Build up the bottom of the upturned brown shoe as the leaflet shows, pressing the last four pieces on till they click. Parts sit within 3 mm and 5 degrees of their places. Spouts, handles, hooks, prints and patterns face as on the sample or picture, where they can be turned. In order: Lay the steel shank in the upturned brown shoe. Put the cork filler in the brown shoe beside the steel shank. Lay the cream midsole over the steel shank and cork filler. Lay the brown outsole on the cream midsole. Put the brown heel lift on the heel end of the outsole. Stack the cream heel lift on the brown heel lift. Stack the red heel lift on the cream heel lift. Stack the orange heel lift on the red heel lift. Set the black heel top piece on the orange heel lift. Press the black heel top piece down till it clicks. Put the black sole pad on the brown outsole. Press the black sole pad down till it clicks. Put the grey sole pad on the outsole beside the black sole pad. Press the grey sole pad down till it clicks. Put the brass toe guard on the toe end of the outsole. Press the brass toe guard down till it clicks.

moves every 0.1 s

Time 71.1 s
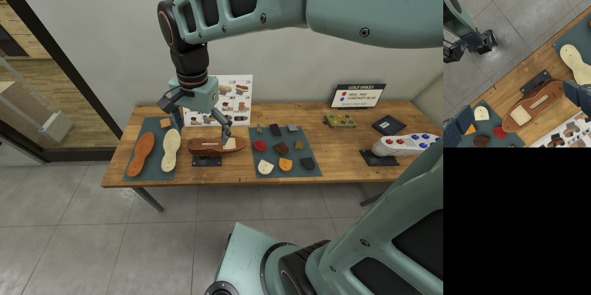C553 R483593333500600500408500539138e532499262

hold
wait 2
Re504500503
hold
hold
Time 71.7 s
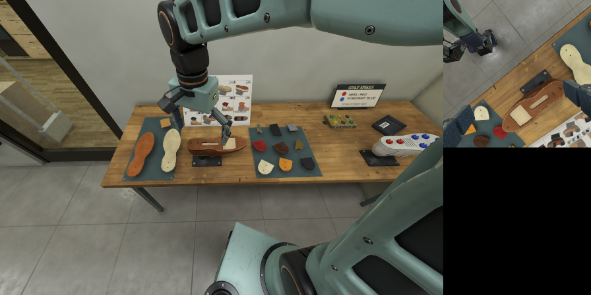C553 R483593333500600500408500539138e533499263

hold
hold
hold
hold
B502503505
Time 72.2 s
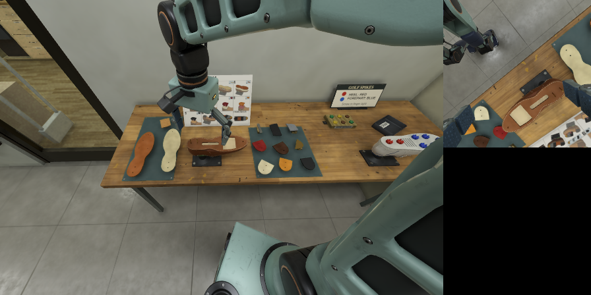C553 R483593333500600500408500539138e533499263

B506509512
B510515520
B514521527
B517525533
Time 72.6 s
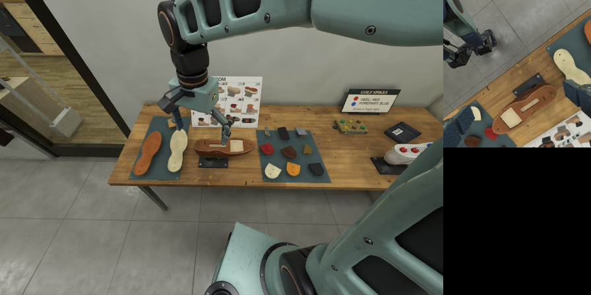C553 R483593333499600500408499539138e533499263

B520529539
B521533543
B522535545
B522535546
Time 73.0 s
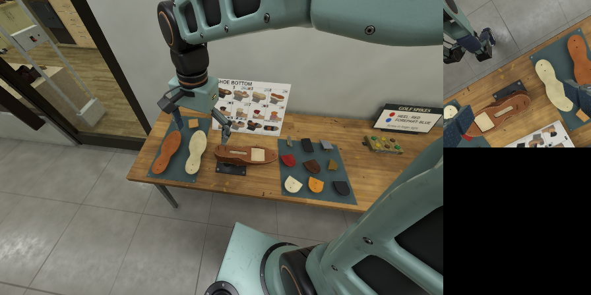C553 R483593333500600500408500539138e533499263

B523536548
B523535547
B522533544
B519530540
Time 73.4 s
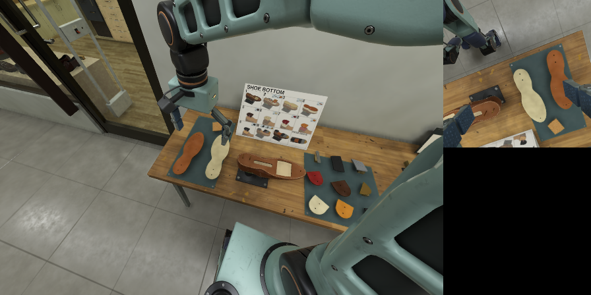C553 R483593333500600500408500539138e533499263

B517527535
B514522529
B511516521
B507510514
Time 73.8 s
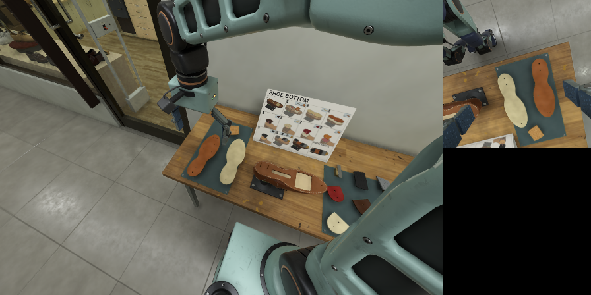C553 R483593333500600500408500539138e533499263

B503504507
hold
hold
hold
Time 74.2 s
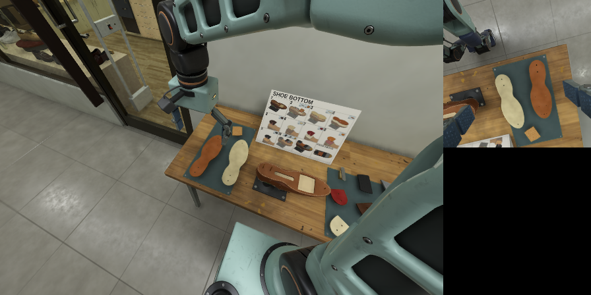C553 R483593333500600500408500539138e533499263

hold
R509503501500500500460
R520507501500500500460
R534512502500500500460
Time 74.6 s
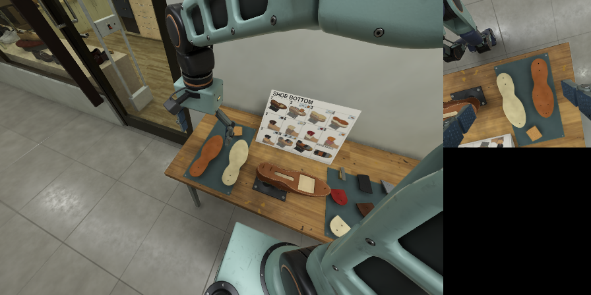C553 R487595333500600500408500539130e534498262

R546517503500499500460
R554520504500499500460
R556521504500500500460
R558522504500500499460
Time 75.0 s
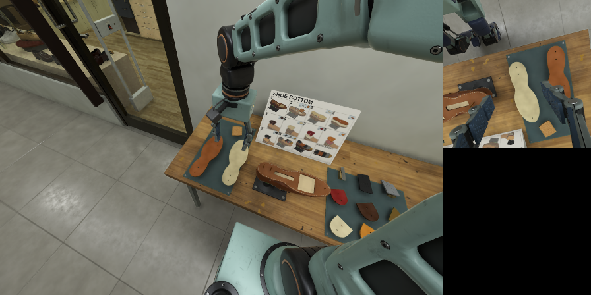C553 R509603335499600500407499538074e537498258

R558523504500499499461
R557523504
R556522504
R556522504
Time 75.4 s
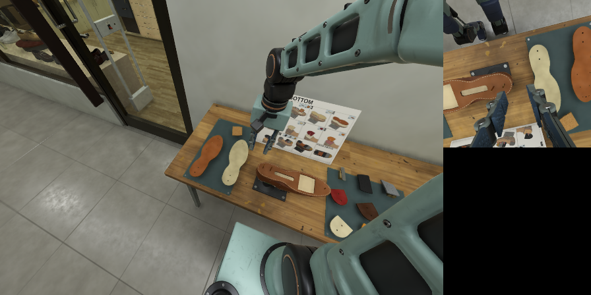C553 R535613336499600500407499537035e540498260

R556522504500499499500
R557522504
R556522504
R557523504501499499500
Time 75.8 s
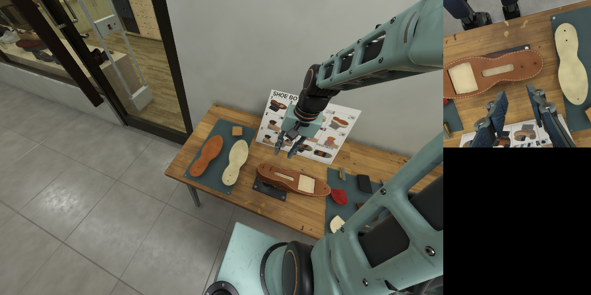C553 R560623338499600500407500536035e546500268

R557523505
R557522505
R557523505
R556523504
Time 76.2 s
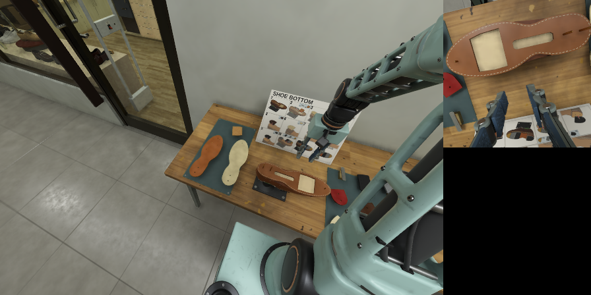C553 R586633339500600500406500535035e557505279

R556523505501499499500
R556523505
R557524504
R556524505500499500500
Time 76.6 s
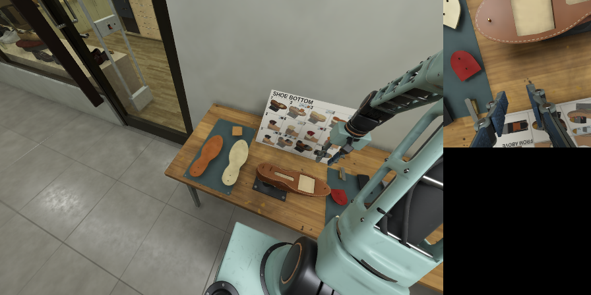C553 R611644341500600500406500534035e571514288

R557525505
R556526505
R554527504
R548527504
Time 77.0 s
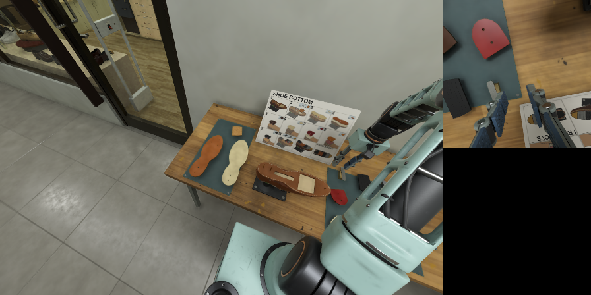C553 R635656342499600499406499533035e588529295

R542526504501499499500
R530521504
R517516502
R506508502
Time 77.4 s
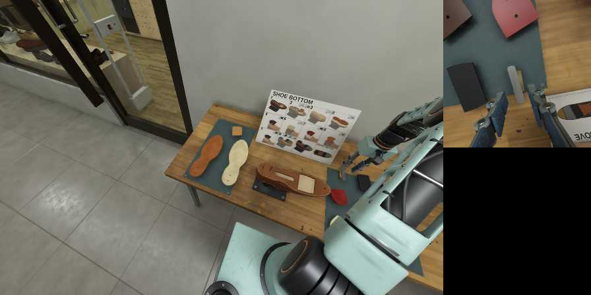C553 R649666343499600500405499532035e597541297

hold
hold
hold
R497502497500500499484
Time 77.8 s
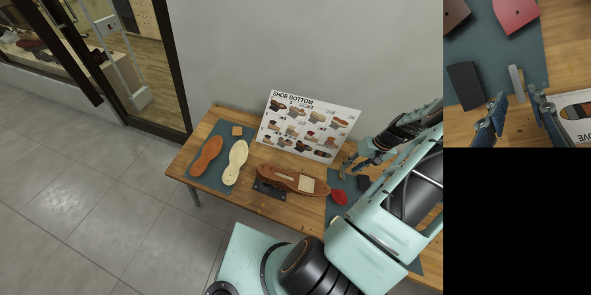C553 R650666343500600500405500532035e598541297

R495506494
R496511495500499499500
R498516497
R500516500
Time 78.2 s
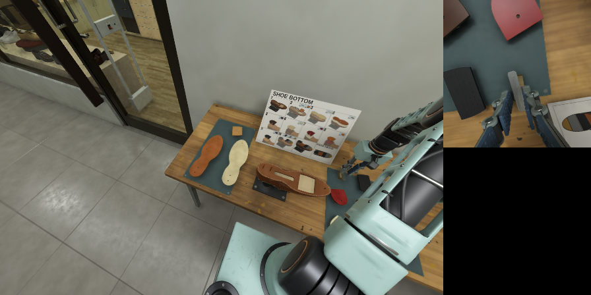C553 R648671341501600500405501531019e598541298

R500511500
R500505500
hold
hold
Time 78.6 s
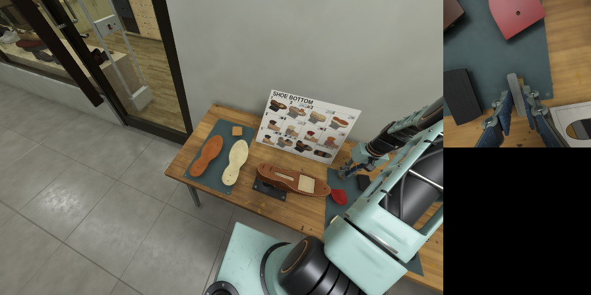C553 R648674341501600500405501531019e598543298

R500500500500500500489
hold
hold
hold
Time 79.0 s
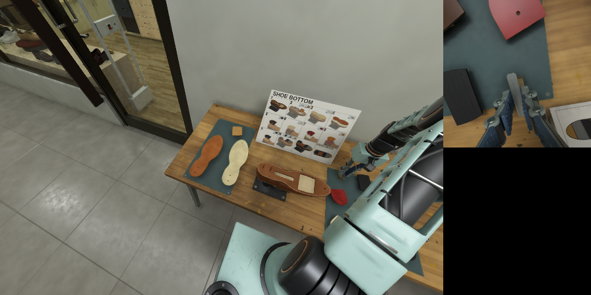C553 R648674341501600500405501531014e598543298

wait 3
R500499500
R498494500500501500500
R495486499500503500500
R487477497500509500500
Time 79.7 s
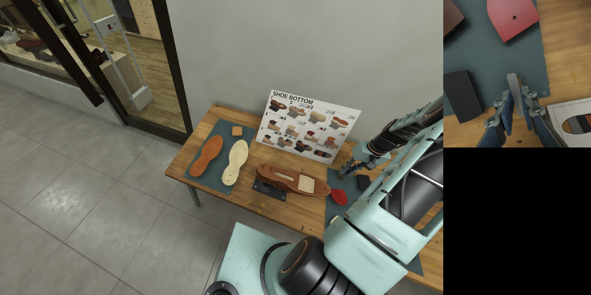C553 R646670341501600500406501535014e597541298

R475468495500518500500
R464462493500525501500
R457461491500528501500
R453462490499530501500
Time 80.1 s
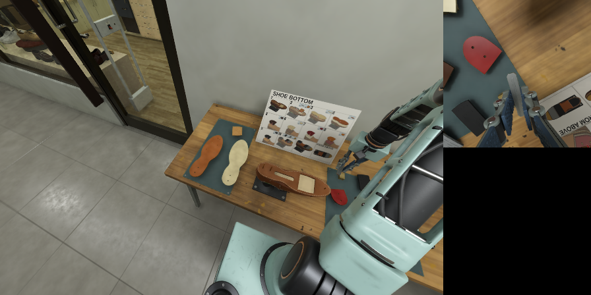C553 R630653338502600501426501568014e583524294

R451465490499530501500
R448468490499531501500
R446474489499530501500
R443480489500530501500
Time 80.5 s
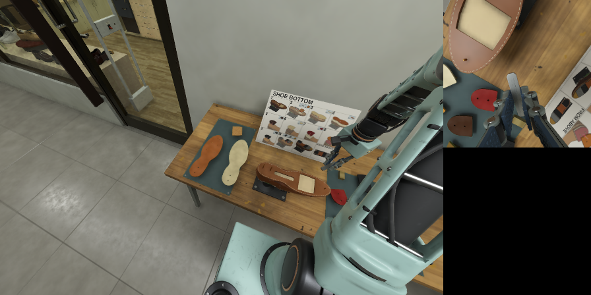C553 R607640334502600501464500593014e563510287

R442487489500530501500
R439494488499531502500
R440502488499530502500
R443507489500529501500
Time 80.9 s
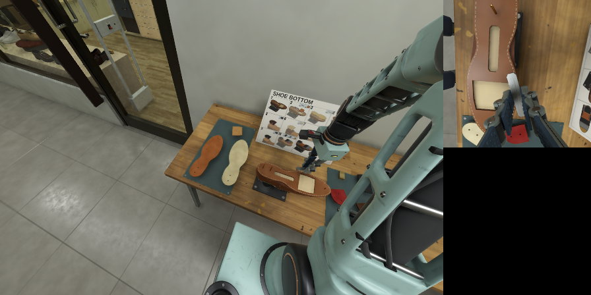C553 R581638329501600501510499600014e548503278

R447508490500527501500
R455508491500523501500
R470507494500515501500
R483505497500508501500
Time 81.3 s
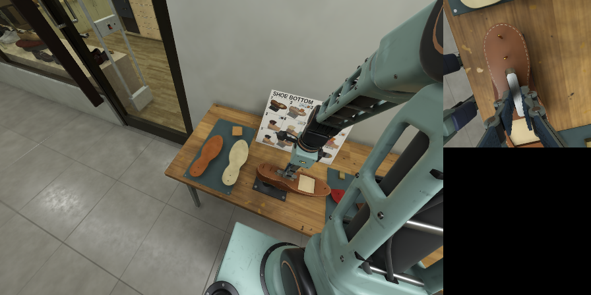C553 R564641326501600501538498592014e541502275

hold
hold
hold
R500500500
hold
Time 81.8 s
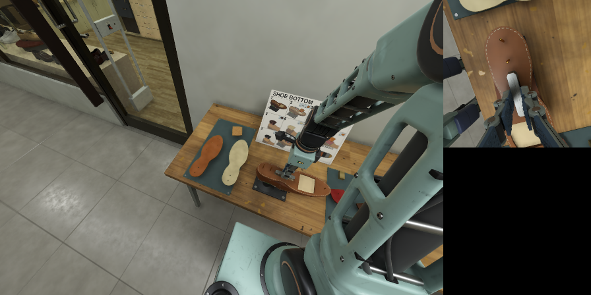C553 R563642326501600501539499592014e541502275

R500503501
R501505501499500500500
R501505501
R500504500
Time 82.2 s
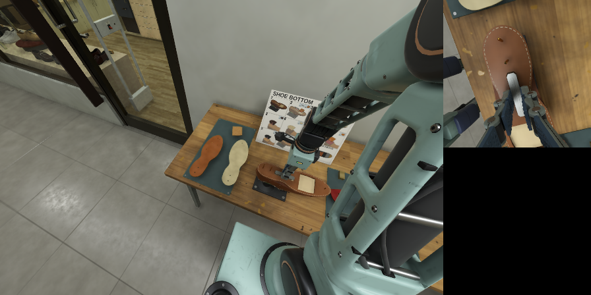C553 R563643326501600500539500592014e541502277

R500504500
R500504500
hold
hold
R500502500500500500540
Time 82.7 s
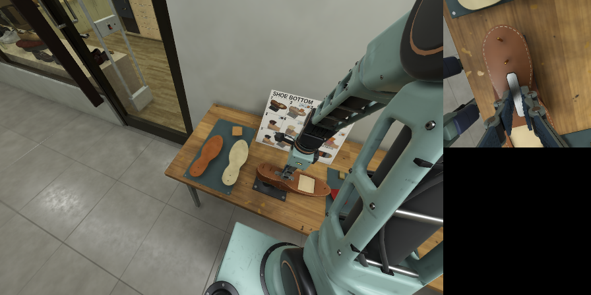C553 R563644326501600500539499592014e541503278

R500501500500500500540
R500501500500500500540
R500499500500500500540
R499493501500500500540
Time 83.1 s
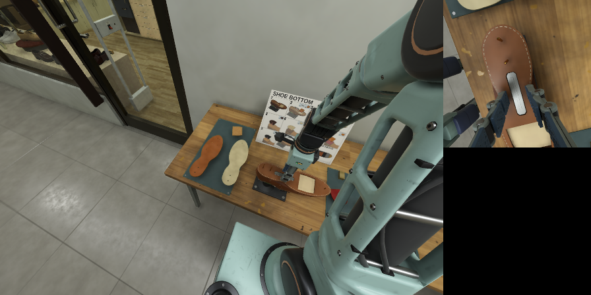C553 R563644326501600500539499592045e541503277

R498485503500499500540
R494474511500498500531
R490467521500497500500
R483472534500496500500
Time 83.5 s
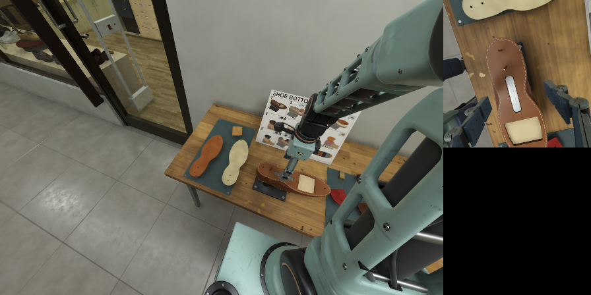C553 R561633331501600501537499593090e540501271

R478482545500495500500
R475493551500495500500
R474501552500495500500
R474507552500496500500
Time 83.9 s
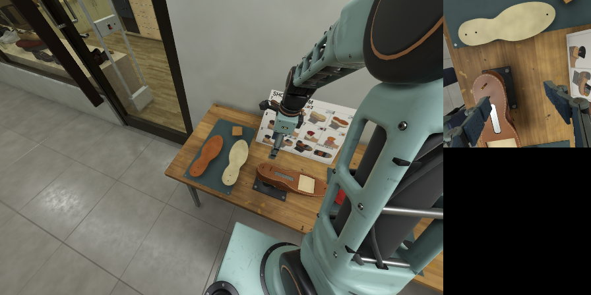C553 R550629352501600500530500596090e536505283

R474511552501496500500
R475515551501495500500
R476519550501495500500
R477522547501495501500
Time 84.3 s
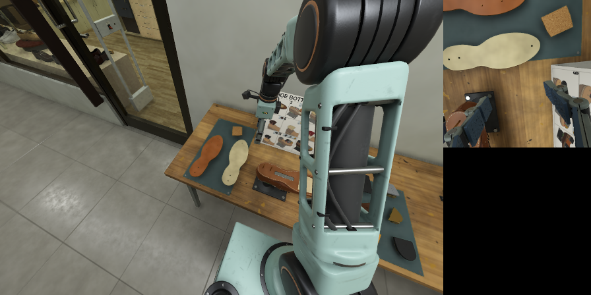C553 R539635374502600500523500597090e530517301

R477524547501495501500
R479527546502496500500
R478530545502496500500
R479532543501495500500
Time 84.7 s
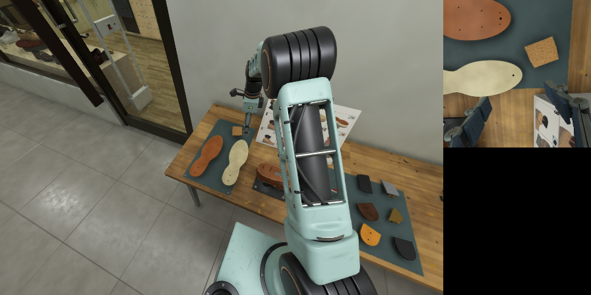C553 R529647394501600500516500599090e526534317

R480533542501495501500
R483534537502496501500
R487533530502496500500
R492527519
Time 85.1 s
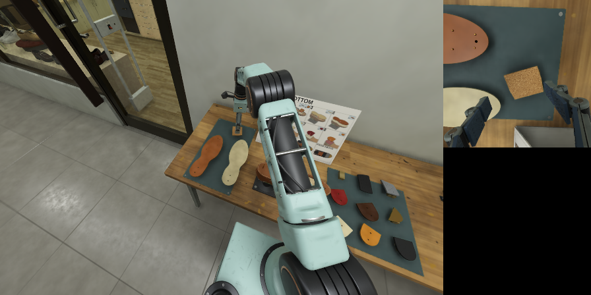C553 R521662410501600500509500600090e524557329

R497519510501499500500
R500509504
hold
hold
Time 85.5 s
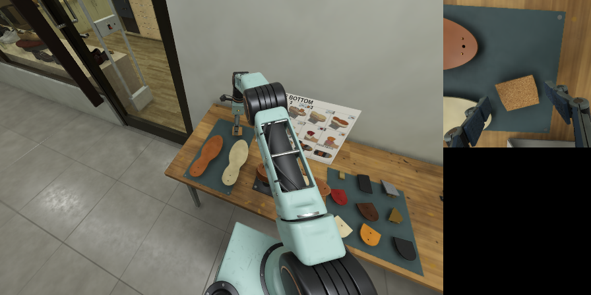C553 R520667412501600500508500600090e524563331

R500500500
R500501500500500500494
R500505500
R501508500
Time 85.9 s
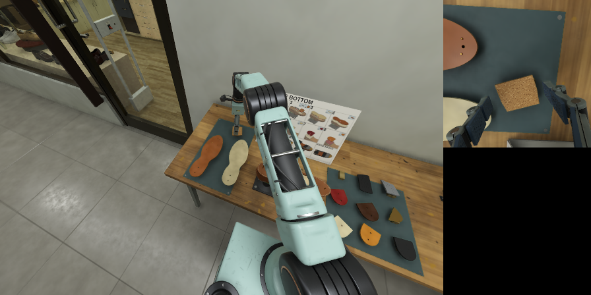C553 R520668412501600500508499600084e524564331

R501511500
R500513500
R500512500
R500509500
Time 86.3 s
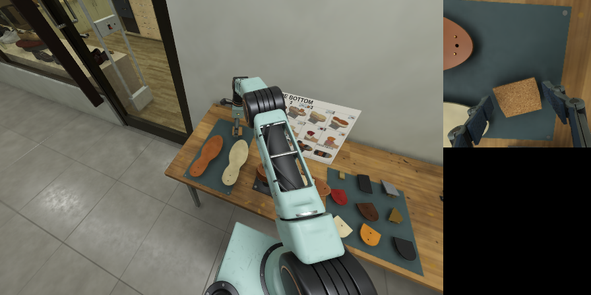C553 R520673412501600500508500600084e524567331

hold
hold
hold
R500500501500499500481
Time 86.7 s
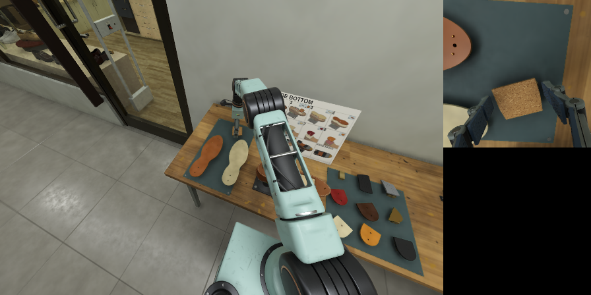C553 R520674412501600500508499600084e524567332

hold
hold
hold
hold
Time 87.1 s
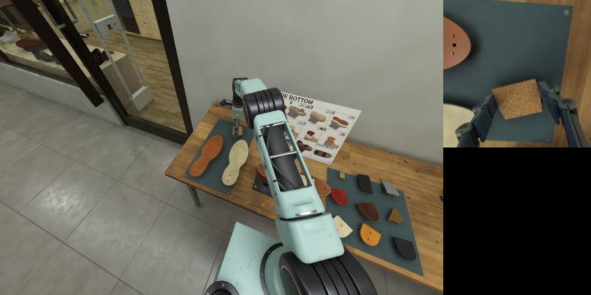C553 R520674413501600500507499600071e524568332

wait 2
R500499499500500500490
R501494498
R502487496500501500500
R508479488500502500500
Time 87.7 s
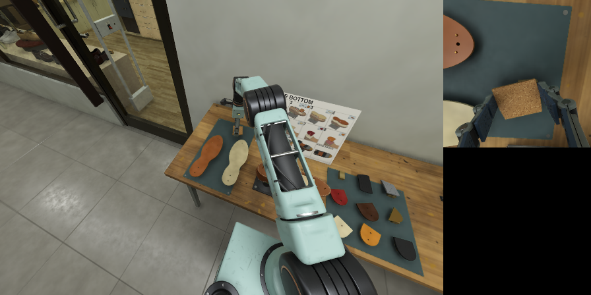C553 R521671412501600501508499600071e524564331

R515472477500503500500
R521466467500504500500
R525465461499504500500
R528467457499504500500
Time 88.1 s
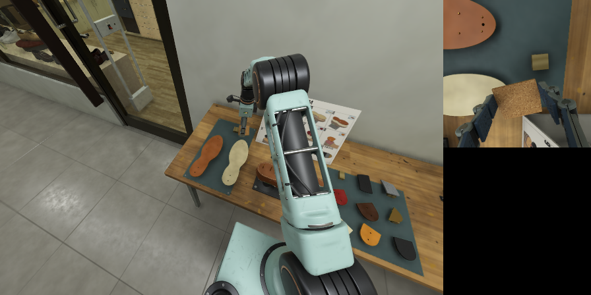C553 R529658399501600502513498599071e527542322

R529469456499505500500
R529472455498505500500
R530475454498505499500
R531478453498505499500
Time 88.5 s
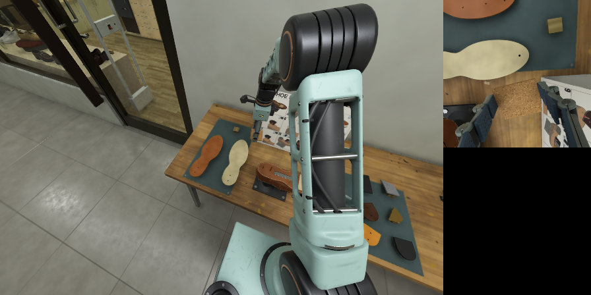C553 R542645379501600502520498598071e532522307

R532480451499505500500
R532485452499504500500
R533490451499504500500
R532495450498505500500
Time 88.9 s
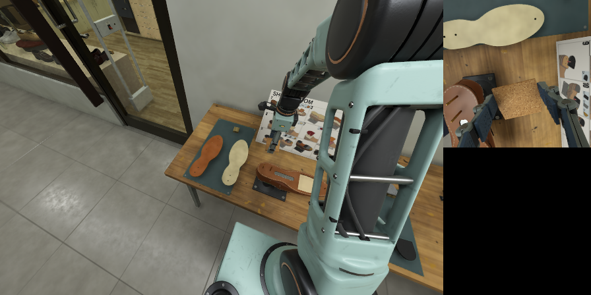C553 R556638358501600502527498596071e538510292

R533499450498505500500
R533503451499505499500
R533506450499505499500
R531507451499504500500
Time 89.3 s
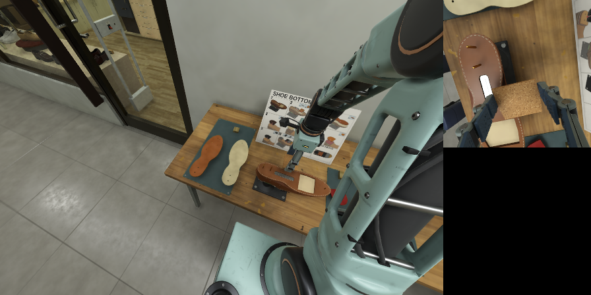C553 R571638335501600501535499594071e543504280

R529507456499504500500
R523506465499503500500
R517506475499502499500
R510504486
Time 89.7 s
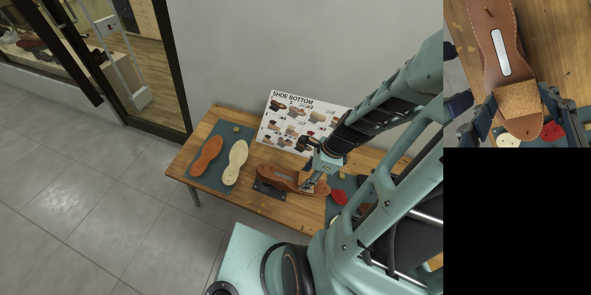C553 R581641319501600500539499592071e547502275

hold
R500500500500500500500
R500500500
hold
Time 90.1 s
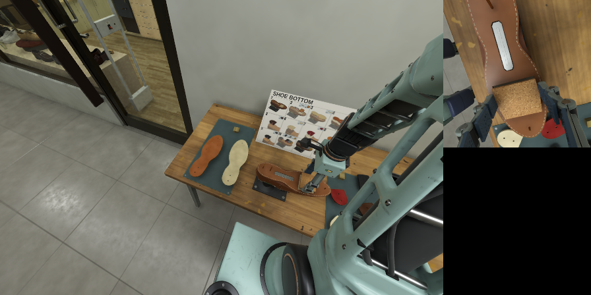C553 R582642318501600500539499592071e548502274

hold
R500502501499500500500
R500505501499499500500
R499506500
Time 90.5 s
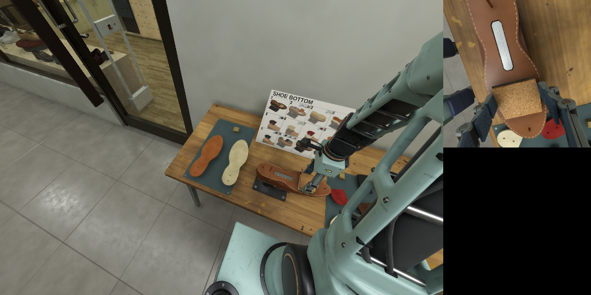C553 R582643318501600499538500592071e548502276

R499505500
R500504500
R501504500
hold
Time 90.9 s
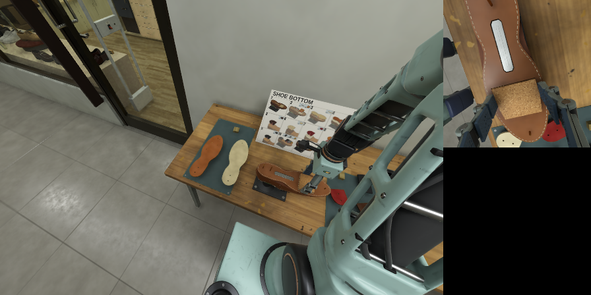C553 R582644318501600500538500592071e548503277

hold
R500502500499500500513
R500501500
hold
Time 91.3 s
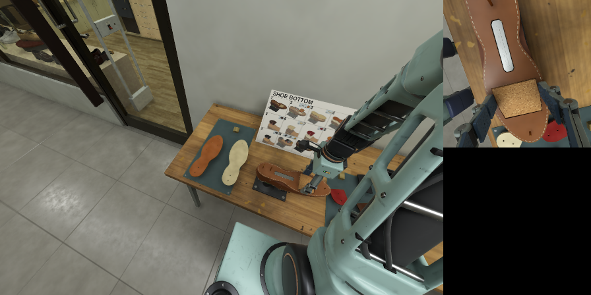C553 R582644318501600499538500592079e548503277

R500499500
R500494500
R500491500
R500493500
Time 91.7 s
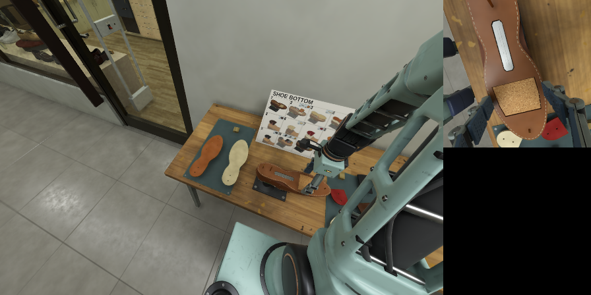C553 R582642318501600499538500592084e548502276

hold
hold
hold
R497491502500496500495
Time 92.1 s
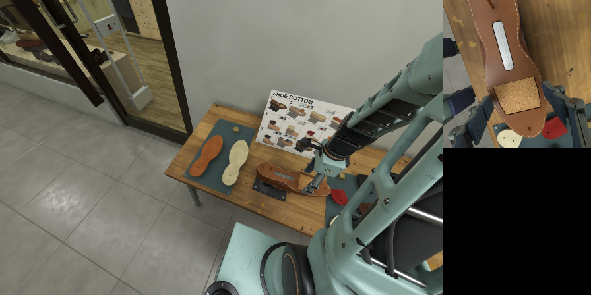C553 R582641318501600499538501593084e547502275

R492482504500491500500
R482478509500482500500
R472479515500474500500
R465482518500470500500
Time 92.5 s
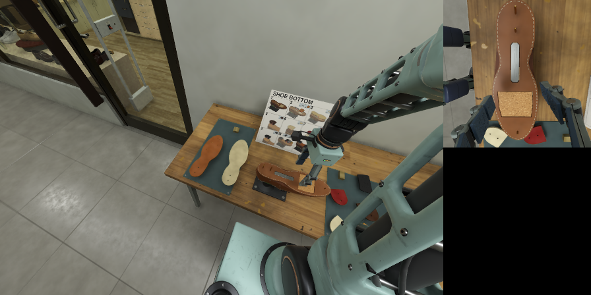C553 R572632323501600500507500600079e545500268

R462485520500468500500
R459488522500469501500
R455491524500469501500
R450493526500469501500
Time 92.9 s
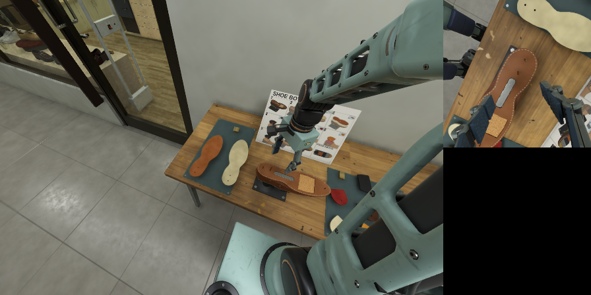C553 R553627333501600500460501592079e541499266

R449495526500470501500
R448502528500471501500
R447511528500473501500
R450525527501476501500
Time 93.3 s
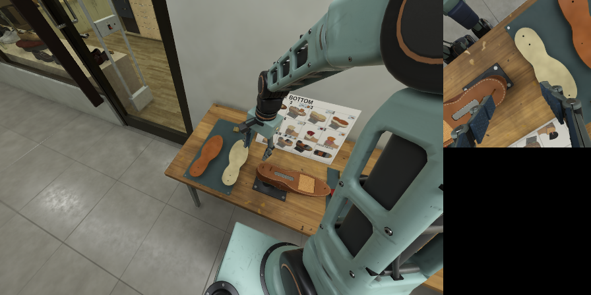C553 R529630346501600500425501566079e536502276

R456537523501479501500
R467548517501482501500
R477554512501485501500
R487555508501488501500
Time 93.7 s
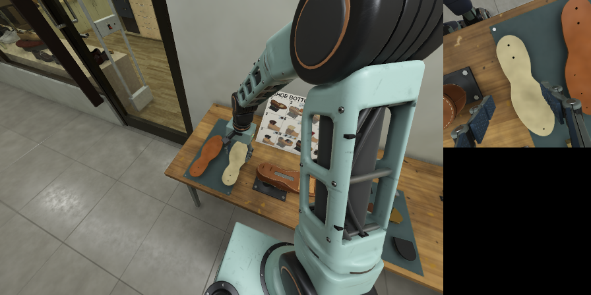C553 R516651352501600500410501544079e529512294

R494552504501491501500
R498541502501495500500
R500526501501498500500
R501512500
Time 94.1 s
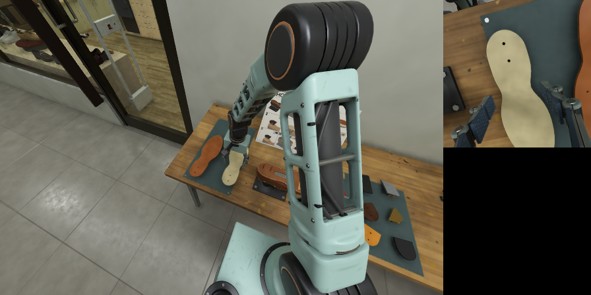C553 R515667353501600500407501537079e526522306

hold
hold
hold
R500504500500500500488
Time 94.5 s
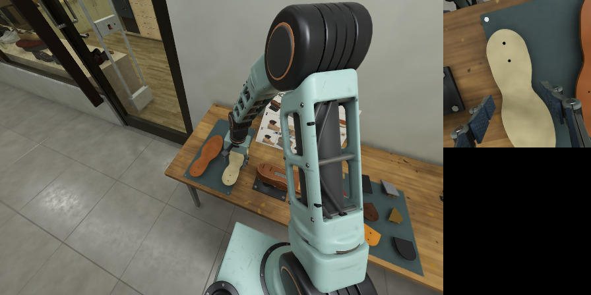C553 R515667353501600501407500537079e527522307

R500508500
R501511500
R501512500
R500511500
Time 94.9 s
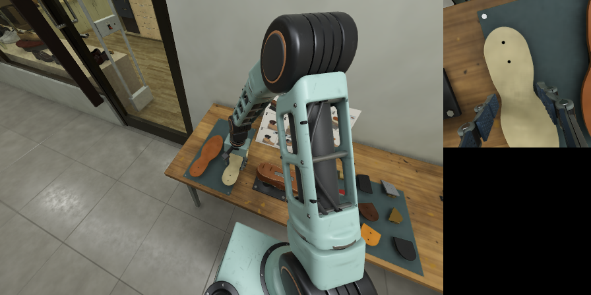C553 R515672353501600500407501537067e526525309

R500508500
R500504500
hold
hold
R500500500500500500485
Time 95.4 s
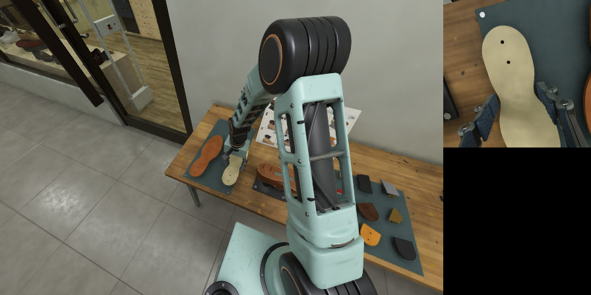C553 R515674353501600501407501537067e526526310

hold
hold
hold
hold
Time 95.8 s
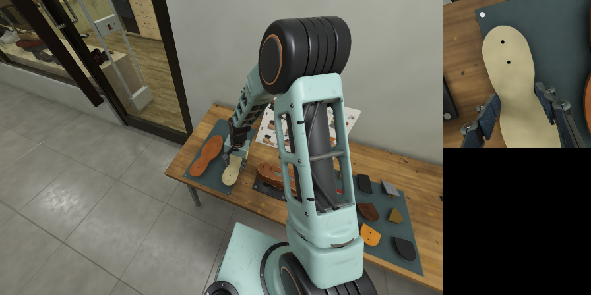C553 R515674353501600500407501537061e526527310

R500499500
R500497500
R500490500500502500500
R500481499500504500500
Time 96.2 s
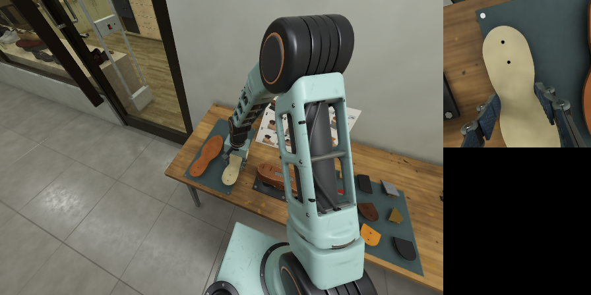C553 R515672353501600500408501538061e526525309

R502466498500510500500
R504453498500516500500
R508445496500522500500
R512445492500525500500
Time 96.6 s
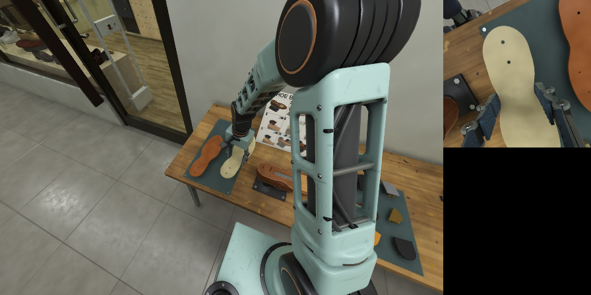C553 R517653352501600501419500558061e527514297

R519447488500528500500
R526454484499529500500
R533465481499529500500
R539476478499530500500
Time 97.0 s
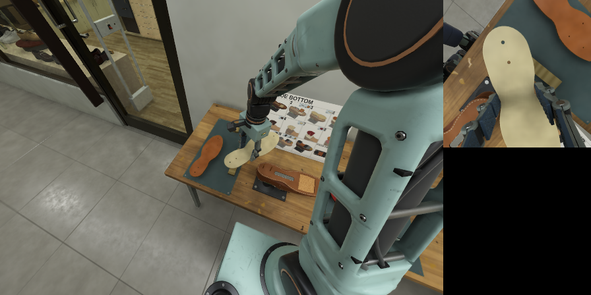C553 R528633346500600501451499587061e532503279

R541488477500530500500
R540497477500529499500
R539501478499529499500
R539502478499530499500
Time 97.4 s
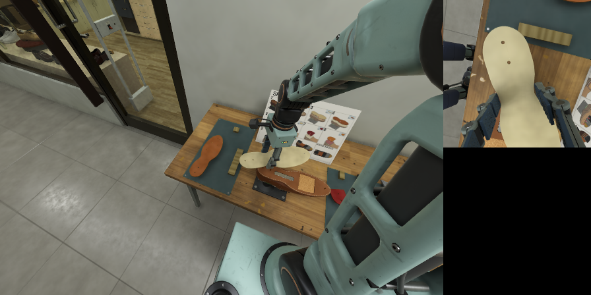C553 R546630335500600501495499600061e537500269

R537503479500530500500
R533505481500528500500
R525507486500521499500
R517508491499514499500
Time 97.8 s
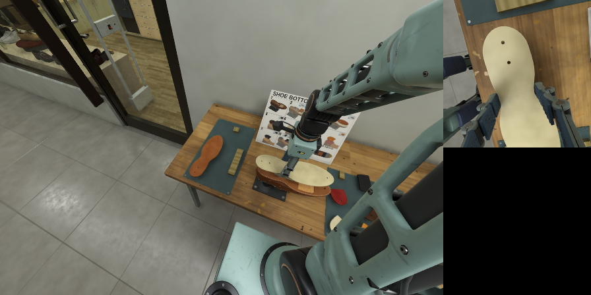C553 R560632327500600501535499594061e540499266

R509505495499507499500
hold
hold
hold
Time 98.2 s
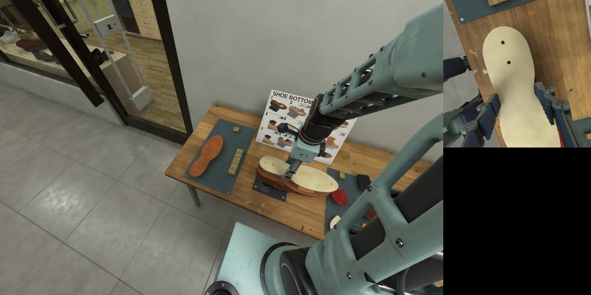C553 R562633326501600500541499591061e541499267

R499502500501500500500
R499505500
R499505499
R500504500
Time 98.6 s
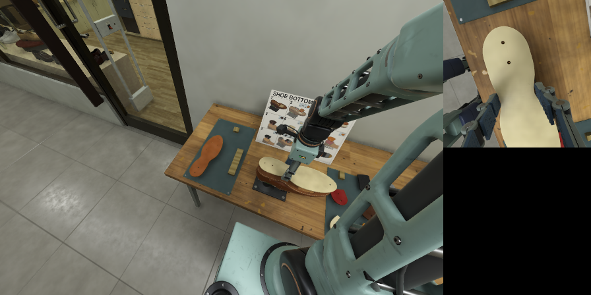C553 R562635326501600501541499591061e540500268

R500505500
R500506500
R500508500
R500510500
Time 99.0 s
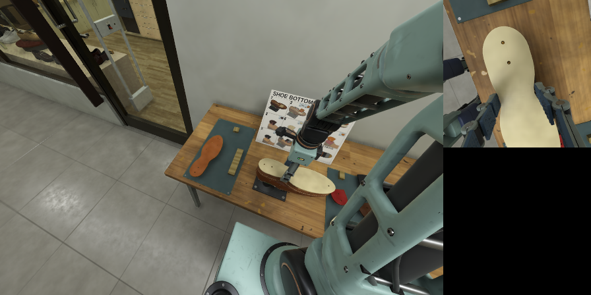C553 R562637326501600501541499591061e540500271

R500511500
R500512500
R500512500501500500500
R500511500
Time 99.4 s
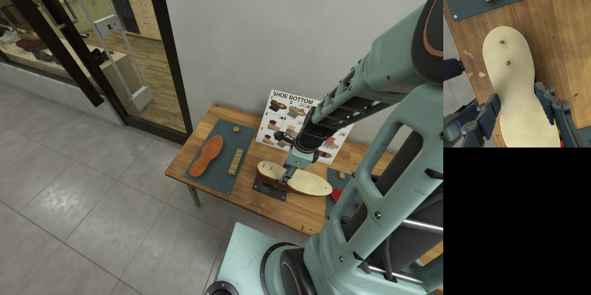C553 R562643326501600501540498591061e540502276

R500506500
hold
hold
R500500500500500500518
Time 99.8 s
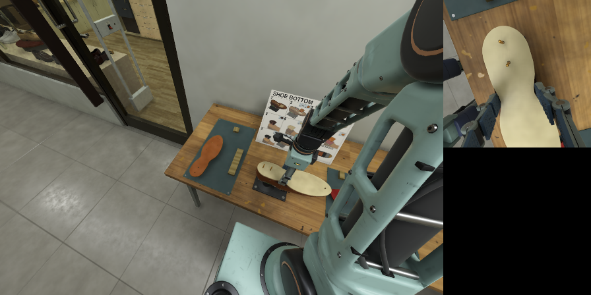C553 R562644326501600501541498591061e540503277

hold
R500499500
R500497500501499500500
R499490500501497500500
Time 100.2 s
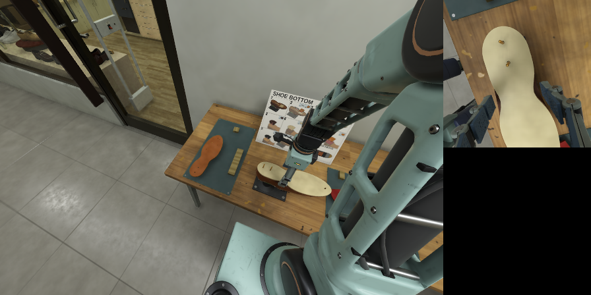C553 R562644326501600501540498592079e540502276

R496482501500493500500
R487474506500483500500
R476472511499474500500
R465479516499469500500
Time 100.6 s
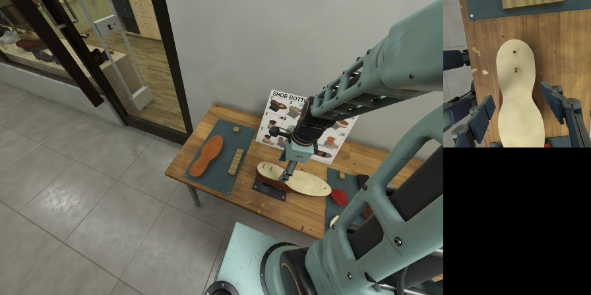C553 R556633328501600502517498599079e540500268

R456492519499468500500
R451503521500469500500
R448510523500469500500
R446515524500470501500
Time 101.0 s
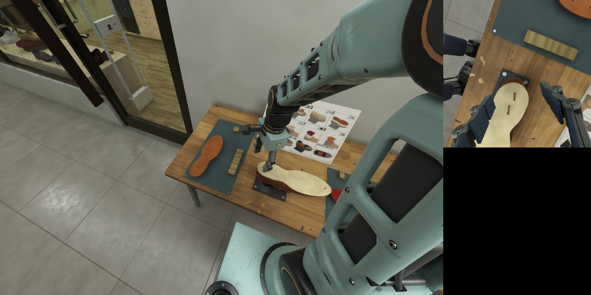C553 R535633338501600501469499595079e535501273

R446517524500472501500
R446519524500474500500
R446522524500476500500
R447524523500479501500
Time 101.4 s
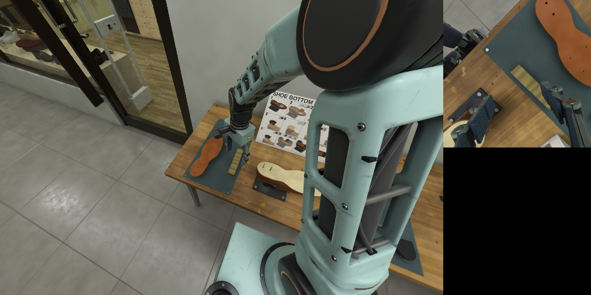C553 R511642348502600500434501575079e526509288

R448525523501481501500
R449527523501484501500
R450529522501487501500
R455533520501490501500
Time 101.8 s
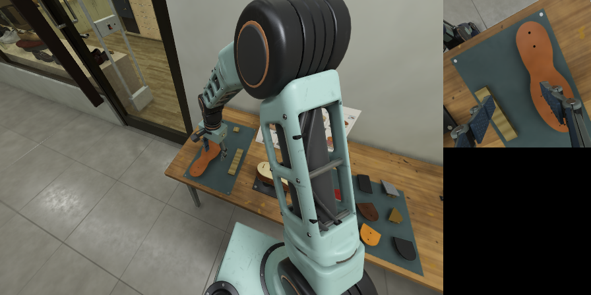C553 R488654358501600500417501555079e514521301

R463533517501493501500
R477528512501496501500
R489521506501498501500
R497511502
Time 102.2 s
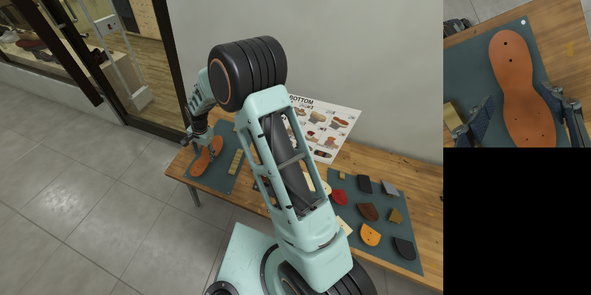C553 R477666363501600500412501548079e507532309

hold
hold
hold
hold
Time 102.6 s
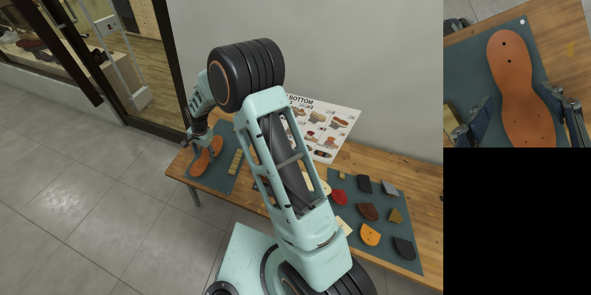C553 R477667363500600501412500548079e507533309

hold
R500504500500500500488
R500508500
R500511501
R500512501
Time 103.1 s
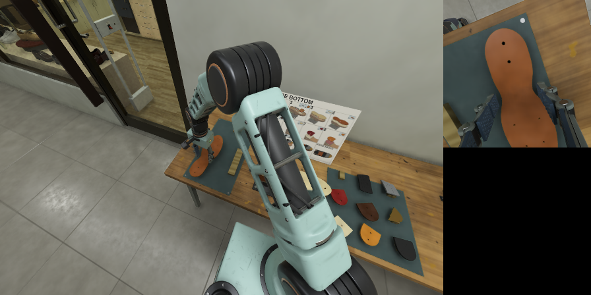C553 R477670363500600501412500548067e506535310

R501511500
R500508500
R500504500
hold
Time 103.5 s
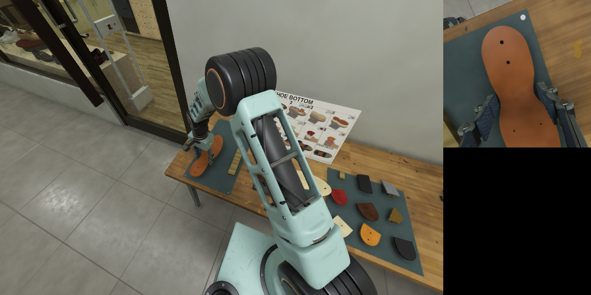C553 R477674363500600501412500548067e505537312

hold
hold
R500500500500500500478
hold
hold
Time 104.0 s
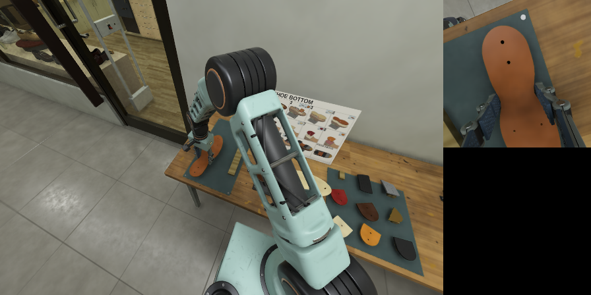C553 R477674363500600501412500548061e505537312

hold
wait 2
R500499500
R500498500
R501493500
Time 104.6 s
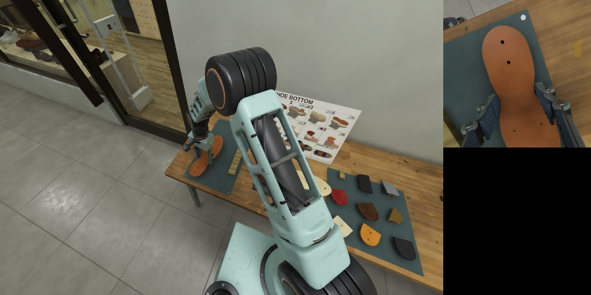C553 R477674363500600501412500548061e506537311

R502486499500501500500
R507474497500505500500
R515461494500510499500
R525454489500514499500
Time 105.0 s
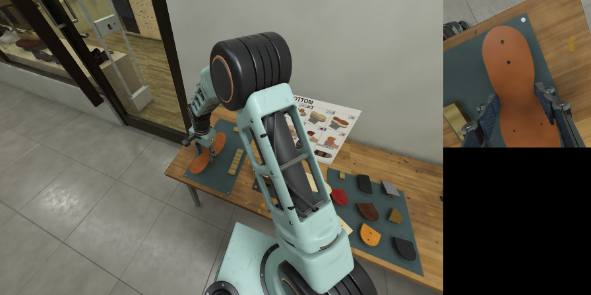C553 R480663362500600501417500555061e509529306

R534454485500516500500
R540458482500518500500
R545460481499519500500
R547465480499520499500
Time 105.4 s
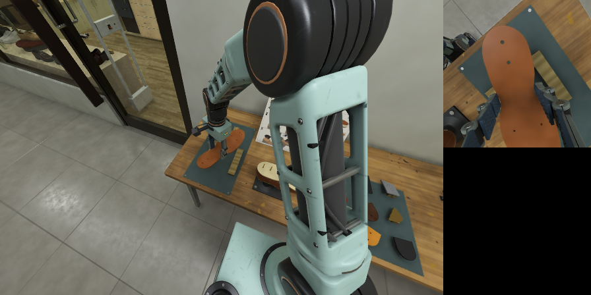C553 R497643354500600501434499575061e519513292

R550468479499522499500
R552472477500523499500
R553476477500524500500
R555481476499526500500
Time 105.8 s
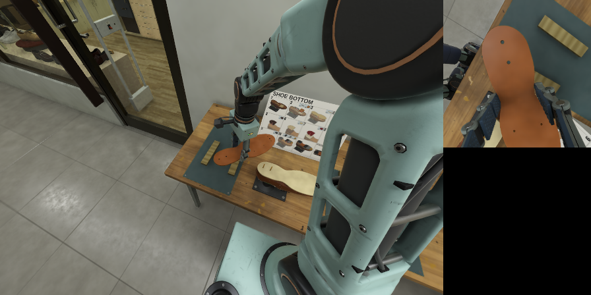C553 R519631345500600502464498593061e530503277

R556487476499526499500
R556494476499527499500
R557499476499529499500
R554504477499528499500
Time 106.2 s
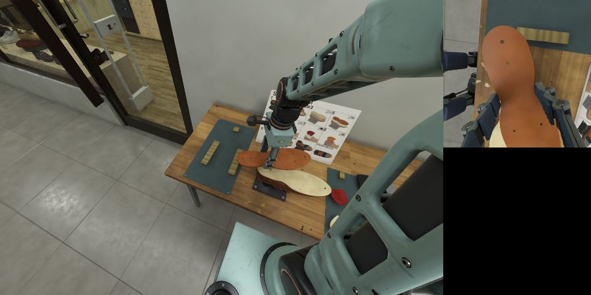C553 R544627334500600501505499600061e537499266

R551509478500528499500
R539513483500523499500
R524515490499515499500
R511512496499507498500
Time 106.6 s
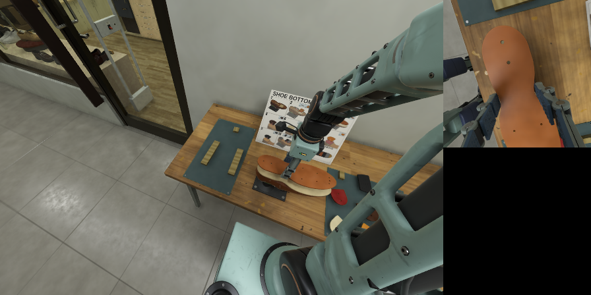C553 R561632326500600501538499592061e540499267

R504506499500503498500
hold
R500499500500500500500
hold
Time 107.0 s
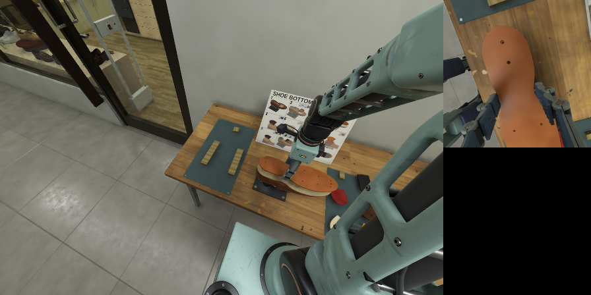C553 R562634326501600501541499591061e540500268

hold
R500501500
R500502500499499500500
R500502499
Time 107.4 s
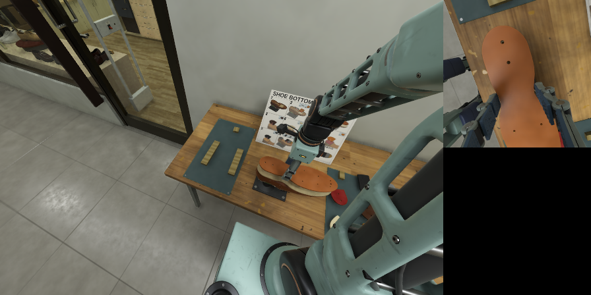C553 R562634326501600500540499592061e540500269

R500503500500500500500
R500504500
R500505500
R500507500
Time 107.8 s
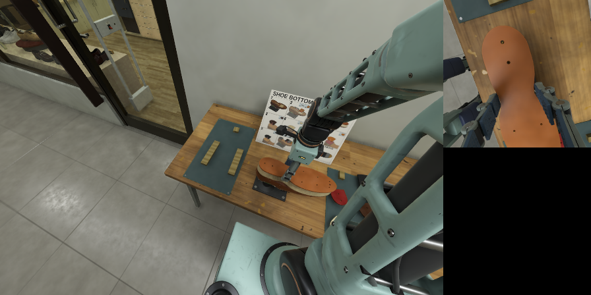C553 R562636326501600500540500592061e540500270

R500509500
R500511500
R500510500
R500510500
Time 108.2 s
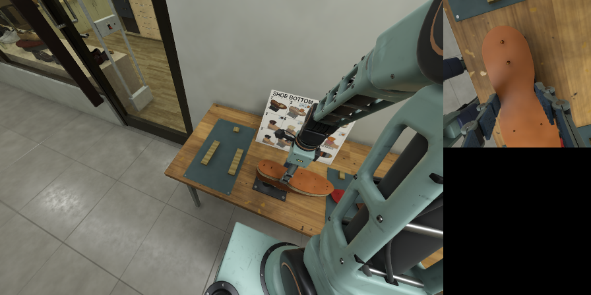C553 R562641326501600500540500592061e540502274

R500509500
R500506500
hold
hold
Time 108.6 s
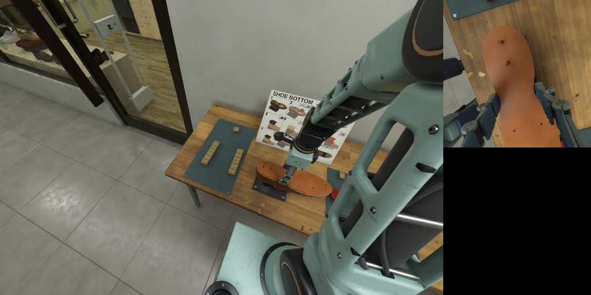C553 R562643326501600500540499592061e540502277

R500500500500500500529
hold
R500499500
R500497500
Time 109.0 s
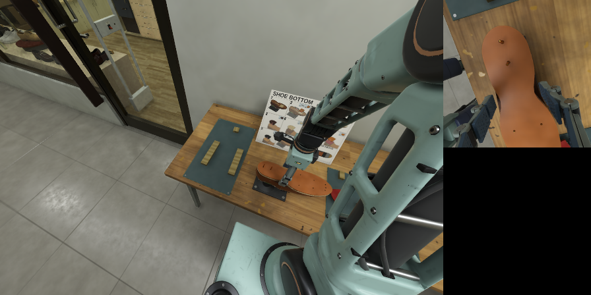C553 R562643326501600500540499592082e540502276

R501491500
R504483499500499500500
R514472496500496500500
R527466493500493500500
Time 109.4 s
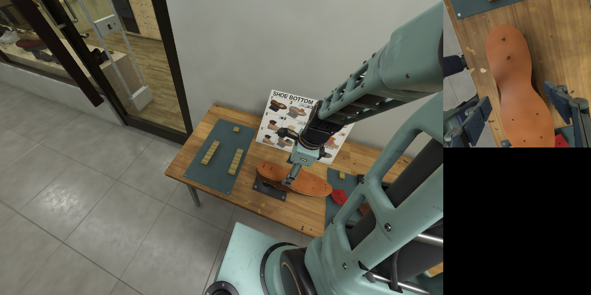C553 R565635325501600501538499593090e541500269

R541473489499489500500
R552484486499486500500
R557496485499483500500
R560503484500480500500
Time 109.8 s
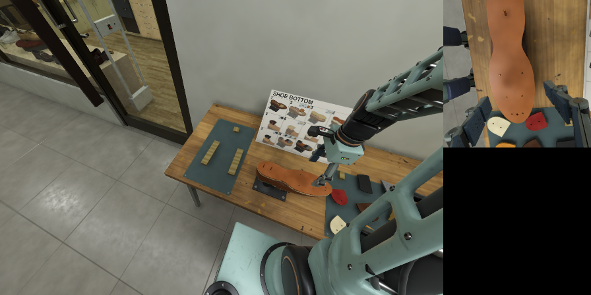C553 R586627319500600500518500598090e546499265

R558510485500476499500
R558514485500474499500
R554518486500472499500
R551520487500470499500
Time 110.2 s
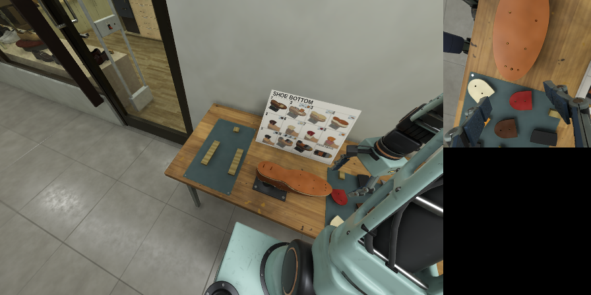C553 R611633312500600500480500598090e557504275

R547522488500470498500
R543523489500470498500
R538523490500470499500
R536523491500469499500
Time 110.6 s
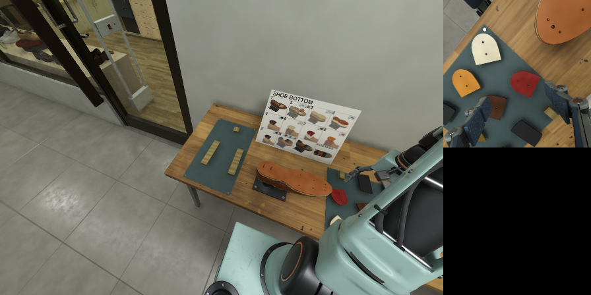C553 R631643307501600500439501579090e573511281

R534523491500469499500
R532523491500470499500
R530523492500470499500
R528523493500470499500
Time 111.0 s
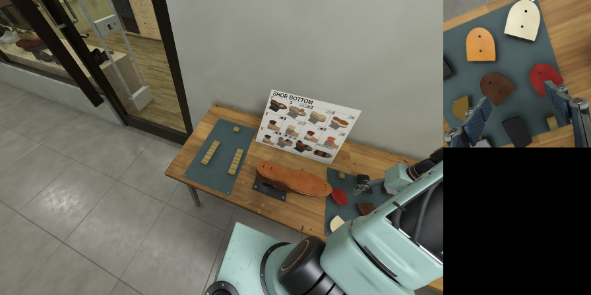C553 R645654303501600499409501542090e588519281

R524524494500471500500
R521525495500472500500
R515523496501477499500
R508518498501484499500
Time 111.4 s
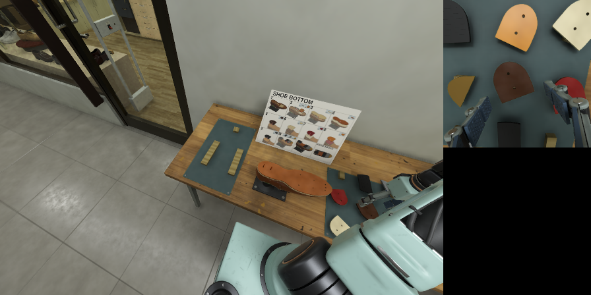C553 R654665300500600500400500503090e599528278

R503510499500491499500
hold
hold
hold
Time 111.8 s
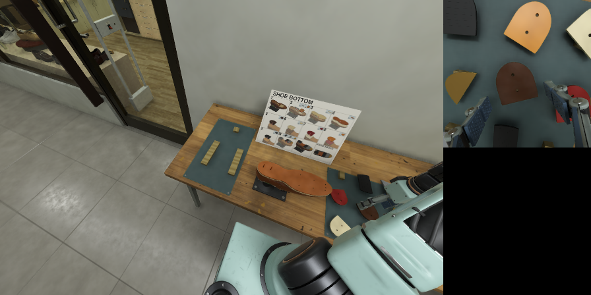C553 R655667300501600500400501495090e601529278

R500504500500500500494
R500508500
R500511499
R500512499500501500500
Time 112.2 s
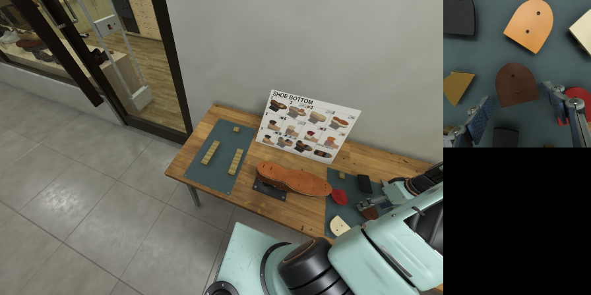C553 R655670300501600499400501495084e603531278

R500511500
R501508501
R500504500
hold
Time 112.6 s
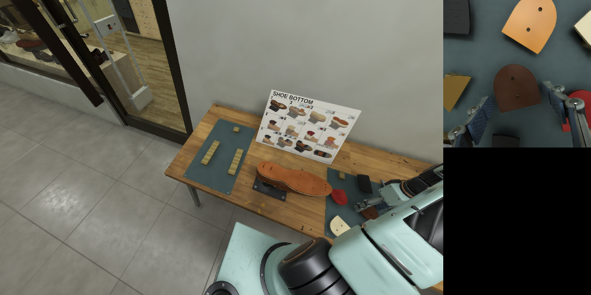C553 R655674300501600499400501495084e604533279

hold
hold
R500500500500500500480
hold
hold
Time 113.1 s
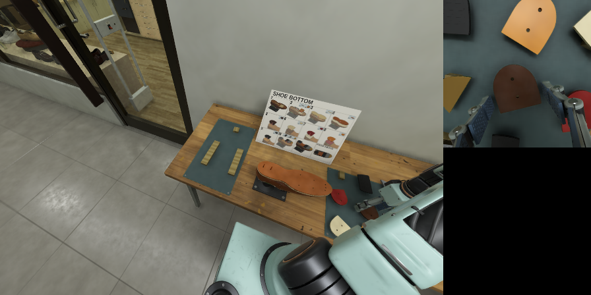C553 R655674300501600499400501495078e604533279

hold
hold
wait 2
R500500500500500500490
R500497500
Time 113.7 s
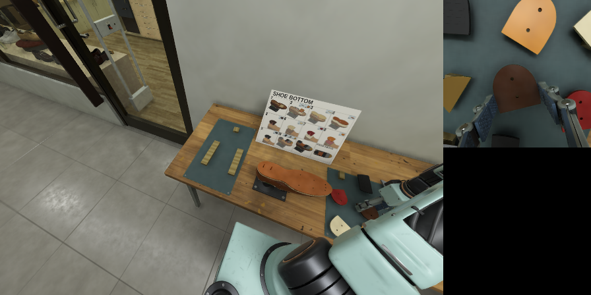C553 R655674300501600500400501495070e604533279

R497491501500501500500
R493483502500503500500
R483472505500507500500
R473464508500512501500
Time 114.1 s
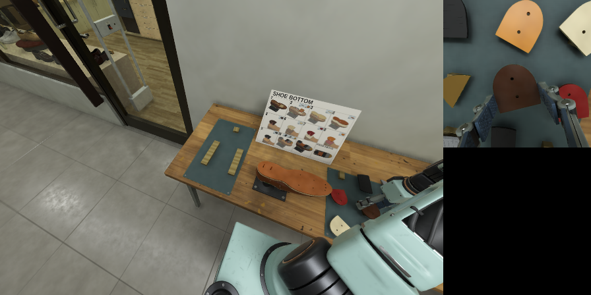C553 R651666301501600500400501501070e599527279

R465459510500517501500
R460458512500519501500
R458460512500520500500e453471501
R457461512499522501500
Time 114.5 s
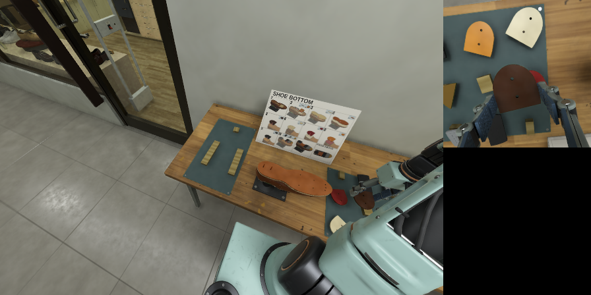C553 R635648306502600501404502529070e579513278

R456462513499523501500
R455465513500523501500
R452468514500525501500
R449471515500526501500
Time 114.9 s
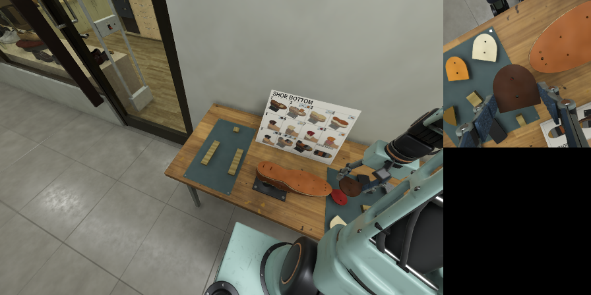C553 R615632312502600500421501561070e560503272

R447476515500527501500
R446481515500528501500
R445488516500529501500
R446494517500529502500
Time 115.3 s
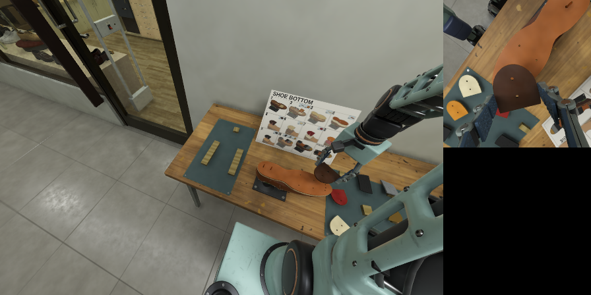C553 R591623320502600500453501588070e548499263

R448500516500530501500
R448505516500530501500
R449509515501530501500
R452511515501530501500
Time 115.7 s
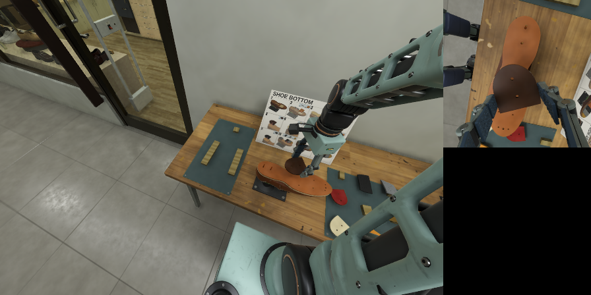C553 R570624326502600500490500600070e544498262

R455514513501530501500
R461517512501528501500
R473517508500520501500
R485515504500512501500
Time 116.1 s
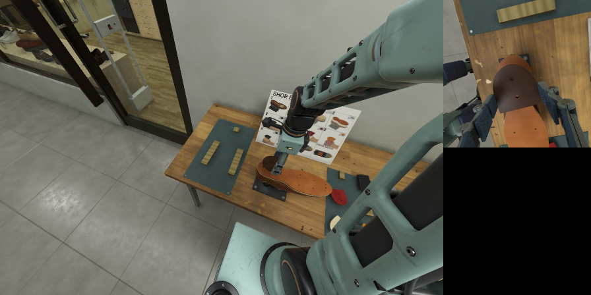C553 R551632331501600500534500594070e540500269

R494509502501506501500
hold
hold
hold
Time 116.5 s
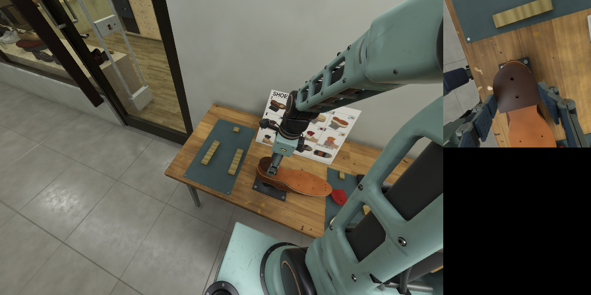C553 R549634332500600501539499592070e540500270

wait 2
R500501501
R500502501
R500503500
R500505499500501501500
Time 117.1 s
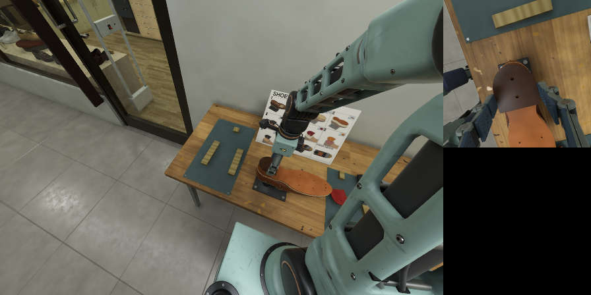C553 R549635332501600501539499592070e540501271

R500506500
R500508500500500500500
R500511500
R500513500
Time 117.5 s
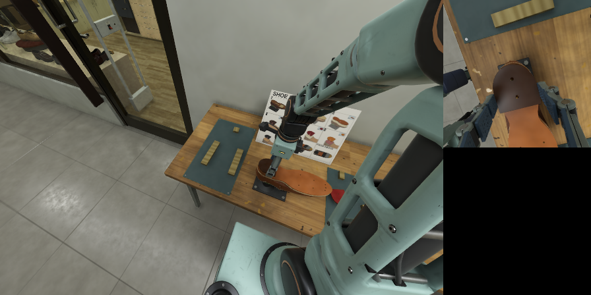C553 R549639332500600501540499592070e540502274

R500512500
R500507500
hold
R500501500500500500500
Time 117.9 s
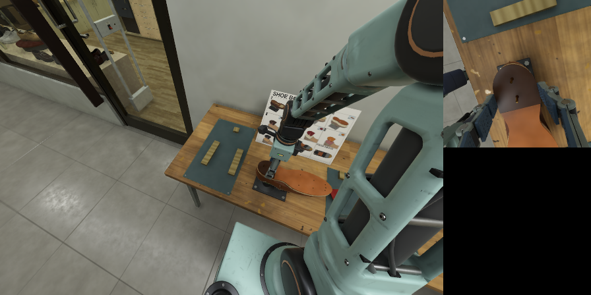C553 R549642332500600500540500592070e540503277

hold
R500501500500500500517
hold
R500500500
hold
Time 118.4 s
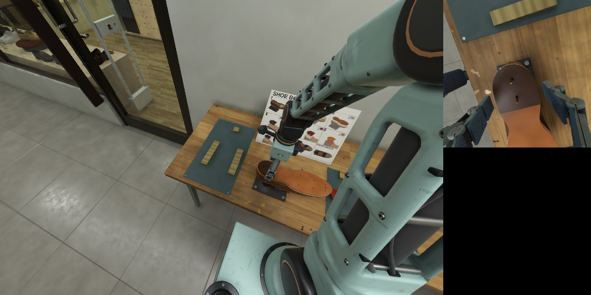C553 R549642332500600500540500592087e540503277

R500497500
R501490499
R504482498500499500500
R512471492500498500500
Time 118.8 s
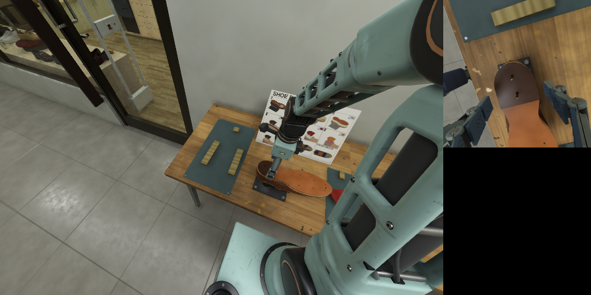C553 R550638332500600500539500592087e540501273

R523465484500497500500
R536472475500496500500
R546485469500494500500
R550495467499492500500
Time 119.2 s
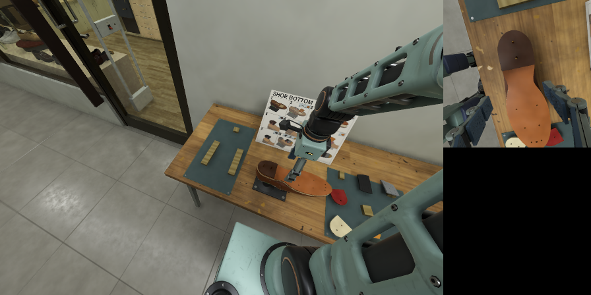C553 R564626322500600501533499594087e543498258

R551500465499491500500
R550501466499491499500
R552500465499489499500
R551497466499488499500
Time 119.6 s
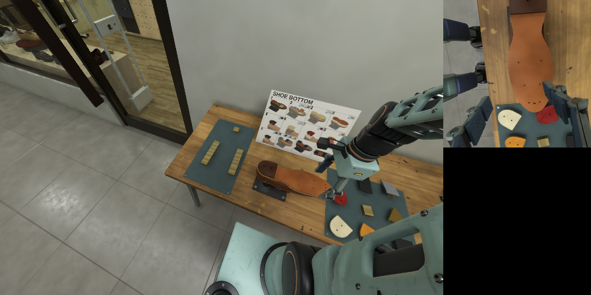C553 R587626306499600501518499598087e546497254

R551497466499487499500
R551502466499485499500
R549510468499484499500
R541527473500483498500
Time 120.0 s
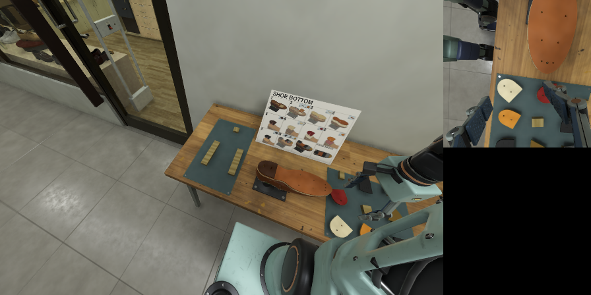C553 R609626291499600500496500600087e551498258

R532543479500482498500
R522555486499480499500
R515559491499479499500
R508557495500480499500
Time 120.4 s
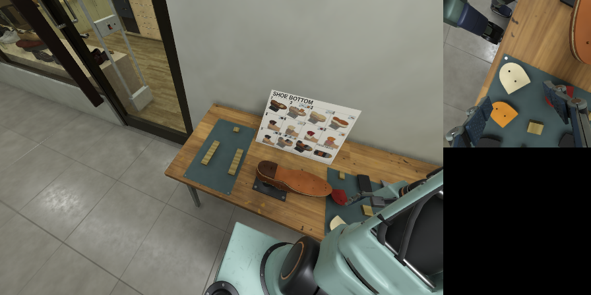C553 R620648284500600499467501594087e569506273

R503551497500481499500
R501538499500486499500
R500525501501492499500
R499512501501496499500
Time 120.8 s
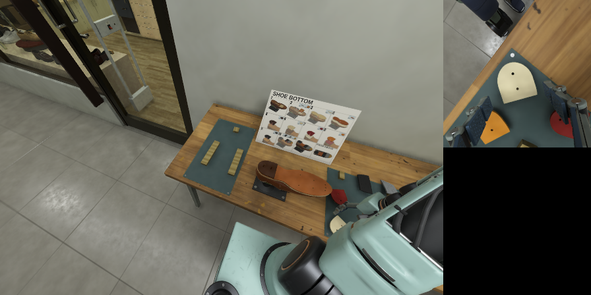C553 R621666283500600499448501585087e584515277

hold
R500500500
hold
hold
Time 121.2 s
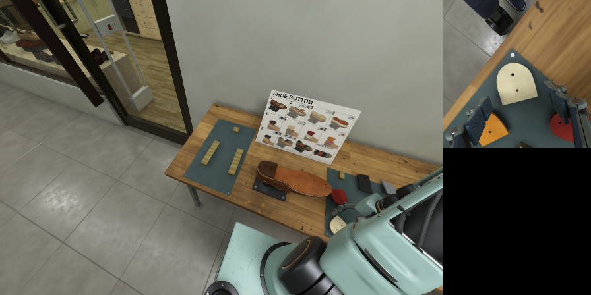C553 R620667283501600500447501585087e585516277

hold
R500504500500500500494
R500508500
R500511500
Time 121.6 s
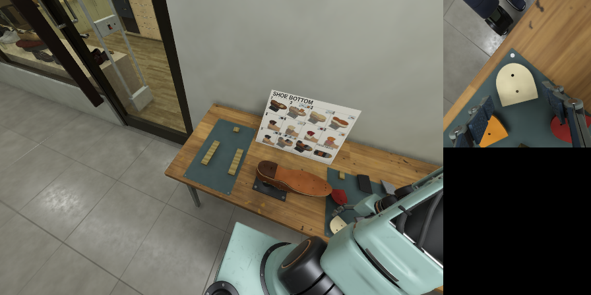C553 R620669283501600500447501585081e587517277

R500512500
R500511500
R500508500
R500504501
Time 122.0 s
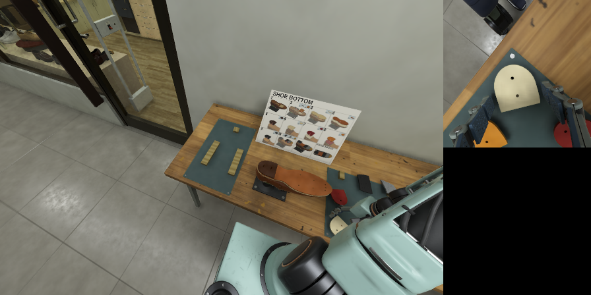C553 R620673283501600500447501585081e591520278

hold
hold
hold
R500500500500500500480
hold
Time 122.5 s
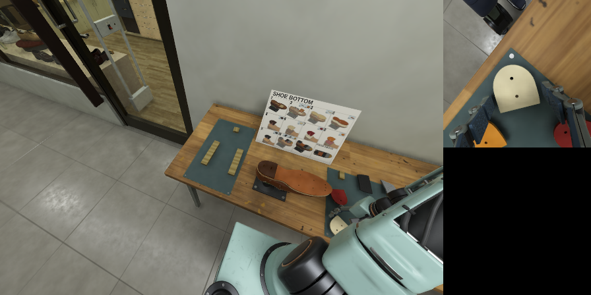C553 R620674283501600500447501585081e591520278

hold
hold
hold
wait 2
R500499500500500500490
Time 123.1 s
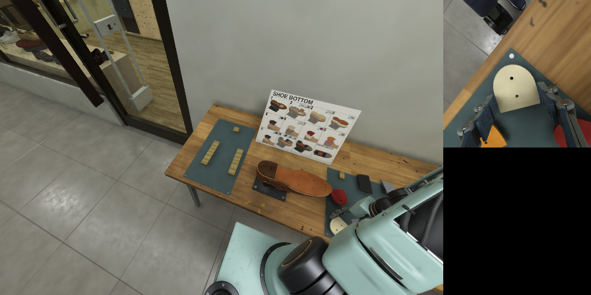C553 R620674283501600500447501585068e591520278

R500493500
R500485500
R498473500500502500500
R495458501500503500500
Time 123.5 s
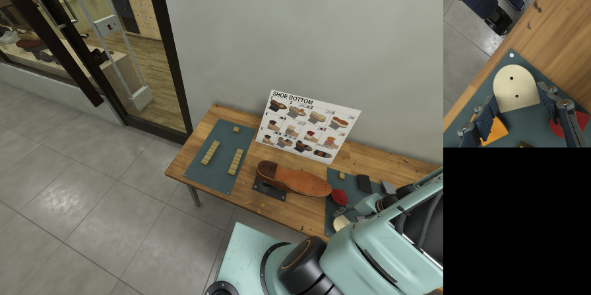C553 R620664283501600500448501586067e585515277

R489448503500505500500
R483442505499507500500
R473446508499508501500
R464454512499509501500
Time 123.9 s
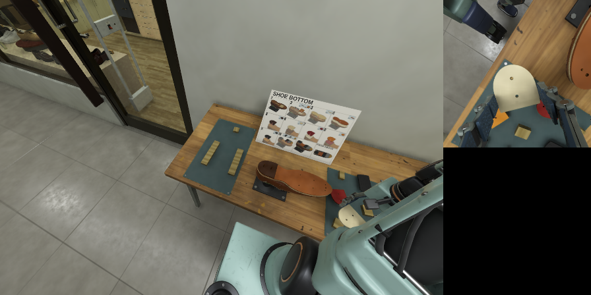C553 R611640286502600500458500591067e561502268

R454463515500511501500
R448475517500513501500
R445484521500514501500
R444489527500516501500
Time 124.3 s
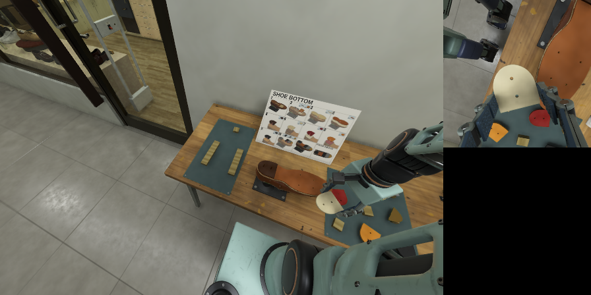C553 R588630296502600500477500597067e546497250

R447494532500517501500
R449498537500519501500
R452502542501521502500
R454506546501522502500
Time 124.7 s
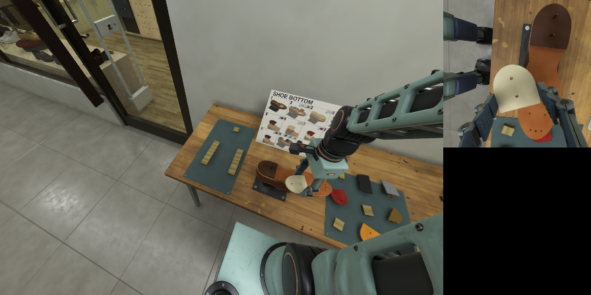C553 R566629313501600500507500600067e543497252

R459508546501522501500
R463509544501522501500
R470509536501519501500
R479508525501513501500
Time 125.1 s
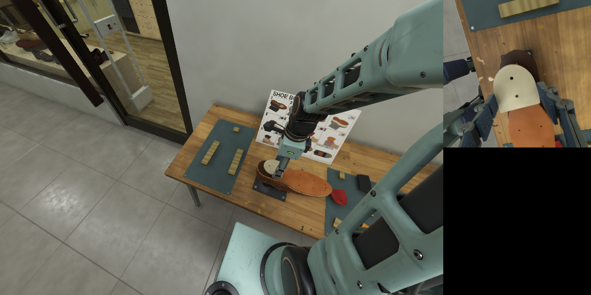C553 R552633329501600499536500593067e542499267

R487505515501507501500
R495502506
hold
hold
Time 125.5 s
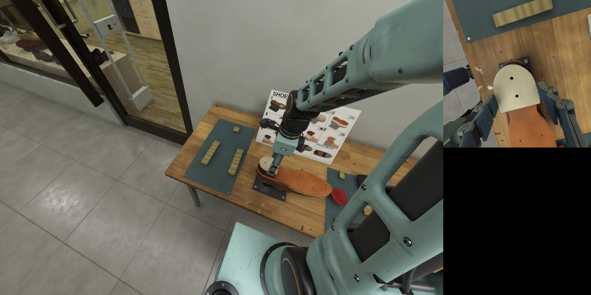C553 R549634332500600500539500592067e541500270

R500501500
R500502500
R501503500500501500500
R501504500
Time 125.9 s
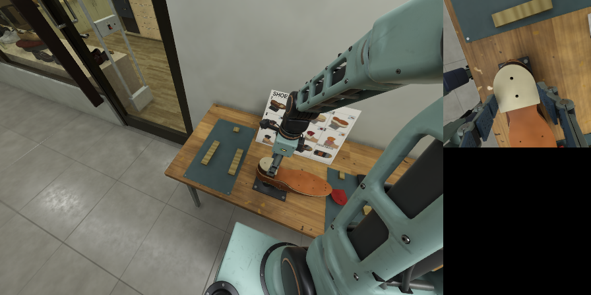C553 R550635332500600500540499592067e541500271

R500505500
R500506500
R500507500
R500508500
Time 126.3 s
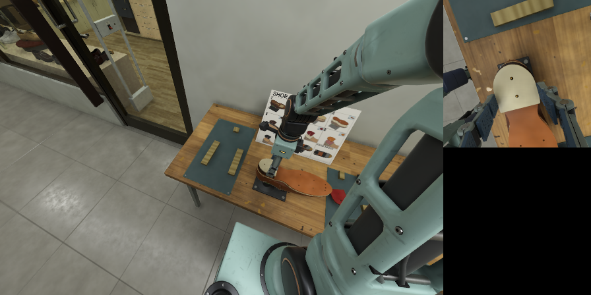C553 R550638332500600500540500592067e541501273

R500509500
R500509500
R500506500
hold
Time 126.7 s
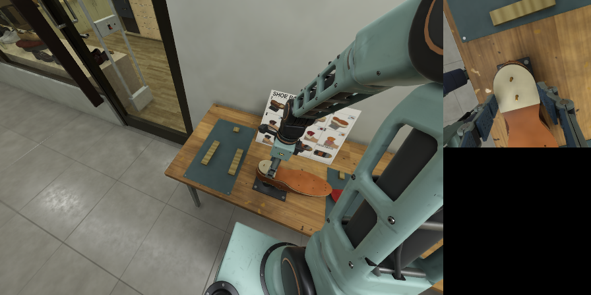C553 R550641332500600500540500592067e541502276

hold
R500501500500500500517
R500500500
hold
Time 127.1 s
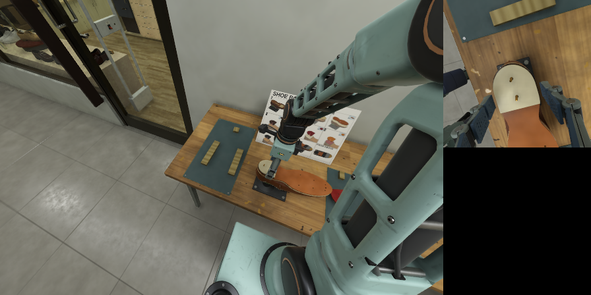C553 R550641332500600500540500592084e541502276

R500497499
R501491499
R503483498500499500500
R510471492500496500500
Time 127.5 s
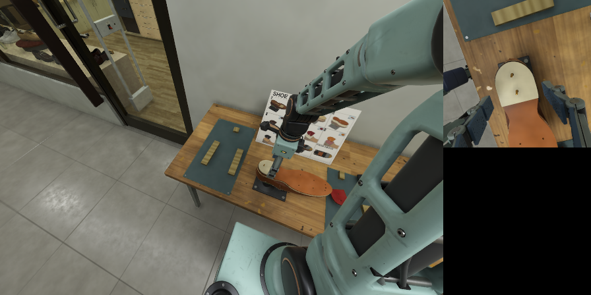C553 R551635331500600500539500592085e541501272

R519464485500493500500
R531473475500491500500
R541485467500488500500
R548496467499485500500
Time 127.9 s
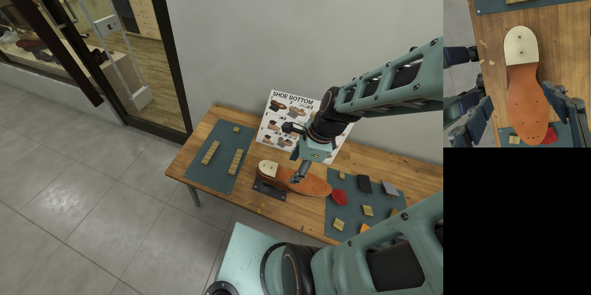C553 R566625319500600501523499597085e543497256

R552502471499482499500
R555505479499480499500
R557504487499478499500
R559504496499475499500
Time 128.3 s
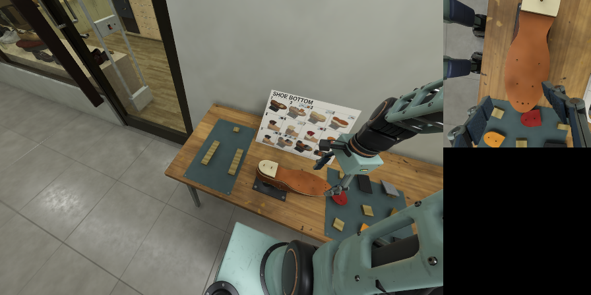C553 R590626311500600500491500600085e547498257

R561504502499473499500
R557506506500472499500
R553509508500470499500
R547516509500470499500
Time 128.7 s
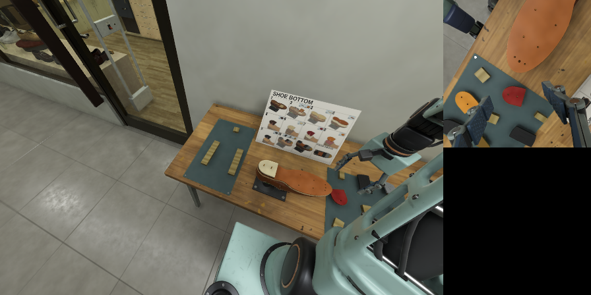C553 R615629313500600500450500586085e558502271

R542524509500470499500
R532530507500470498500
R524534505501471498500
R517537504501471499500
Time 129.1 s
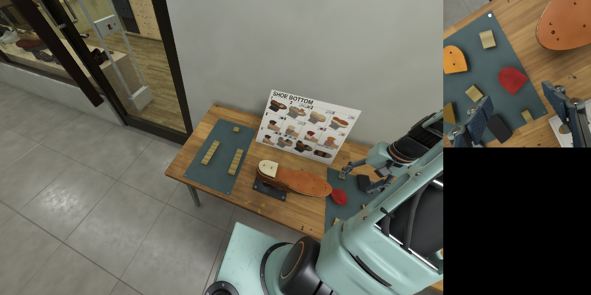C553 R628643316501600499417501556085e573510281

R512538503500471499500
R507537502500470499500
R504534502501472500500
R502529501501478500500
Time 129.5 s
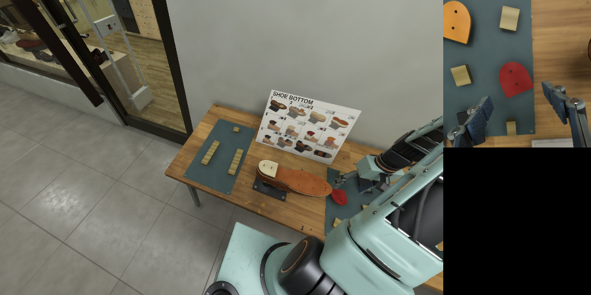C553 R631659316500600500401500516085e584519285

R501522500501485499500
R500512500500492499500
R500503500
hold
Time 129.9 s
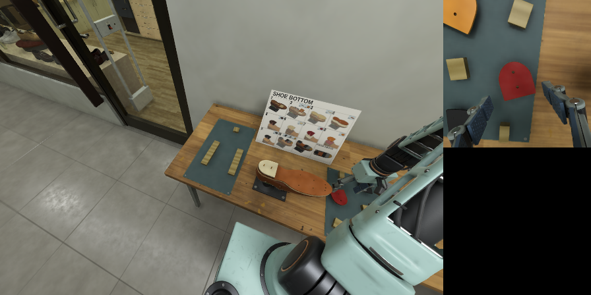C553 R631664316501600500400501506085e588522286

hold
R500506500500500500493
R500512500
R500517500
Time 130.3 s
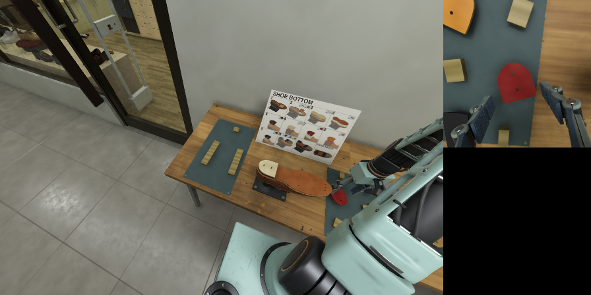C553 R631667316501600500400501506078e589524287

R500518500
R499517499
R500512500
R500506500
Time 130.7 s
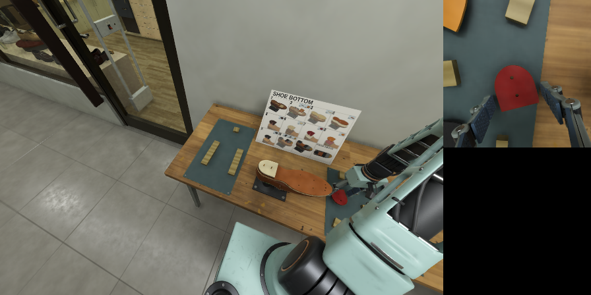C553 R631674316501600500400501506078e592528289

hold
hold
R500500499500500500481
hold
R500500500
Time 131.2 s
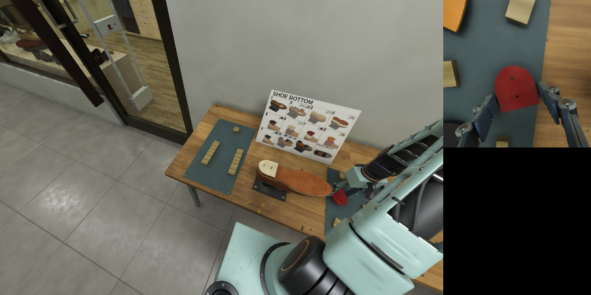C553 R631674316501600500400501506065e593528289

hold
hold
R500499500
R500497500500500500490
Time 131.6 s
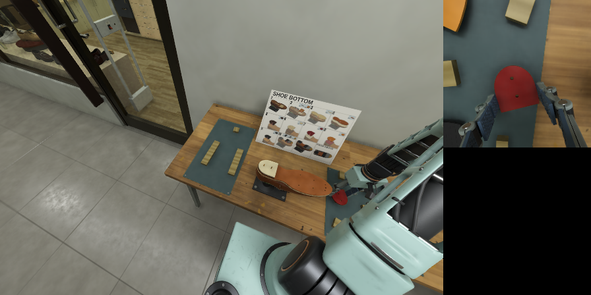C553 R631673316501600500400501506065e592528289

R500489500500502500500
R499480500500505500500
R497464500500514500500
R494452501500523500500
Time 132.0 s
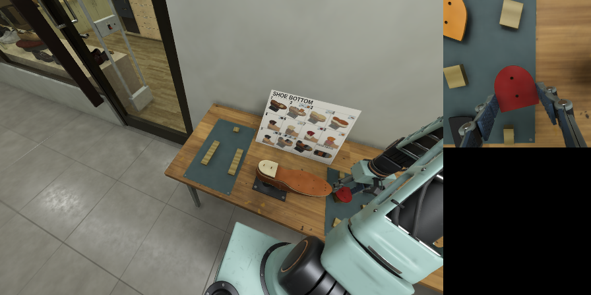C553 R630665316501600500401501516065e587522286

R487443503500528501500
R481442503500530501500
R473445505500531501500
R463450507500531501500
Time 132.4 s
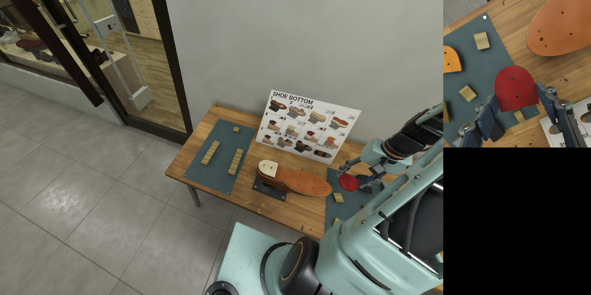C553 R620637318501600501422500563065e569509279

R454461508499530500500
R449470509499530501500
R444479510500531501500
R441486510500531501500
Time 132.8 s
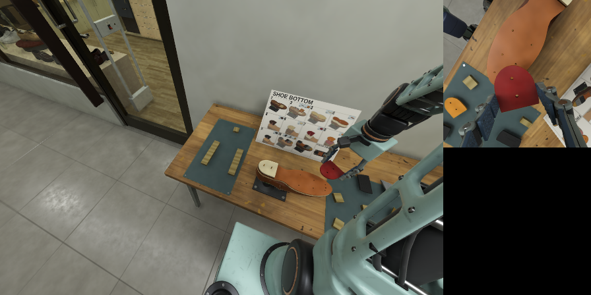C553 R597624323502600501459500591065e552501269

R439494511500531501500
R439502512500531501500
R440510512500531501500
R441515511500531501500
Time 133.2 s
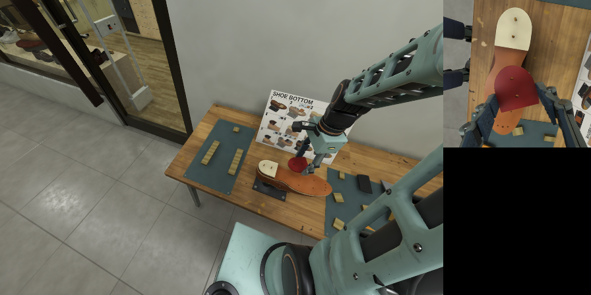C553 R570626328502600500504500600065e545499264

R445518510500529501500
R450518509501526501500
R463515507501519501500
R477510504500512501500
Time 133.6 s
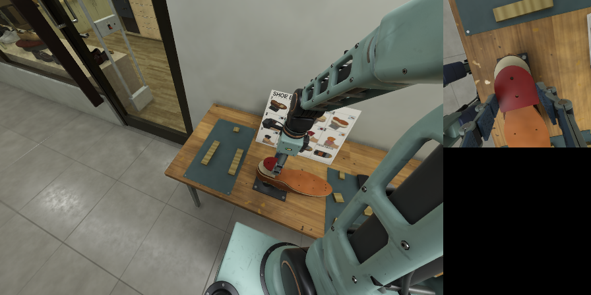C553 R551633331502600500537499593065e540500269

R489505502500506502500
hold
hold
R501500500
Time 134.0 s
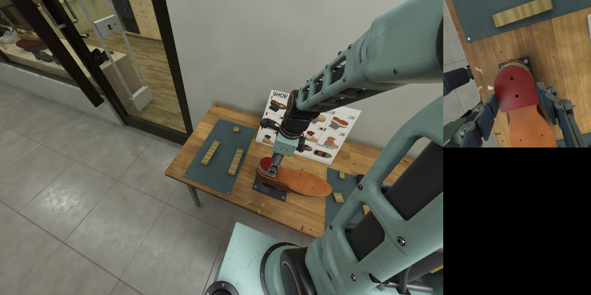C553 R550634332500600500540500592065e540500270

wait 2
R500501500
R500502500
R500503500
R500504500
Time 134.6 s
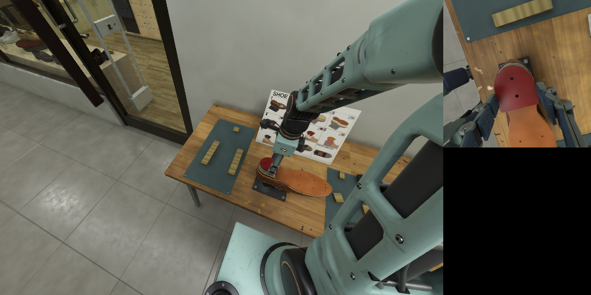C553 R550635332500600500540500592065e540501271

R500505500
R500505500
R500506500
R500506500
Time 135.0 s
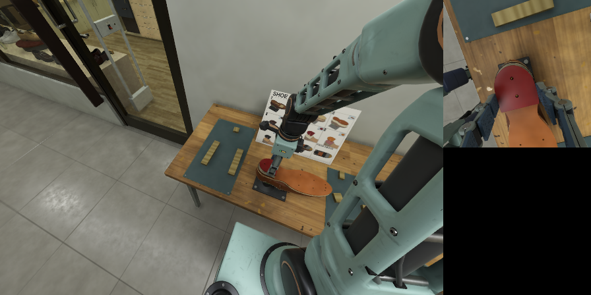C553 R550637332500600500540500592065e540501273

R500506500
R500507500
hold
hold
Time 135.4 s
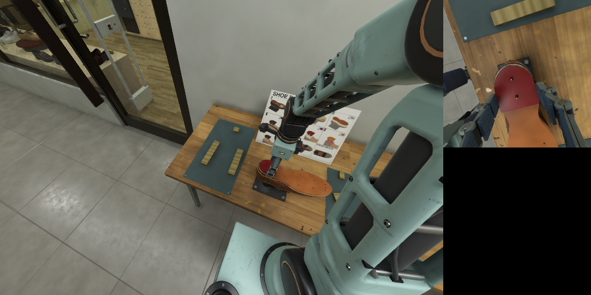C553 R550639332500600500540500592065e540502275

R500501500501500500517
hold
R500500500
R500497500
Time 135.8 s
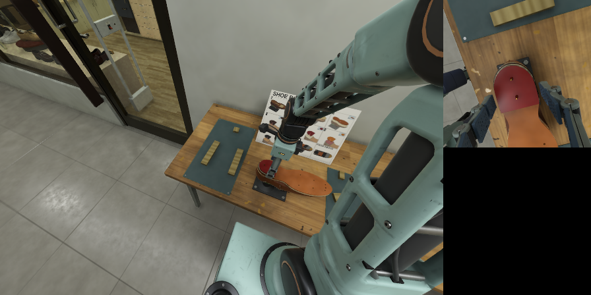C553 R550639332500600501540499592081e540502275

R501491499
R503484498500499500500
R512474493500498500500
R523467487500497500500
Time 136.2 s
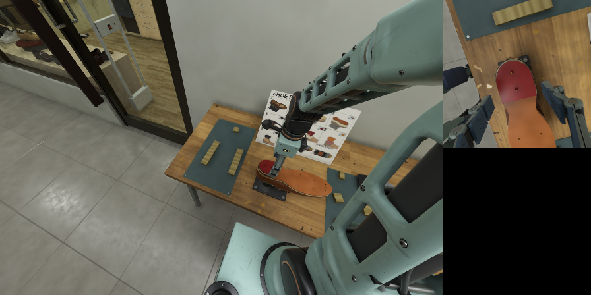C553 R552632330500600501538499592082e541499267

R535472480499495500500
R546482474499493500500
R550493472499492500500
R552499471500491499500
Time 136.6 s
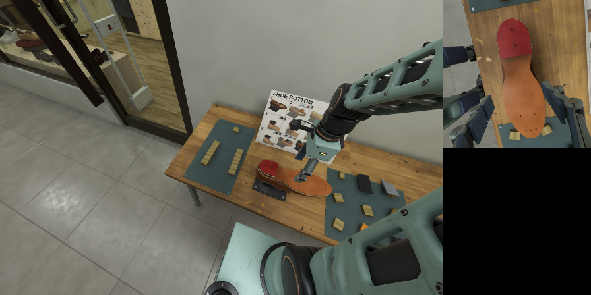C553 R571623320500600501529499596082e544497256

R551504471500490499500
R551507471499489499500
R550510472499488499500
R550512472499486499500
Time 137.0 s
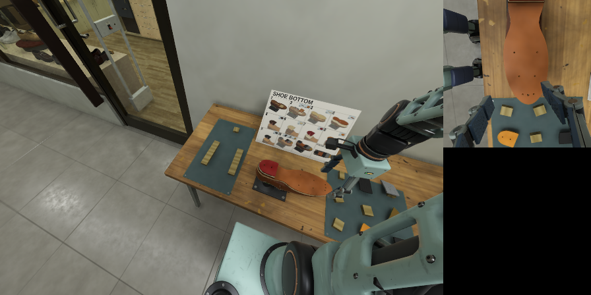C553 R593626307500600501513499599082e548498257

R550515472499484499500
R550517473499483499500
R549519473500482499500
R548521473500481499500
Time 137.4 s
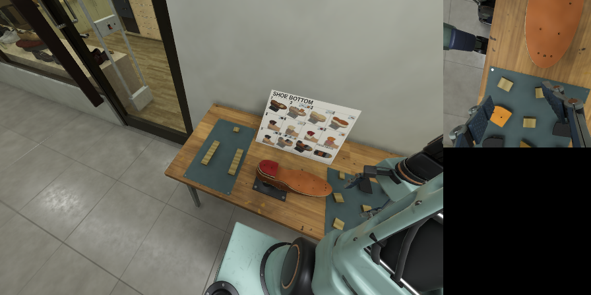C553 R615633294500600500487500599082e558501267

R547523474500480498500
R546526475500479498500
R543530477499477499500
R540535478499476499500
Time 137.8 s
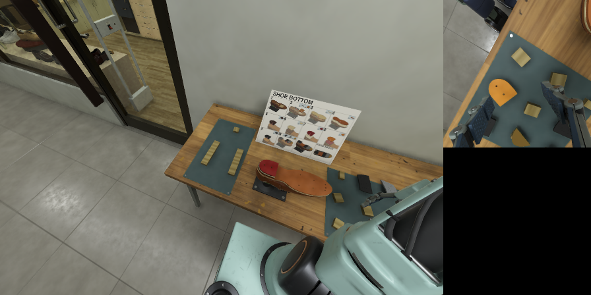C553 R635645283500600500456501590082e576509273

R533539482500476499500
R523538487500479499500
R513531493500484499500
R505521498500490499500
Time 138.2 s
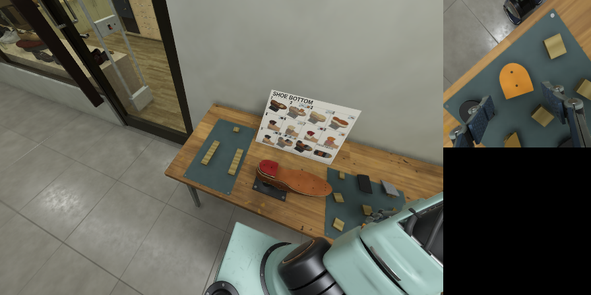C553 R645661276500600499431500572082e593519272

R501510500
hold
R500500501
hold
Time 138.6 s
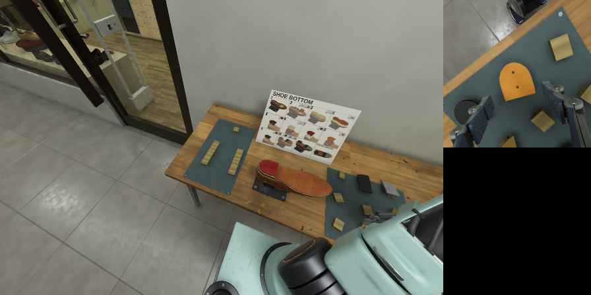C553 R646664276501600499429501570082e595521272

R500501500500500500494
R500506500
R500511500
R499516500500499500500
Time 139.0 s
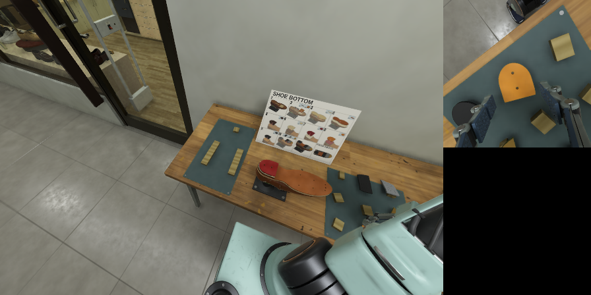C553 R646666276501600499428501570076e597522272

R499520500
R500517501
R500512501
R500505500
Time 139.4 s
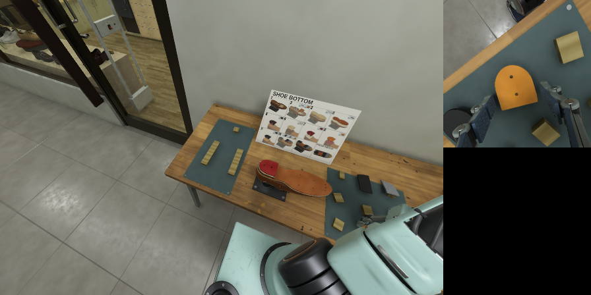C553 R646673276501600499428501569076e601526273

hold
hold
hold
R500500500501500500480
hold
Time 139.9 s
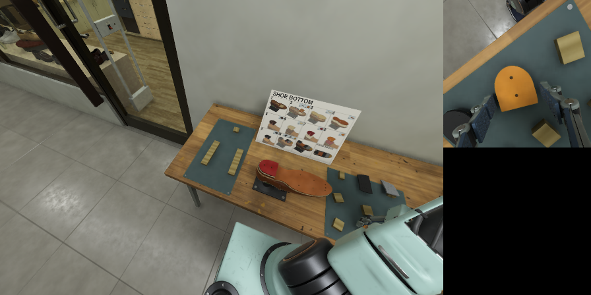C553 R646674276501600500428501569076e601526273

hold
hold
hold
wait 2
R500499500500500500490
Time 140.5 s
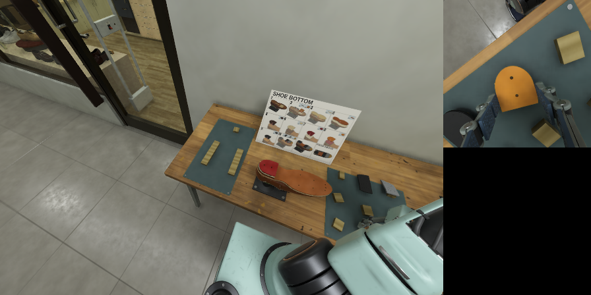C553 R646674276501600500428500569062e601526272

R500494500
R498486501500501500500
R492475504499505500500
R484462509499511500500e464475509
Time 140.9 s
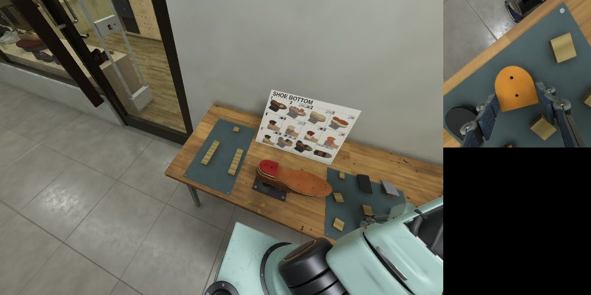C553 R644667277501600500430501572062e596522273

R474457515500515500500e455471508
R465457519500516500500
R459460523500517501500
R455465525500517501500
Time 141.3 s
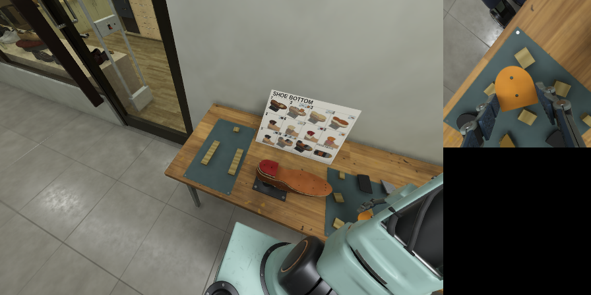C553 R630648285502600500449501586062e575509274

R453468526499517501500
R453471526499517501500
R451474527500518501500
R450479528500517501500
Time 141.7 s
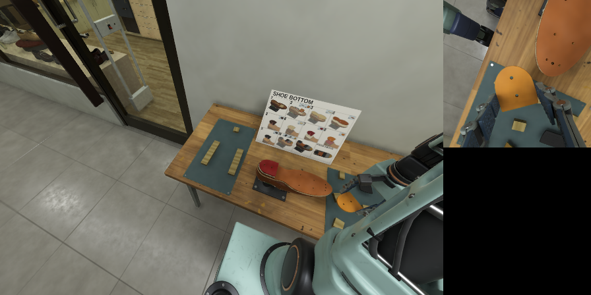C553 R609635298502600500474501597062e555501267

R449482529500517501500
R448486530501518501500
R446491530501518501500
R447496530501517501500
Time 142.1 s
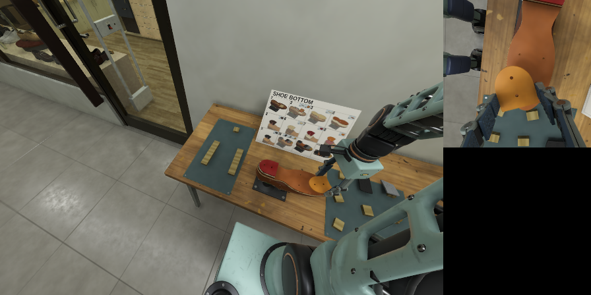C553 R586628311502600500500500600062e546498259

R446500531500518502500
R446504531500518502500
R448507530501517501500
R450508528501516501500
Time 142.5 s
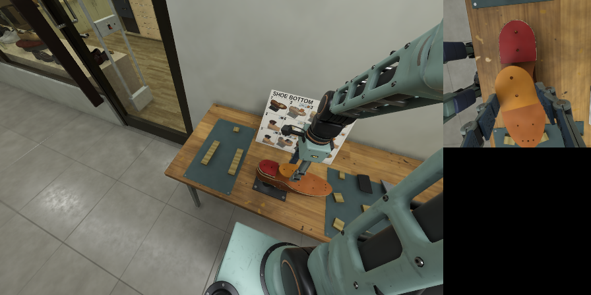C553 R562630325502600500526500597062e542499263

R461509522501513501500
R475509516501508501500
R486508509501505501500
hold
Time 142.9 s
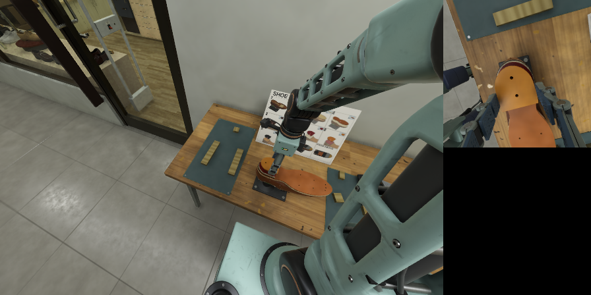C553 R550634332501600500539499592062e538500270

hold
hold
hold
R500501500
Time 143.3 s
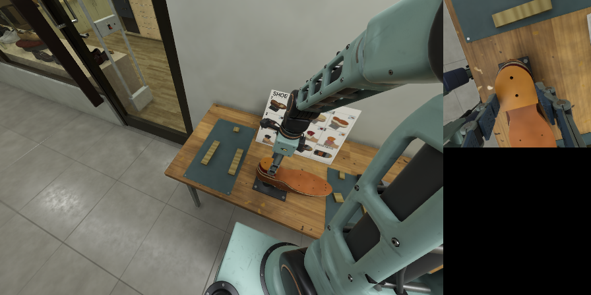C553 R550634332501600501540499592062e538500270

R500502500
R500502500501500500500
R500503500
R500504500
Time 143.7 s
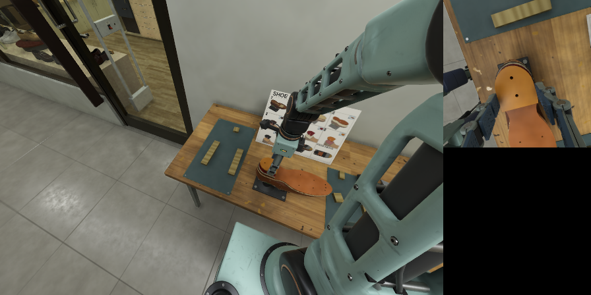C553 R550635332501600502540498592062e538500271

R500506500
R500507500
R500507500
R500504500
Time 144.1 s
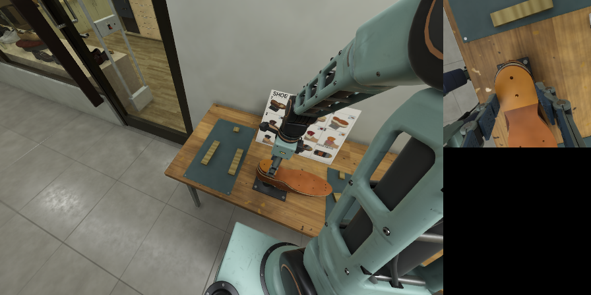C553 R550638332501600501540498592062e538501273

hold
hold
R500501500500500500516
R500500500
hold
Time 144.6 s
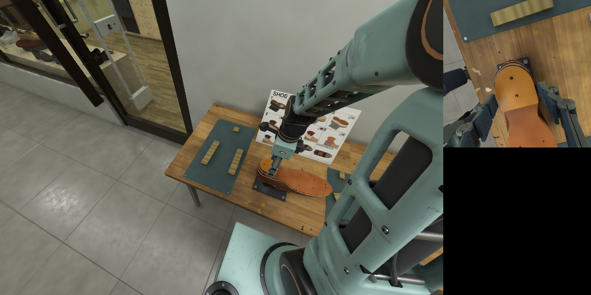C553 R550638332501600501540499592076e538501273

R500497499
R501491499
R503483497500499500500
R510474489500498500500
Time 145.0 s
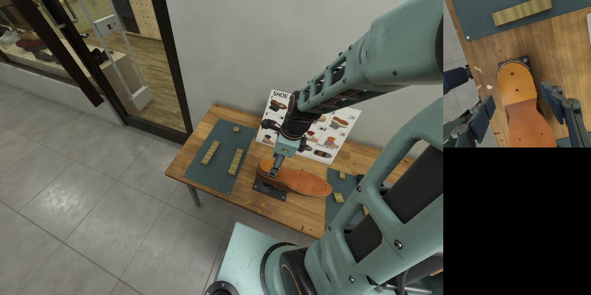C553 R551632331501600501539498592078e539500269

R520468480500496500500
R530474470500494500500
R537482463500493499500
R540491459499492499500
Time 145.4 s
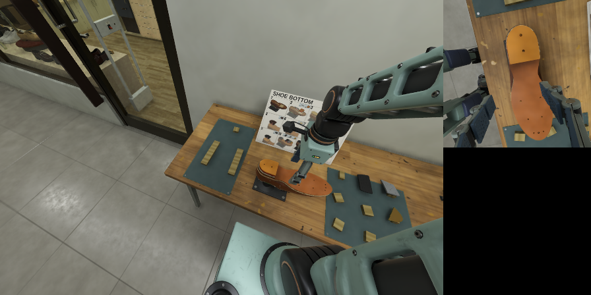C553 R565622317501600502530497595078e543497251

R542498458499491500500
R543503459499490500500
R545505461499488499500
R547508463499486499500
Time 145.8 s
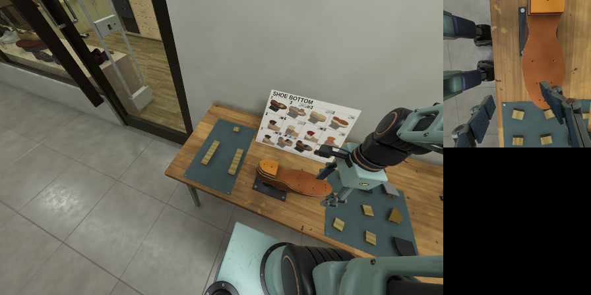C553 R584623299500600502514498599078e544497241

R548511466499485499500
R550513470498484499500
R551515472498483499500
R552517475499483498500
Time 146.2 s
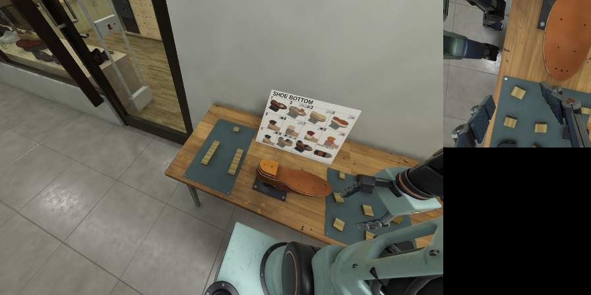C553 R605628285500600501489499599078e548497252

R553518477499481498500
R555519479499479498500
R554521482499478499500
R554522482499477499500
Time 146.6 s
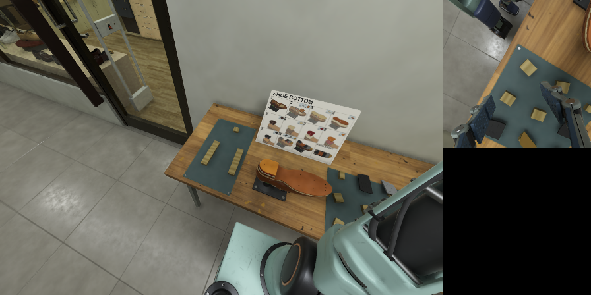C553 R629637276500600500458500591078e563504271

R554523484500476498500
R552523486500475498500
R553525486500473499500
R552526487500472499500e547529500
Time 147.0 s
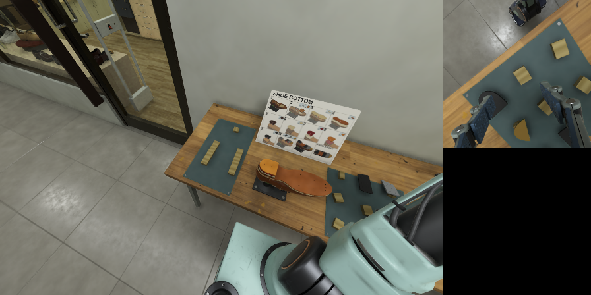C553 R652648269500600499426500568078e585515275

R550528487500471499500
R545528489500472498500
R538528490500476498500
R525524494500482498500
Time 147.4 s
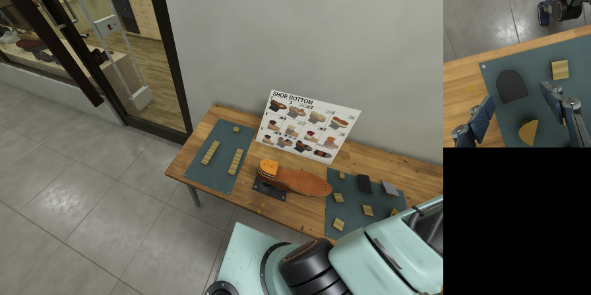C553 R669660264500600499406500534078e603528272

R513518498500489499500
R505509500500495499500
R502503501
hold
hold
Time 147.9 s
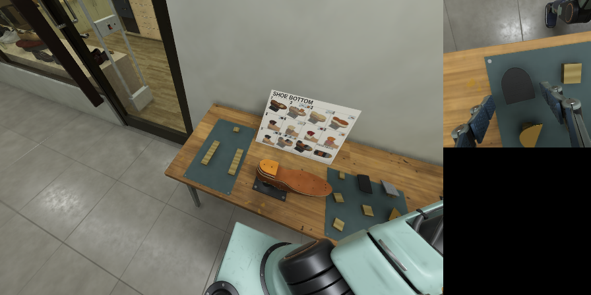C553 R672663263501600499404501528078e607532270

R499506500500500500488
R499512500
R500517500
R501519500
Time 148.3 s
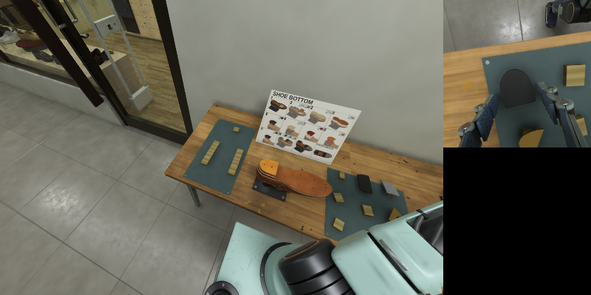C553 R671668263501600499404501528066e609534270

R500517500501501500500
R500512501
R500506500500500499500
hold
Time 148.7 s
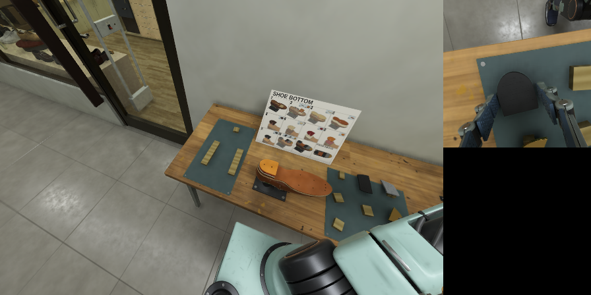C553 R671674263501600500404501528066e612538270

hold
hold
hold
R500500500500500500492
hold
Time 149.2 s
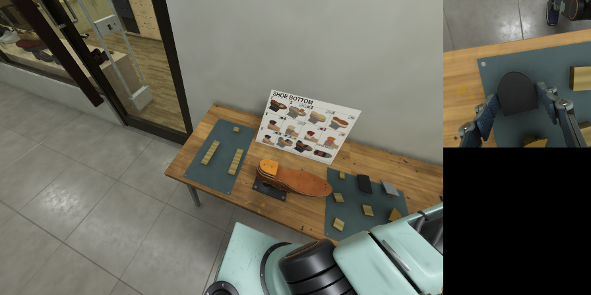C553 R671674263501600499404501528064e611537270

hold
hold
hold
R500499500
R499494501
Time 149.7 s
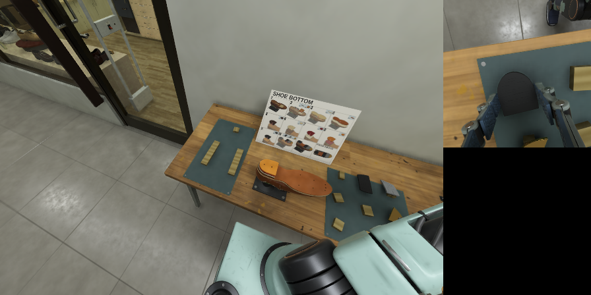C553 R671673263501600499404501528060e611537270

R498486502
R490475505500502500500
R479465511500504500500
R468462517500505501500
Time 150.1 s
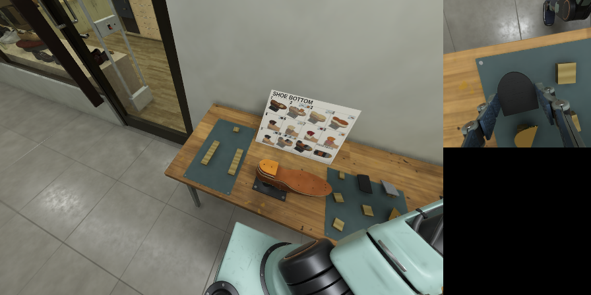C553 R667663266502600500405502531060e604529271

R460464522500507501500e459467513
R455469524500509501500
R452472527500510501500
R450475527500511501500
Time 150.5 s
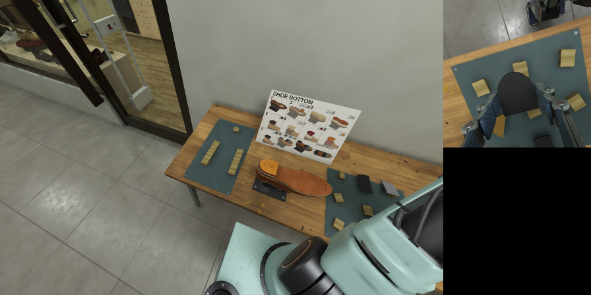C553 R648648277502600500410501543060e585515275

R448478528499513501500
R447480529500515501500
R447482529500516501500
R447483529500518501500
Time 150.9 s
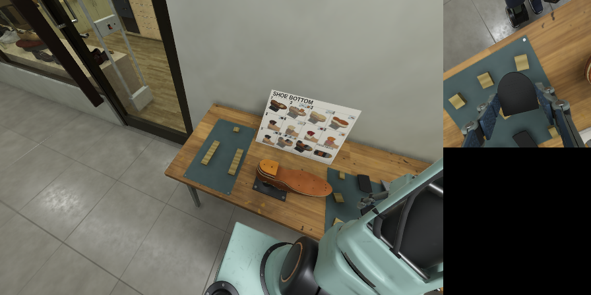C553 R625639289502600500421502561060e565505274

R446484530500519501500
R448486529500520501500
R448488529500521501500
R446490529500523502500
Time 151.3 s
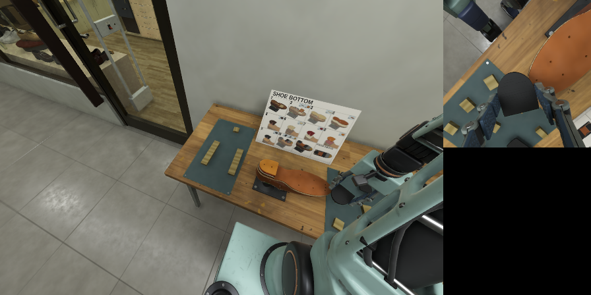C553 R601633303503600500443502582060e549500266

R447491529500525501500
R445492530501527501500
R445494530501528501500
R446497530501529501500
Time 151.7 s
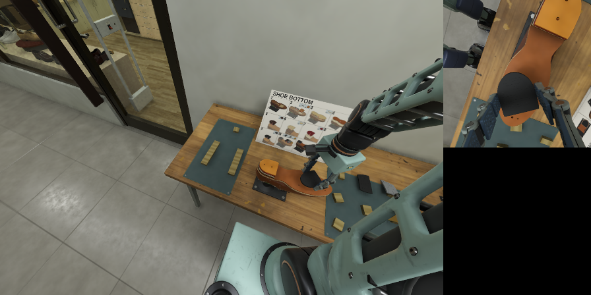C553 R577629316502600500480500598060e543498261

R447498530501530501500
R449500529501530502500e483503513
R453504526501529502500e481505517
R462508521500524501500e484505517
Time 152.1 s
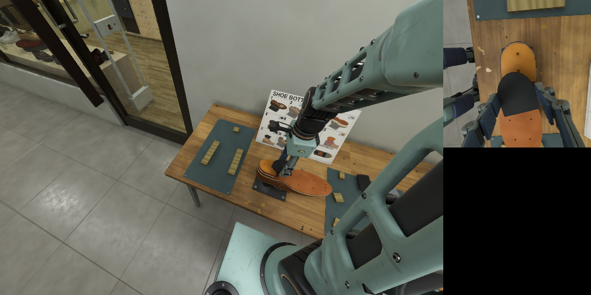C553 R555630329502600501524499597060e536499266

R477511513500516501500
R488510507501509501500
R496505503
hold
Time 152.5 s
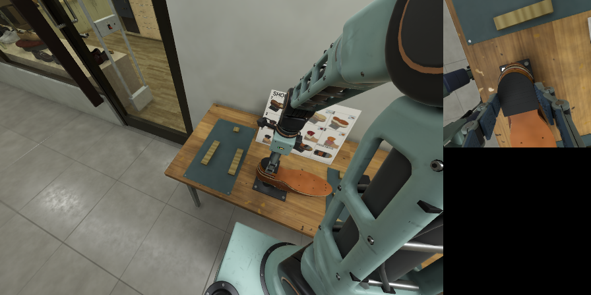C553 R548633333501600501539499592060e533501271

hold
hold
R500502500
R500504500
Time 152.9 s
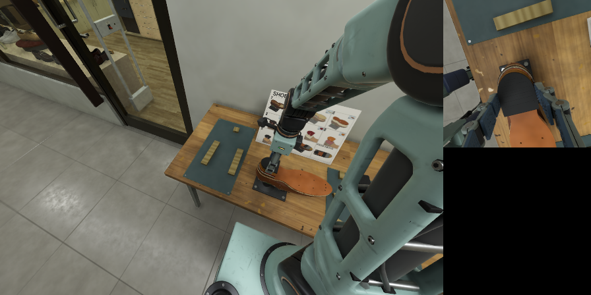C553 R548633333501600501539499592060e533501271

R500504500
R500503501
R500504500
R500504500
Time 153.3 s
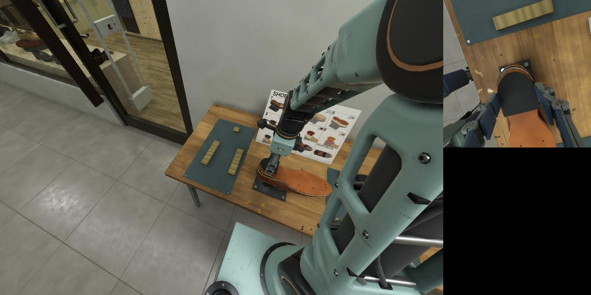C553 R548635333501600501539499592060e532501273

R500503500
hold
hold
R500499500500501500513
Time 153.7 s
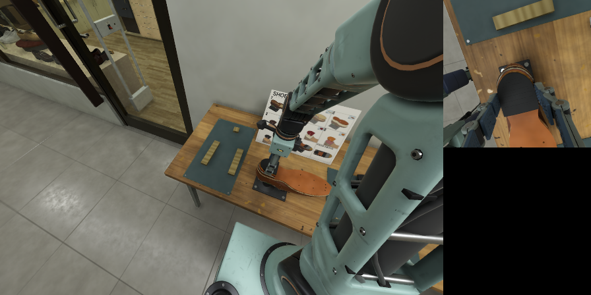C553 R548636333501600501539499592060e532502273

hold
R500499500
R500498500
R500495500
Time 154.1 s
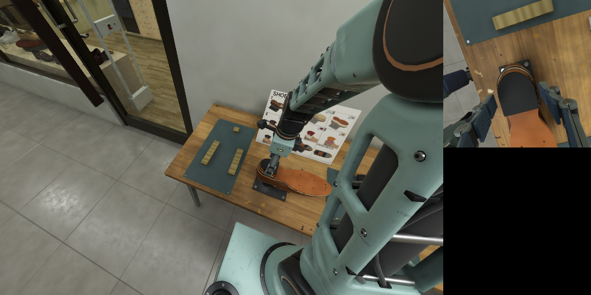C553 R548635333501600501540499592073e532501273

R500493500
R498494501
R496496502
hold
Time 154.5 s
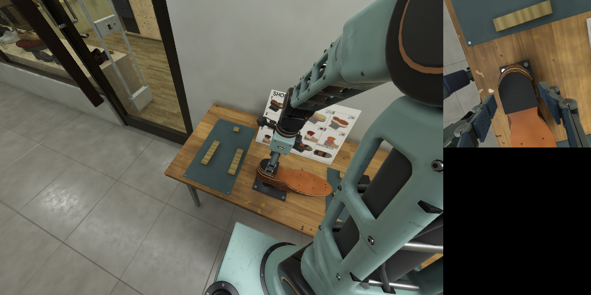C553 R547633333501600501540499592073e533501271

hold
hold
R500501500500500500460
R500501500500500500460
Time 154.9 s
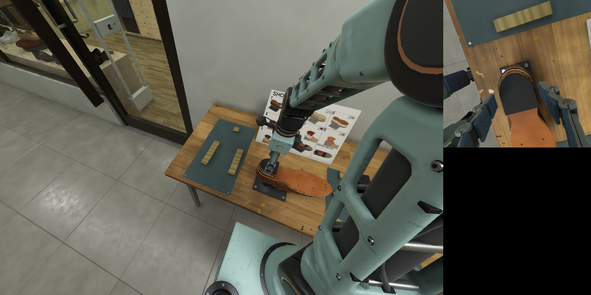C553 R547633333501600501540499592068e532501271

R500502500500500500460
R500502500500500500460
R500503500500499500460
R500504500500499500463
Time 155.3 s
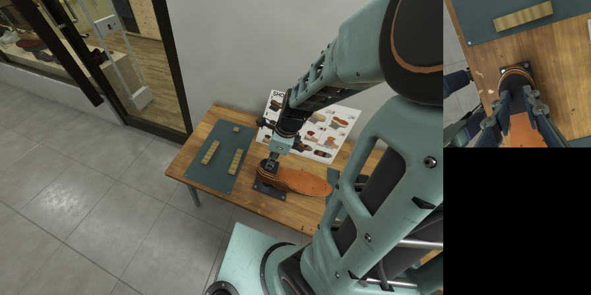C553 R547634333501600501539499592015e532501272

R500504500500500500500
R500504500
hold
hold
R500506500
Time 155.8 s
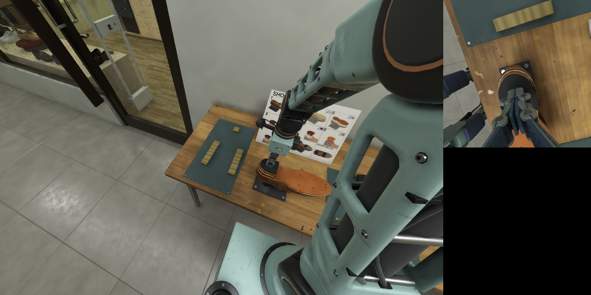C553 R547635333501600501539499592000e532501273

R500511500
R500513500
R500516500
hold
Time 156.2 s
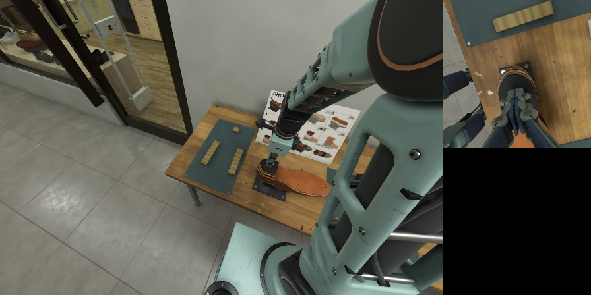C553 R547635334501600502539498592000e532502275

hold
R500506500499500500540
R501496500499500500540
R504487500500500500540
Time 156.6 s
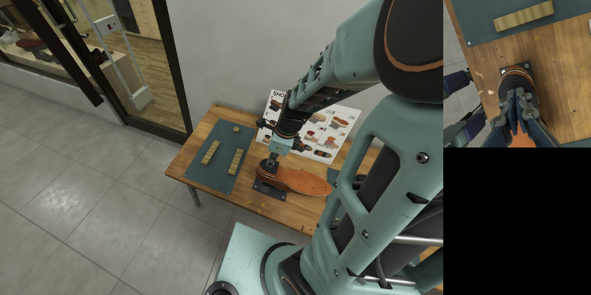C553 R547634333501600501539499592008e532501272

R509481499500499500540
R524481499500497500540
R541485499500495500532
R552493497500493500500
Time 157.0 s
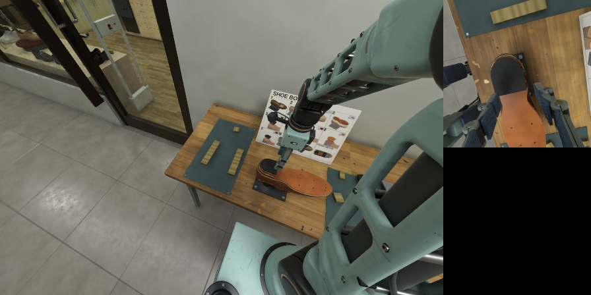C553 R557627333501600501535499594065e537500268

R558501496500491499500
R560506497500489499500
R559510497500487499500
R560512497500485499500
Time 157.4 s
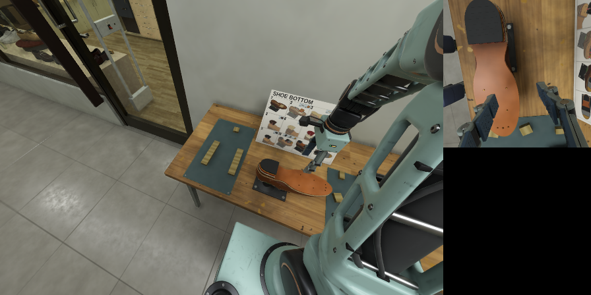C553 R584629331501600501520499598068e542502276

R558513497500483499500
R558515497500481499500
R557517498500480499500
R558518497500478499500
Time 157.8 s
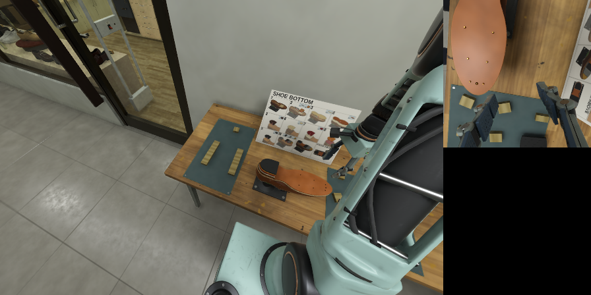C553 R610635329501600500492500600068e555509288

R556519497500476499500
R556521497501474499500
R555522498501473499500
R555523497501471499500
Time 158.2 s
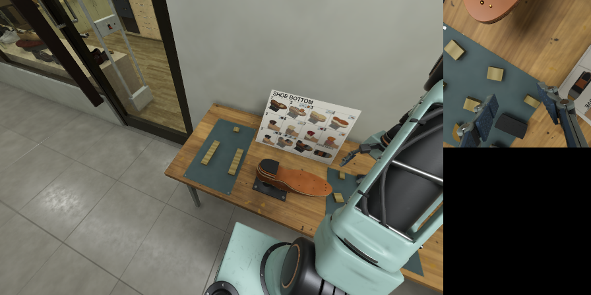C553 R634645328500600500455501589068e574519294

R551523498500471499500
R548524498500470498500
R544524498501470498500
R541526498501471499500
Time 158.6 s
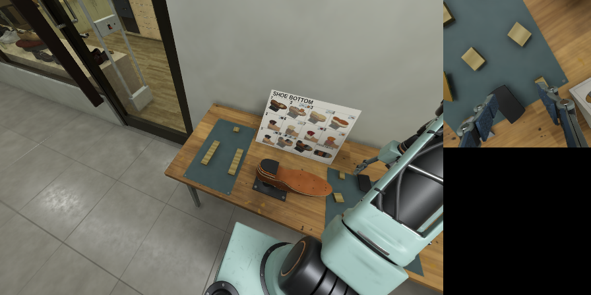C553 R656656326501600499420501560068e592532294

R535527499501473499500
R523524500501479499500
R511517501501487499500
R504508501500494499500
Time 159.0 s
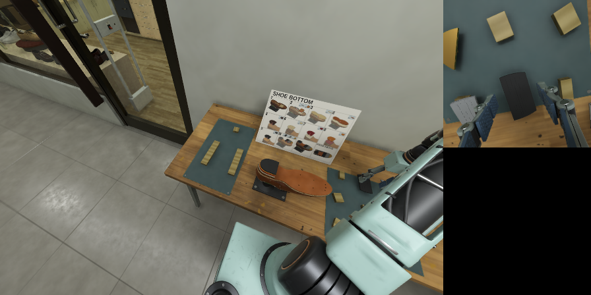C553 R666666325501600500405500532068e603543293

R500503501
hold
hold
R500503500500500499488
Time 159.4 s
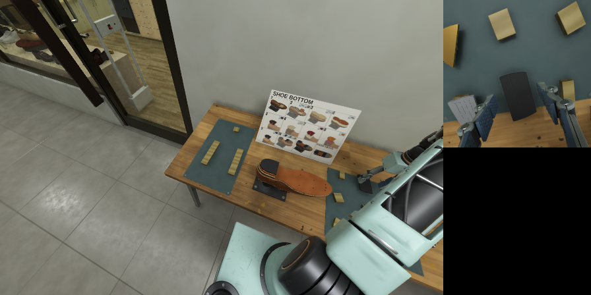C553 R667667326501600500405501531068e603543293

R500508500
R500512500
R500513500
R500510500
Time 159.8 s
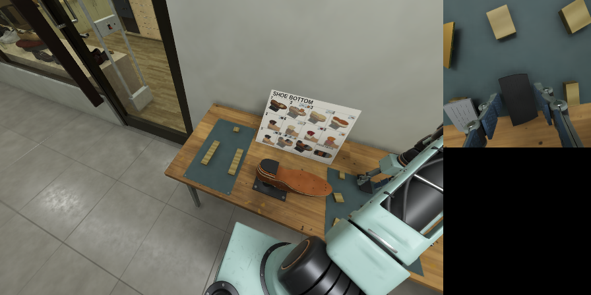C553 R667671326502600500405502531056e604546294

R500507500501500500500
R500504500
hold
hold
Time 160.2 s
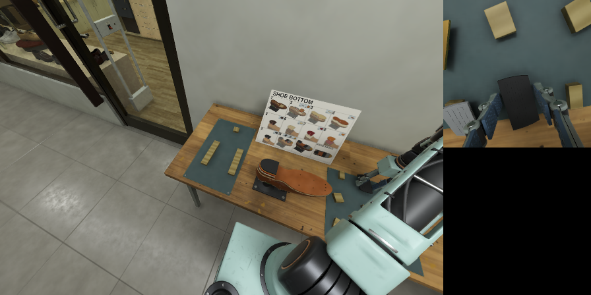C553 R667673325502600501405501531056e605547294

R500500500
R500500500500500500491
hold
hold
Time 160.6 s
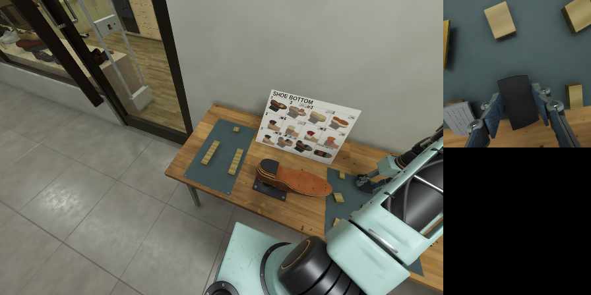C553 R667673325502600501405501531049e605547294

R500501500500500500496
hold
hold
R500500500
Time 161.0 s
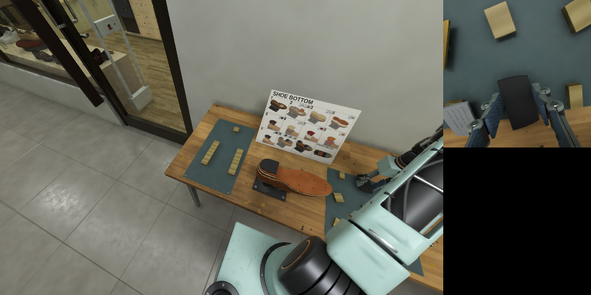C553 R667673326502600501405502531049e605547294

hold
R500497500
R497491500
R493483499
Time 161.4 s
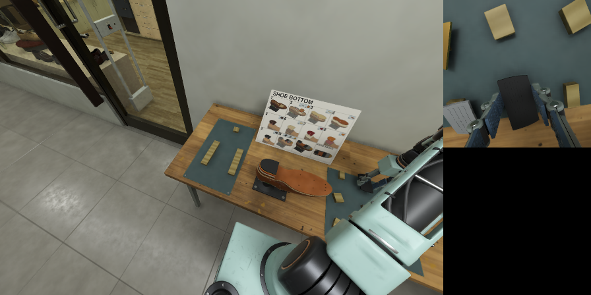C553 R666671325502600501405501531049e604545293

R483473498
R473466497499501500500
R464463496499502501500
R457462495
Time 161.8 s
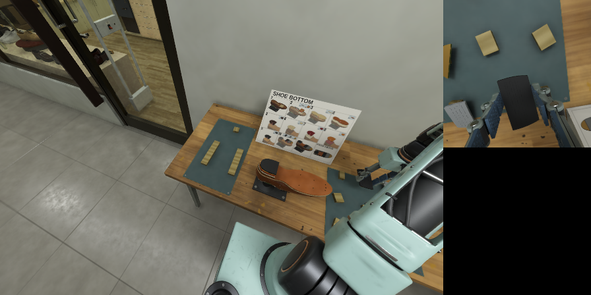C553 R653656324502600501406502533049e594531291

R454463494500501501500
R453465495499502501500
R451469495
R449473495499501501500
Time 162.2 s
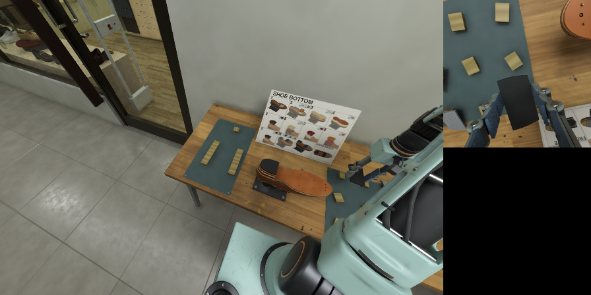C553 R632641322502600501406502535049e577515284

R447477494
R446482493499502501500
R443489494
R443495494500501501500
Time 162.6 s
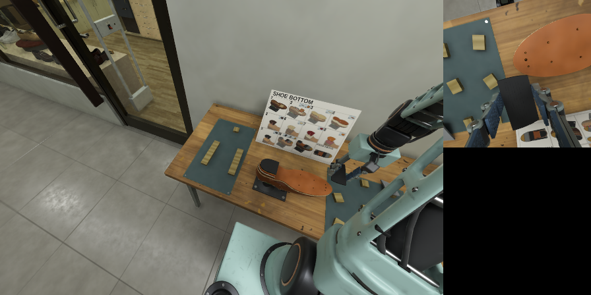C553 R608634320502600501407502537049e561504275

R443502494500501501500
R442506494500501501500
R448508495499502501500
R454508495
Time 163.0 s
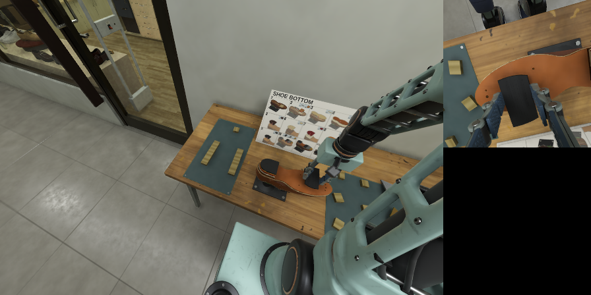C553 R583637317502600500408502539047e551500268

R466507496
R478505498
R490503499
hold
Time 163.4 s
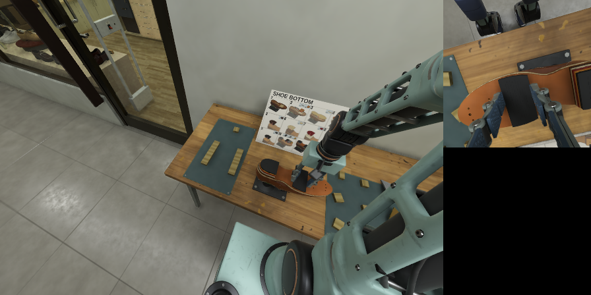C553 R575639316502600500408501539046e548500267

hold
hold
hold
hold
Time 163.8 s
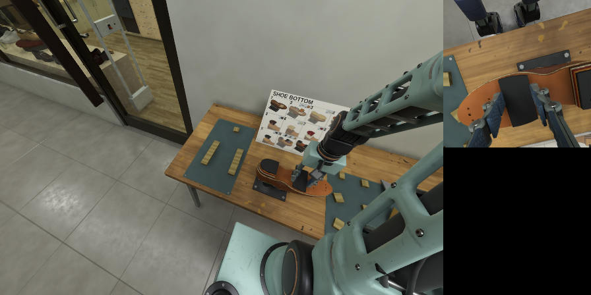C553 R575639317501600500408501539046e548500267

hold
R501500500
hold
hold
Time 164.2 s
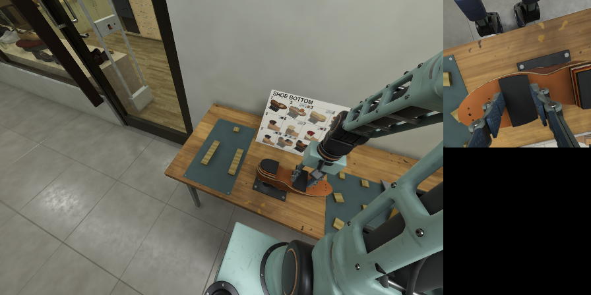C553 R575639316501600500408501539046e549500267

hold
R500502501500501498500
R500503501499501496500
R500502501
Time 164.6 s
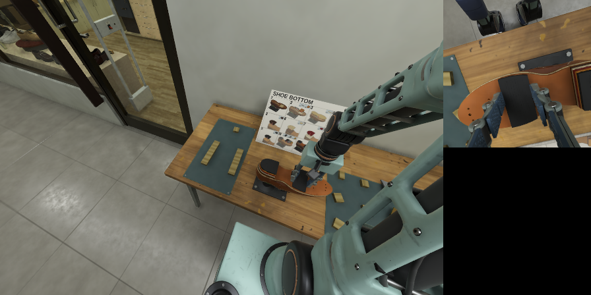C553 R575639317504600499408504540046e548500268

hold
hold
R501500500500500500515
R501499500
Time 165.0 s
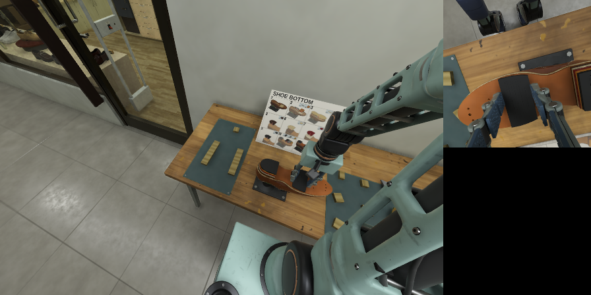C553 R575639317504600499408504540051e548500268

R501498500
hold
hold
R500500501
R501499503501500502500
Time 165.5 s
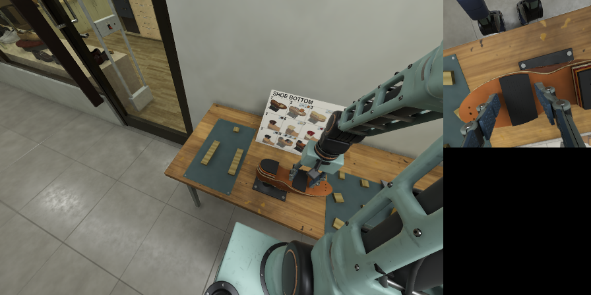C553 R575639317504600499408504540061e548500267

R503499504501500503500
R503500503501500503500
hold
hold
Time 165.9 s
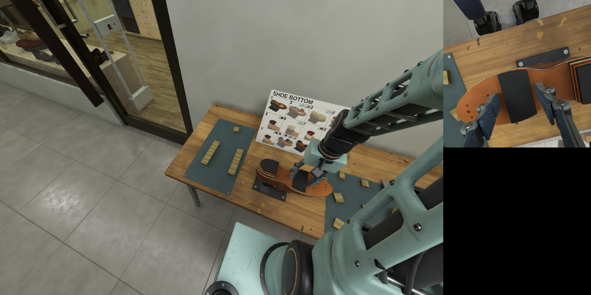C553 R576639318500600501408500540061e549500268

hold
hold
R500500500500500499460
R500501500500500499460
R500501500500500500460
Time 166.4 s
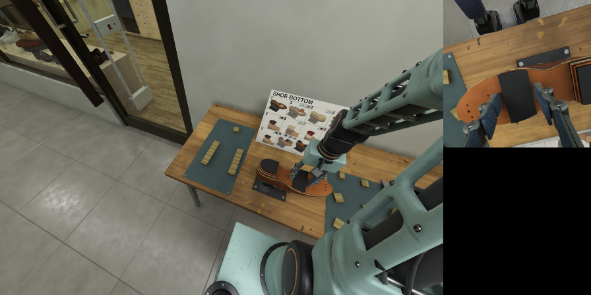C553 R576639318501600501408501540051e549500268

R500502500500500500460
R500503500500500500461
R500504500
R500504500
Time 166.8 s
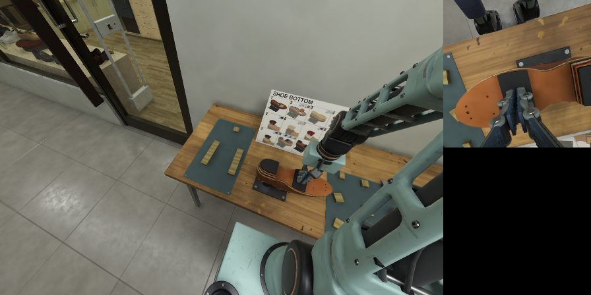C553 R576640318501600501408501540000e549500269

R500504500
hold
hold
R500506500
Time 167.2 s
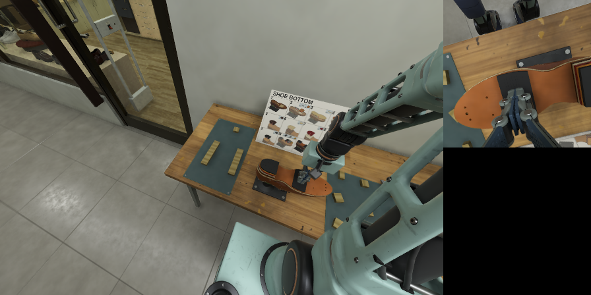C553 R576641318501600501408501540000e550501270

R500511500
R500514500
R500516500
hold
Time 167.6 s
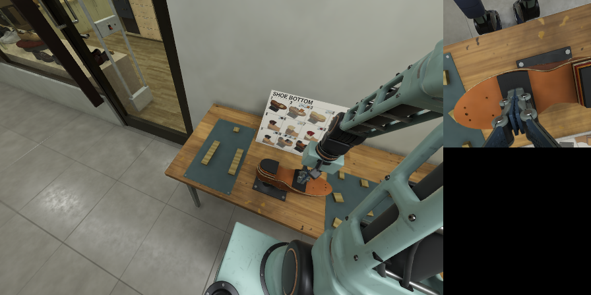C553 R576641319501600501408501540000e550501272

hold
R501506500500500500540
R501495500500500500540
R503486501500500500540
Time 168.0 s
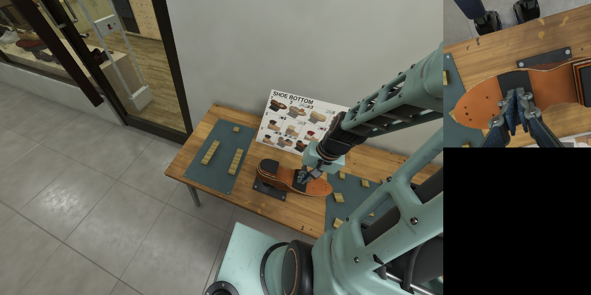C553 R576640318501600500408501540013e549500269

R508480503499500500540
R523482509497501502540
R539487515495501503500
R550499520494501504500e522515538
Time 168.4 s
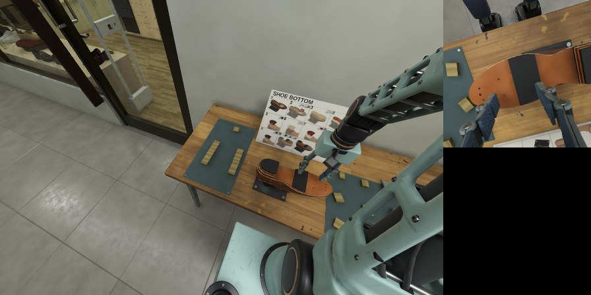C553 R586633322498600496409500540067e552501271

R554509521494501504500
R556515522494501503500
R556517521494501503500
R555517520494501503500
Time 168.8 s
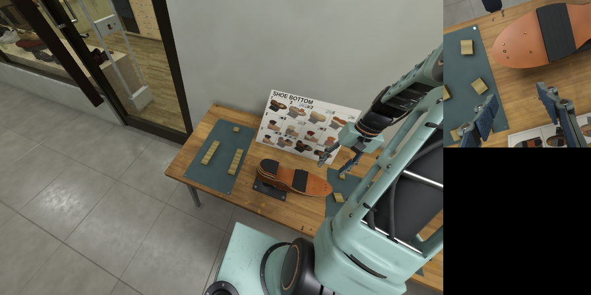C553 R610638331492599486409498542067e567514291

R554517521495501503500
R554518521495501503500
R554520521495501503500
R550523520495501503500
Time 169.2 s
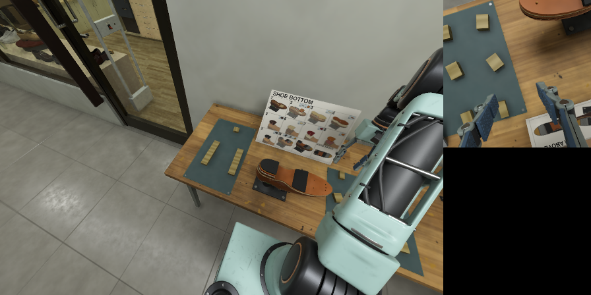C553 R634646340485596477410497543067e585537305

R541526517495501502500
R525524510497501501500
R511519505499501500500
R504510503
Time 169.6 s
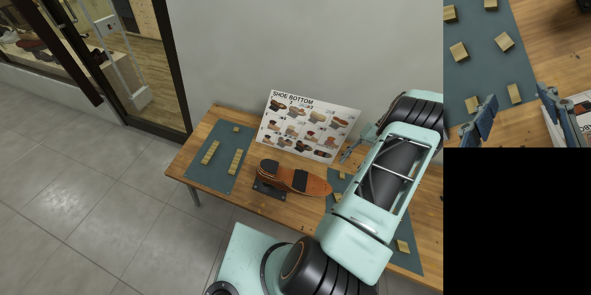C553 R646657344482594471411496545067e596559310

hold
hold
hold
hold
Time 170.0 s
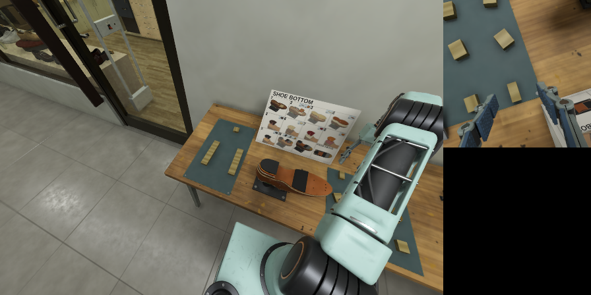C553 R646658344482594472411497545067e597560310

hold
R499499500
hold
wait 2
B500499500
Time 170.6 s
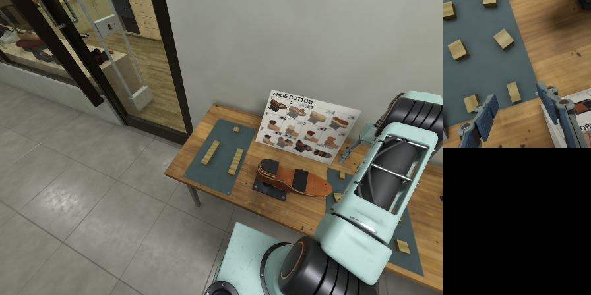C553 R646657344482594472411497545067e596559310

B500495500
B499489500
B499484500
B499479500
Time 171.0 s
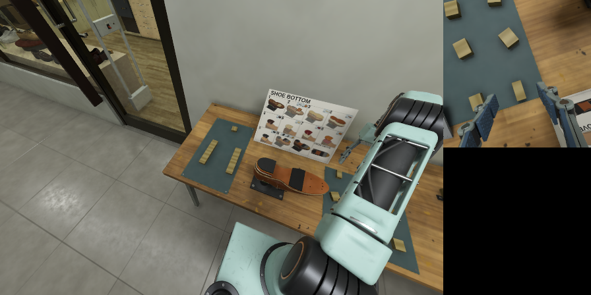C553 R646657344482594472411497545067e596559310

B498475499
B498472499
B498469500
B498466500
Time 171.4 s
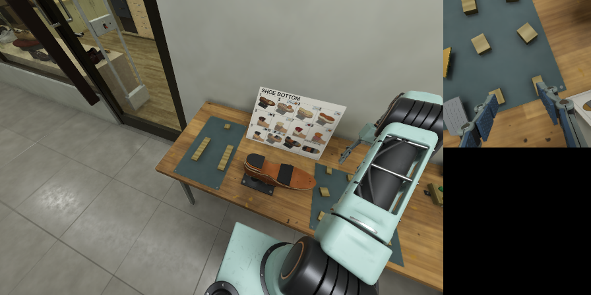C553 R646657344482594472411497545067e596559310

B498464500
B498464499
B498465499
B498466500
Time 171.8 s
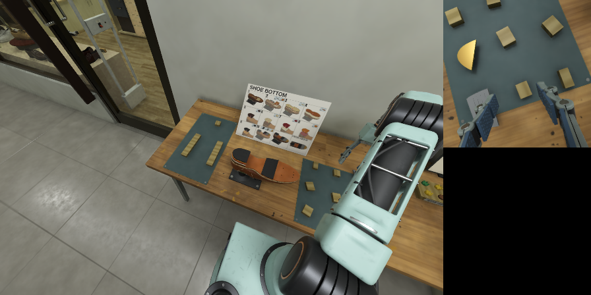C553 R646657344482594472411497545067e596559310

B498467500
B498470499
B499474499
B499478500
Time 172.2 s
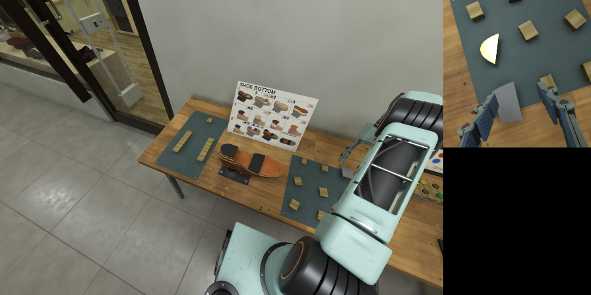C553 R646657344482594472411497545067e596559310

B499482500
B499487500
B499493500
hold
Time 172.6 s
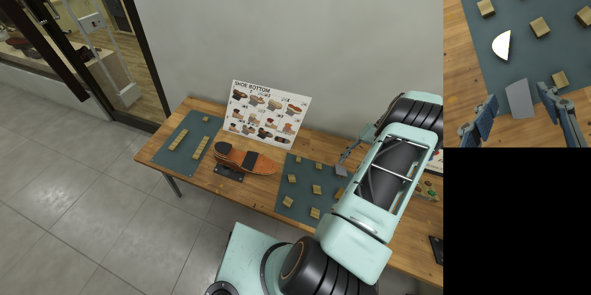C553 R646657344482594472411496545067e596559310

hold
hold
hold
R501505502500500500490
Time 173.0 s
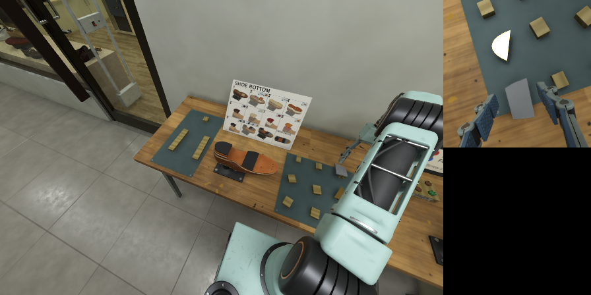C553 R646657344482594472411497545067e596559310

R503511505499501499500
R504518506499502499500
R503522505498502499500
R501524501498502499500
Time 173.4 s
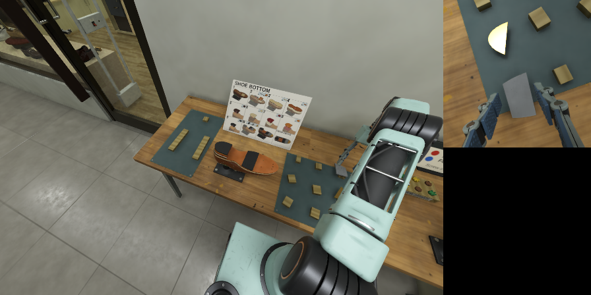C553 R647664347483594470412499547057e598568312

R498523497499502499500
R497518495
R498511496500500499500
R499506498
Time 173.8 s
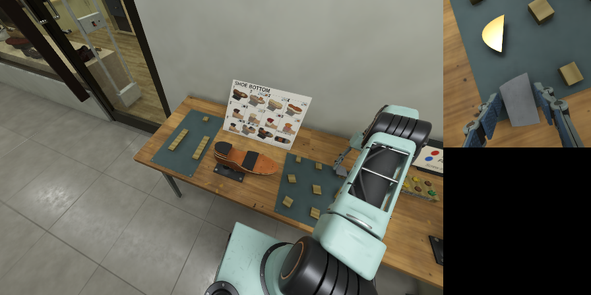C553 R646672345483594469412500548057e598571312

hold
hold
hold
R500500500500500500490
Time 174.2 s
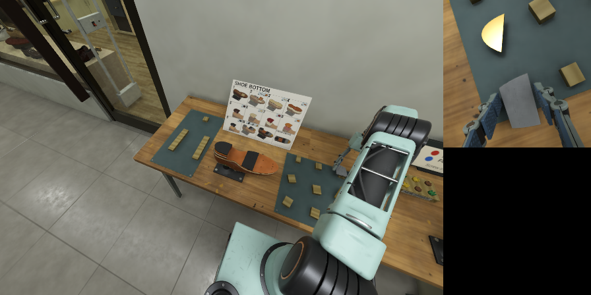C553 R646673345484594469412500548057e598570313

hold
hold
hold
hold
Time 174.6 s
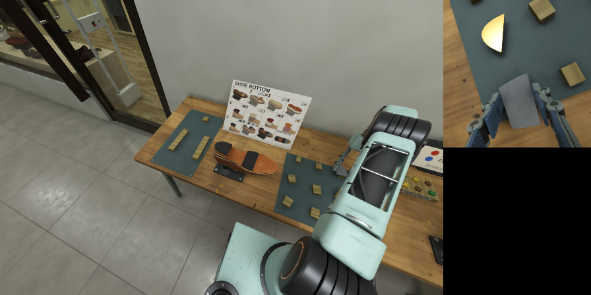C553 R646673345484594469412500548050e598570313

R500499501
R500497501
R497491500
R492484499501500500500
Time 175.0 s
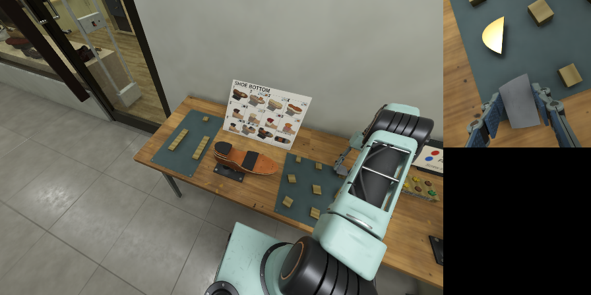C553 R645670345484594469412500548050e597569312

R480476498502499499500
R468470496504499499500
R458467495505499499500
R453468495505499499500
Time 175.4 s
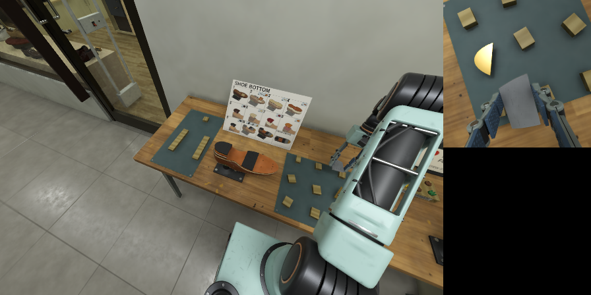C553 R631657343486596476412499547050e587546310

R451471495504499499500
R449473495504498499500
R448475494504498499500
R447476494504499500500
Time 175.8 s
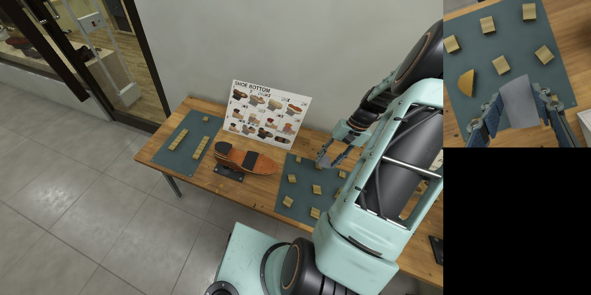C553 R608645341489598483411498545050e572524302

R445478494504499500500
R446481494504499500500
R445484494505499499500
R445486494505499499497
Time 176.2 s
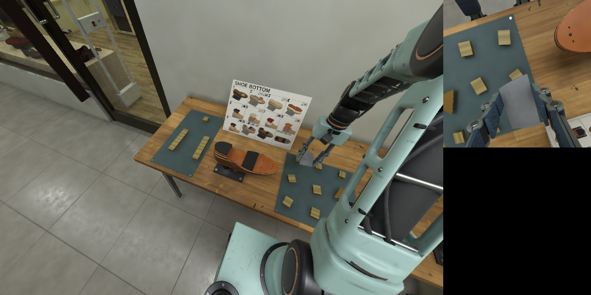C553 R584637339491599491410496543050e558511290

R443489494505498500500
R443492494504498500500
R443494494504499500500
R443496494505499500500
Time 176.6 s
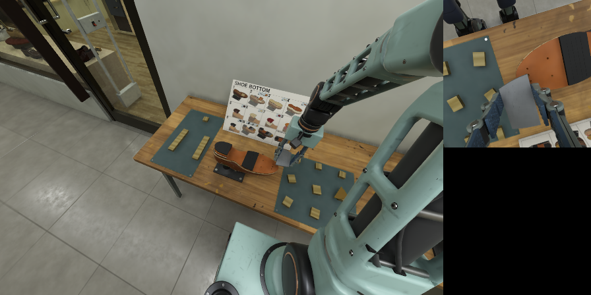C553 R559634336493600498409494541050e547503278

R449501494505499500500
R455506495504499500500
R470510497502499500500
R483511499
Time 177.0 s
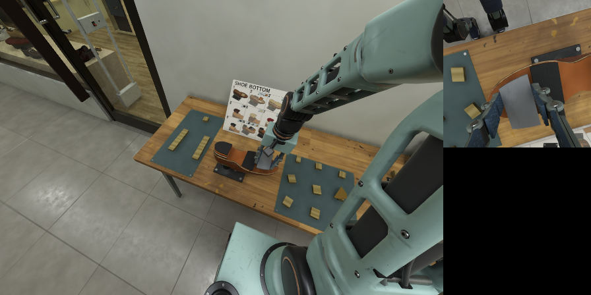C553 R542637335494600503408493539050e542501273

R494507500501500501500
hold
hold
hold
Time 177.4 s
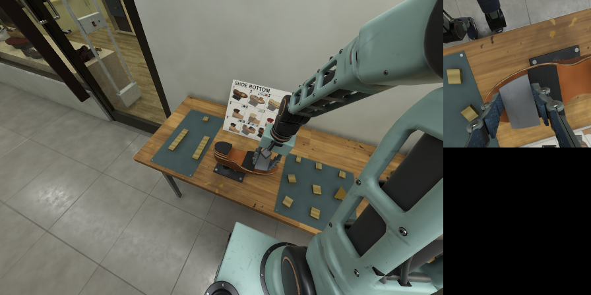C553 R541638335493600504408492539050e541501274

R500502500
R500504499
R500505499
R500505499
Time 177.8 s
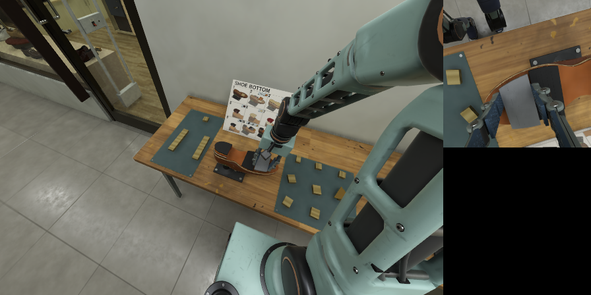C553 R541640334493600504408492539050e541502275

R500504500
R500503500
R500502500
hold
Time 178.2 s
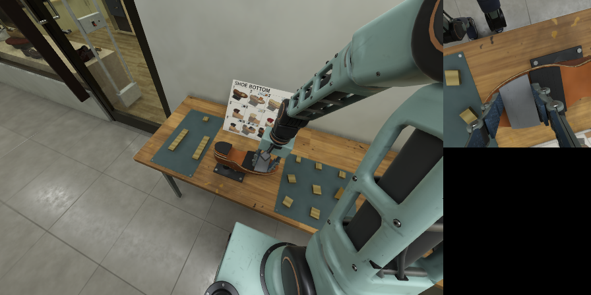C553 R541641334493600504408492539050e542502276

hold
R500500500499500500512
R500499500
hold
R500498500
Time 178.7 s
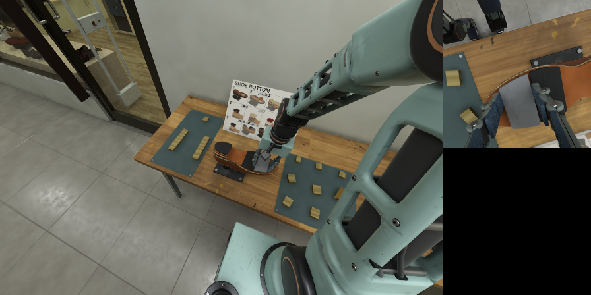C553 R541641334493600503408492539050e541502276

R500496500
R500495501500500499500
R500496504499500496500
R501498506497500493500
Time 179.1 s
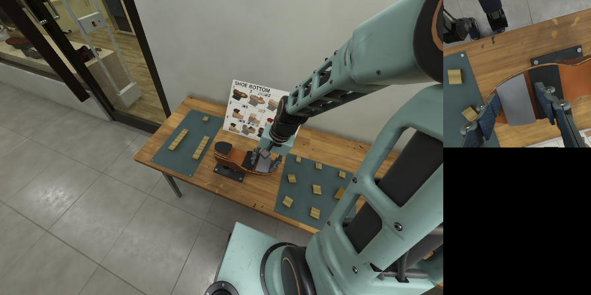C553 R541639335495600503408495539062e540502276

R501499505498500494500
hold
hold
hold
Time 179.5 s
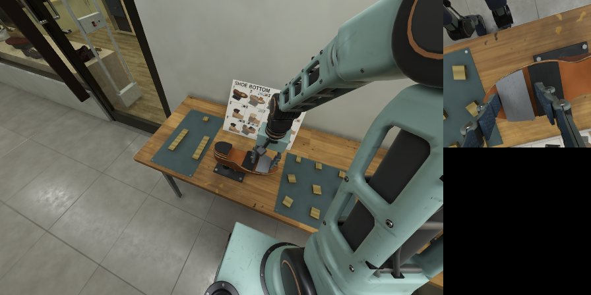C553 R541639336501600501408500539062e539502277

R503502503501500502500
R505502504501500504500
R505504504501500504500
R502505503502500503500
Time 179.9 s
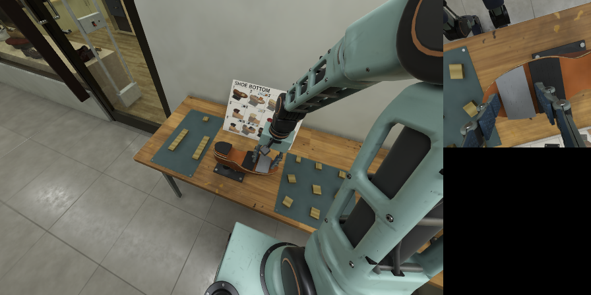C553 R542640338496600502408496539062e541503278

R500503502
R499501501
R498501502
R497501502
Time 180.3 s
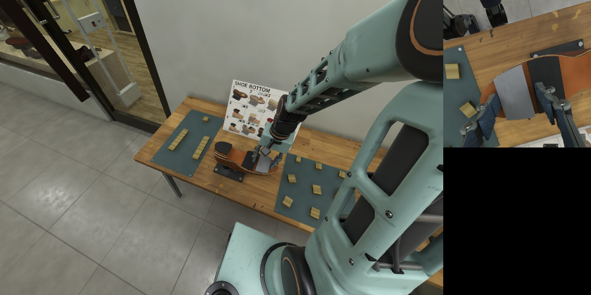C553 R542641338495600503408494539062e541503279

R496501502
R496501501
hold
hold
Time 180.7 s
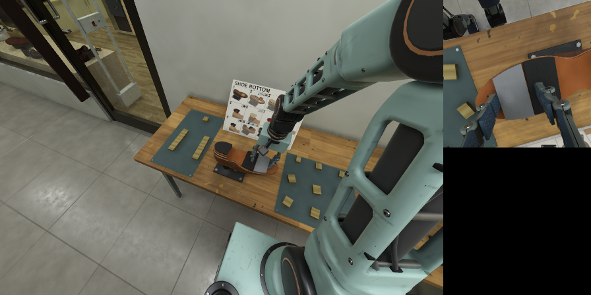C553 R541641339495600503408494539062e541503279

hold
R500496500499500499500
R500493499498500497500
R500494495498500496500
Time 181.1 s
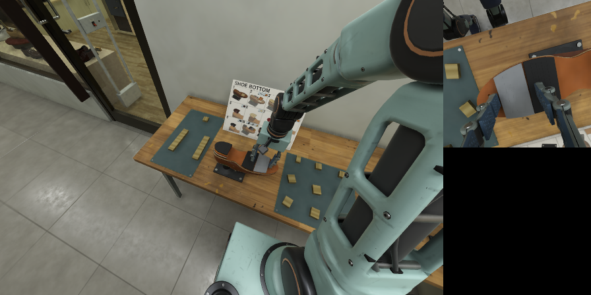C553 R541639339497600502408497539062e540503278

R500496492499500496500
R500497494
hold
hold
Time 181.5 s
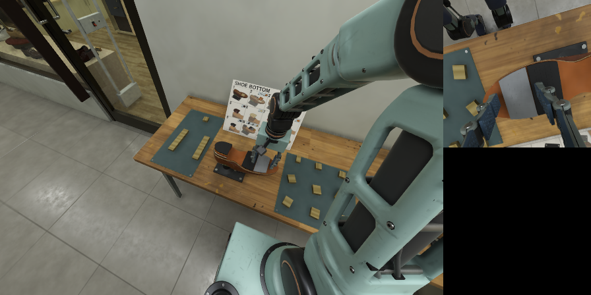C553 R541638336501600501408500539062e539502276

R500502500499500500460
R500504499499500500460
R500504500500500501460
R500502500500500501460
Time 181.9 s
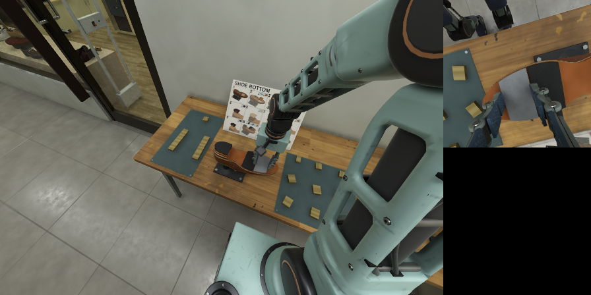C553 R541639336500600500408500539039e539503277

R500502500500500500461
R500504500
R500505500
R500504500
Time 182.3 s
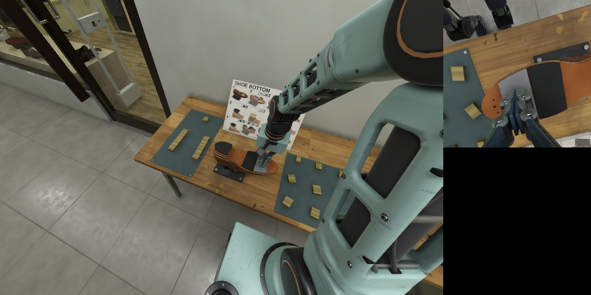C553 R541641336500600500408500539000e539503279

hold
hold
R500507500
R500511500
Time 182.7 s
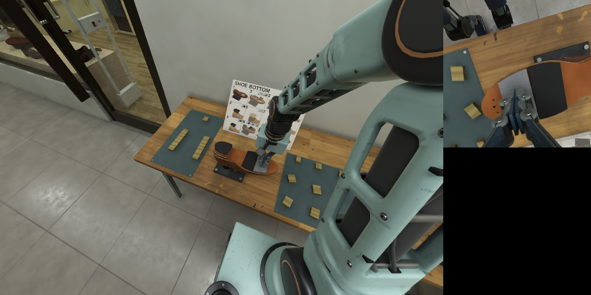C553 R541641337500600501408500539000e539503279

R500514500
R500516500
R500517500
hold
hold
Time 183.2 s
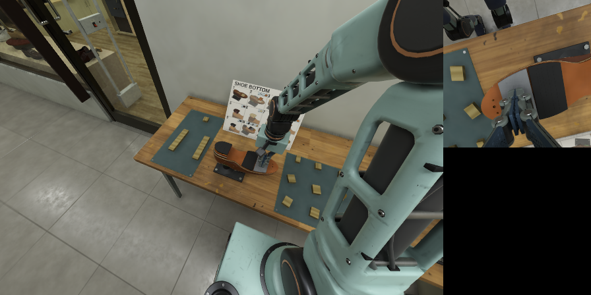C553 R541641337500600501408500539000e539504281

R500506500500500500540
R500496500500500500540
R502487499500500499540
R507481498500501499540
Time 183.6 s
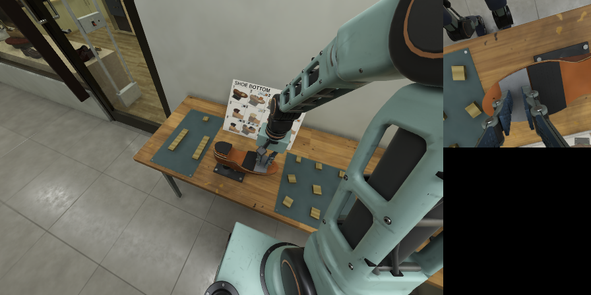C553 R541638336500600500408500539026e539502276

R521479495500503500531
R538483492500505500500
R549493489500506500500
R554504489500507500500
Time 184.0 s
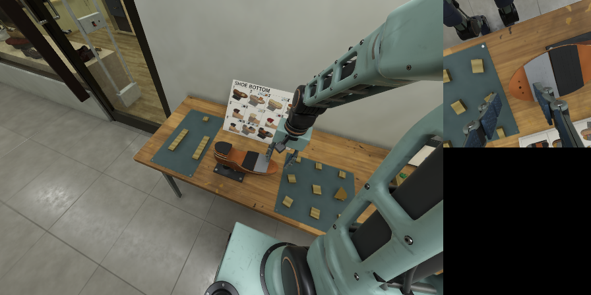C553 R556632333500600500411500545057e543500270

R555511489500507500500
R556515488500506500500
R556518488500506499500
R556520489500507499500
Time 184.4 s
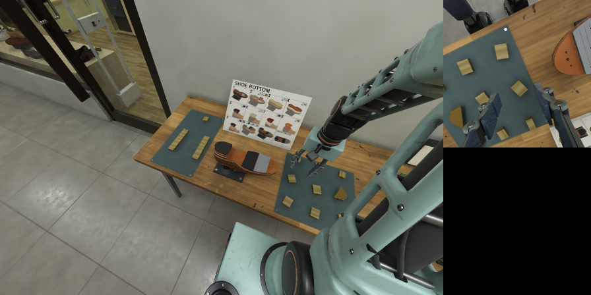C553 R581638327500600500416500554057e551503276

R555521488500507499500e522513522
R554522488500507499500e525515522
R552522489500507499500
R553523489500507499500
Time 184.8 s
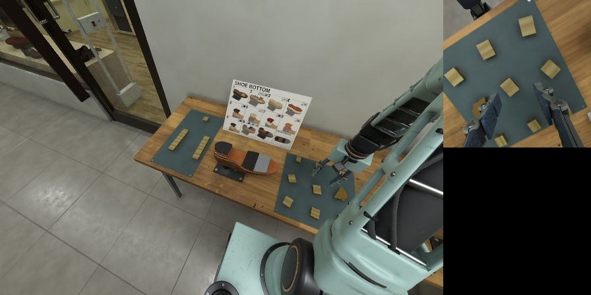C553 R605648322500600500422500563057e563509285

R553525489500507499500
R552526489500506499500
R546526490500506499500
R538526492500505499500
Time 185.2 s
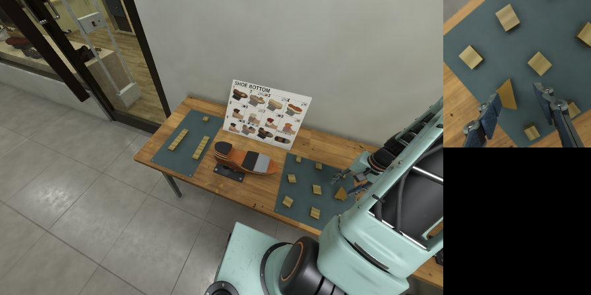C553 R627659317500600499429500570057e579519290

R525522495500504499500
R514517498
R505508500501501499500
hold
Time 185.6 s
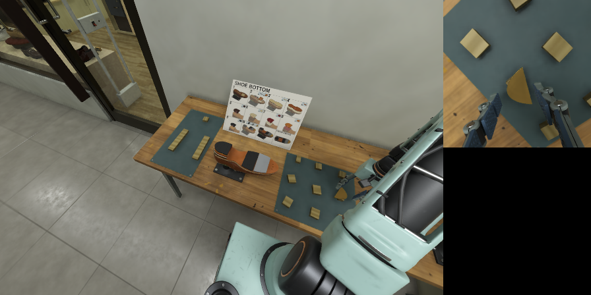C553 R635667315500600500431501573057e586526292

R499500499
hold
hold
hold
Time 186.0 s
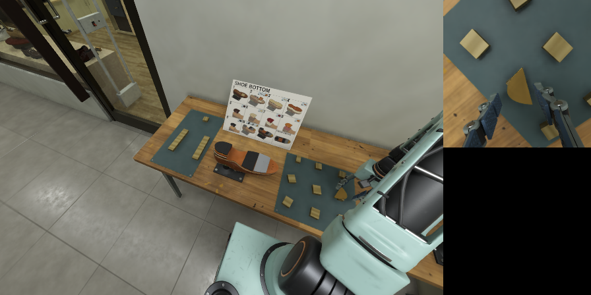C553 R635667315501600500431501573057e586525292

R500504501500500500488
R500508501
R500511500
R500512500
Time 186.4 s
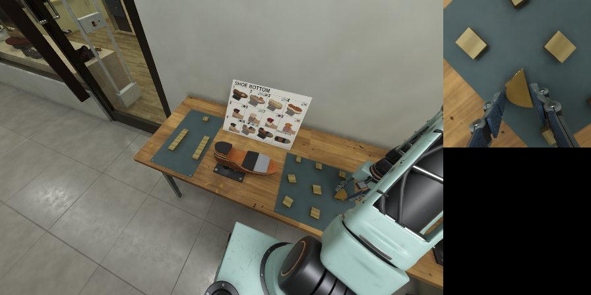C553 R635670315501600500431501573045e588527293

R500510500
R500508500
hold
R500501500
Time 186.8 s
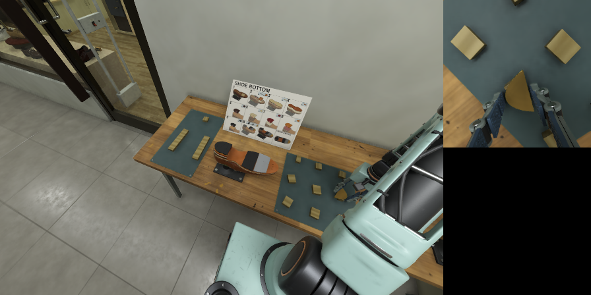C553 R635673315501600500431501573045e590530294

hold
hold
R500500500500500500487
hold
hold
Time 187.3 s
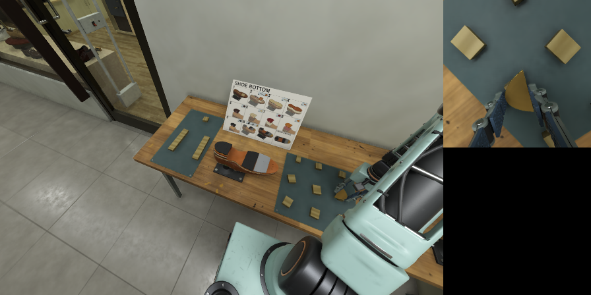C553 R635673315501600500431501573039e590529294

hold
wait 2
R500500500500500500490
R500499500
R498494501
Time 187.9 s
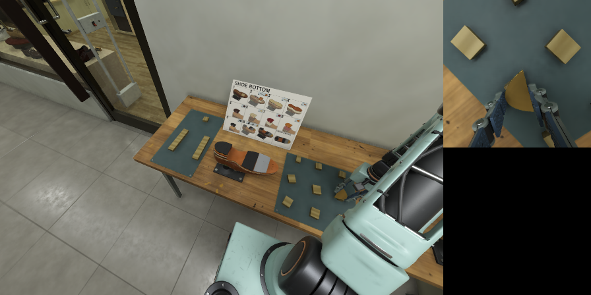C553 R635673315501600500431501573039e589529294

R496487501500499500500
R488478503500497500500
R476469505500495500500
R466464507500494501500
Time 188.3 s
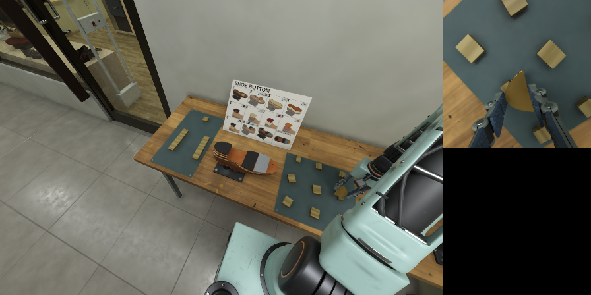C553 R629664316501600500429500570039e582522291

R458462510501493502500
R454464511501492502500
R452467510500492502500
R449470511500492502500
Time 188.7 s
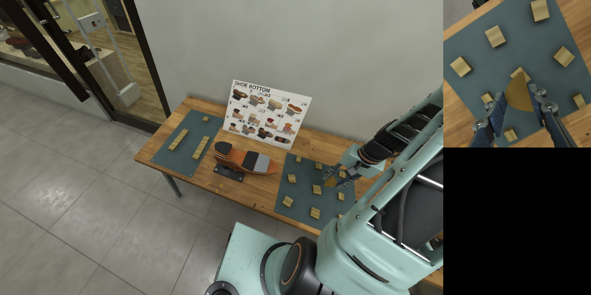C553 R610648321499600502421498561039e566510284

R448474512501493502500
R447478513501493502500
R444482513501492502500
R443487513501492502500
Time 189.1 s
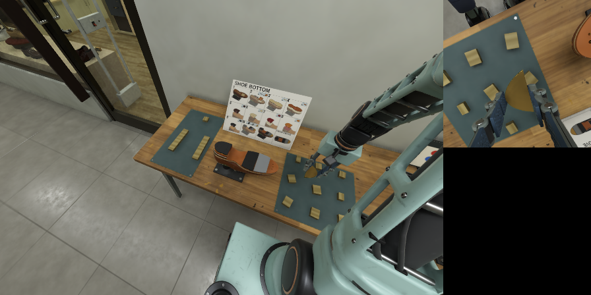C553 R586638327497600503415496552039e553503275

R443492513500492502500
R444497513500493502500
R447501512501493502500
R459503509501494502500
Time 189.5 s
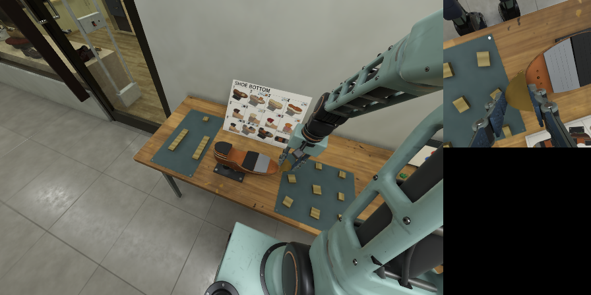C553 R564636332495600503410494543039e546501272

R473506506
R485506504500498501500
R495503501500499501500
hold
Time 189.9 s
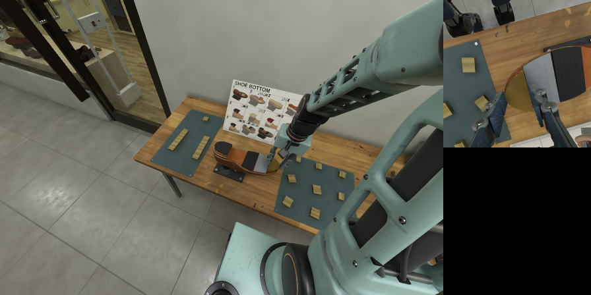C553 R553638334494600503408493539039e545502274

hold
hold
R500502501
R500504501
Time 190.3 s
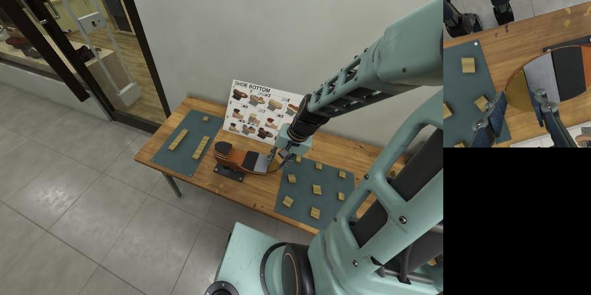C553 R554638335493600504408492539039e545502275

R500504501
R500504500
R500504499
R500504499
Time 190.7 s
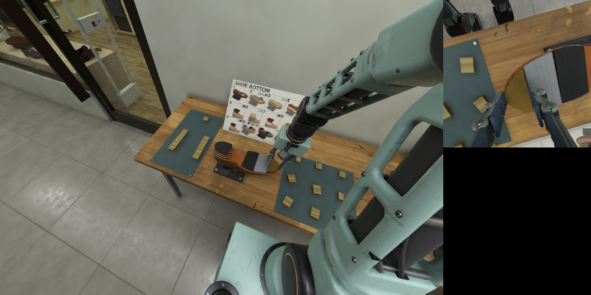C553 R554640335493600504408492539039e545502276

hold
hold
R500500500500499500512
R500499500
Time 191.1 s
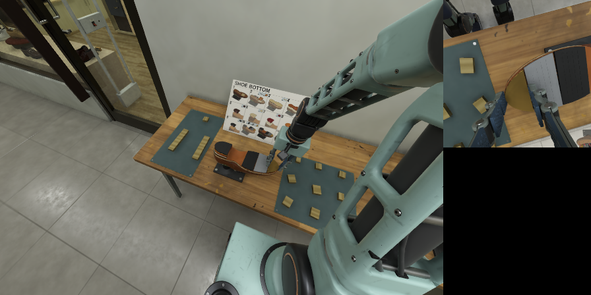C553 R553641334493600503408492538039e546503277

hold
R501498500
R500497500
R500496500500501499500
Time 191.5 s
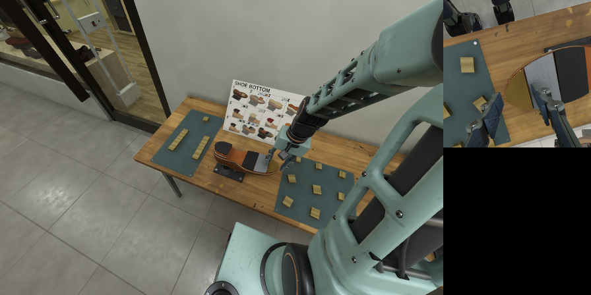C553 R554640334493600503408492538051e546502276

R498497500498501496500
R495498500497500493500
R496499501498500494500
hold
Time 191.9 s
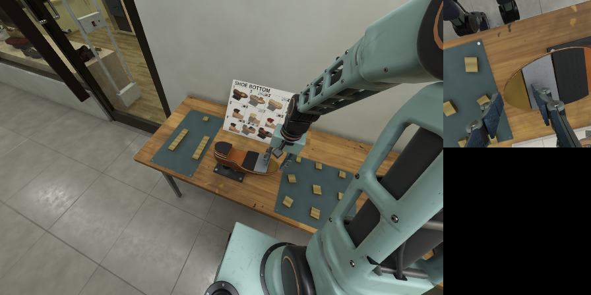C553 R552639335501600501408500539051e543502276

hold
R501501500500500500460
R500502500500500500460
R500503500500500501460
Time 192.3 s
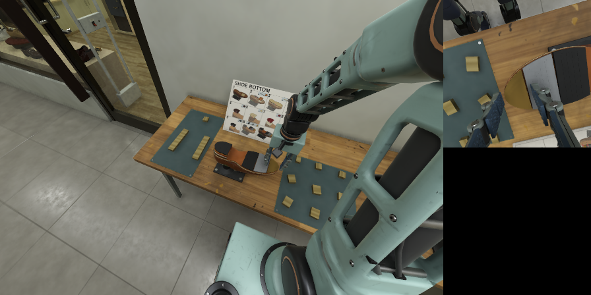C553 R552639335501600501408501539044e542502276

R500505500500500501460
R500505500500499500467
R500504500
R500503500500500500500
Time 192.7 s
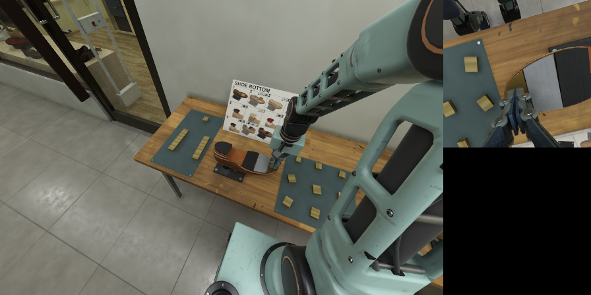C553 R552641335500600501408500538000e543503278

R500502500
hold
hold
R500506500
R500511500
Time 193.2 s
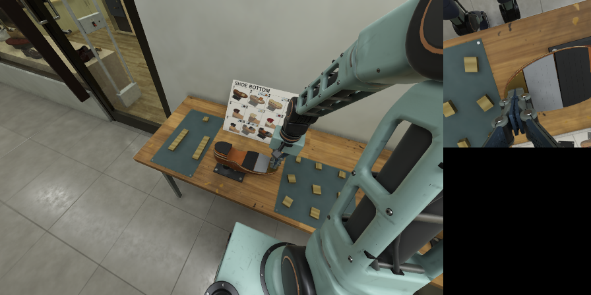C553 R553641335500600501408500538000e543503279

R500514500
R500516500
R500516500
hold
hold
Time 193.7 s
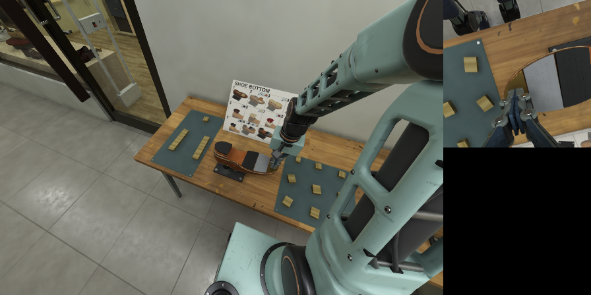C553 R553641336500600501408500538000e543503280

R500506500499500500540
R500496501499500500540
R500486500500500500540
R500476500501500500540
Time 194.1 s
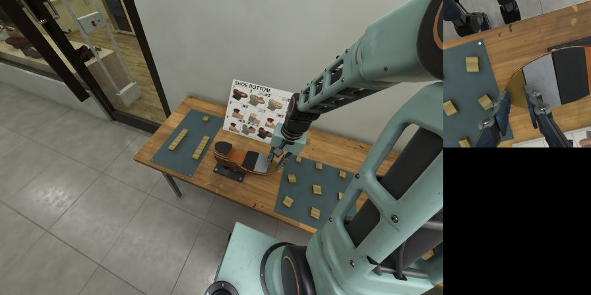C553 R552637335500600500408500538033e543502276

R500465500501500500540
R500459500500500500540
R500465500499500500535
R500477500
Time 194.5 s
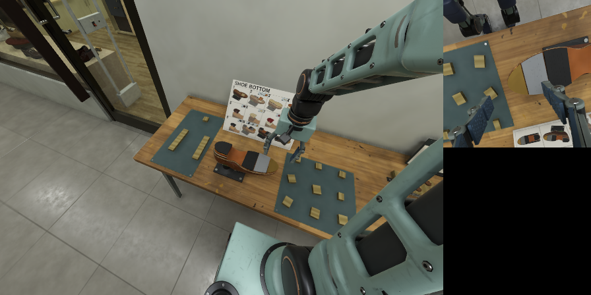C553 R552621335500600501408500538089e542499265

R500489500
R500497500500500500500
hold
hold
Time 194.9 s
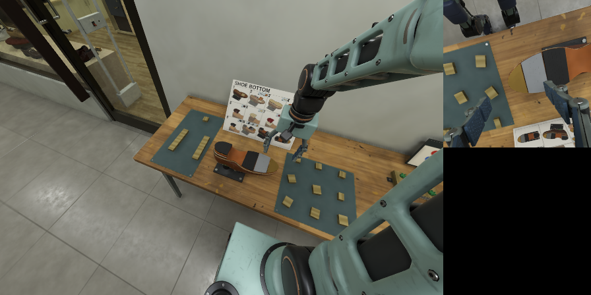C553 R552620335500600500408500538090e542498263

R500500500
hold
hold
hold
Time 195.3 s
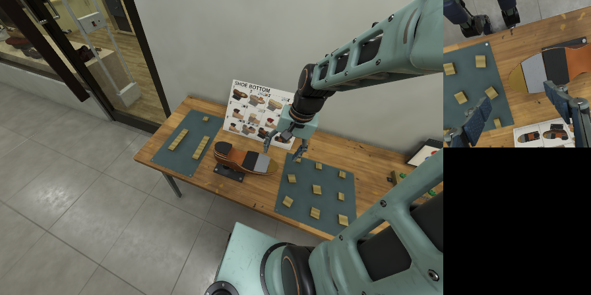C553 R552620335500600500408500538090e542498263

hold
hold
hold
hold
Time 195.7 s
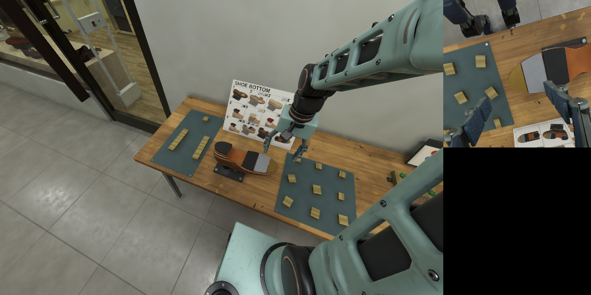C553 R552620335500600500408500538090e542498263

done
